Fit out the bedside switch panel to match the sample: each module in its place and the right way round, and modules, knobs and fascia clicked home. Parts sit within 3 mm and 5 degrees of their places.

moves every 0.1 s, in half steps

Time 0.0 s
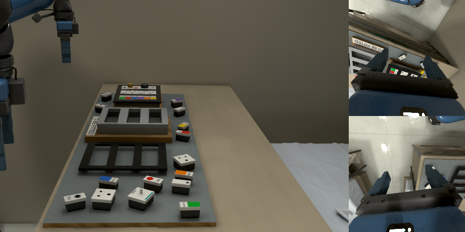C520 R432572396500600500474500597094e371525447 L409572590500600500475500597094e333536585

hold
B502500499
B505499496
B511499493
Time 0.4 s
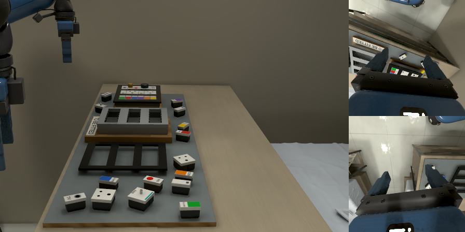C520 R432572395500600500475500597094e372525447 L410572590500600500475500597094e334536585

B516498490
B521498486
B525497483
B529496481
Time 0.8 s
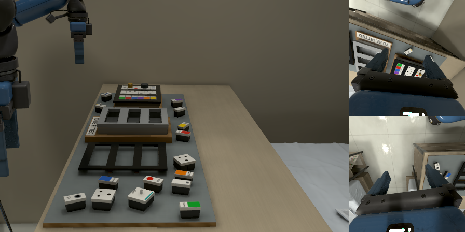C520 R436572391500600500480500598094e377525445 L424572586500600500480500598094e345536585

B532496480
B533496478
R500500500 B533496477
B533495478
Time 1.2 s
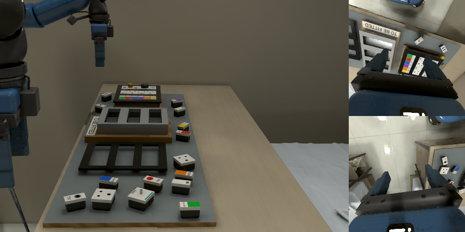C520 R441572383500600500486500599094e386525442 L443573579500600500487500599094e364536583

B533496478
B532496479
B529496481
B526497483
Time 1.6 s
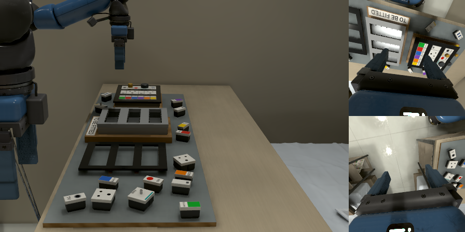C520 R446573377500600500492500600094e395525438 L458573572500600500492500600094e382536581

B522498485
B518498488
B512498492
B507499495
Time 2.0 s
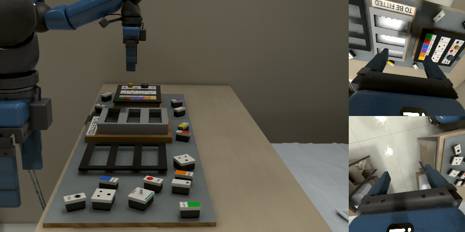C520 R448573373500600500496500600094e400525436 L468573567500600500496500600094e392536579

hold
hold
hold
hold
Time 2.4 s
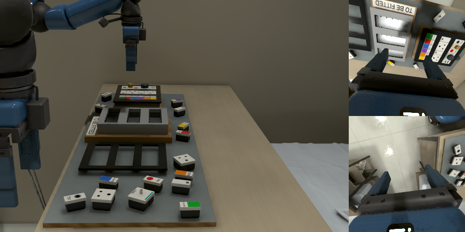C520 R448572372500600500496500600094e400525435 L468572567500600500496500600094e393536578

hold
hold
R503500510500500500461 L509500494500494500460
R504498524500502500500 L521498484500484500460
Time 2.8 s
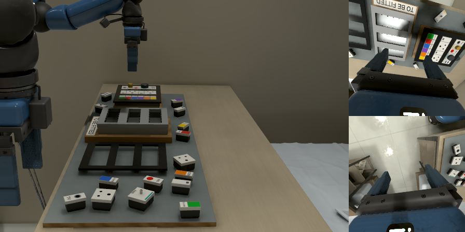C520 R448572374500600500496500600094e400526436 L470573566500600500493500600091e393535578

R513496557500504500500 L547496465500462500460
R524496591500504500500 L576496445500440500466
R531498618500506500500 L601496428500422500500
R535500631500508500500 L611498419499412498500
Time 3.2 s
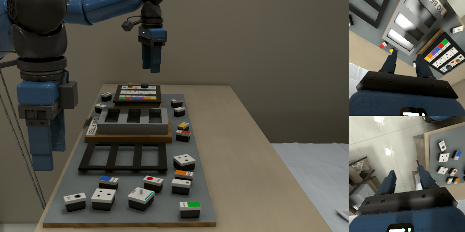C520 R453572392500600499500501600061e398531447 L485572554499600500453499588050e409528572

R531502626502508501500 L604500425499418498500
R526502613502508501500 L592500432499428498500
R525500611502506499500 L579498440499436498500
R528502623502506499500 L565500450499446498500
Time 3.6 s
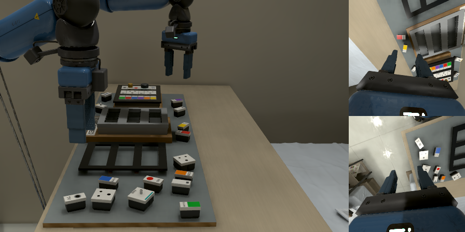C520 R461572422500600499506501600055e395535459 L507572537499600501410499544050e430511563

R527502617502508499500 L547502465498464499500
R522502589 L523502486498482499500
R515504556502504499500 L508502498499494498500
R507502527
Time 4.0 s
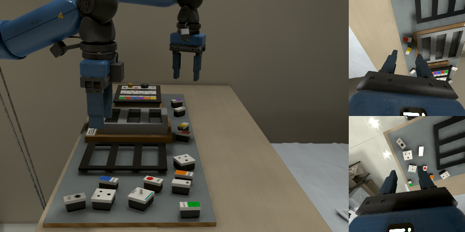C520 R465573439500600500510500599055e393536466 L512573534500600500405500532050e437500559

R502502508 L499500498
hold
R499500498
hold
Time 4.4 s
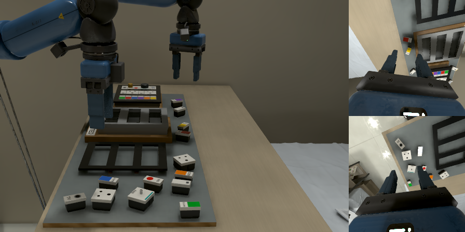C520 R465573439500600500510500599055e393536466 L512573534500600500405500533050e437500559

hold
hold
hold
L498498501
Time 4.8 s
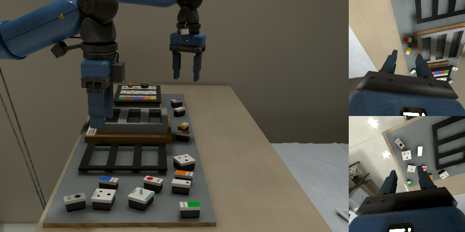C520 R466573439500600500510500599055e393536466 L512573534500600500405500533050e437501559

R498498501
hold
hold
hold
R500502500 L498502501
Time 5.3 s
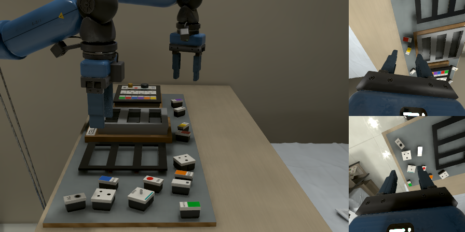C520 R465573439500600500510500599055e393536466 L512573534500600500405500533050e437501559

R500510500e500510500 L498510501e498514501
R498524499e500526500 L500522500e498528501
R498536499e500538500 L500536500e500540500
R500544500e500542500 L500544500e500542500
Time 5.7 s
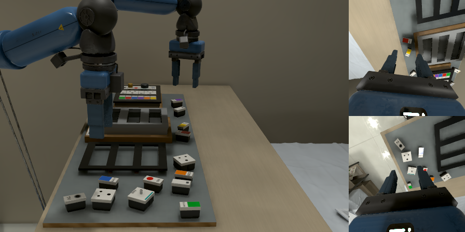C520 R465580439500600500510500599055e393541466 L512580534500600500405500533050e437506559

R502552501e498542501 L500554500e502538499
R500548500e498540501 L500548500e502538499
R498540501e500540500 L500540500e500540500
R498538501e500540500 L500536500e500540500
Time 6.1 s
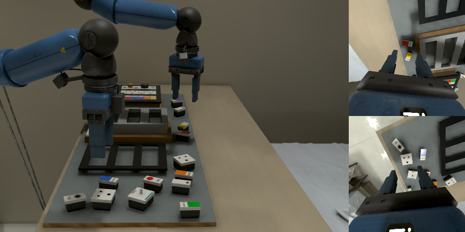C520 R465590439500600500510500599055e393551466 L512590534500600500405500533050e437515559

R500540500e500540500 L500538500e500542500
R500542500e500540500 L500540500e500542500
R500540500e500540500 L500540500e500542500
R500538500e500540500 L500540500e500540500
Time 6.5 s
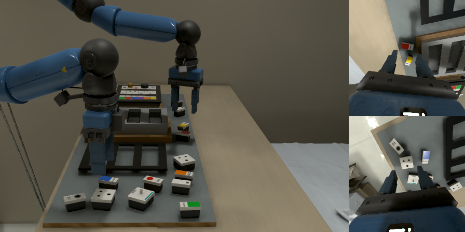C520 R465600439500600500510500599055e393560466 L512599534500600500405500533050e437524559

R500538500e502540499 L500540500e500540500
R500538500e502540499 L500538500e498542501
R500538500e502540499 L500536500e498544501
R500532500e502540499 L500532500e496546501
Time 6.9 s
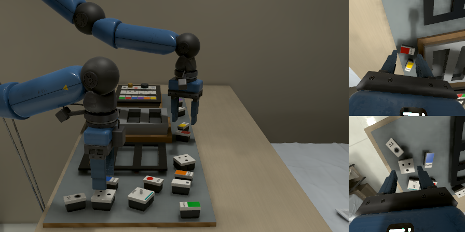C520 R465608439500600500510500599055e393569466 L512608534500600500405500533050e437533559

R500520500e502532499 L500522500e496538501
hold
R498500501
hold
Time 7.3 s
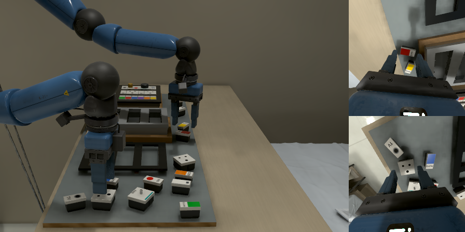C520 R465610439500600500510500599055e393573466 L512610534500600500405500533050e437538559

hold
hold
L496514501500502500500
L494526502
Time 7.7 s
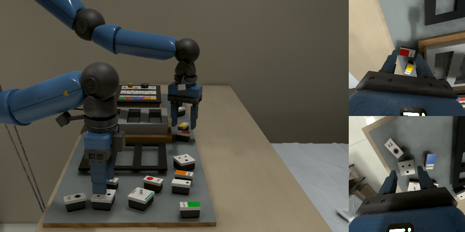C520 R465610439500600500510500599055e393573466 L511612534500600500406500533050e437538559

L494530502500502500500
L498526501
L500518500
L500508500500500500480
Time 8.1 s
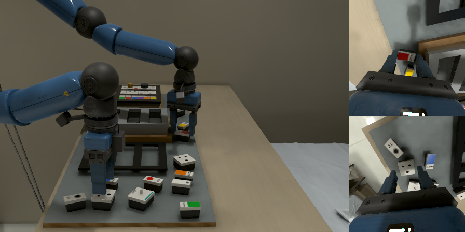C520 R465610439500600500510500599055e393573466 L511617534500600500406500534050e438537559

hold
hold
hold
hold
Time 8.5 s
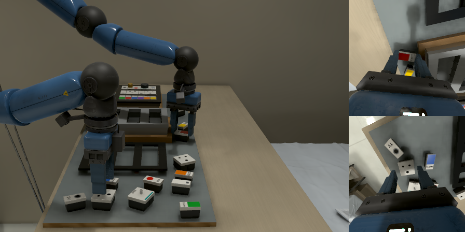C520 R465610439500600500510500599055e393573466 L511617534499600500406499534043e438536559

L502502499499500498500
hold
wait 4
L502500499
L502498499
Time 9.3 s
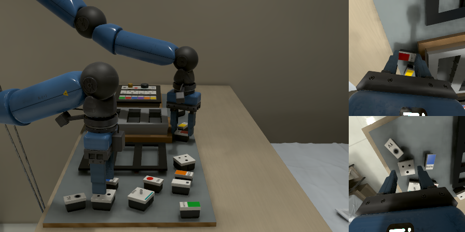C520 R465610439500600500510500599055e393573466 L511617534500600500406500534043e438537559

L500492500
L498480501
L498458501
L494440502500498500500
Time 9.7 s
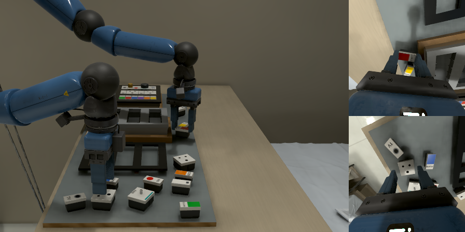C520 R465610439500600500510500599055e393573466 L511612534500600500406500534043e436540559

L479432508500488500500
L456436514501478502500
L431456520501464502500
L415478524501456502500
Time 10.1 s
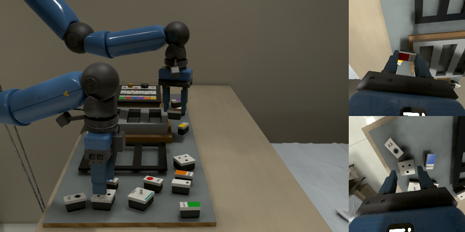C520 R465610439500600500510500599055e393573466 L502599537501600500402501518043e426551562

L423494522501462502500
L444502517501472502500
L472506510501484502500
L490508503
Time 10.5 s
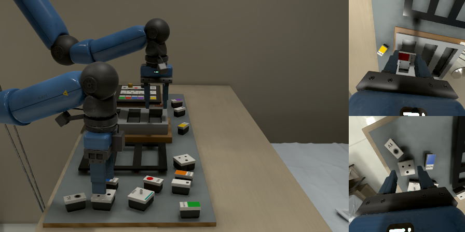C520 R465610439500600500510500599055e393573466 L490598541500600500400500497043e416560566

L500506500500498500500
hold
hold
hold
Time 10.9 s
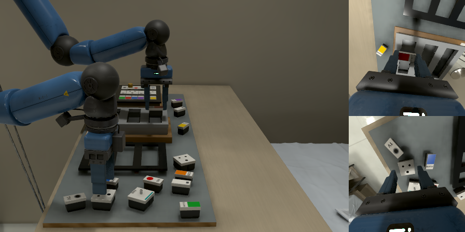C520 R465610439500600500510500599055e393573466 L490599541500600500400500495043e416560566

hold
hold
R500512500498500501500 L498506501
R498524501 L498512501
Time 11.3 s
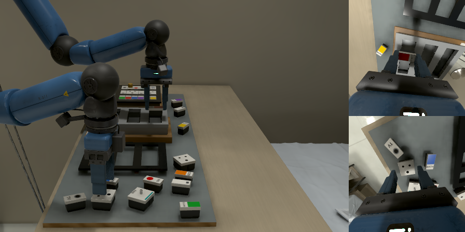C520 R465610439500600500510500599055e393573466 L489599541500600500400500495043e416560566

R498526501 L498518501
R498524501 L498520501498502501500
R500516500 L498522501
R500508500 L500522500500500500500
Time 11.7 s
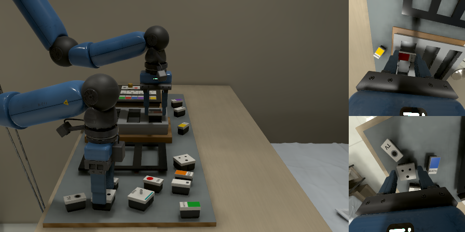C520 R465616439500600500510500599055e392574467 L489604541500600499400500496043e415561566

L500524500
L500530500
L500530500
L498534501
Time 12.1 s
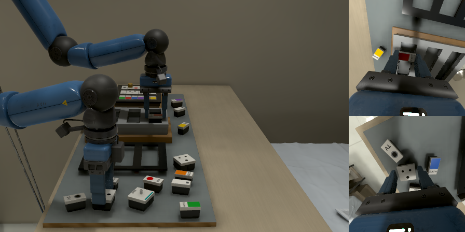C520 R465616439500600500510500599055e392574467 L489606541500600499400500496043e415561566

L500540500
L500540500
hold
hold
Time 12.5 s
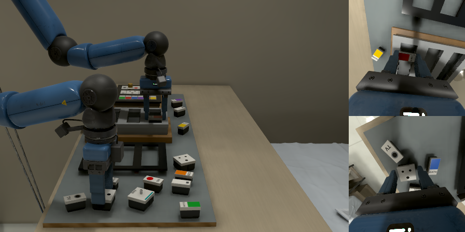C520 R464616439500600500510500599055e392574467 L489608541500600500400500496043e415561566

L498516501
L498500501
L500496500
hold
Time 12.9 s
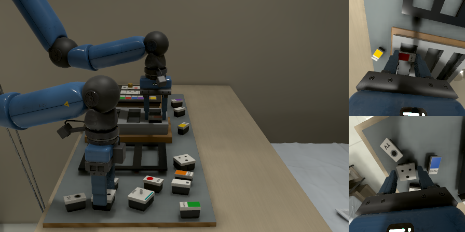C520 R465617439500600500510500599055e392574467 L489608541500600499400500496043e414562567

L500496500
R498500501
hold
hold
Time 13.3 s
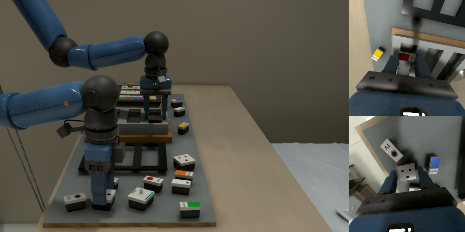C520 R465617439500600500510500599055e392574467 L489608541500600499400500496043e414562566

hold
hold
R500502500
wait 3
R498498501500500500475 L500496500500500500513
hold
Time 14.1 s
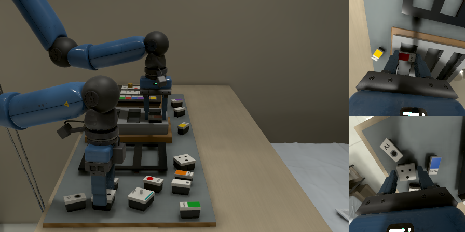C520 R465617439500600500510500599055e392574467 L489608541500600499400500496043e414561567

hold
hold
R500500500 L498498501
hold
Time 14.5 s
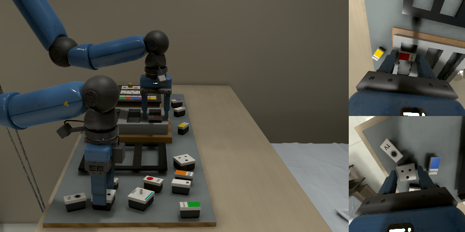C520 R465617439500600500510500599055e392574467 L489607541500600499400500496056e414561566

hold
hold
hold
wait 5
R500498500 L500498500
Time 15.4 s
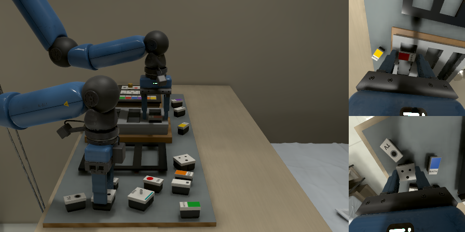C520 R465617439500600500510500599043e392574467 L489607541500600499400500496056e414561566

R500496500 L500496500
R500492500 L500492500
R499484502 L501488502
R500464516499500496500 L501486510500508500500
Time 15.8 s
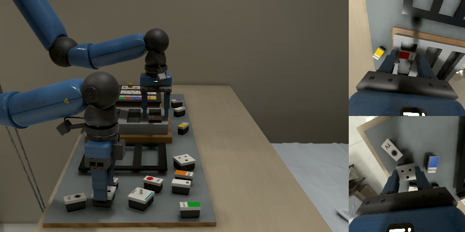C520 R465614440500600499510501599043e392574467 L489605542500600499400500497056e415561566

R503438536498498492500 L504484524500524500500
R506428569496496486500 L508486545500544500500
R509434605497496480500 L514494567500566500500
R510452630501496481500 L516500585500582500500
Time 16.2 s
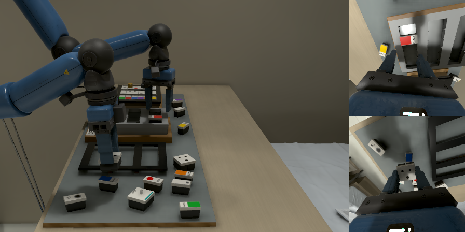C520 R467599458513599497508502600043e389575471 L492603553500600499407500537056e416561570

R506478641506494490500 L518500592500590500500
R507494643506494498500 L518500592500592500500
R506500641507494502500 L520500592502594499500
R504502642507494504500 L521502594502594499500
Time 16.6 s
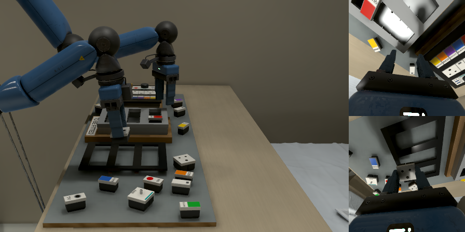C520 R469598489514599501504498600043e389575477 L497603574500600499454500589056e418560578

R505502644505496505500 L520504592500594500500
R503500644503496505500 L518506592500594500500
R503500644504494507500 L519508594502594499500
R503500644503494510500 L519512594502594499500
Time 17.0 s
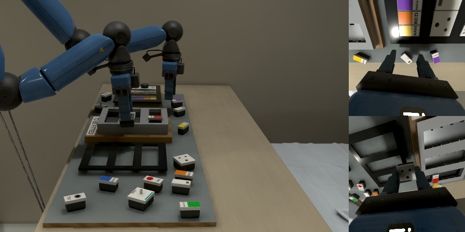C520 R470598517510599503500497600043e397572486 L501605592499600500515501599056e422558587

R502500642499494511500 L521510594500594500500
R503500638495494512500 L520510590500590500500
R502500634495496512500 L517510587501586498500
R501500614496496509500 L513510571501572498500
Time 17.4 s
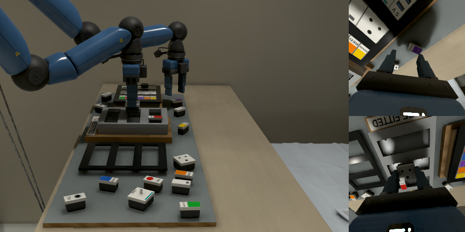C520 R471598551500600500496500600043e408564503 L506608615500600500579500562056e427552596

R501500582 L509510549500552500500
R503502549 L505508526500530500500
R501504520 L502506508502512499500
R499506504
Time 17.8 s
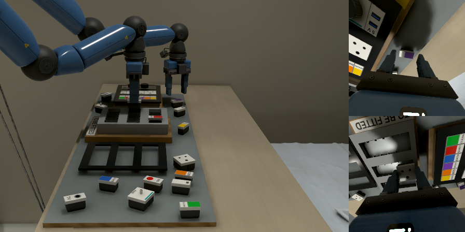C520 R471599560500600500496500600043e412558510 L507610620499600500589501545056e430549600

L501500498
hold
hold
R500500500
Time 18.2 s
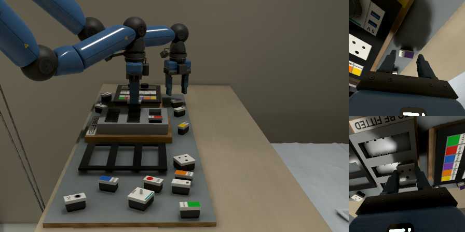C520 R471599560500600500496500600043e412559510 L507610620499600500589500545056e430549599

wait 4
R500498500
hold
hold
hold
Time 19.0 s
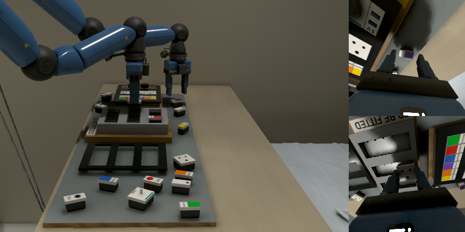C520 R471599560500600500496500600043e412559510 L507610620499600500589500545056e430549599

R500504500499498498500
R500510500
R498516501501500498500
R498520499
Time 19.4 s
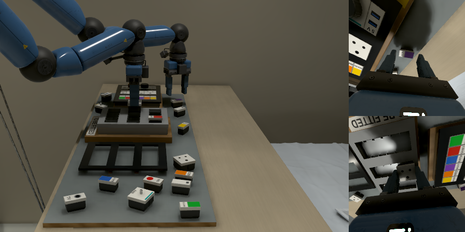C520 R471602560501600500495500600043e411559510 L507610620499600500589500545056e430549599

R499522498500500500500
R500522500
R500526500
R500526500
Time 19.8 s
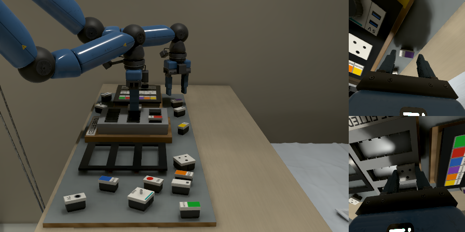C520 R471605560501600500495500600043e411560509 L507610620500600500589500545056e430549599

R500530500
R499536498 L502504501
R499534498
R499530498
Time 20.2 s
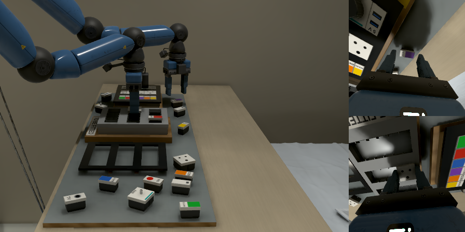C520 R471607560501600500495500600043e411560509 L506610620500600500589500545056e430549599

R499530498
R499528498
R499514498
R499498498
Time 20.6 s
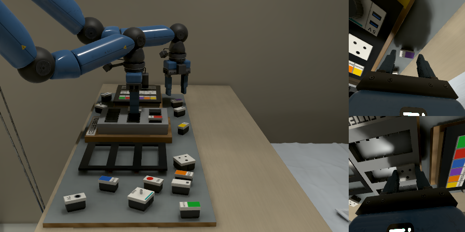C520 R472607560501600500495500600043e411560509 L507610620500600500589500545056e430549599

R498494501
hold
hold
R500494500
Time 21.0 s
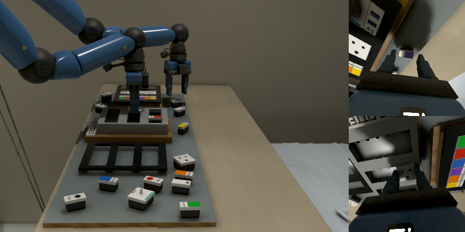C520 R472607560501600500495500600043e411560509 L507610620499600500589500545056e430549599

R500494500500500500512
hold
hold
hold
hold
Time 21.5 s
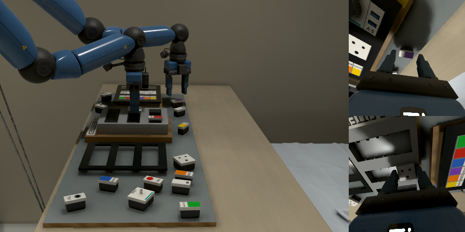C520 R472607560501600500495500600050e411560509 L507610620499600500589500545056e430549599

R498500499
hold
hold
hold
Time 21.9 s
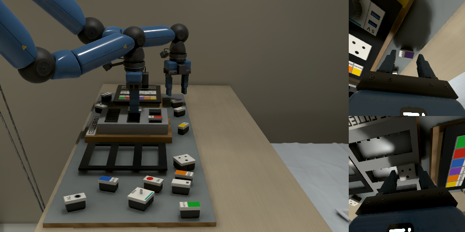C520 R471607560501600500495500600055e411560509 L507610620499600500589500545056e430549599

hold
R500496500
R499490498
R498486494500498500500
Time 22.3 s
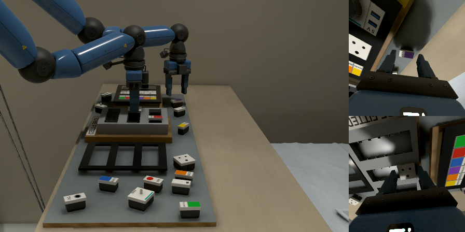C520 R472606560501600500495500600055e411560509 L507610620499600500589500545056e430549599

R497484474500490500500
R496486447500482500500
R495492410500470500500
R495498381500460500500
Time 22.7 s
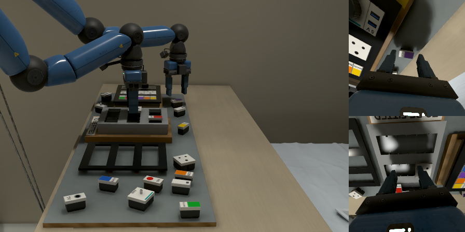C520 R471603548501600500481500598055e408564502 L507610620499600500589500545056e430549599

R494500367499454498500
R494500361501450496500
R494502359500450494500
R494504359498452492500
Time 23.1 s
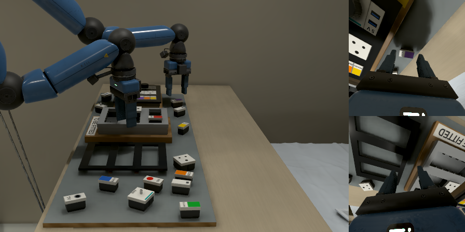C520 R469603518504600502447500584055e398572487 L507610620499600500589500545056e430549599

R494508359495452495500
R494510359493450498500
R493512357494450500500
R494514359494452502500
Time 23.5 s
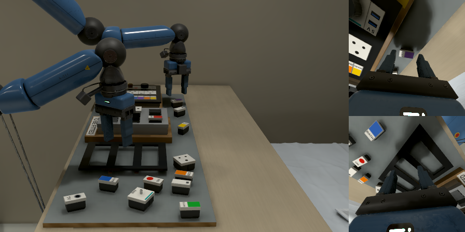C520 R467605482506600501416504555055e390575477 L507610620500600500589500545056e430549599

R493514363493452504500
R493514372493456506500
R494514400497466505500
R497512433499476504500
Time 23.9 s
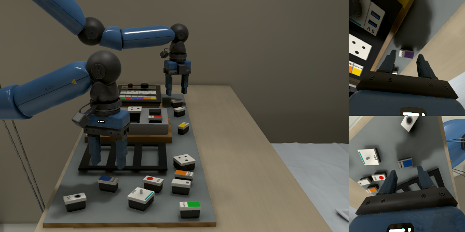C520 R465608458502600500404502528055e389575472 L507610620500600500589500545056e430549599

R499512465499488504500
R499510488
R499506498498500501500
hold
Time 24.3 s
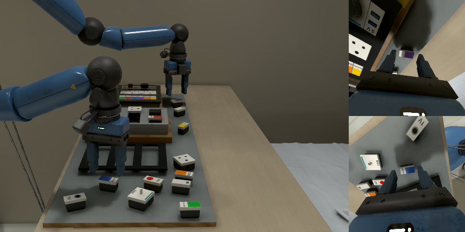C520 R465610455500600500403500524055e390575471 L507610620499600500589500545056e430549599

hold
hold
hold
R501512502
R501524502500502500500
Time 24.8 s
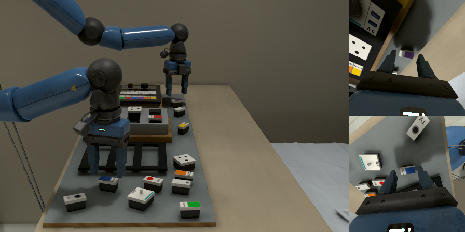C520 R465611455500600500403500525055e390575471 L507610620499600500589500545056e430549599

R499526502
R500522500
R500516500
R500510500500500500475
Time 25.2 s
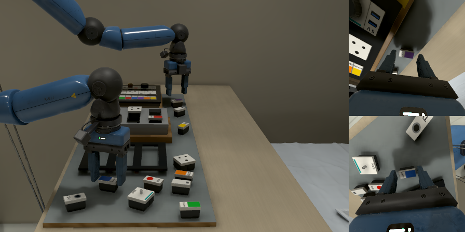C520 R465616455500600500403500525055e388575471 L507610620499600500589500545056e430549599

hold
hold
hold
hold
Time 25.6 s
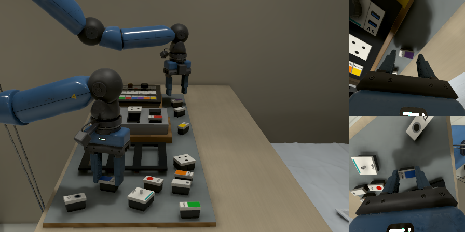C520 R465617455500600500403500525044e388575471 L507610620499600500589500545056e430549599

hold
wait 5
R500496500
R501494502
R500488508500506500500
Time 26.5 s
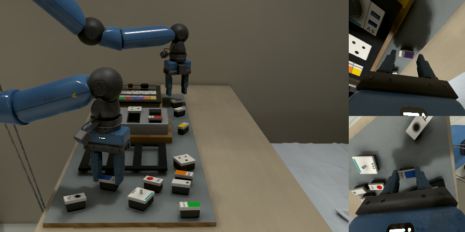C520 R465616456500600500403500526043e389575471 L507610620499600500589500545056e430549599

R503476518500518500500
R514448546500540492500
R524424574502564485500
R526430592506580484500
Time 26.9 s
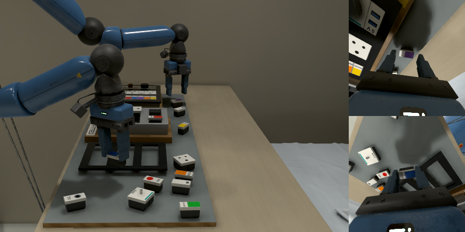C520 R469603468508600499420507560043e390575473 L507610620499600500589500545056e430549599

R527446601510586485500
R527468602514590492500
R525488603516590500500
R525498603516590504500
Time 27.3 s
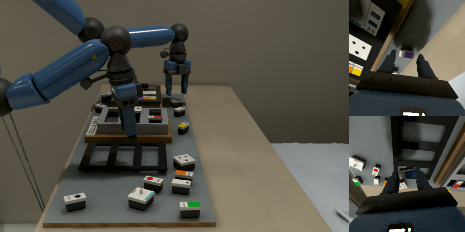C520 R475598491512599501477502597043e395573478 L507610620499600500589500545056e430549599

R525502603513590509500
R523502603511592511500
R522500606507594511500
R522500608505596511500
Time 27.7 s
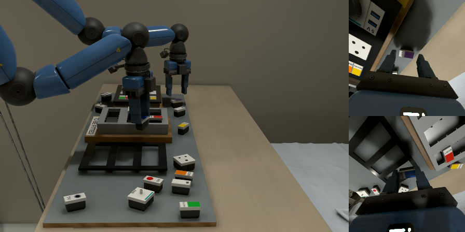C520 R481598514505600501547497588043e406569487 L507610620499600500589500545056e430549599

R524500607501596512500
R524500605501594510500
R524498607501596504500
R525500601500590500500
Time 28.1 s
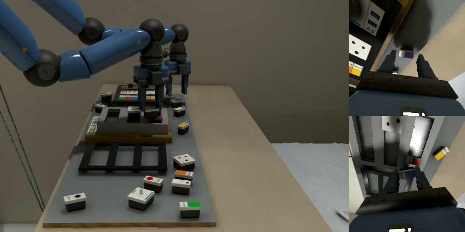C520 R486598535499600500590501543043e417560500 L507610620499600500589500545056e430549599

R519500578502570499500
R514502552502548499500
R507504525502524499500
R502504506502508499500
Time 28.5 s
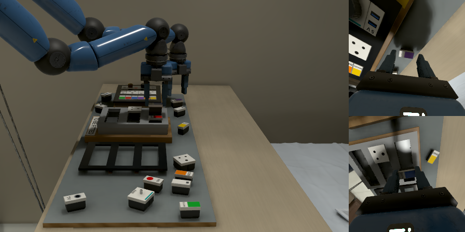C520 R489598548499600500600501506043e422553507 L507610620499600500589500545056e430549599

R499504498
hold
R500502500
hold
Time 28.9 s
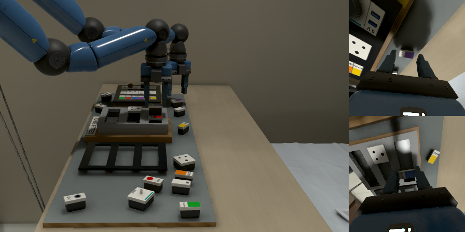C520 R489599548499600501600501505043e422554506 L507610620499600500589500545056e430549599

hold
hold
R499504498498500499500 L499510498499500498500
R502512499497500497500 L499522498
R500518500 L499526498
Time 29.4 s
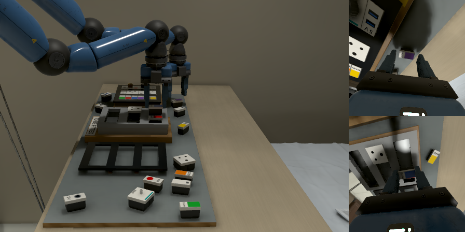C520 R489600548501600500600499505043e422554507 L507613620500600500589500545056e429549599

R498522501 L499524498
R500522500 L499516498
R500520500 L500508500
R500524500
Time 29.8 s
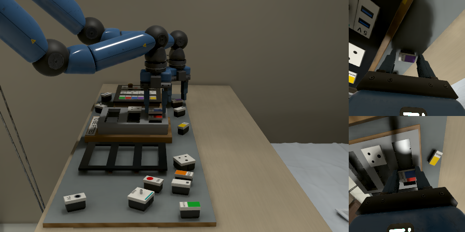C520 R489604548501600499600499505043e421554506 L507616619500600500589500545056e430549599

R500530500
R500528500
R500534500
R502538499
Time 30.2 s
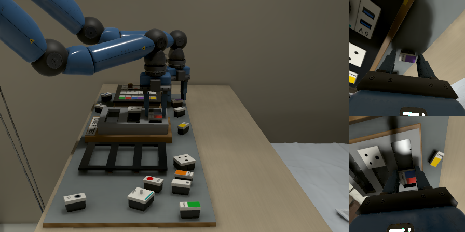C520 R489607548502600499600498504043e421554506 L506616619501600500589499545056e430548599

R500534500
R500534500
R500532500
R500516500
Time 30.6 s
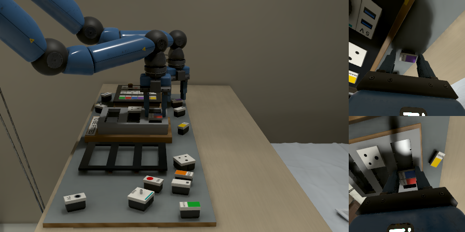C520 R489607548501600499600499505043e422554506 L506616619501600500589499545056e430549599

R500500500
R500496500
hold
hold
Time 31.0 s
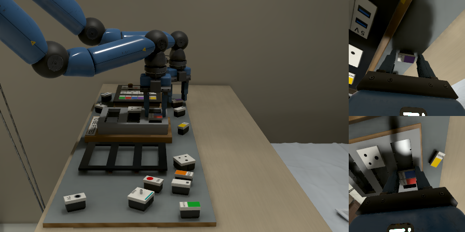C520 R489607548501600499600499505043e421555506 L507617620500600500589500545056e430549599

hold
R501496502500500500513 L500500500500500500474
hold
hold
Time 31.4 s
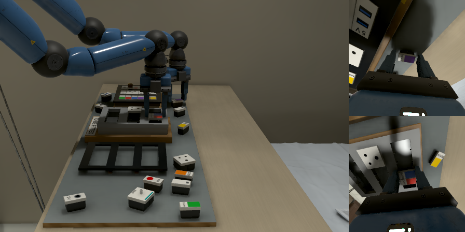C520 R489607548501600499600499505043e421555506 L507617619500600500589500545049e430549599

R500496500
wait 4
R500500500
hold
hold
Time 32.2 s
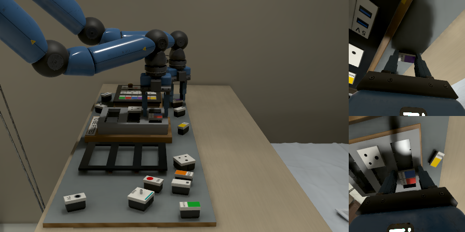C520 R489607548501600499600499505056e421555506 L507617620500600500589500545043e430549599

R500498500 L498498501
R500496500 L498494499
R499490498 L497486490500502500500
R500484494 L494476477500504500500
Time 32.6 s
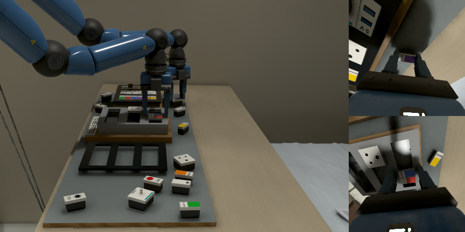C520 R489606548501600499600499505056e421555506 L507615619500600500590500545043e429549599

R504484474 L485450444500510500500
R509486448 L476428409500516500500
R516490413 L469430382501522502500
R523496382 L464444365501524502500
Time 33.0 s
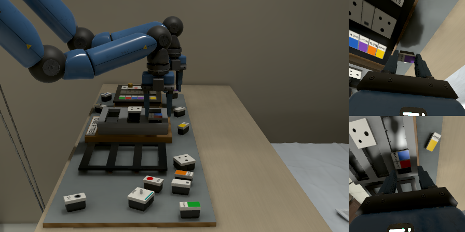C520 R492603533501600500600499505056e421557501 L501600597501600500595499532044e423556590

R527500369501498502500 L463468359499526502500
R528502364 L463488361499526502500
R528502364 L464498363499524502500
R529500366 L466502372500524500500
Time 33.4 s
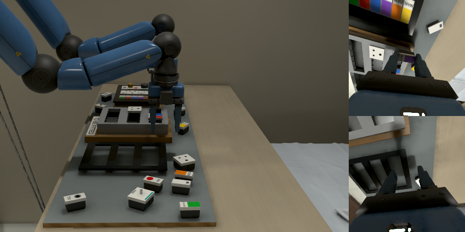C520 R497603506500600500600500506056e421560487 L493597570500600500599500515043e417561577

R528502364 L473502399500520500500
R528506362 L482502430498512501500
R528510364 L490504463498506501500
R529510366500498500500 L497506488
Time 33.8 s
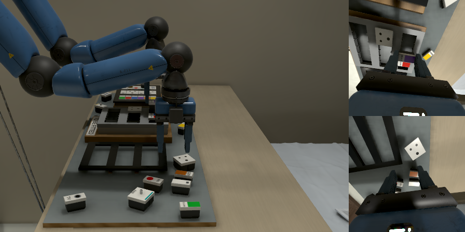C520 R504605471500600500600500506056e424559475 L489598554500600500600500505043e414562571

R530510364 L500506500
R530510364
R527510369
R524510378
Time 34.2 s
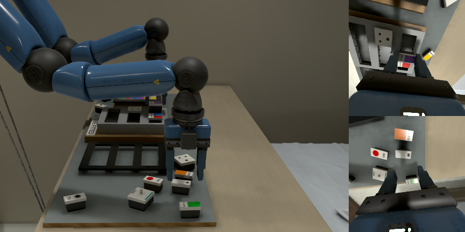C520 R510607441500600501600500507056e431552461 L489599554500600500600500505043e414562571

R519510406
R513508439
R509508471
R504506491
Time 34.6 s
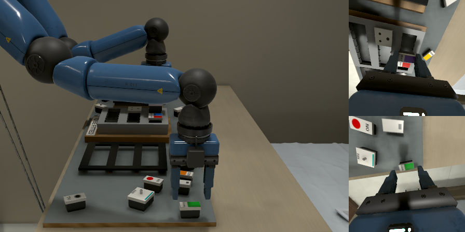C520 R512610429500600501600500507056e436545454 L489599554500600500600500505043e414562571

hold
R501500502
hold
hold
hold
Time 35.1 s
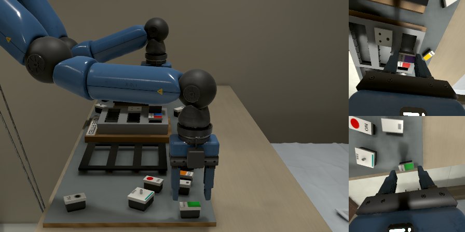C520 R512610429500600500600500506056e436545454 L489599554500600500600500505043e414562571

R500512500500498500500 L499506498
R501524502 L499512496
R499526502500498500500 L499516498
R498522501 L500520500
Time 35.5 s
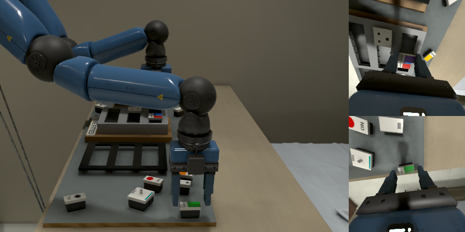C520 R512614430500600500600500508056e437544454 L489601553500600500600500505043e413563571

R500516500 L500522500
R500508500 L498520501
L500524500
L500532500
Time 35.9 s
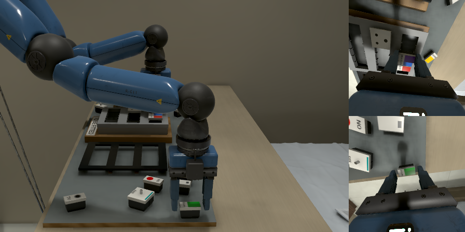C520 R512616430500600500600500508056e438543453 L489605553501600500600499505043e413563571

L500530500
L500536500
L500540500
L500544500
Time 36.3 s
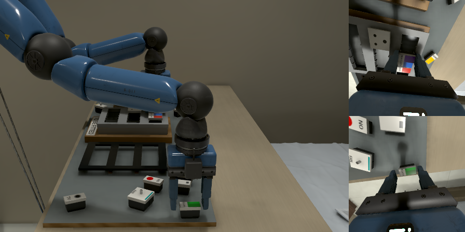C520 R512616430500600500600499508056e438543453 L489607553501600500600499505043e412563572

L500538500
L500530500
L500514500
L500498500
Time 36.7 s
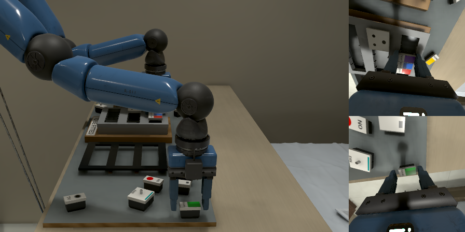C520 R512616430500600500600500508056e437543453 L489607553501600500600499505043e412563572

L500494500
hold
hold
hold
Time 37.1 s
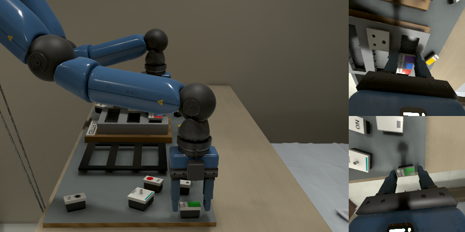C520 R512617430500600500600500508056e438543453 L489607553501600500600499505043e412564572

R500500500500500500474 L500494500501500502513
hold
hold
hold
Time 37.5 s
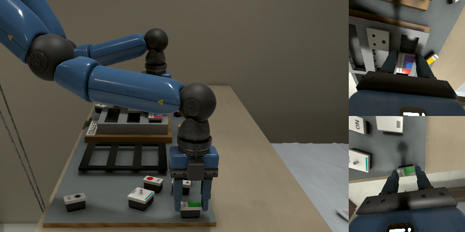C520 R513617430500600500600500508044e438543453 L489606553500600500600500505056e412563571

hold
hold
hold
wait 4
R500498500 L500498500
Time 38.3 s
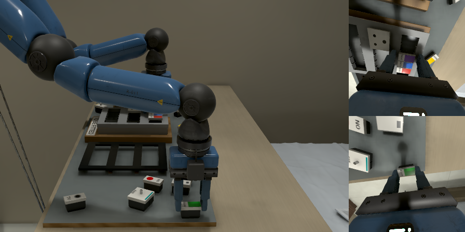C520 R513617430500600500600500508043e438543453 L489607553500600500600500505056e413563571

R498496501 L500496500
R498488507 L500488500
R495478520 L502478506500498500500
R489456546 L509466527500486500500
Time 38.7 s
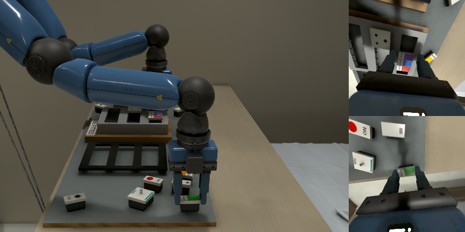C520 R512613433500600500600500508044e436545455 L489603554500600500600500507056e413563571

R482436573 L521456546500472500500
R477432601501502502500 L534464580500454500500
R472438621501502502500 L546482612500436500500
R469458632 L555494628500424500500
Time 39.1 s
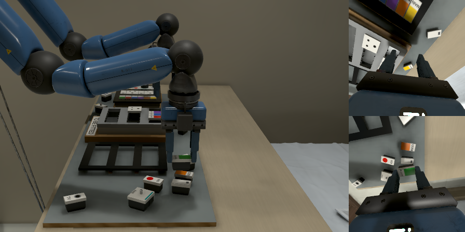C520 R507599456500600500600500507044e430554465 L498597574500600500589500546056e420559578

R469482634 L558498632500422500500
R469496634501502502500 L553500621500428500500
R469500632 L546500604501438498500
R467500633 L532498572501458498500
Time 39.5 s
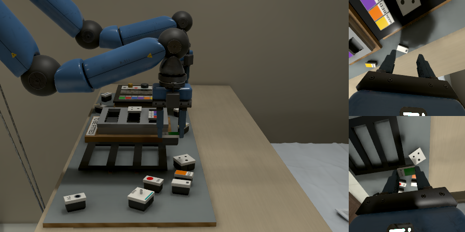C520 R500598486500600500600500506043e424559478 L510597599500600500555500584056e430550589

R467500633 L516498537502478499500
R469498632502502499500 L506500513502490499500
R470500630 L503498503
R471500626
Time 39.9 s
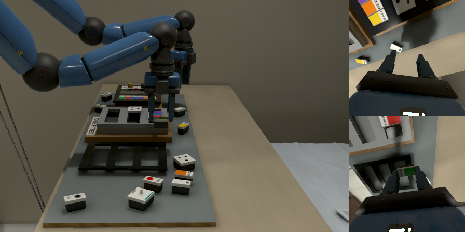C520 R494598512500600500600500505043e421560490 L511597603500600500548500588056e433547592

R473500619 L499500498
R478500591
R485502560
R494502531
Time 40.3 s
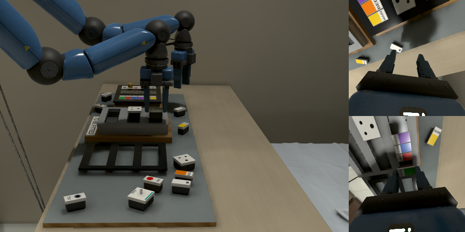C520 R490598534500600500600500505043e420558499 L511597602500600500549500587056e432548591

R498504509
R500504500500502500500
hold
R500500500
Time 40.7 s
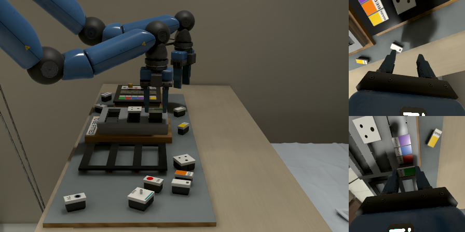C520 R490599534500600500600500504043e420558500 L511597602500600500549500587056e432548591

hold
hold
hold
R499506498
R500512500499498498500
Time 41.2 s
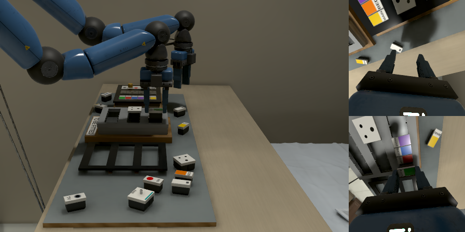C520 R490600534500600500600500504043e420558499 L511597602500600500549500587056e432548591

R500516500
R498520501
R498522501
R500522500
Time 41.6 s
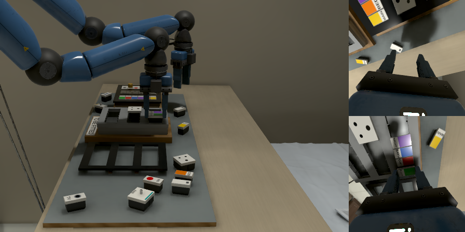C520 R490604534500600500600500505043e419559499 L511597602500600500549500587056e432548591

R500524500
R500528500
R500528500
R500534500
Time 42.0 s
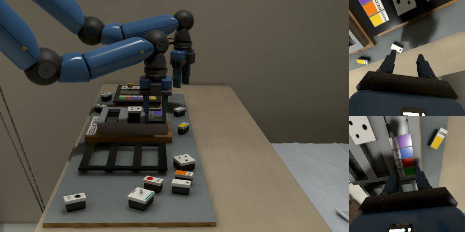C520 R490606534501600500600499505043e419559499 L510596602500600500549500587056e432547591

R500536500501500502500
R499534498
hold
R499532498
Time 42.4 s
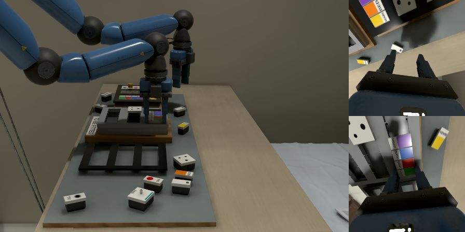C520 R490607534501600501600499505043e419558499 L510596602500600500549500587056e432547591

R500516500
R500500500
R500496500
hold
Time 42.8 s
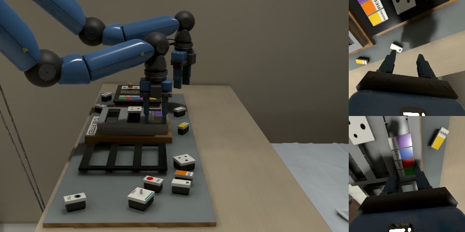C520 R490607534500600501600500505043e418559499 L511597602500600500549500587056e432548591

hold
R500496500
R500496500500500500513
hold
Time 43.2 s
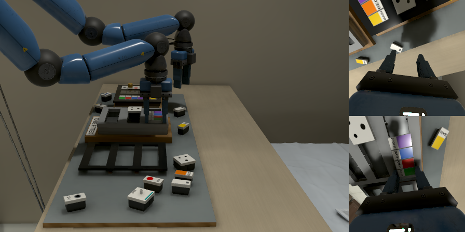C520 R490607534500600500600500505043e418559499 L511597602500600500549500587056e432548592

hold
hold
hold
hold
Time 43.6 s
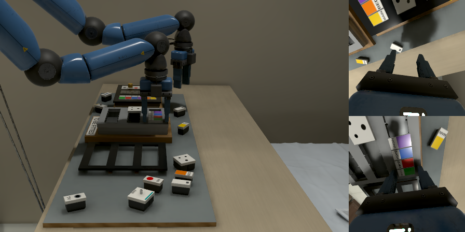C520 R490607534501600500600499505056e419559499 L511597602500600500549500587056e432548591

hold
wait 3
R498496501
R499490498
R502486493
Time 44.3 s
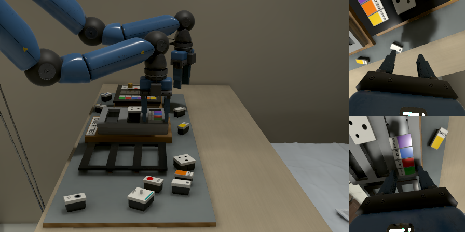C520 R490606534500600500600500505056e419559499 L511597602500600500549500587056e432548591

R508484475500504500500
R514486451500506500500
R524492417500510500500
R533498390501514502500
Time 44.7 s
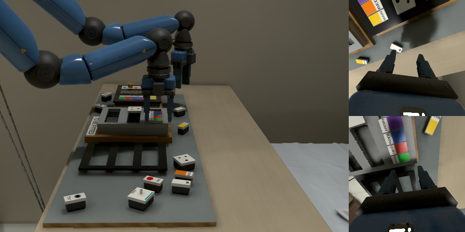C520 R493603523501600500600499500056e420560494 L511597602500600500549500587056e432548591

R539500374501516502500
R539502368498516501500
R539506368498516499500
R540508369500516500500
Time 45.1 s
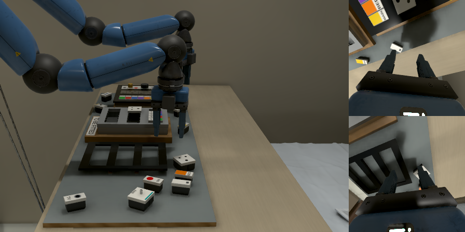C520 R501604494500600500599500488056e423559483 L511597602500600500549500587056e432548591

R539512372500516500500
R535516381498516501500
R528518410498512501500
R520516441499508498500
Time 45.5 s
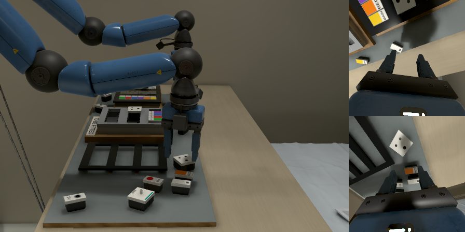C520 R508607471499600501597501478056e430555472 L511597602500600500549500587056e432548591

R509514471
R502510493
R498506501
hold
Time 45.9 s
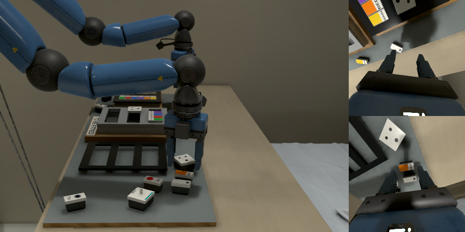C520 R510610465500600501597500475056e430554470 L511597602500600500549500587056e432548591

R500500500
hold
hold
hold
R500510500
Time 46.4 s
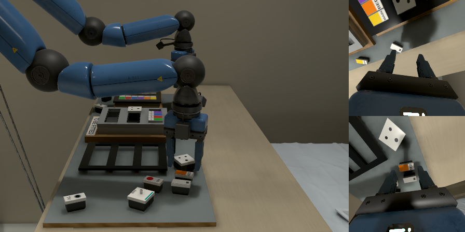C520 R510610465500600501597500475056e430554470 L511597602500600500549500587056e432548591

R500522500498500501500
R500526500
R500524500
R500516500
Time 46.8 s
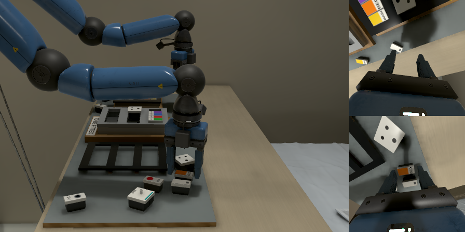C520 R510616465500600500597500475056e431554471 L511597602500600500549500587056e432548591

R500508500500500500474
hold
hold
hold
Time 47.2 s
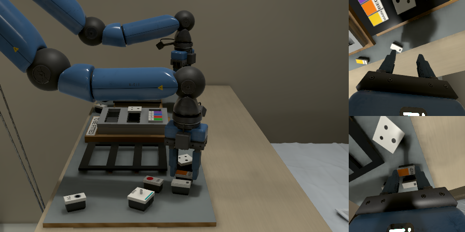C520 R510617465500600500597500475044e431554471 L511597602500600500549500587056e432548591

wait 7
R498498501
R499494502500498500500
R498488507500494500500
R495476514500486500500
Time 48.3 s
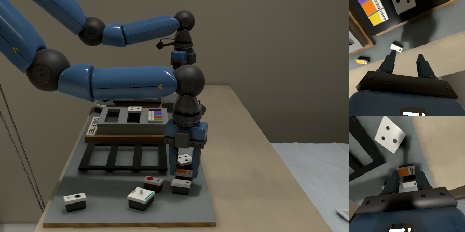C520 R510616465500600500597500477043e430554471 L511597602500600500549500587056e432548591

R491450536500462500500
R487428559500438500500
R481430575501420502500
R477444587501410502500
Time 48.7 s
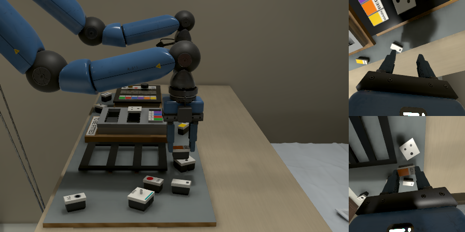C520 R507602477500600499598500521043e428556476 L511597602500600500549500587056e432548591

R477466593501404502500
R477488591501404502500
R478498589501404502500
R478500591501404502500
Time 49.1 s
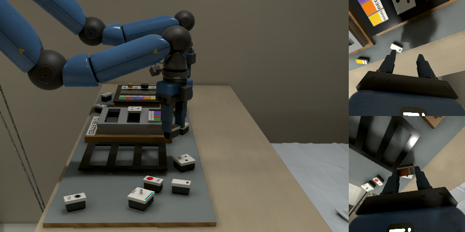C520 R503598498500600499558501582043e426557485 L511597602500600500549500587056e432548591

R478500591502404499500
R478500591502404499500
R477500591500404500500
R477498591500404500500
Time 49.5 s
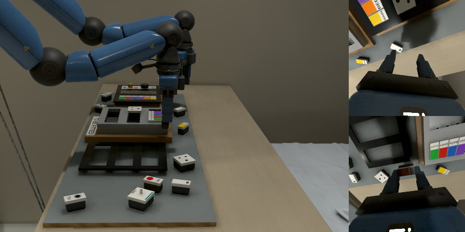C520 R498598518500600499487501599043e424557493 L511597602500600500549500587056e432548591

R478498591501404502500
R478498591501404502500
R478500591502404499500
R478500589502406499500
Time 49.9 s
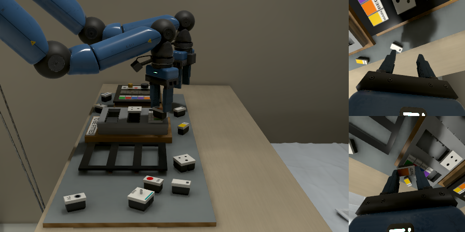C520 R493598539500600499423501564043e424554503 L511597602500600500549500587056e432548591

R477498587500408500500
R480498582500414500500
R486500564502432499500
R490502542502454499500
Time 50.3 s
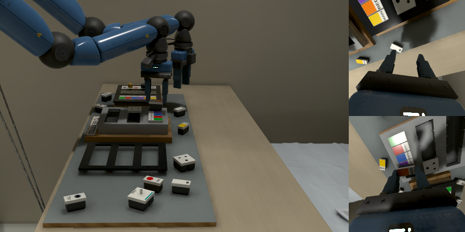C520 R490598555500600499401500511043e424549512 L511597602500600500549500587056e432548591

R493504520500476500500
R497504505
hold
hold
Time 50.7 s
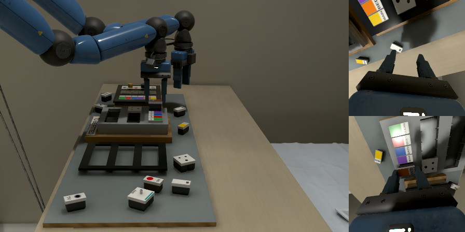C520 R489599559501600499400500495043e424549513 L511597602500600500549500587056e432548591

R500500500
hold
R500500500
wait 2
R499504498502500501500
R500510500
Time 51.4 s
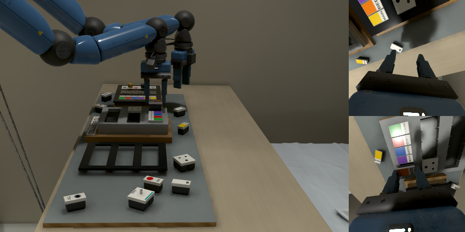C520 R489600559500600500400500495043e424549513 L511597602500600500549500587056e432548591

R500516500
R500518500
R500522500
R499522498
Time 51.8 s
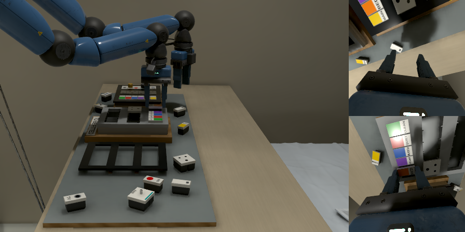C520 R489603559500600500400500495043e424549513 L511597602500600500549500587056e432548591

R499524498
R499532498
R499530498
R499534498
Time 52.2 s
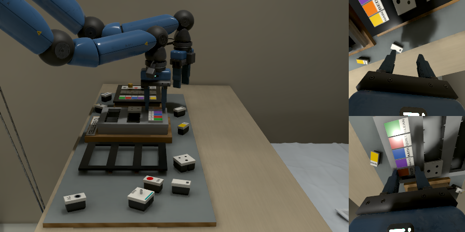C520 R489606559500600500400500495043e424549513 L511596602500600500549500587056e432547591

R499538498
R499542498
R499536498
R499530498
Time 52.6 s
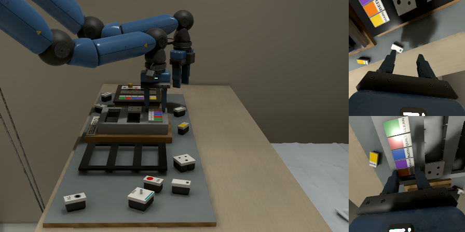C520 R489607559501600500400501495043e424549513 L510596602500600500549500587056e432548591

R499514498
R499498498
R499494498
hold
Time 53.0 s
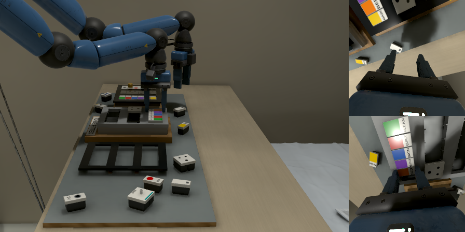C520 R489607559500600500400500495043e423550512 L511597603500600500549500587056e432548592

hold
hold
R500494500501500502513
hold
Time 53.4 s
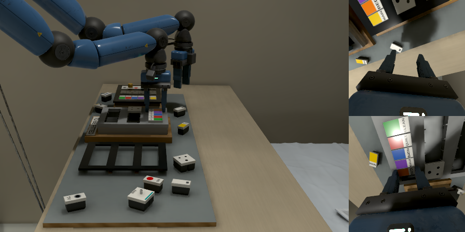C520 R489607559500600500400500495043e423549512 L511597602500600500549500587056e432548592

hold
R499496498
hold
hold
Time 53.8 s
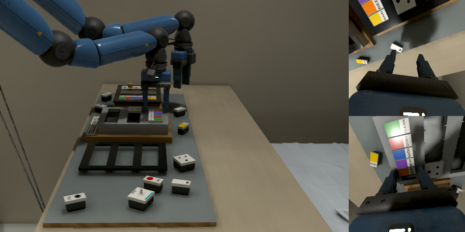C520 R489606559499600501400500495056e424549512 L511597602500600500549500587056e432548591

hold
hold
R500496500
R499490498
R497486495 L499498498
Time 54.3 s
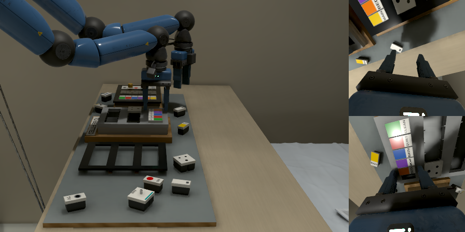C520 R489605559500600501400500495056e424549512 L511597602500600500549500587056e432548591

R491486475500498500500 L500500492
R484486448500496500500 L502502477
R475492414500492500500 L503506441
R465498385500490500500 L504510404
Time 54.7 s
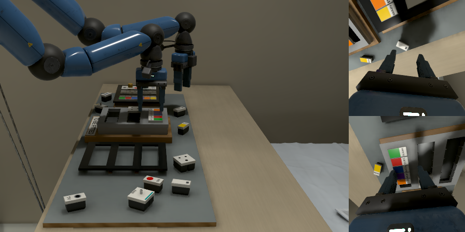C520 R484603545500600501400500491056e419557505 L511598593500600500549500587056e432548588

R459500370498488501500 L505518377
R460500364498488499500 L507522362
R460504364501488496500 L507524362
R460506366502488493500 L507526372
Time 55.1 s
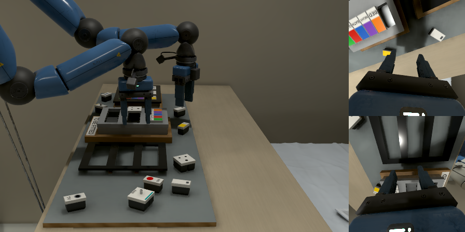C520 R475603515503600502402503482056e405569489 L512603563499600501549500587056e433547575

R460508366500486494500 L504528398
R460510364497486495500 L504524429
R460512364495488497500 L501522465
R460514364496488499500 L501518489
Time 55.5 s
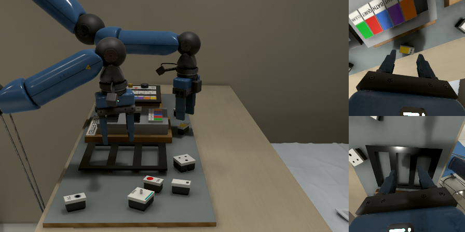C520 R466605485506600501404506472056e390575477 L513609550500600501549500587056e435543567

R460514364496488501500 L500512500
R460514364495488503500 L501504502
R460516364495488505500
R460514366497488505500
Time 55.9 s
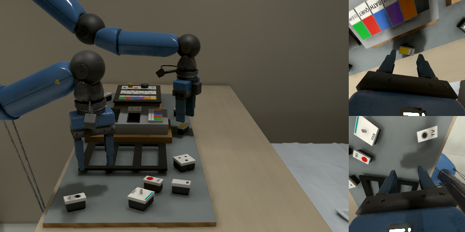C520 R456608455504600500407503463056e381576473 L513610550500600500549500587056e436543567

R464512379499488504500 L500500500
R470510400499490504500
R480506433
R491502467498498501500
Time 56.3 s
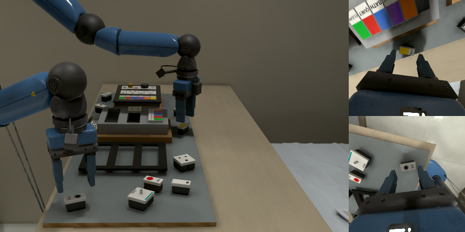C520 R450610436502600500409502458056e381576470 L513610550500600500549500587056e436543567

R497502488498498501500
hold
R499500498
hold
hold
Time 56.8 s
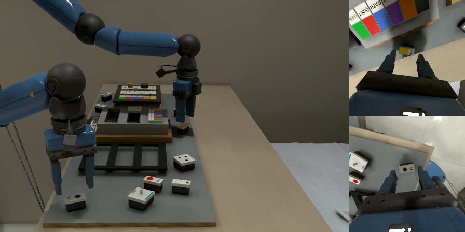C520 R450610435501600500410501457056e381576469 L513610550500600500549500587056e436543567

hold
L500512500
L500524500
L499526498498498499500
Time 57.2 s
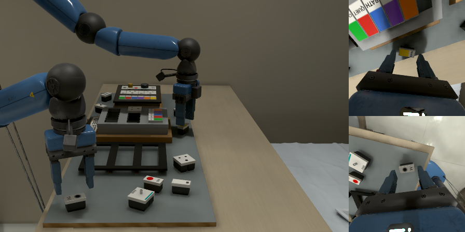C520 R450610435501600500410501457056e381576469 L513614550500600500549500587056e436542567

L499522498
L500516500500500500500
L500508500500500500474
L500502500
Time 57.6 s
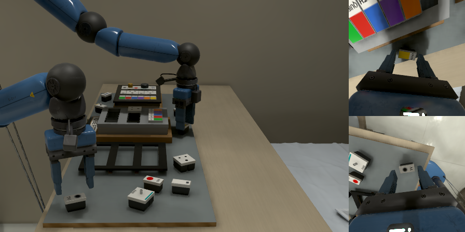C520 R450610435501600500410501457056e381576469 L513617550500600500548500588056e437541567

hold
hold
hold
hold
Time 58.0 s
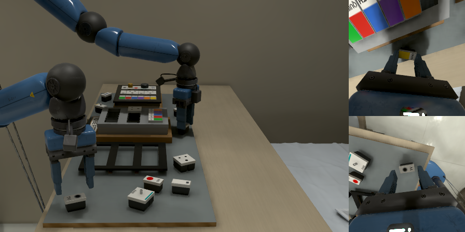C520 R450610435501600500410501457056e381576469 L513617550500600499548500588043e437541567

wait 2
R500494500 L500494500
R500482500e500482500 L500482500e500480500
R500466500e500464500 L500466500e502462499
R498454501e502456499 L498452501e500458500
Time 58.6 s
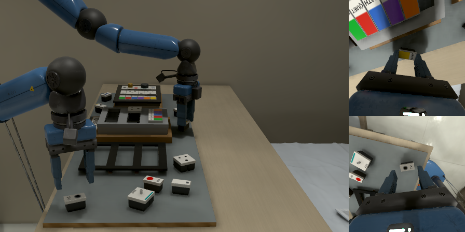C520 R450606435501600500410501457056e381572469 L513612550500600499548500588043e437537567

R498450501e502458499 L496450501e498462501
R500454500e502458499 L498454501e500460500
R500466500e498460501 L500466500e504456499
R500482500e496472501 L502482499e504466499
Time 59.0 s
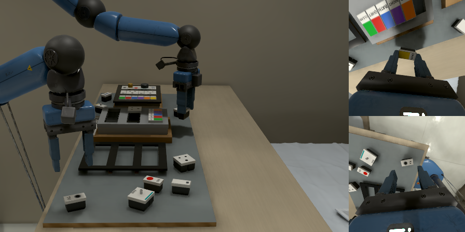C520 R450596435501600500410501457056e381563469 L513603550500600499548500588043e437528567

hold
hold
hold
hold
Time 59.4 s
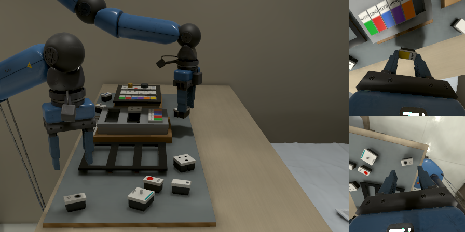C520 R450596435501600500410501457056e381561469 L513602550500600499548500588043e437526567

R498518501 L496492501500496500500
R499540502501500502500 L493484504500488500500
R499546502 L486480508500468500500
R498544501501500502500 L476478512500446500500
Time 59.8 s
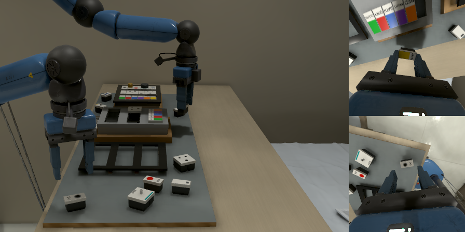C520 R450603436500600500410500457056e380561470 L512599550500600499536500593043e434530568

R498536501 L470486518501426502500
R500528500 L464494522501414502500
R500518500 L462498522500410500500
R500508500 L462500522500410500500
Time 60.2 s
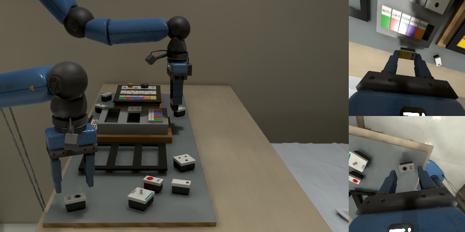C520 R450610436500600500410500457056e379562470 L504597555500600500475500597043e426539571

L462500522501410502500
L462500522501408502500
L462500522500408500500
L462500522500410500500
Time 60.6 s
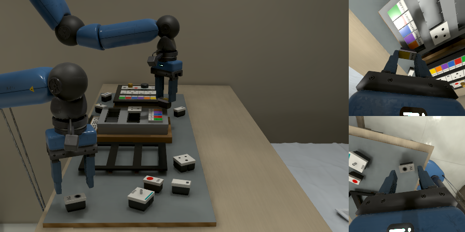C520 R450610436500600500410500457056e379562470 L496597560500600500418500557043e417546574

L464500520500414500500
L468500519500422500500
L477502514500442500500
L486502508500464500500
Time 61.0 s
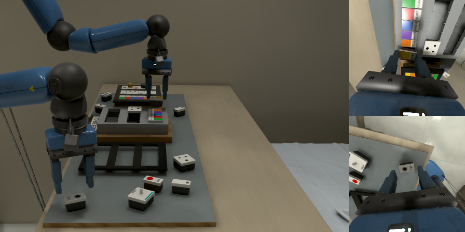C520 R450610436500600500410500457056e379562470 L489598564500600500400500504043e411550576

L493504504501484502500
L498506501
L500504500500498500500
hold
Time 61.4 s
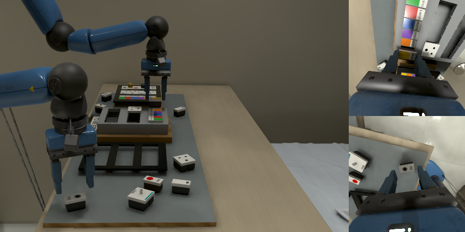C520 R450610436500600500410500457056e379562470 L488599565499600500400499496043e410551576

hold
hold
hold
R498512501 L502506499
R498524501 L501514498
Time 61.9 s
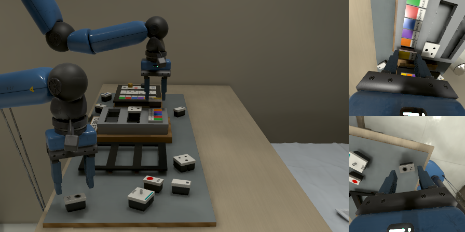C520 R450610436500600500410500457056e379562471 L488599565500600500400500495043e410551576

R498528501500502500500 L499518498
R500524500 L498520501
R500516500 L500522500499500498500
R500508500 L500522500
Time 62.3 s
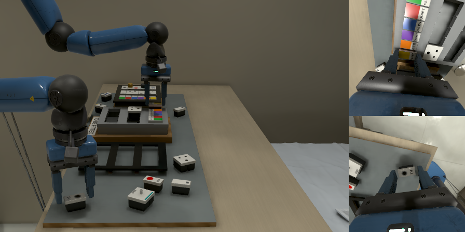C520 R450616436500600500409500458056e378562471 L488604565500600500400500495043e409551576

L500526500
L500532500
L500530500
L500536500
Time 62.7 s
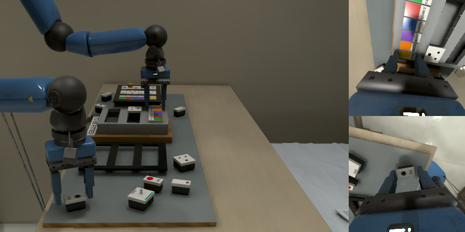C520 R449616436500600500409500458056e378562471 L488606565501600500400501495043e409551576

L500540500
L500544500
L500534500
L500530500
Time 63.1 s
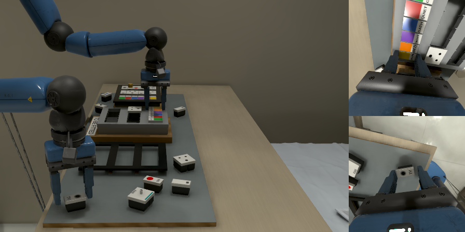C520 R449616436500600500409500458056e378562471 L488607565501600500400501496043e409551576

L500514500
L500498500
L500496500
hold
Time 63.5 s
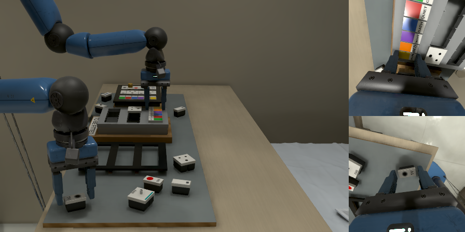C520 R450617436500600500409500458056e378562471 L488607565501600500400501496043e408552576

hold
R498500501
hold
hold
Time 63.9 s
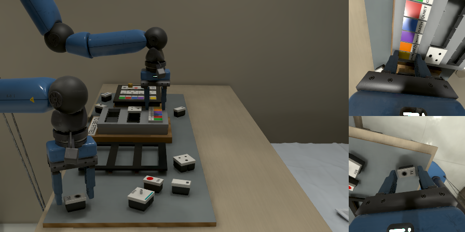C520 R450617436500600500409500458056e378562471 L488607565501600500400501496043e409551576

L500494500
R501502502
hold
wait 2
R498498499500500500474 L500494500501500502513
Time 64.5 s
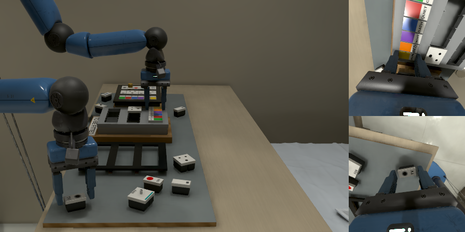C520 R450617436500600500409500458056e378562471 L488607565501600500400501496043e409551576

hold
hold
hold
hold
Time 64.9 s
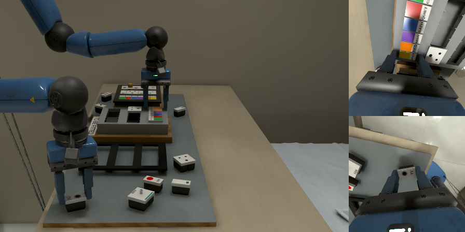C520 R450617436500600500409500458044e378562471 L489606565501600500400501496056e409551576

hold
hold
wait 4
R500498500 L500498500
R500492506 L500494500
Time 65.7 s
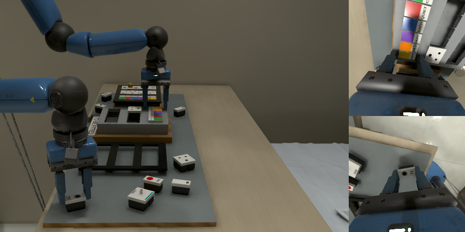C520 R450617436500600500409500458043e378562471 L488607565500600500400500496056e409551576

R502484514 L500490500
R502464539500504500500 L506488509500492500500
R503436574500508500500 L517484525500482500500
R505426606500512500500 L536486549500464500500
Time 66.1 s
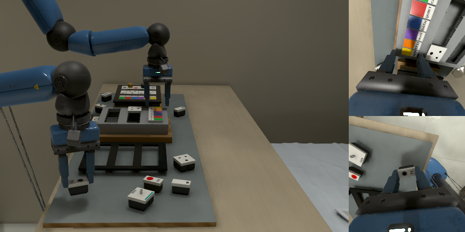C520 R451608445500600500408500461043e376562472 L490604567500600500401500489056e411550577

R505434629500514500500 L556494572500444500500
R506454639502516499500 L568502585500434500500
R507478643502516501500 L569508589500434500500
R507494643502516501500 L559514573500444500500
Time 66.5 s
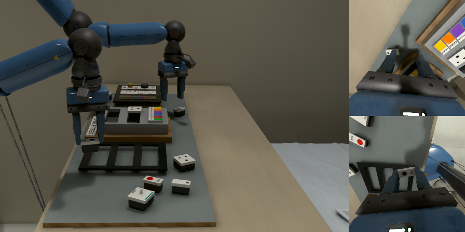C520 R452598475500600499404500472043e376562475 L504604585499600500416499445056e425541583

R507500643502516499500 L540520549500460500500
R506500641502516499500 L522522527501478498500
R506500641502516501500 L507518511501492498500
R504500642502516501500 L501514502
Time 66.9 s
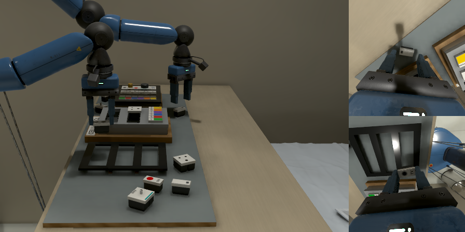C520 R454598506500600499401499484043e383561479 L510609592500600500429500430056e432534587

R506500639502516499500 L500508500
R506500618502514499500
R504500586502510499500
R503502551502506499500
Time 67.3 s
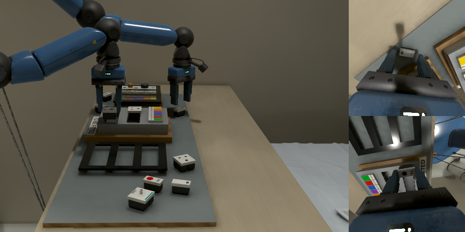C520 R455598531500600499400500494043e391559489 L510610592500600500429500430056e432533587

R502504522
R499504504
R500504500 L499500498
hold
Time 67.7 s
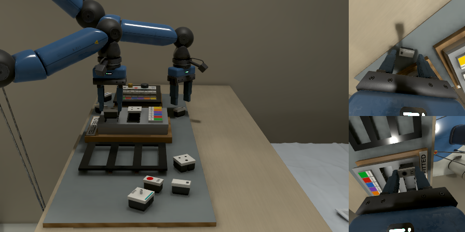C520 R456599534500600500400500495043e392558490 L510610592500600500429500430056e432533587

hold
hold
hold
hold
hold
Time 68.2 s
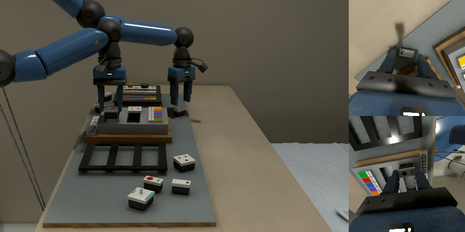C520 R456599534500600500400500495043e392558490 L510610592500600500429500430056e432533587

R499498498
hold
hold
hold
R499504498500502500500 L500512500
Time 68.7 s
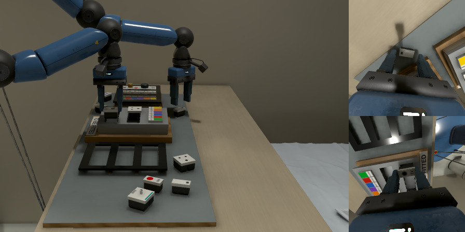C520 R456599534500600500400500495043e392558490 L510610592500600500429500430056e432533587

R499512498 L500524500
R500518500 L501526502
R498520501 L501524502
R498520501 L500516500
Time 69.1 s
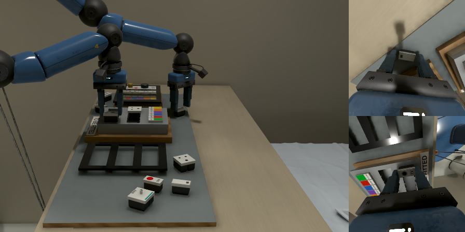C520 R456602534500600500400500496043e391558489 L510615592500600500429500430056e435530587

R500522500 L499508498
R499524498
R499526498
R499526498
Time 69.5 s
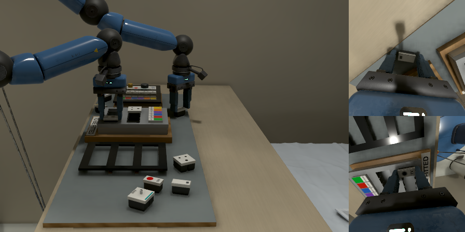C520 R456606534500600500400500496043e391559489 L510616592500600500429500430056e436530587

R499532498
R499534498
R499528496
hold
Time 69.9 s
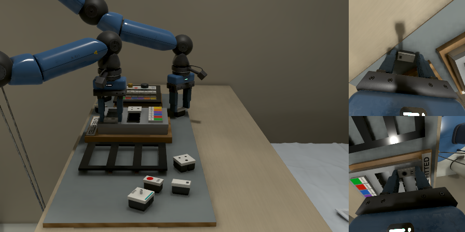C520 R456607534501600500400501496043e391559489 L510616592500600500429500430056e436530587

R499526496
R499512496 L504504501
R499498496
R499494498
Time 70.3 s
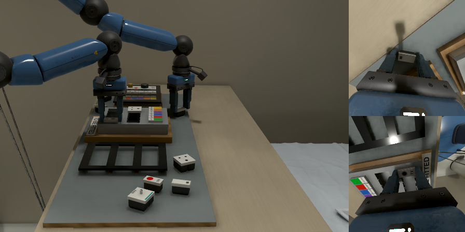C520 R456607534501600500400501496043e390559489 L510617592500600500429500430056e436530587

hold
hold
R499494498
hold
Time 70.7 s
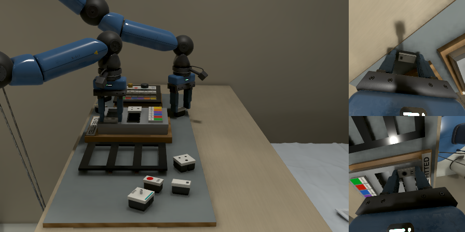C520 R456607534500600500400500496043e390559489 L510617592500600500429500430056e436530587

hold
hold
L499498498
hold
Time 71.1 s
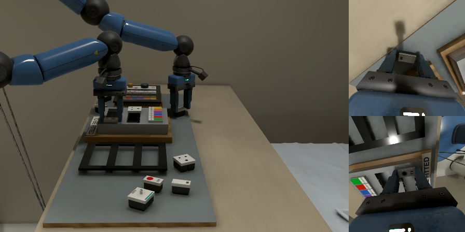C520 R456607534500600500400500496043e390559489 L511617592500600500429500430056e436530587

hold
hold
R499494498498500501513 L498498499500502500474
hold
hold
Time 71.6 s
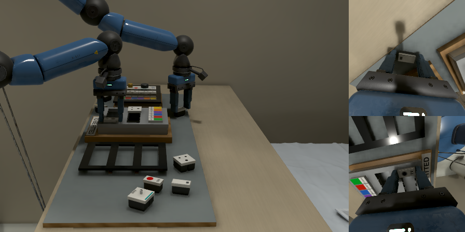C520 R456607534500600500400500496055e390559489 L510617592500600500428500430056e436530587

R499494498
L500500500
hold
hold
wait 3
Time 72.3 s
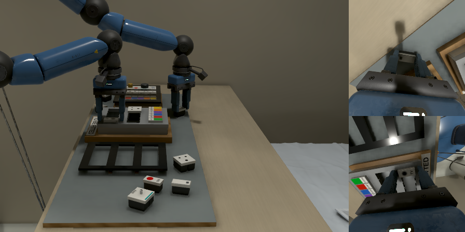C520 R456606534500600499400500496056e391559489 L510617591500600500428500430043e436530587

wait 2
R500498500 L500500500
L500498500
R500494500 L500492500
R499486498 L498484499
R507484488500502500500 L492470492500504500500
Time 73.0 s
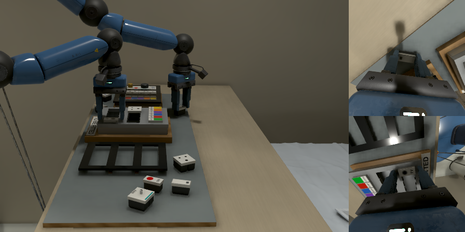C520 R456605534500600499400500496056e391559489 L510615592500600500428500430043e434531587

R518486473 L480450478500510500500
R527488460500504500500 L471438468500516500500
R540492440500506500500 L454436450501524502500
R552498422500506500500 L441438433501532502500
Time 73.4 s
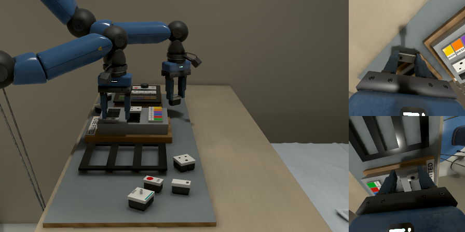C520 R462602525500600500400500499056e393558487 L504602585500600500420500440043e424542583

R560500407500508500500 L430448421501538502500
R571500394500508500500 L418466408501546502500
R581502383500510500500 L409484400499550502500
R582504379499510498500 L407494400499550502500
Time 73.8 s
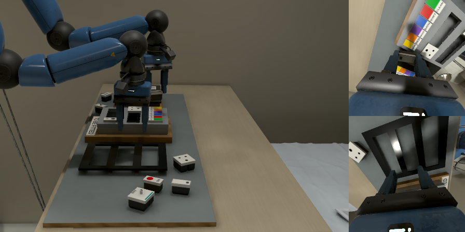C520 R477603501499600500400499506056e401556482 L486594565500600500405500469043e408552576

R582506381499510498500 L419502414498544501500
R584510380498510499500 L441508435500534500500
R582514381498510499500 L465512460501520502500
R581514383500510500500 L483520482499510502500
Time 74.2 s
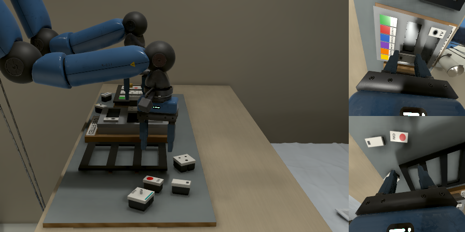C520 R495605474500600500401499513056e416550475 L472595551500600500400500494043e398556573

R574514396500508500500 L495522495
R558514421498506499500 L499516498
R536512449498504499500 L500508500
R517510477
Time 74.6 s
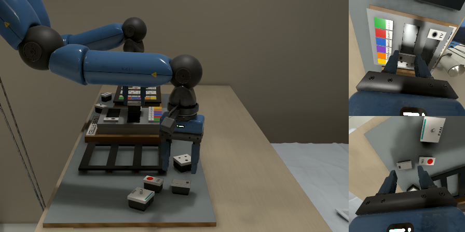C520 R508609456499600500402499518056e429540467 L472599550500600500400499496043e397556573

R505506495499502498500
R500504500
hold
hold
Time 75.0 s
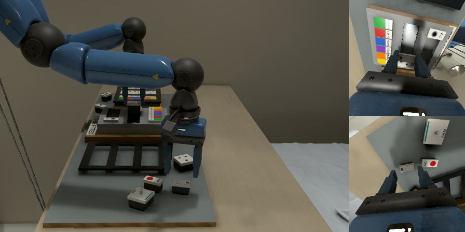C520 R508610455500600500402499519056e430539466 L472599550500600500400500496043e397556573

hold
hold
R500512500 L500506500
R500524500499500498500 L502512499
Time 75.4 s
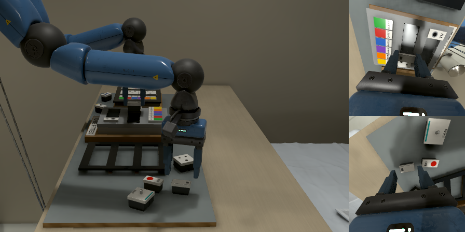C520 R508610455500600500402500519056e431539466 L472599550500600500400500496043e397556573

R498528501 L500518500
R498526501 L500520500
R500516500 L500522500
R500508500 L500522500
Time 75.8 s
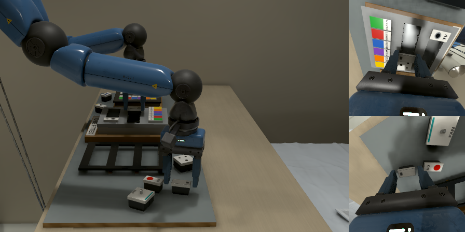C520 R508616455500600500402500519056e431538466 L472604550499600500400499496043e397556573

L500524500
L500528500500500500500
L500528500
R504502501 L500534500500500500500
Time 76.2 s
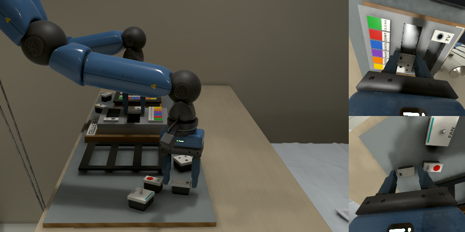C520 R508616455501600500402501519056e431538466 L472606550500600500400500496043e396556573

L500538500
L500530500
L500532500
L500530500
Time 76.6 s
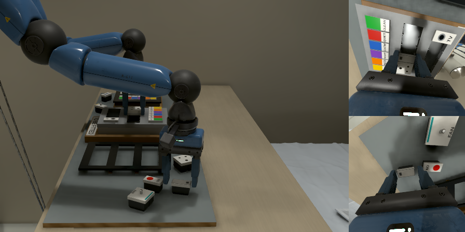C520 R508616455501600500402501519056e432538466 L472607550501600500400501496043e396556573

L500514500
L500500500
L500496500
hold
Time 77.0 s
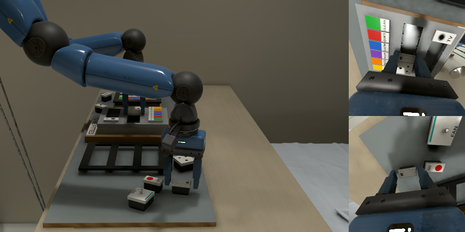C520 R509617455500600500402500519056e432538466 L472607550500600500400500496043e395557574

hold
hold
R500500500500500500474 L501496498500500500513
hold
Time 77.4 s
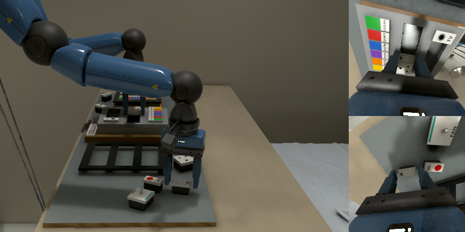C520 R508617455500600500402500519056e432538466 L472607550500600501400500496043e396557573

hold
hold
L498498501
hold
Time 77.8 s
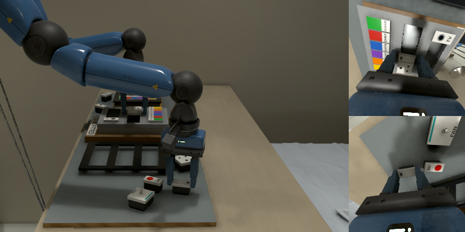C520 R508617455500600500402500519044e432538466 L472607550500600500400500496056e396557573

hold
hold
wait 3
R498498501 L500498500
R498494501 L500496500
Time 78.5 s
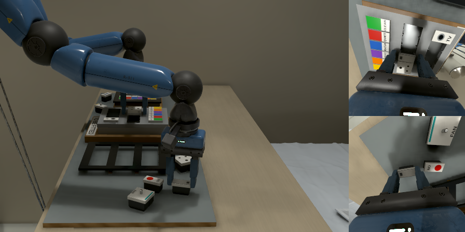C520 R508617455500600500402500519043e431538466 L472607550500600500400500496056e396557573

R498488501 L500490500
R497478505 L495486505
R490452523 L482484519500508500500
R479430547500496500500 L467486538500516500500
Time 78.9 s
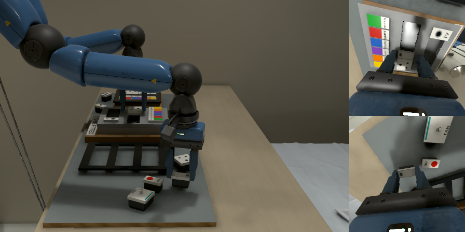C520 R508611457501600500402501519043e428541467 L470604552500600500400500498056e394557574

R463426578500492500500 L443490567498526501500
R450438606501490502500 L425496590499536502500
R442462623501490502500 L414500604501540502500
R441486627501490502500 L410502607502542499500
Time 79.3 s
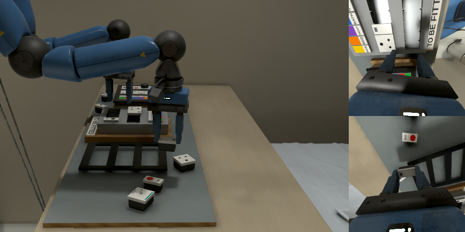C520 R498598479501600500401501512043e418549476 L455603571500600499403500523056e378561581

R441498627501488502500 L413502602502542499500
R441502627501488502500 L421504593501538502500
R440502625501490502500 L438510572501530502500
R440502625502490501500 L459520548502520501500
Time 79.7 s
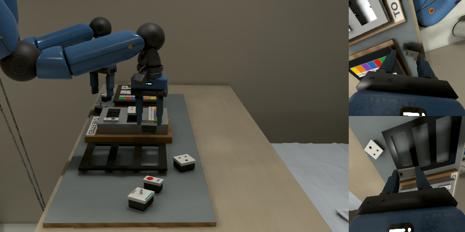C520 R485597507500600499400500504043e409553486 L439604591500600499413500549056e361562582

R443502623502488499500 L480528526502510501500
R449500613500490500500 L494530510
R461502587501492502500 L501520502
R474504557 L500510500
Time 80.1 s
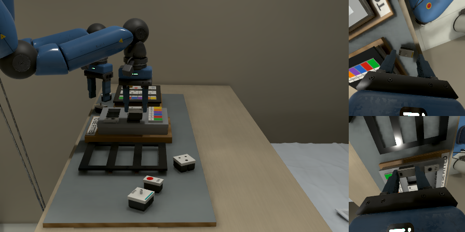C520 R474598531500600499400500496043e405553494 L436609594499600500415500553056e358562581

R487504528 L499504498
R496504509502498499500
R500504500
hold
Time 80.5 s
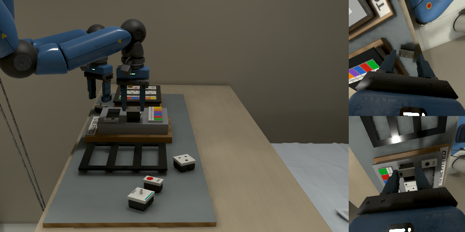C520 R473599535500600500400500495043e405553495 L436610594499600500415499553056e358562581

hold
hold
hold
hold
R500508500
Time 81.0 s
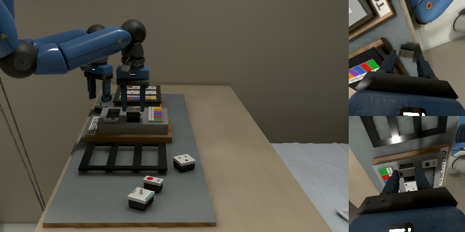C520 R473599535500600500400500495043e405553495 L436610594499600500415499553056e358562581

R500514500
R498518501
R498520501
R500522500
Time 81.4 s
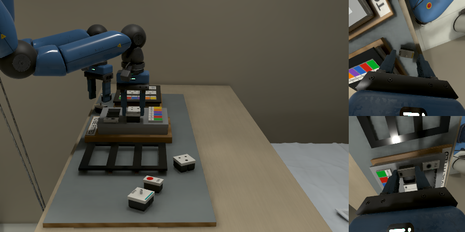C520 R473603535500600500400500495043e404553495 L436610594499600500415499553056e358562581

R500522500
R499524498
R499528498
R499526498
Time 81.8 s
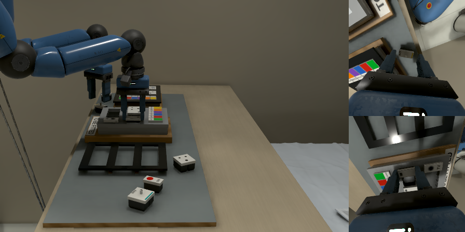C520 R473606535500600500400500495043e404553495 L436610594500600500415500553056e358562581

R499532498
R499536498499500502500
R499532498
R499530498
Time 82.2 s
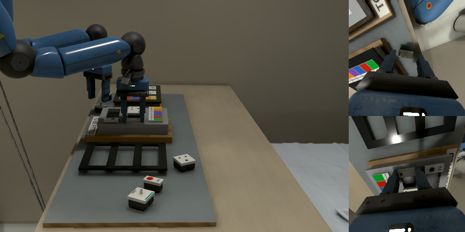C520 R473607535501600500400501495043e404553495 L435610594500600500415500553056e358562581

R499528498
R499514498
R499498498
R499494498 L504500501
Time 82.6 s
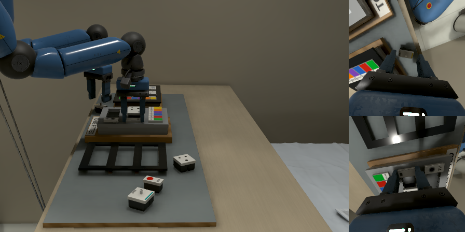C520 R473607535501600500400501495043e404554494 L436610594499600500415499553056e358562581

hold
hold
hold
R500494500498500501513
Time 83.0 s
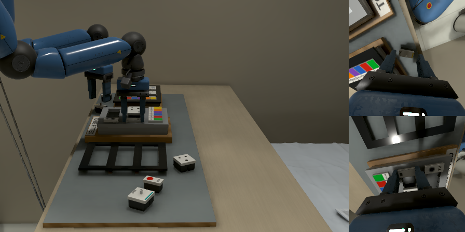C520 R473607535500600500400500495043e404554494 L436610594499600500415499553056e358562581

hold
hold
hold
hold
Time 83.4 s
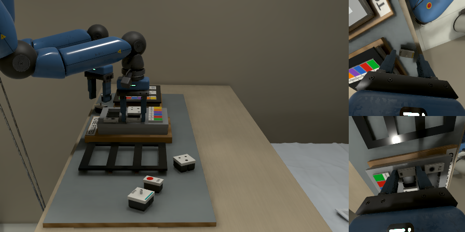C520 R473607535500600500400500495049e404553495 L436610594499600500415499553056e358562581

R498500499
hold
hold
hold
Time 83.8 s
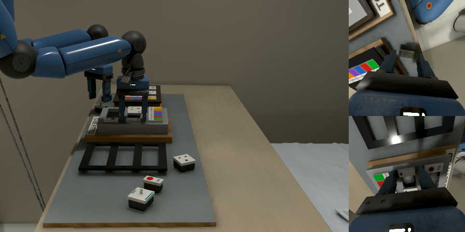C520 R473607535500600499400500495056e404553495 L436610594499600500415499553056e358562581

R500498500
R500496500
R499488498
R503480495500504500500
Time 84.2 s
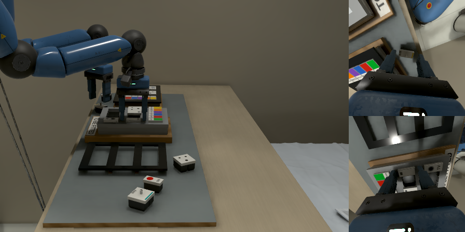C520 R473605535500600499400500495056e404553495 L436610594499600500415499553056e358562581

R519464478500516500500
R536452455500530500500
R559462426500548500500
R580482402500564500500
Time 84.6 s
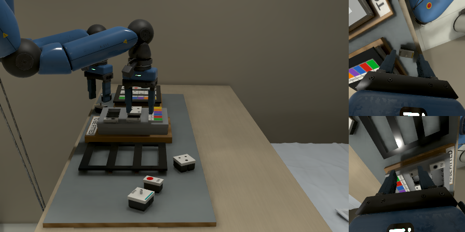C520 R478598528500600500401500513056e409552492 L436610594499600500415499553056e358562581

R587496392500572500500
R591502389500574500500
R589510392500574500500
R583520397499570498500
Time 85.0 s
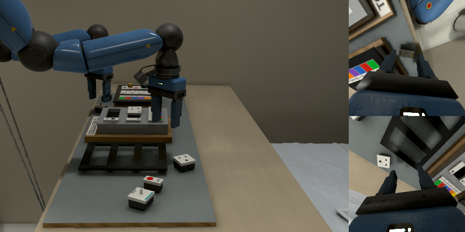C520 R500598500499600501427499569056e422545485 L436610594499600500415499553056e358562581

R565532419499554498500
R545542445499536498500
R523544471498520499500
R508538492
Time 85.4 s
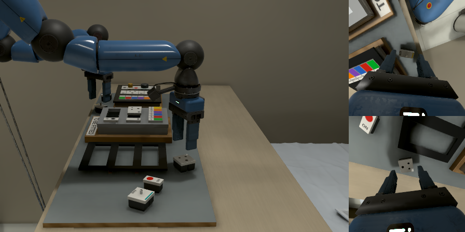C520 R511606487499600500452499588056e432538480 L436610594499600500415499553056e358562581

R501524502
R501510502500500500500
hold
hold
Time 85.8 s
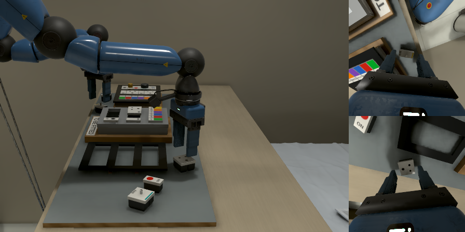C520 R511610487499600500452500588056e433537480 L436610594499600500415499553056e358562581

hold
R498514501499500498500
R498526501
R498530501
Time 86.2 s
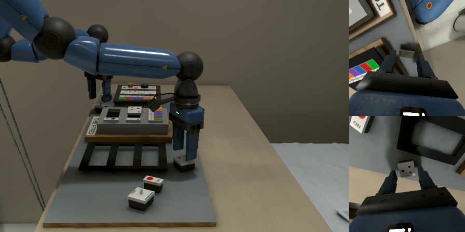C520 R511612487500600500452500588056e433537480 L436610594499600500415499553056e358562581

R500524500
R498518501
R500508500502500499474
hold
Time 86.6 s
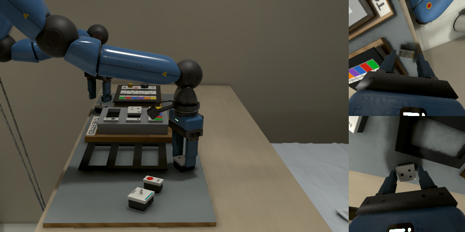C520 R511617487500600500452500588056e434536480 L436610594499600500415499553056e358562581

R500500500
hold
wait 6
R500498500
hold
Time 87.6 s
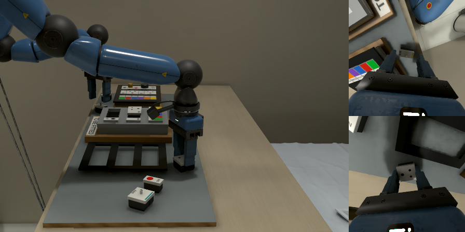C520 R511617487500600501452500588043e434536480 L436610594499600500415499553056e358562581

R500496500
R500488500
R497478505500498500500
R487454520498490501500
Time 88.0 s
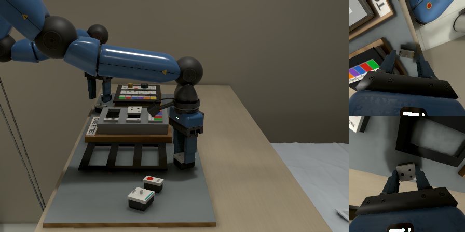C520 R511614487500600501452500587043e433537480 L436610594499600500415499553056e358562581

R473432538498478501500
R453426566500462500500
R435436592500448500500
R424462605501440502500
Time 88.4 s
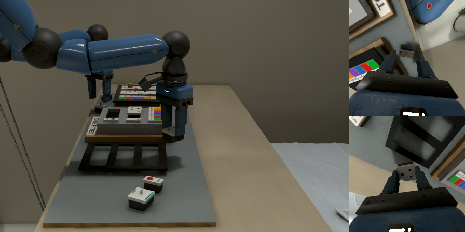C520 R501599501501600500430501571043e422545485 L436610594499600500415499553056e358562581

R421484610501436502500
R422496612501436502500
R422500612501436502500
R425502607501438502500
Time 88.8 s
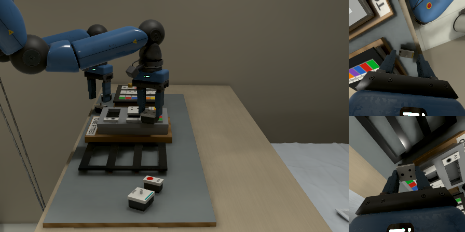C520 R484597526500600500404500530043e412550493 L436610594499600500415499553056e358562581

R432502596500444500500
R449500573500458500500
R467502546501474502500
R485504521502488501500
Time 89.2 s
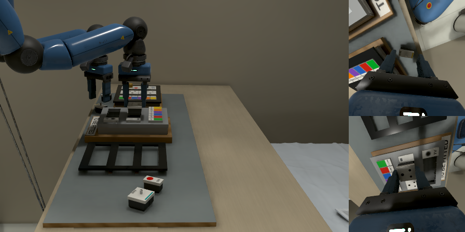C520 R473598542500600499400500497043e407551499 L436610594499600500415499553056e358562581

R495506505
R500504500
R500502500500500500500
hold
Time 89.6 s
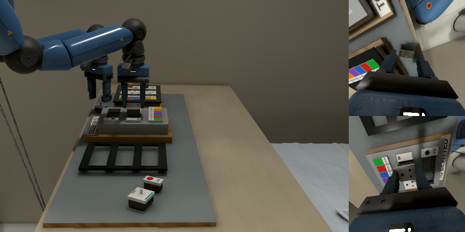C520 R472599543500600500400500495043e407551499 L436610594499600500415499553056e358562581

hold
hold
hold
R502508499 L500512500499502498500
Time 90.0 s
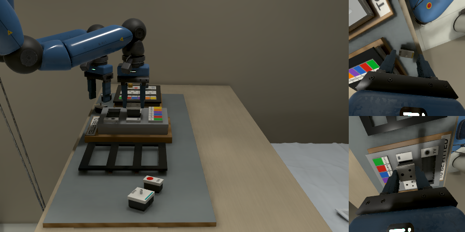C520 R472599543500600500400500495043e407551499 L436610594499600500415499553056e358562581

R502516499 L502524501
R500518500 L501526502
R499520498498500501500 L501522502
R500522500 L500516500
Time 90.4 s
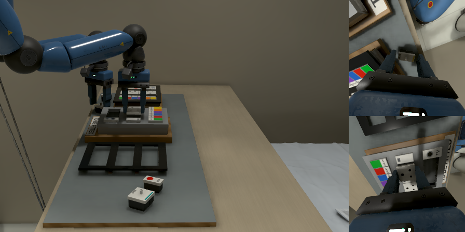C520 R472603543500600500400500496043e406551499 L436615594500600500416500554056e358562581

R500522500 L500508500
R500528500 L500504500
R500528500
R500532500
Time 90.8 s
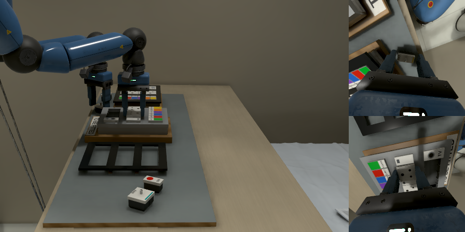C520 R472606543500600499400500496043e407551499 L436616594500600500416500554056e357562581

R500536500
R500534500
R500532500
hold
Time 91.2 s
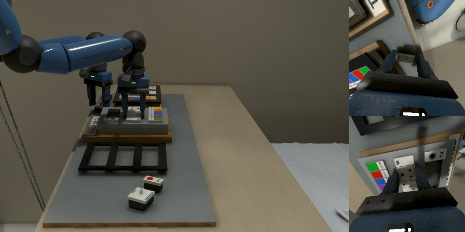C520 R472607543500600500400500496043e407551499 L436616594501600500416501554056e357562581

R500528500
R500514500
R500498500
R500496500 L504500501
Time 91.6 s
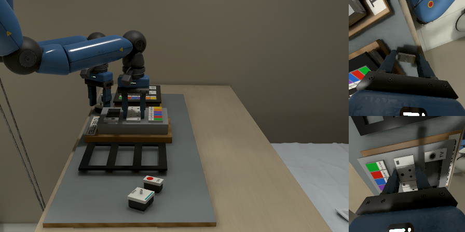C520 R472607543500600500400500496043e406552499 L436617595500600500416500554056e357562581

hold
hold
hold
R500496500498500501513 L500500500500500500474
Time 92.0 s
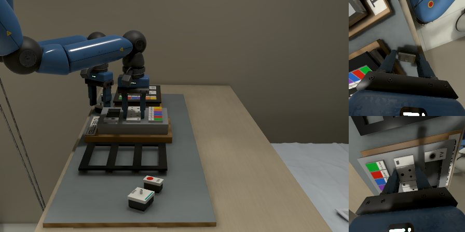C520 R472607543500600500400500496043e406551499 L436616594500600500416500554056e358562581

hold
hold
hold
R500496500
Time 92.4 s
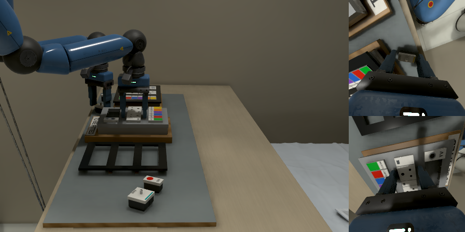C520 R472607543500600500400500496056e406551499 L436616594500600500416500554056e358562581

hold
hold
hold
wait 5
R500498500
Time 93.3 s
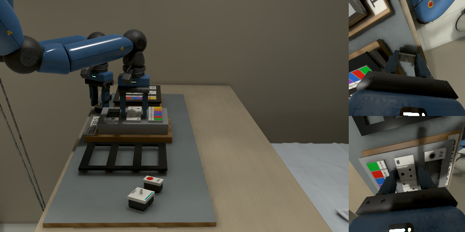C520 R472607543500600499400500496056e406551499 L436616594500600500416500554043e358562581

R500496500 L500496500
R500492500 L501490496500506500500
R499486498 L503478489500514500500
R500484494 L508454475500534500500
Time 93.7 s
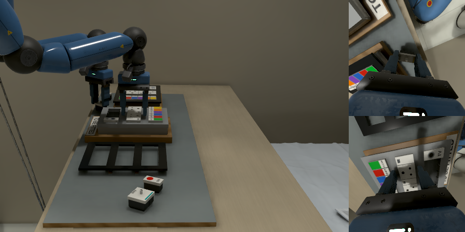C520 R473605543500600499400500496056e406551499 L437614593500600500419500558043e358562581

R502486483500502500500 L514432459500556500500
R511490456502506499500 L521430445500574500500
R517496425500510500500 L524440436501586502500
R522500397500514500500 L525462431501592502500
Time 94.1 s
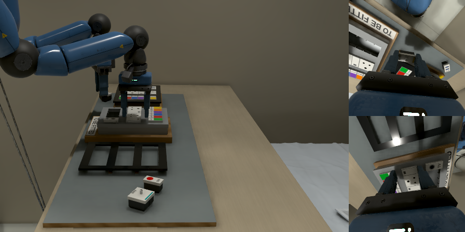C520 R475603531500600500400500501056e405553495 L442599580500600501469499595043e364562583

R528502379500518500500 L525484431500592500500
R528502371500520500500 L525496431500592500500
R530502370500518500500 L523500432498592501500
R530506370500518500500 L524500434498592501500
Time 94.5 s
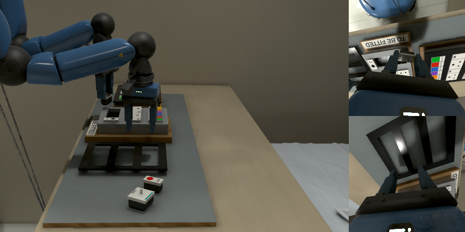C520 R481603502500600501401500516056e404555484 L447598564500600500539500592043e371562581

R530508370498520501500 L526500433500592500500
R530510370498520501500 L525500431500592500500
R530512370498518499500 L523498432500592500500
R527514377499518498500 L522498436500588500500
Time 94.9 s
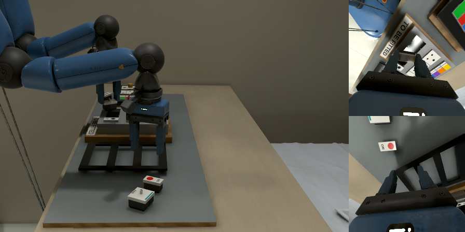C520 R487606473500600500405500530056e407554475 L452598549500600501590499544043e379561578

R525512390500516500500 L522500442498580501500
R520512418498512501500 L515500457498560501500
R513512449498508501500 L509502473500538500500
R506508478 L505504488499520498500
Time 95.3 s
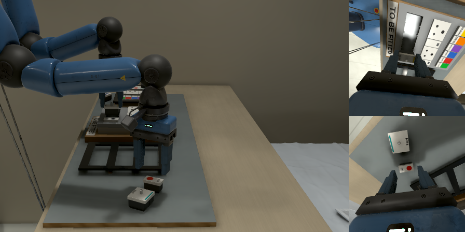C520 R491609457499600501407499538056e412552469 L455598541500600501600500507043e385560574

R500506494 L502504499
L499504502
R501502502
hold
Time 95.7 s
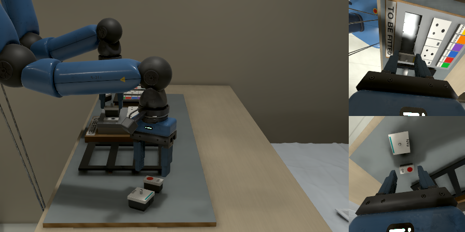C520 R491610456499600500407499538056e412551468 L455599541501600500600499504043e385560574

R500500500
hold
hold
hold
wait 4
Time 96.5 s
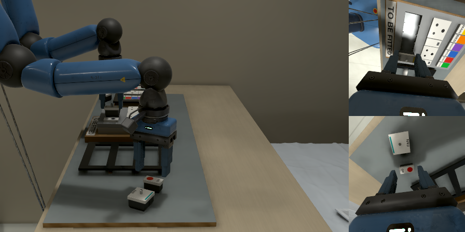C520 R491610456499600500407499538056e412552468 L455599541501600500600499504043e385560574

R500512500499500498500 L500504500501500502500
R500524500 L498510501
R498528501 L498516501
R500524500 L500520500
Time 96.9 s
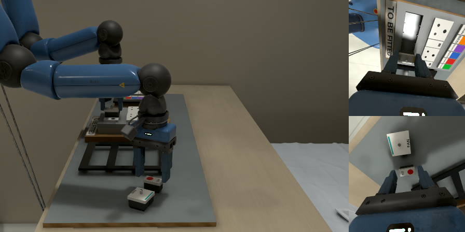C520 R491614456500600500407500538056e412552468 L455601541500600500600500504043e385560574

R500516500 L500522500
R500508500 L500520500
L501522502
R500500500 L501526502
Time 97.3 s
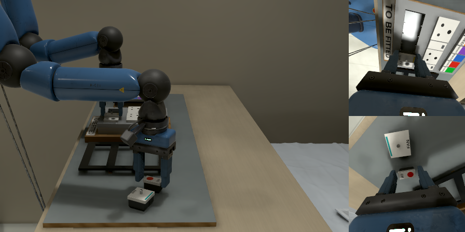C520 R491617456500600500407500538056e412552468 L455605541500600500600500504043e384560574

L501526502
L501530502
L501526502
L501528502
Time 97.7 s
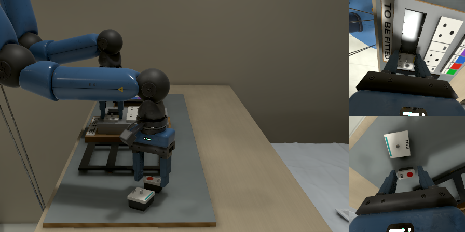C520 R491616456501600500407501538056e412552468 L455607541500600500600500504043e384560574

hold
L501526502
L499512502
L499498502
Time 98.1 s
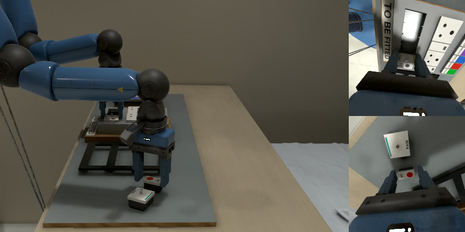C520 R491617456500600500407500538056e412552468 L455607541500600500600500504043e384560574

L501494502501500502500
hold
hold
hold
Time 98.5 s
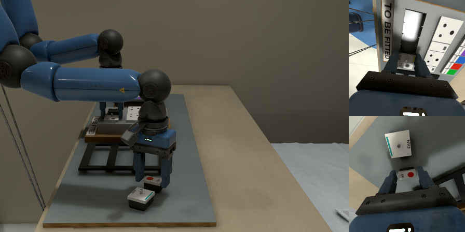C520 R491617456500600500407500538056e412552468 L455607541500600500600500504043e384560574

hold
hold
hold
R499500502
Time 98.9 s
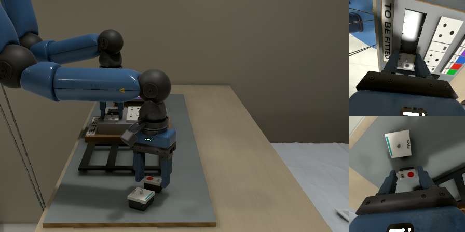C520 R491617456500600500407500538056e412552468 L455607541500600500600500504043e384560574

hold
hold
hold
R500500500500500500474 L501494502500500500513
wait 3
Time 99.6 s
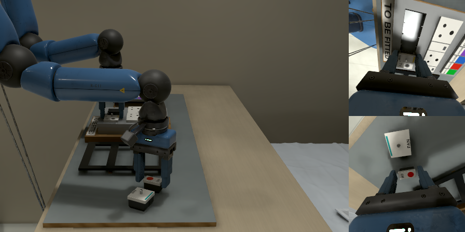C520 R491617456500600500407500538051e412552468 L455607541500600500600500504055e384560574

hold
hold
hold
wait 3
R500498500
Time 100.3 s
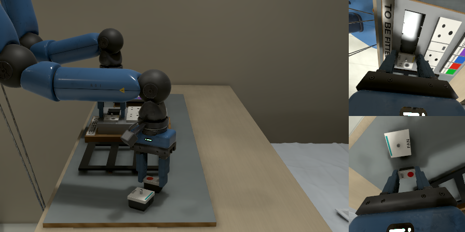C520 R491617456500600500407500538043e412552468 L455606541499600500600501504056e384560574

R500496500 L498498501
R497490505500504500500 L498492501
R495484512500510500500 L498486501
R487464530500526500500 L496484516500494500500
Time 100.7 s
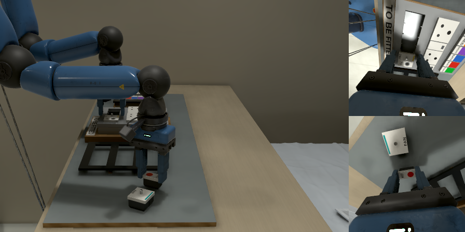C520 R490614458500600500410500544043e412552469 L455604541500600500600500505056e384560574

R476436558500550500500 L490484542500486500500
R466420581500570500500 L485488574500478500500
R458422598501582502500 L476496606500468500500
R455436605502588501500 L471500624500462500500
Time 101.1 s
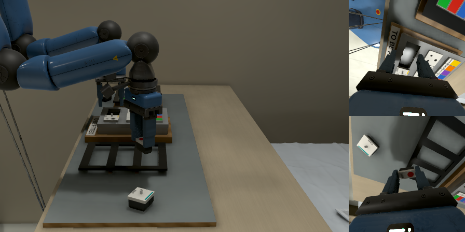C520 R483597477501600500447501585043e405555475 L451602560500600499597501525056e378561579

R455462605502590501500 L470500630502460499500
R457486602502590501500 L470500630502460499500
R459496602501588502500 L472500627502460499500
R458500600501588502500 L472500627502460501500
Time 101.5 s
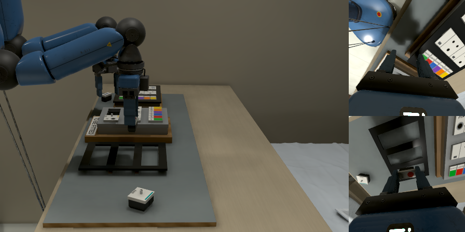C520 R474594500500600499513501599043e399557481 L445602589500600499585500553056e368562583

R459500602502588499500 L472500629502460501500
R457502602502588499500 L471500632502460499500
R457502602502588501500 L472500627502462499500
R457500602502590501500 L473502625502462499500
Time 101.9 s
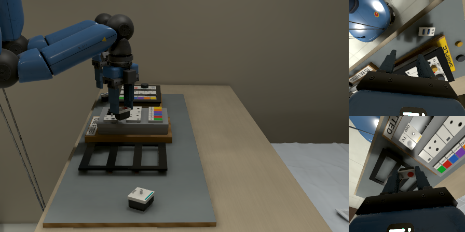C520 R464594523500600500572500569043e396558487 L439602617500600499565501576056e368562583

R459500602500590500500 L477508608502466501500
R459500602500588500500 L483516583502476501500
R465502586502576499500 L491524552502486499500
R475506561502556499500 L495530522502492499500
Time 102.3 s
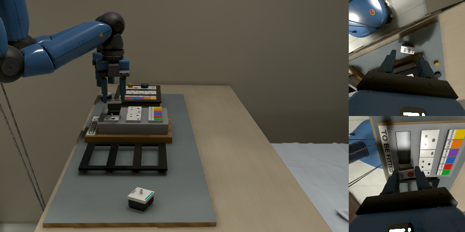C520 R456595543501600500599499515043e396556494 L436607633500600499551500586056e372562587

R484512535502534501500 L499524504
R493518514 L500514500
R499518502500504500500 L500506500
R502514499 L500502500
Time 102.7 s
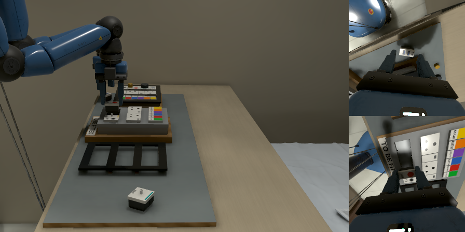C520 R455598547500600500600500504043e395556496 L436610633500600500551500586056e372562587

hold
R500502500
hold
hold
hold
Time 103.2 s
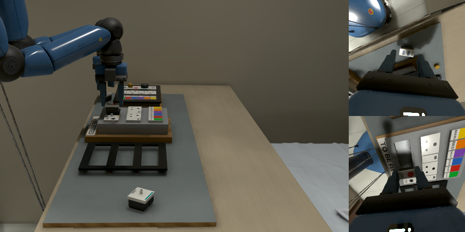C520 R455599547500600500600500504043e395556496 L436610633500600500551500586056e372562587

hold
R499506498500498500500 L502512499
R501512498 L502524499500502500500
R499518498 L501528498
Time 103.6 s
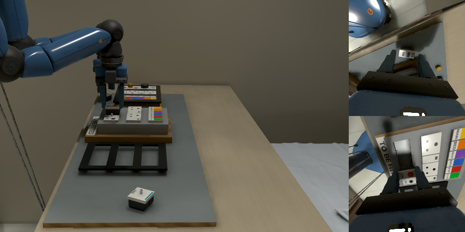C520 R455601546500600500600500505043e395556496 L436613633500600500552500586056e372562586

R499520498 L501526498
R499522498502500499500 L500516500
R500522500 L498508501
R500522500
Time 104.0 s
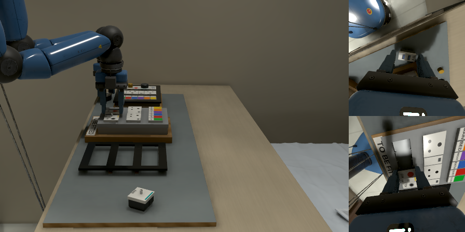C520 R455605546500600501600500505043e394556495 L436617633500600500552500586056e371562586

R500524500
R500526500
R500530500
R500526500
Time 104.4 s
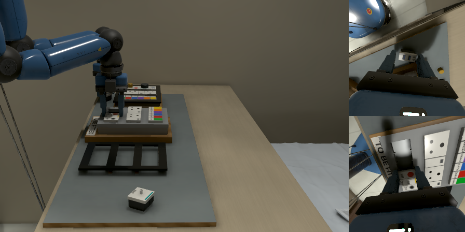C520 R455607546501600500600499505043e394556495 L436616633500600500552500586056e371562586

R500528500
L504502501
R500526500 L504502501499500502500
R500512500
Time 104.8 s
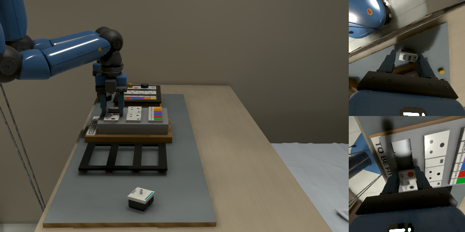C520 R455607546501600500600499505043e395556495 L436616633500600500551500586056e372562586

R500498500
R500494500
hold
hold
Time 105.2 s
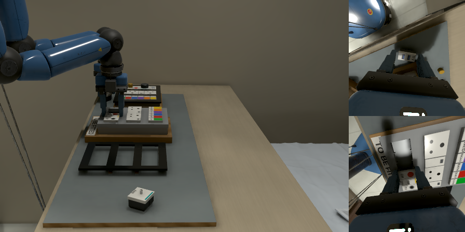C520 R455607546500600500600500505043e394557495 L436617633499600500551501586056e372562587

hold
L500500500
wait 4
R500494500500500500513 L500500500500500500474
hold
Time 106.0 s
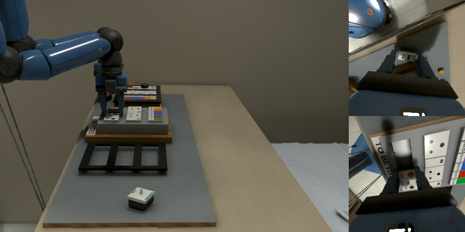C520 R455607546500600501600500505043e394557495 L436617633499600500551501586056e372562587

hold
hold
hold
hold
hold
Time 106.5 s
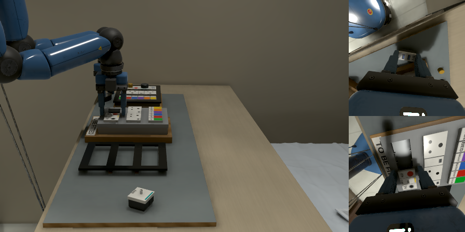C520 R455606546500600501600500505056e394557495 L436617633499600500552501586043e372562587

hold
L499500498
hold
hold
R500498500 L500498500
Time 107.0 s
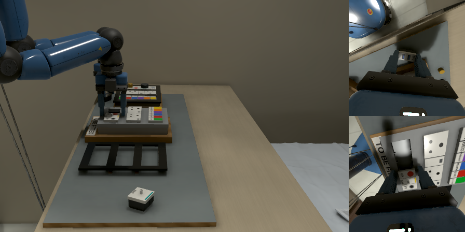C520 R455607546500600501600500505056e394557495 L436617633499600500551501586043e372562587

R500492500 L500492500
R499484498500498500500 L500484500
R504478482500488500500 L504464484500506500500
R512474458500470500500 L509436463500514500500
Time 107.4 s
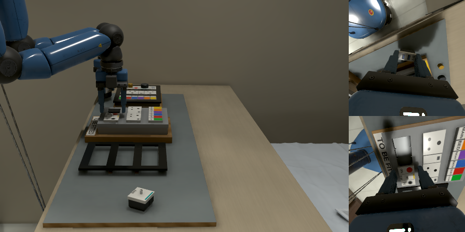C520 R456604545500600501600500509056e394557494 L437613632499600500553500585043e372562586

R521478430500450500500 L516428436500526500500
R530490401500430500500 L525436407500538500500
R534498386500418500500 L530452388500544500500
R535500383500416500500 L531476384498546501500
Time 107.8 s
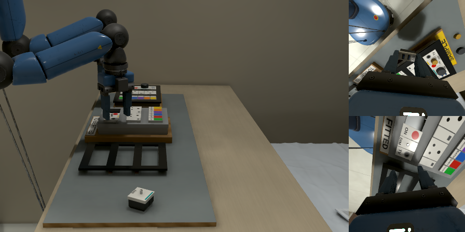C520 R462601521500600501578499562056e393559487 L442598609500600501576500565043e370562584

R536500385498416499500 L529494385498546501500
R536500387498416499500 L530500387498546499500
R534502386498416501500 L530500387498546499500
R533504384498416501500 L530500388498544501500
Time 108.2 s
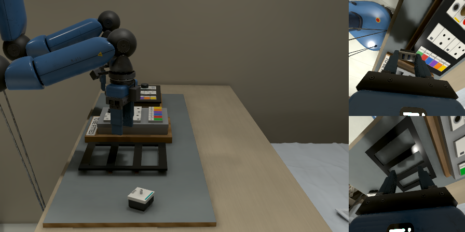C520 R469601499500600501533499595056e393559480 L448598587500600501592500539043e371562583

R536506385499416498500 L531500390498544501500
R536510385499416498500 L529500397498540499500
R537512383498414499500 L521502422499532498500
R537514381498412499500 L515504446500522500500
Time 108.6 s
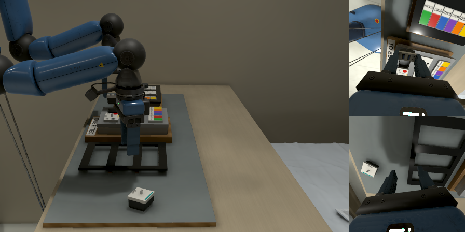C520 R477603469500600501460499592056e397558474 L453598565500600501600500508043e377561580

R537514381498412501500 L510504468498512501500
R537516381498414501500 L503504487498506501500
R533516396499424498500 L501504498
R526516419499440498500 L500504500
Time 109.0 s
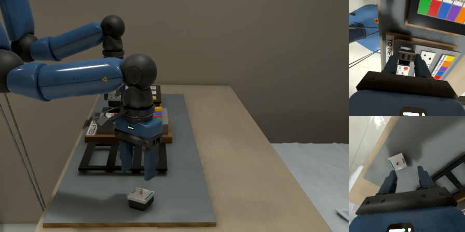C520 R483607448499600501418499557056e406554466 L454599562500600500600500504043e379561579

R517516448498462499500
R508512477498484499500
R501508498
R501504502
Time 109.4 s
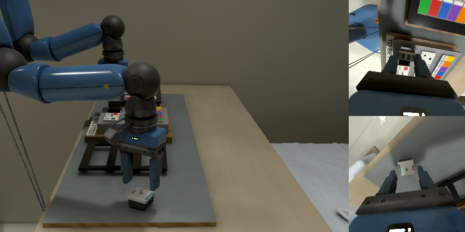C520 R485610441500600500409500542056e409553463 L454599562500600500600500504043e379561579

hold
R500500500500500500500
hold
hold
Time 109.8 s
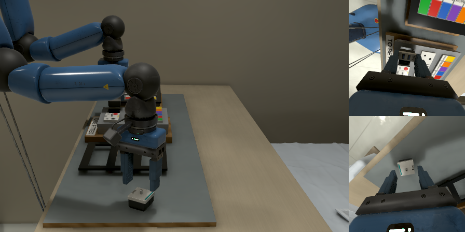C520 R485610441500600500409500542056e409553463 L454599562500600500600500504043e379561579

R500510500 L499506498
R501522498 L499512498502498499500
R501528498 L499518498
R500524500 L500520500
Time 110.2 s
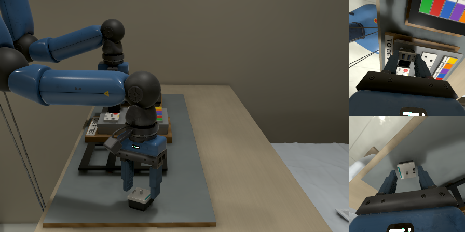C520 R486615440500600500409500542056e409552463 L454602562500600501600500505043e379561579

R500516500 L498522501
R500508500 L498522501
R500502500 L500524500
L500528500
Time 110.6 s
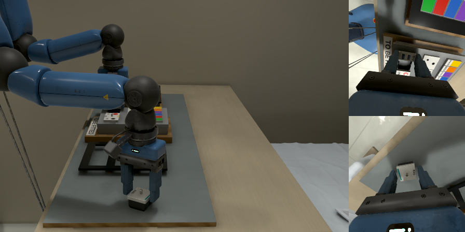C520 R485616440500600500409500542056e409552463 L454606562500600501600500505043e378561580

L500528500
L500534500
L500534500
L500530500
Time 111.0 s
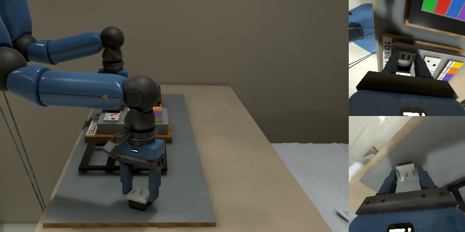C520 R485616440500600500409500542056e409552463 L454607562501600501600499505043e378561580

hold
L500528500
L500514500
L500500500
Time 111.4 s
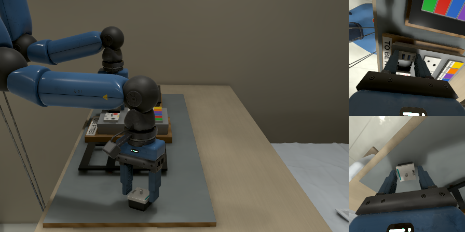C520 R485617440500600500409500542056e409553463 L454607562501600501600499505043e378561580

L500496500
hold
hold
hold
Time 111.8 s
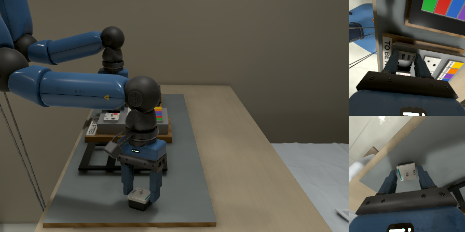C520 R486616440500600500409500542056e409553463 L454607562500600501600500505043e377562580

R500500500500500500474 L500496500500500500513
hold
hold
hold
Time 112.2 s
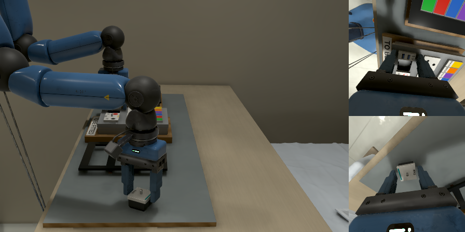C520 R486617440500600500409500542051e409552463 L454607562500600501600500505056e377561580

hold
hold
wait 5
R500498500 L500498500
R499494502 L500494500
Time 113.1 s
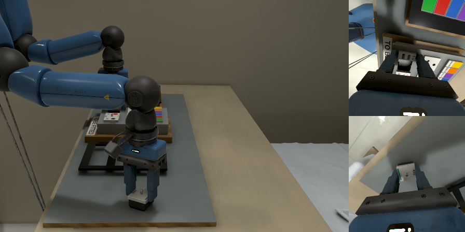C520 R486616440500600500409500542043e409552463 L454607562500600501600500505056e377561580

R496486509500498500500 L500490500
R494476522500496500500 L501484504500500500485
R484448556500492500500 L504472522
R473422592500490500500 L510464545
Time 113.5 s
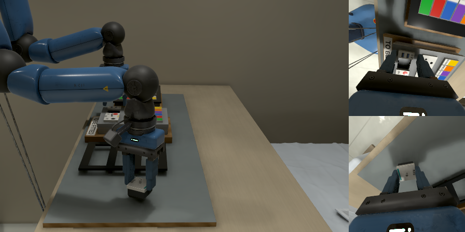C520 R485612444500600500408500540043e406554466 L455604562500600501600500505055e378561580

R465418619500486500500 L519472578
R461426634501484502500 L528486606
R461452641501484502500 L532496622
R461480641501482502500 L534500628
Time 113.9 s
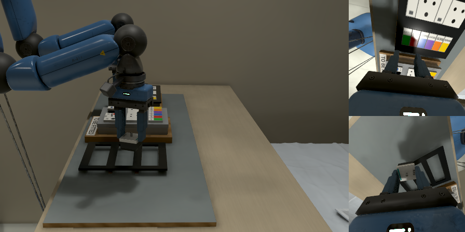C520 R477595471501600499405501530043e399557475 L460599581500600500600500505041e383560583

R460496639502482501500 L536500629
R458500639502484501500 L534500630
R458502639502484501500 L534500630
R459502641502482499500 L534500630
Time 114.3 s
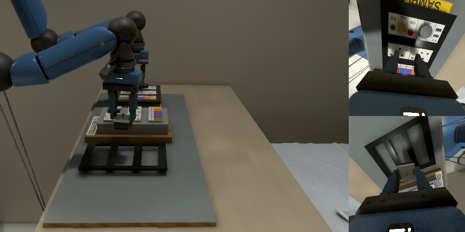C520 R469594502500600499402500517043e395558483 L468599610500600500600500505041e394557591

R461500643500482500500 L535502631
R461500641501482502500 L536506629500502500500
R462500638502484501500 L535516623
R462502630502486499500 L530528612
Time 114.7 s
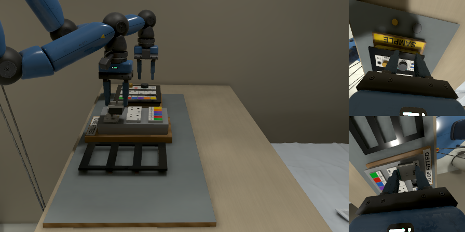C520 R460594533500600499400500504043e396556493 L476600639500600499600500504041e407550605

R469504603502488499500 L521540581
R480506572502490499500 L515546550
R489514536 L508544523
R497520511 L503538505
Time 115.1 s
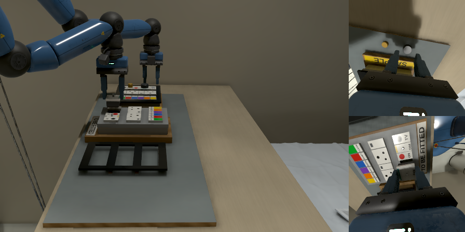C520 R455596554500600500400500496043e398554500 L480610655500600499600500504041e413543613

R498518501 L501524498
R500510500 L499510498
R500506500 L500504500
hold
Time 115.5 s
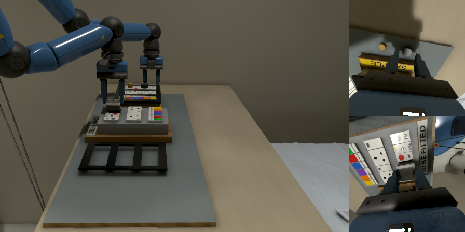C520 R455599554500600500400500496043e397554500 L481614655500600500600500504041e414543613

hold
hold
hold
hold
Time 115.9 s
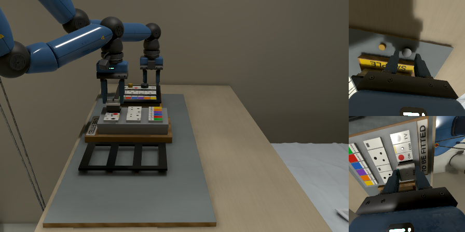C520 R455599554500600500400500496043e397554500 L481614655500600500600500504041e414543613

hold
R499498498 L498498499
hold
hold
hold
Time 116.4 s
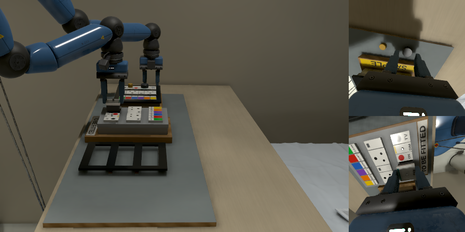C520 R455599554500600500400500496043e397554500 L480614655500600500600500504041e413543613

R500504500 L500514500
R500510500501498502500 L500528500500498500500
R500516500 L500530500
R500520500500500500500 L500526500
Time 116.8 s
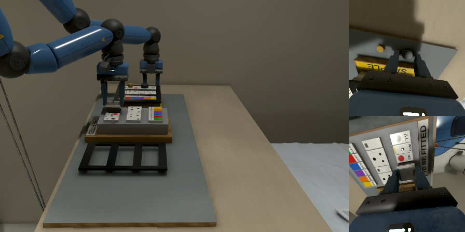C520 R455601554499600500400499495043e397554500 L480619655500600500600500505041e415542613

R499522498 L500518500
R499520498 L500508500
R499526498
R499528498
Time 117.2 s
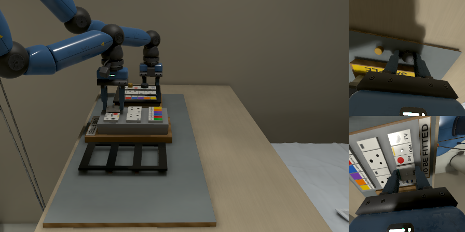C520 R455605554500600500400500495043e397555499 L480621655500600500600500505041e415541614

R499530498
R499536498
R499532498
R499530498
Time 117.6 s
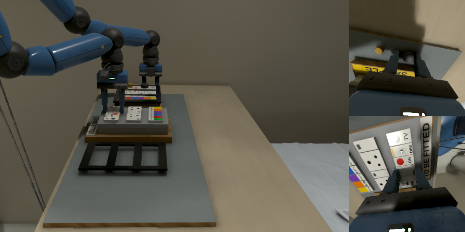C520 R455607554500600500400500495044e397554499 L480621655500600500600500505041e415541614

R499528498
R499524498
R499510498
R499496498
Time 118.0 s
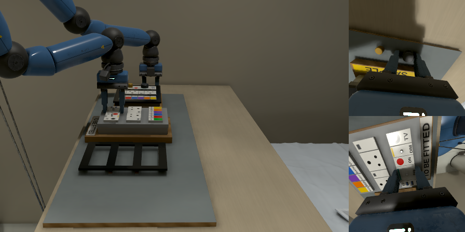C520 R455607554500600500400500495043e397555499 L480621655500600500600500505041e415541614

R499494498
hold
hold
hold
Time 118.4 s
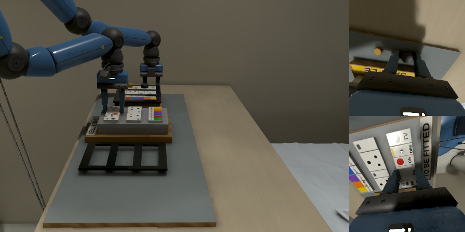C520 R455607554500600500400500495043e396555499 L480621655500600500600500505041e415541614

R500494500498500501513 L499500498502500499474
hold
L498500501500500500500
hold
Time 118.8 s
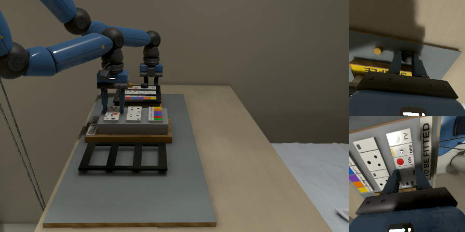C520 R455607554500600500400500495043e396555499 L480622655500600500600500505029e415542613

hold
R499494498
hold
hold
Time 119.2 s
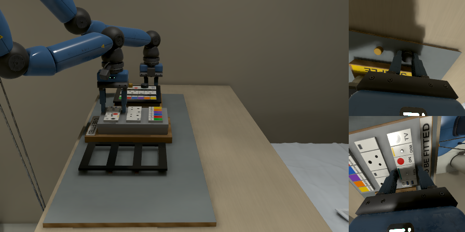C520 R455606554500600500400500495056e397555499 L480622655500600500600500505029e415541613

hold
hold
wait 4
R500498500 L500498500
hold
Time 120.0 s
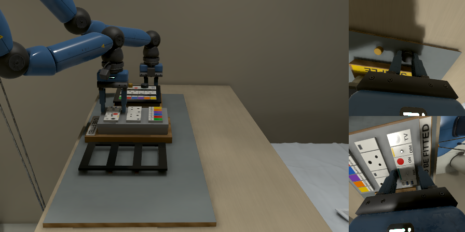C520 R455606554500600499400500495056e397555500 L480621655500600500600500505029e415541613

R500496500 L499494498
R499488498 L499488498
R500482494500500500538 L498478494
R507476471 L493450475
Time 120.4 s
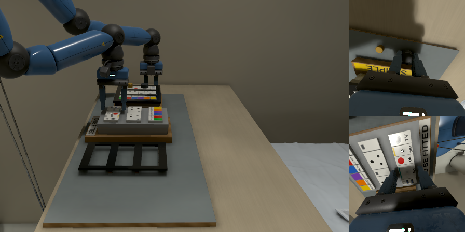C520 R455604553500600500400500495056e397555499 L480619654500600500600500505029e414543613

R514474445 L487426450
R523482415 L480414416
R530496388 L475416391
R535504373 L471432375
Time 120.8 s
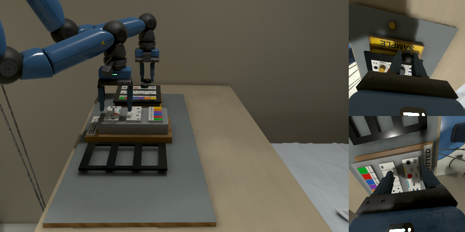C520 R460600535499600500400499495081e395557491 L476601638501600501600499505029e405551602

R539510366500500500500 L467452366
R539518366 L466476362
R538526370 L466494362
R530532393 L466500362
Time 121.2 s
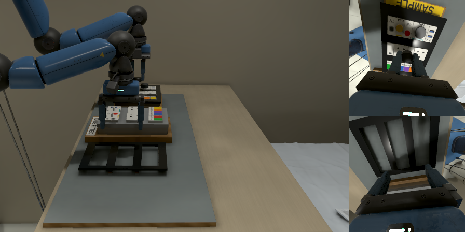C520 R467603509499600500400499495094e393559482 L469594612501600501600499505029e393558589

R521534424 L468502362
R512532458 L468502362
R506526484 L468502362498502499500
R501516498 L467500366
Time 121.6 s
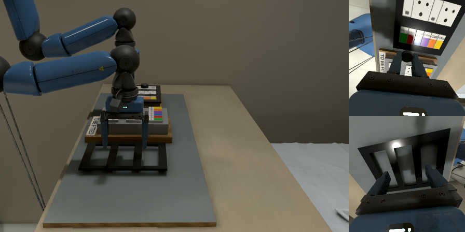C520 R471611494499600500400499495094e393559479 L461595577501600501600499504029e384560581

R500508500 L468500372
L475504397
L483508428499500502500
L492516461
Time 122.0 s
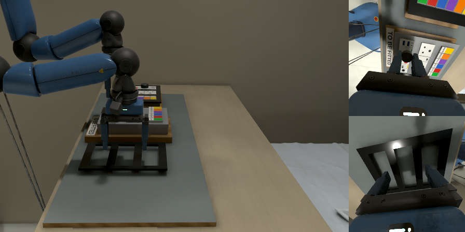C520 R471612494499600500400499495094e393559479 L455595557501600501600499504029e382561578

L496522486
L499518498
L500510500
L500506500
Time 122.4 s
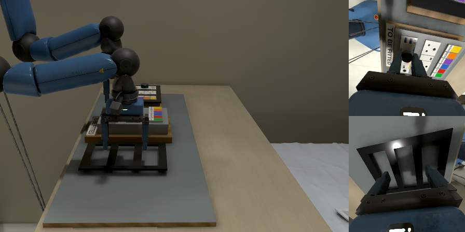C520 R471612494499600500400499495094e393559479 L455599553500600500600500504029e381561577

hold
R500500500
hold
hold
hold
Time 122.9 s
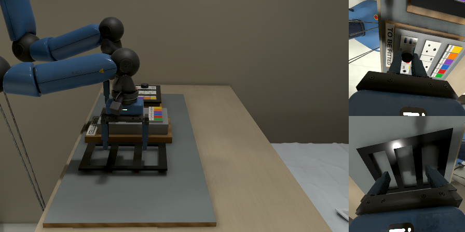C520 R471612494499600500400499495094e393559479 L455599553500600500600500504029e381561578

hold
L498502501
L498508499500498500500
L499510498
L500508500
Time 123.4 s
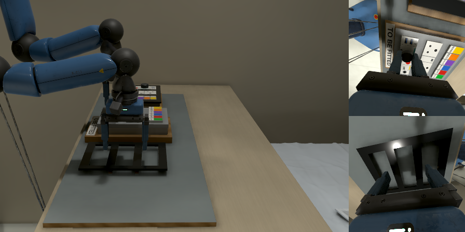C520 R471612494500600500400499495094e393559479 L454601553500600500600500505029e381561578

L500508500
L500508500
L500506500
L498504501
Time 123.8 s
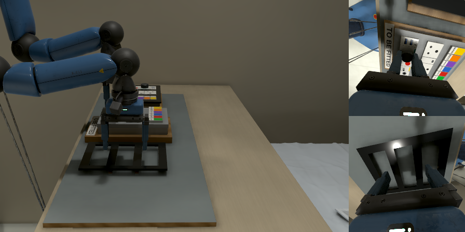C520 R471612494499600500400499495094e393559479 L455602553500600500600500505029e380561578

hold
L500500500
hold
hold
L500504500
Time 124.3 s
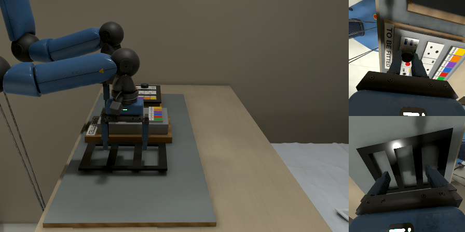C520 R471612494499600500400499495094e393559479 L455603553500600500600500505029e380561578

L500508500
L500510500
L500514500
L498518501
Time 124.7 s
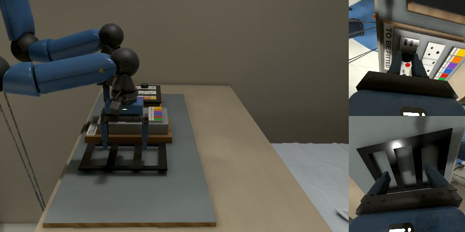C520 R471612494500600500400500495094e393559479 L455604553501600500600499505029e380561578

L498524501
L498528501
L498528501
L498530501
hold
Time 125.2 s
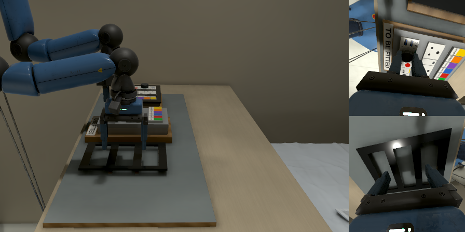C520 R470612494500600500400500495094e393559479 L455605553501600501600499505029e380561578

hold
hold
L498516501
L498504501
L498498501
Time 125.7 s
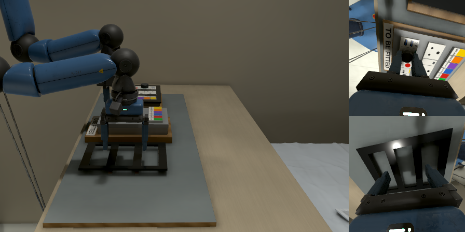C520 R471612494500600500400499495094e393559479 L455605553501600500600499505029e380561578

L498494501
hold
hold
L500494500499500502512
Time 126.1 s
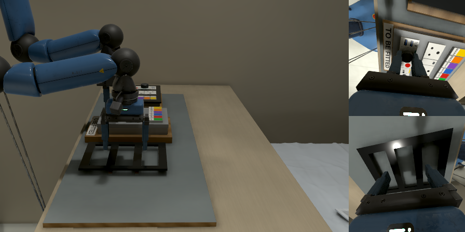C520 R471612494499600500400499495094e393559479 L455605553501600500600499505029e380561578

hold
hold
hold
hold
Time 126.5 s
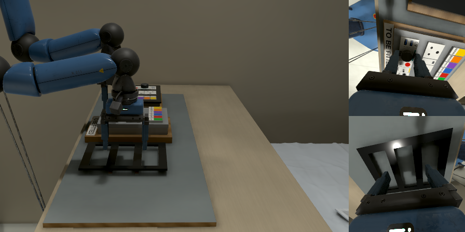C520 R471612494500600500400500495094e393559479 L455604553500600500600500505041e380561578

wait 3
L498500501
L498498501
L498494501
L501488502
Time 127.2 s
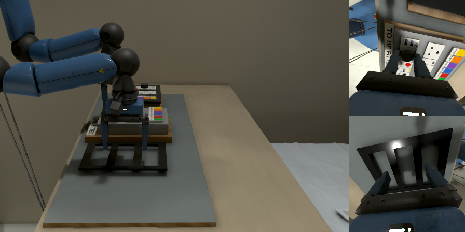C520 R471612494499600500400499495094e393559479 L454604553500600500600500505041e380561578

L502480514500500500488
L501474535
L503478565
L506488600
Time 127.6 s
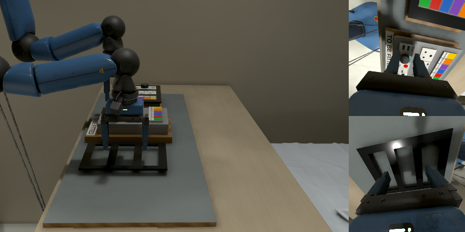C520 R471612494499600500400499495094e393559479 L455599559500600500600500505037e380561579

L508496624
L509500634502500499500
L508500639
L508500639
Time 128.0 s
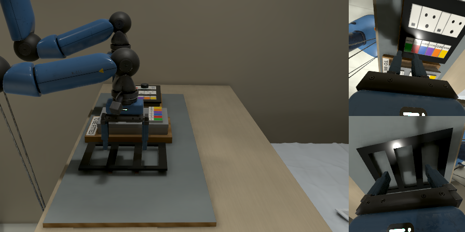C520 R471612494500600500400500495094e393559479 L457598591500600499600500505029e381561584

L510500638
L510500638
L510500640502502499500
L510502640
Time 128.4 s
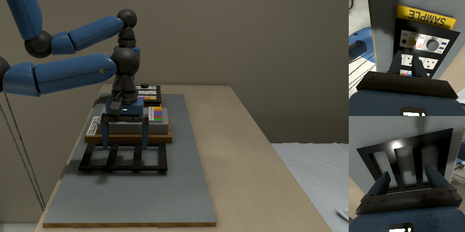C520 R471612494500600500400500495094e393559479 L459598617500600499600500505029e388559592

L509510636
L508522632
L506534610
L506546577
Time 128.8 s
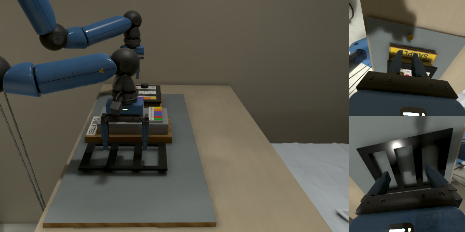C520 R471612494500600500400500495094e393559479 L461602647500600499600500504029e397554604

L504550545
L503546518
L503534503
L502518499
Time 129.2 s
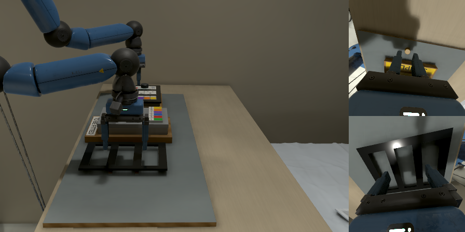C520 R471612494500600500400499495094e393559479 L462612655500600499600500504029e398553607

L500506500
L500502500
hold
hold
hold
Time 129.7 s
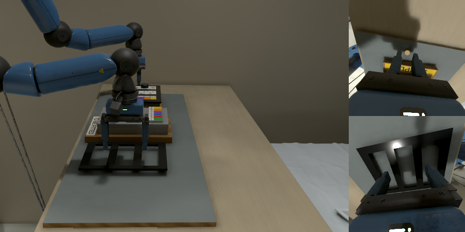C520 R471612494499600500400499495094e393559479 L462614655500600500600500504029e398553607

L500512500
L502526501
L502530501
L500528500
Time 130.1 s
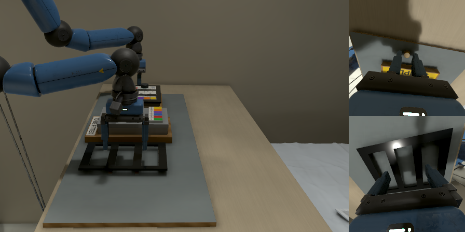C520 R471612494500600500400499495094e393559479 L463619655500600500600500504029e399552607

L500520500
L500508500502500499478
L500502500
hold
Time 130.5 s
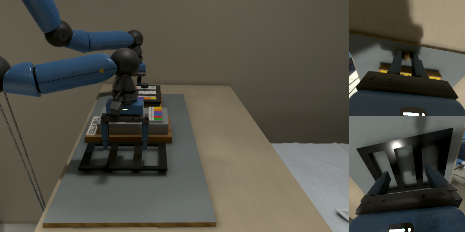C520 R471612494499600500400499495094e393559479 L463621655500600501600500504028e399552607

hold
hold
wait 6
L500498500
L499494498
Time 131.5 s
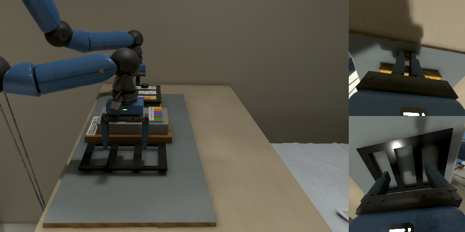C520 R471612494499600500400499495094e393559479 L463621655500600501600500504016e399552607

L499488498
L498478494
L498452476
L497428451
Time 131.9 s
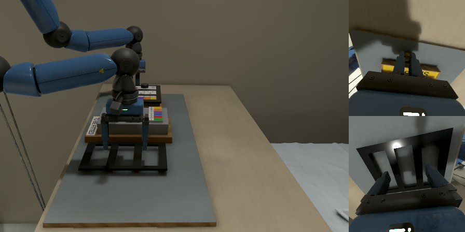C520 R471612494499600500400499495094e393559479 L463615653501600501600499504016e398553605

L494416417
L493416386
L492438370
L493462363
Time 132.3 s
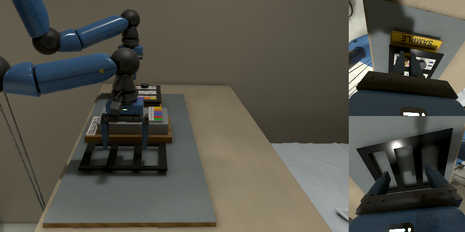C520 R471612494499600500400499495094e393559479 L461598630501600502600499504016e391558595

L492482361
L492496361
L492502361
L492502359
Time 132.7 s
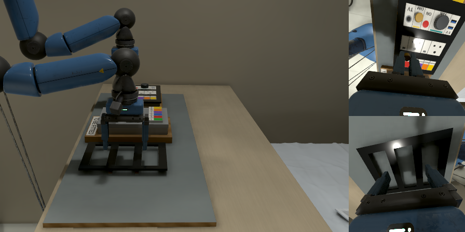C520 R471612494499600500400499495094e393559479 L459596600500600502600500504016e383560585

L492502361
L494500361
L494500361
L494502361
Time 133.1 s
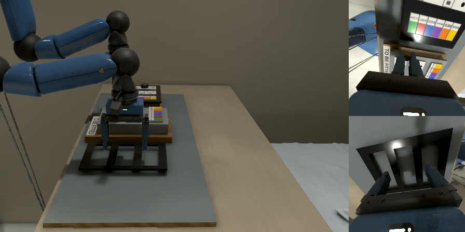C520 R471612494499600500400499495094e393559479 L457596573500600502600500504016e382561580

L493502365
L494500377
L496502406
L496506439
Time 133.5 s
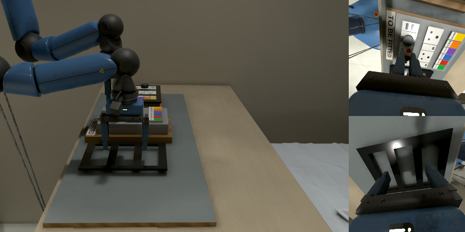C520 R471612494499600500400499495094e393559479 L456596543500600501600500504016e385560574

L498512469
L499514490
L499510498
L500506500
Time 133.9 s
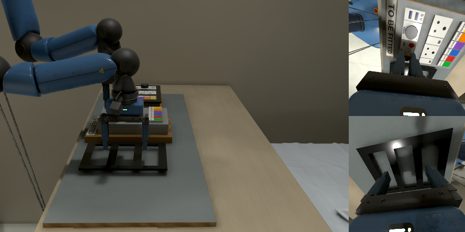C520 R471612494499600500400499495094e393559479 L455599539500600501600500504016e385560573

hold
hold
hold
R498512501 L501504502498500501500
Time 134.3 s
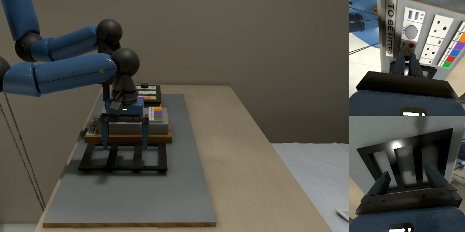C520 R471612494499600500400499495094e393559479 L455599539500600501600500504016e385560573

R498522501501500498500 L501510504
R498526501 L499512502
R500524500 L498510501
R500516500 L500508500
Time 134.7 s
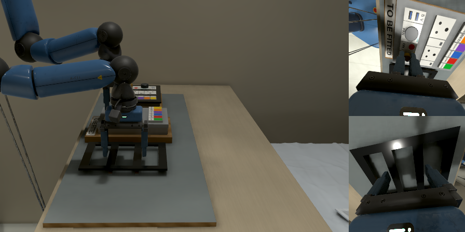C520 R471618494500600500400500495094e392559479 L455602540500600500600500504016e385560574

R500508500 L500506500
L500506500
L500506500
hold
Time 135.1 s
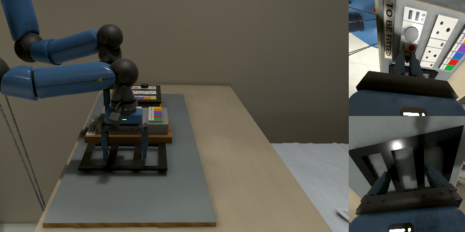C520 R471619494501600500400501495094e392559479 L455603540500600500600500504016e385560574

hold
hold
L500504500
L500508500
L500510500
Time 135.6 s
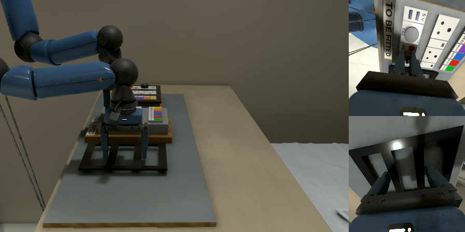C520 R471619494501600500400501495094e392559479 L455604540500600500600500504016e385560574

L500514500
L500522500
L500528500
L500530500
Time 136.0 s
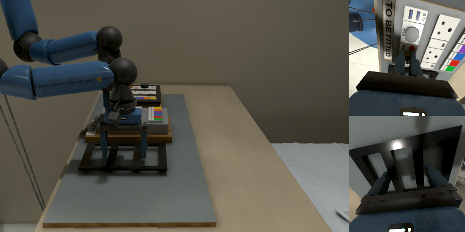C520 R470619494501600500400501495094e392559479 L455605540501600500600499504016e385560574

R504502499 L501532502
hold
hold
hold
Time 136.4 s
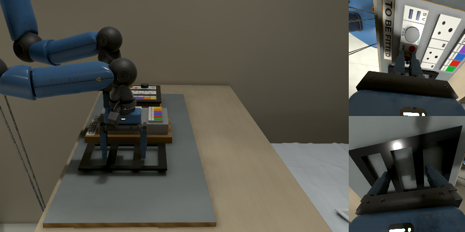C520 R470619494501600500400501495094e392559479 L455605540501600500600499504016e385560574

L501518502
L501508502
L500502500
L500498500
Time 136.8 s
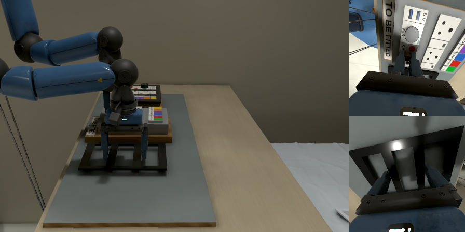C520 R471619494501600500400501495094e392560479 L455605540500600500600500504016e384560574

L500496500
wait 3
R500500500500500500481 L500496500500500500513
hold
hold
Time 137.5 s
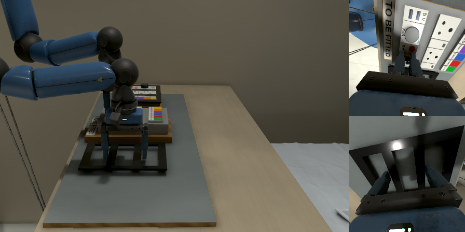C520 R471619494500600500400500495094e392559479 L455605540500600500600500504016e384560574

hold
hold
hold
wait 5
R500498500 L500498500
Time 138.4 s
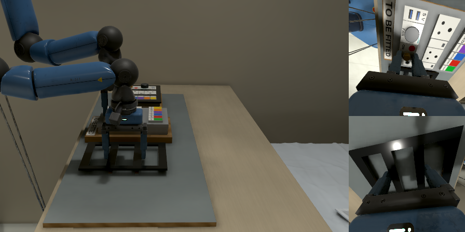C520 R471619494500600500400500495089e392559479 L455604540500600500600500504029e384560574

R500494500 L501496502
R498488501 L501490502
R499478504 L499480504500498500540
R500454523 L497458521499500498540
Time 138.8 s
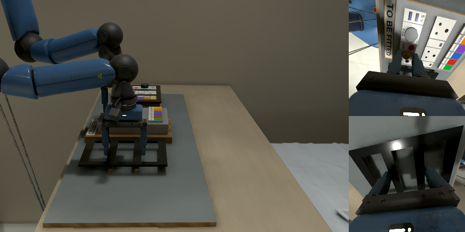C520 R471616494501600500400501495089e392559479 L455602540500600500600500505029e385560574

R500430548 L497438544499500496540
R501424581 L498438577499500490540
R500432610 L499448606500500484540
R503456628501500502500 L497470623500500485539
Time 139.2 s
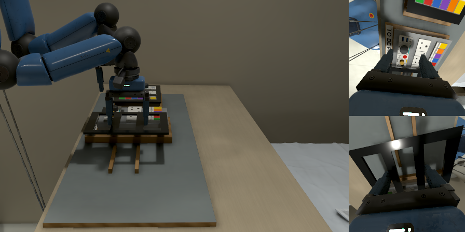C520 R471600515501600500400501495089e397558484 L455588559509600498599491505077e380561578

R502480634 L495490630502500493500
R503494628 L493500616504500499500
R501500614500500500500 L495500590
R502502584 L496500557
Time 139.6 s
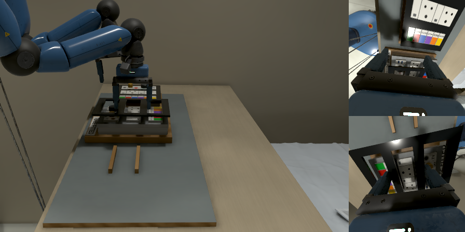C520 R472598542500600499400500495089e405552497 L455588583511599499599489505094e375562582

R502502553 L499500527
R500504525 L499500511
R500506506
hold
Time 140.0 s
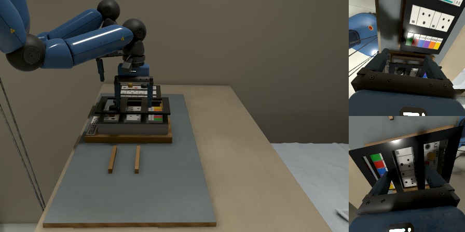C520 R472599547500600500400500495089e407550501 L454588585511599500599489504094e375562583

R499502498
hold
hold
hold
R499504498
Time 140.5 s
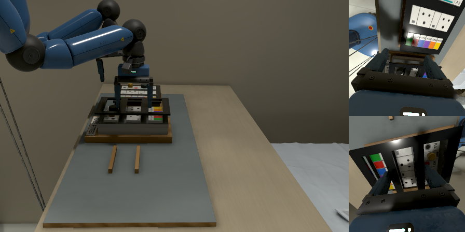C520 R472600547500600500400500495089e407550501 L454588585511599500599489504094e375562583

R501510498502500499500
R502516499
R500516500
R500514500 L500500500
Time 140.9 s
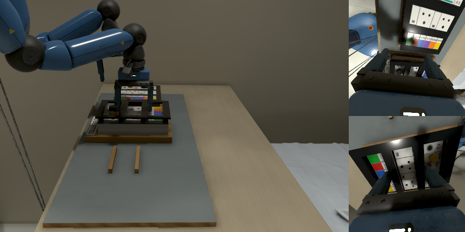C520 R472603547500600500400500495089e407550501 L454588585511599500599489504094e375562583

R500512500
R498510499
R500508500
R504504501
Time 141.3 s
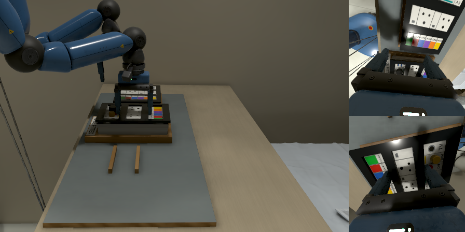C520 R472606547500600501400500495089e407550500 L454588585511599500599489504094e375562583

R508502500
R504502499
R499502496
R493502498
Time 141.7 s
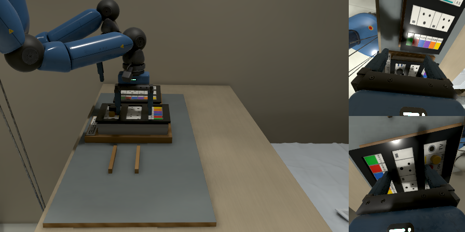C520 R472606547500600501400500495089e407550500 L454588585511599500599489504094e375562583

R492502500
R495502503
R498502509
R501502504
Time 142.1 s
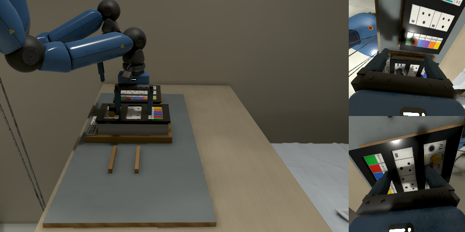C520 R472606547500600500400500495089e407550501 L455588585511599500599489504094e375562583

R503502497
R502502491
R499502490
R499502496
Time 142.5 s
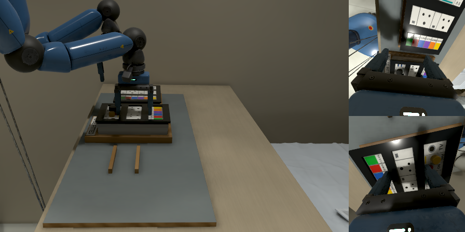C520 R472606547500600501400500495089e407551500 L454588585511599500599489505094e375562583

R500502500
hold
R500502500
hold
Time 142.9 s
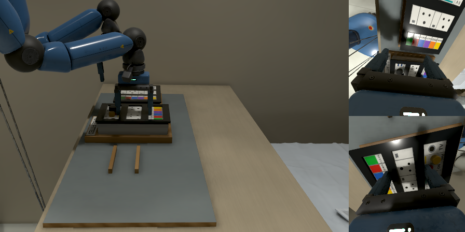C520 R472606547500600501400500495089e407550500 L454588585511599500599489504094e375562583

hold
R500502500500500500510
R500500500
hold
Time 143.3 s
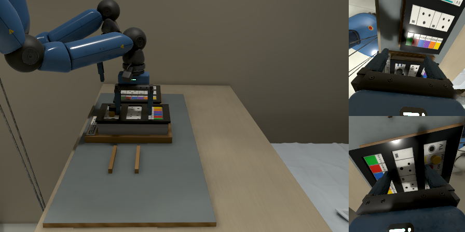C520 R472606547500600500400500495093e407550500 L454588585511599500599489504094e375562583

hold
R500494500
R498490501500500500464
R498492507
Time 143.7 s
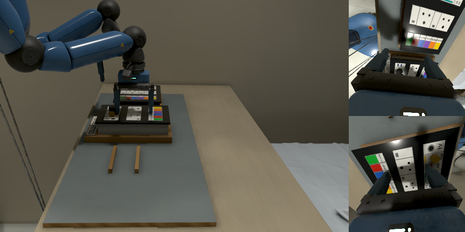C520 R472604547500600501400500495094e407550500 L454588585511599500599489504094e375562583

R497498513
R499500511
hold
R501498502
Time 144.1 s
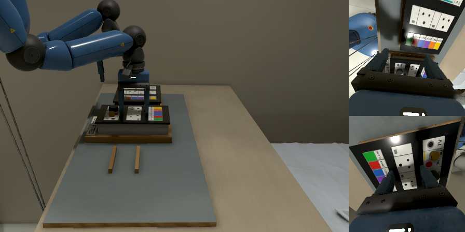C520 R472605549500600500400500495061e407550501 L454588585511599500599489504094e375562583

hold
R500504500
R500508500
R500508500
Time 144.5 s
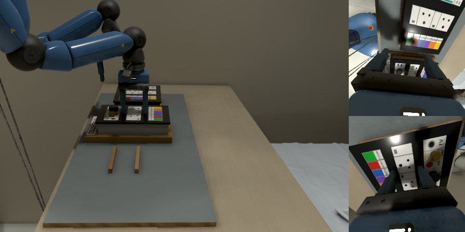C520 R472605549500600500400500495058e407550502 L454588585511599500599489504094e375562583

R500508500
hold
hold
R499510498
R499518498
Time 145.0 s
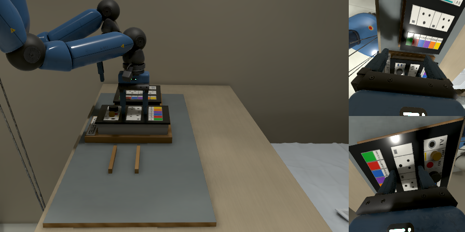C520 R472606549500600500400500495058e407550502 L454588585511599500599489504094e375562583

R499524498
R499530498
R498532499
R498536501
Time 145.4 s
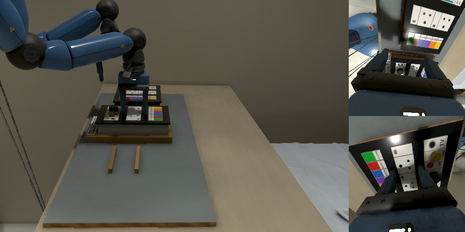C520 R472606549500600500400500495058e408549502 L454587584511599500599489504094e375562583

hold
R499534498
R499520498
R498506499
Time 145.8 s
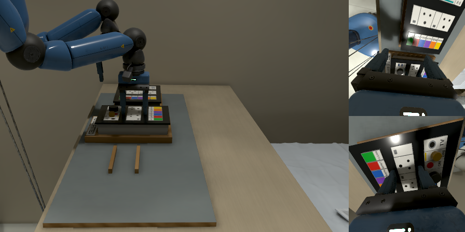C520 R472606549500600500400500495058e408549502 L454588585511599500599489504094e375562583

R498504501
hold
hold
hold
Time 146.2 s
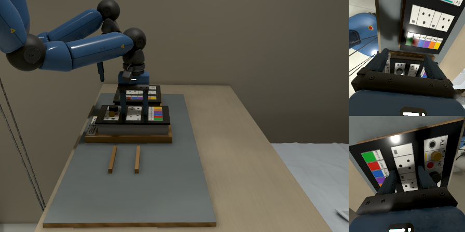C520 R472606549500600500400500495058e407550502 L454588585511599500599489504094e375562583

R498494501
R498480499501500502536
R500450492500500500500
R500426477
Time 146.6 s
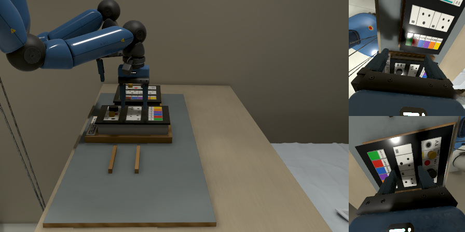C520 R472598547500600500400500495059e407550501 L455588585511599500599489504094e375562583

R495428443501500498500
R492442409501500496500
R492468382499500496500
R491488364499500496500
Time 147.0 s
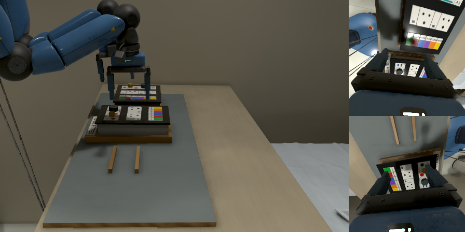C520 R470588526503600501400503495094e402554493 L454588585511599500599489504094e375562583

R491500356500500494500
R490502360500500494500
R490502374498500494500
R491502395
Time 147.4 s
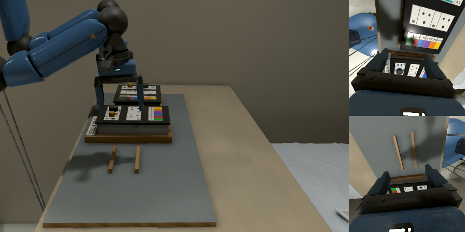C520 R468588500508600502400508495094e392559480 L454588585511599500599489504094e375562583

R494502429
R499500465
R500500485
hold
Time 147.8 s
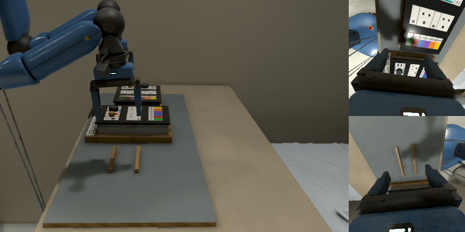C520 R468588490508600501400508495094e390560478 L454588585511599500599489504094e375562583

hold
hold
hold
hold
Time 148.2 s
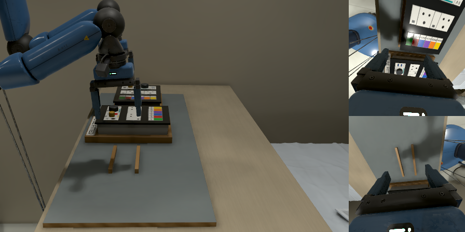C520 R467588490508600501400508495094e390560478 L454588585511599500599489504094e375562583

hold
hold
hold
hold
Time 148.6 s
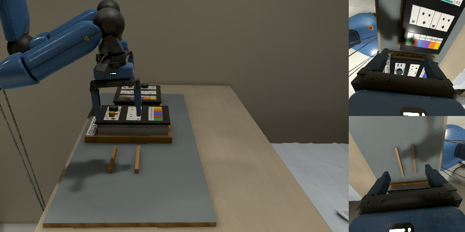C520 R467588490508600501400508495094e390560478 L454588585511599500599489504094e375562583

done
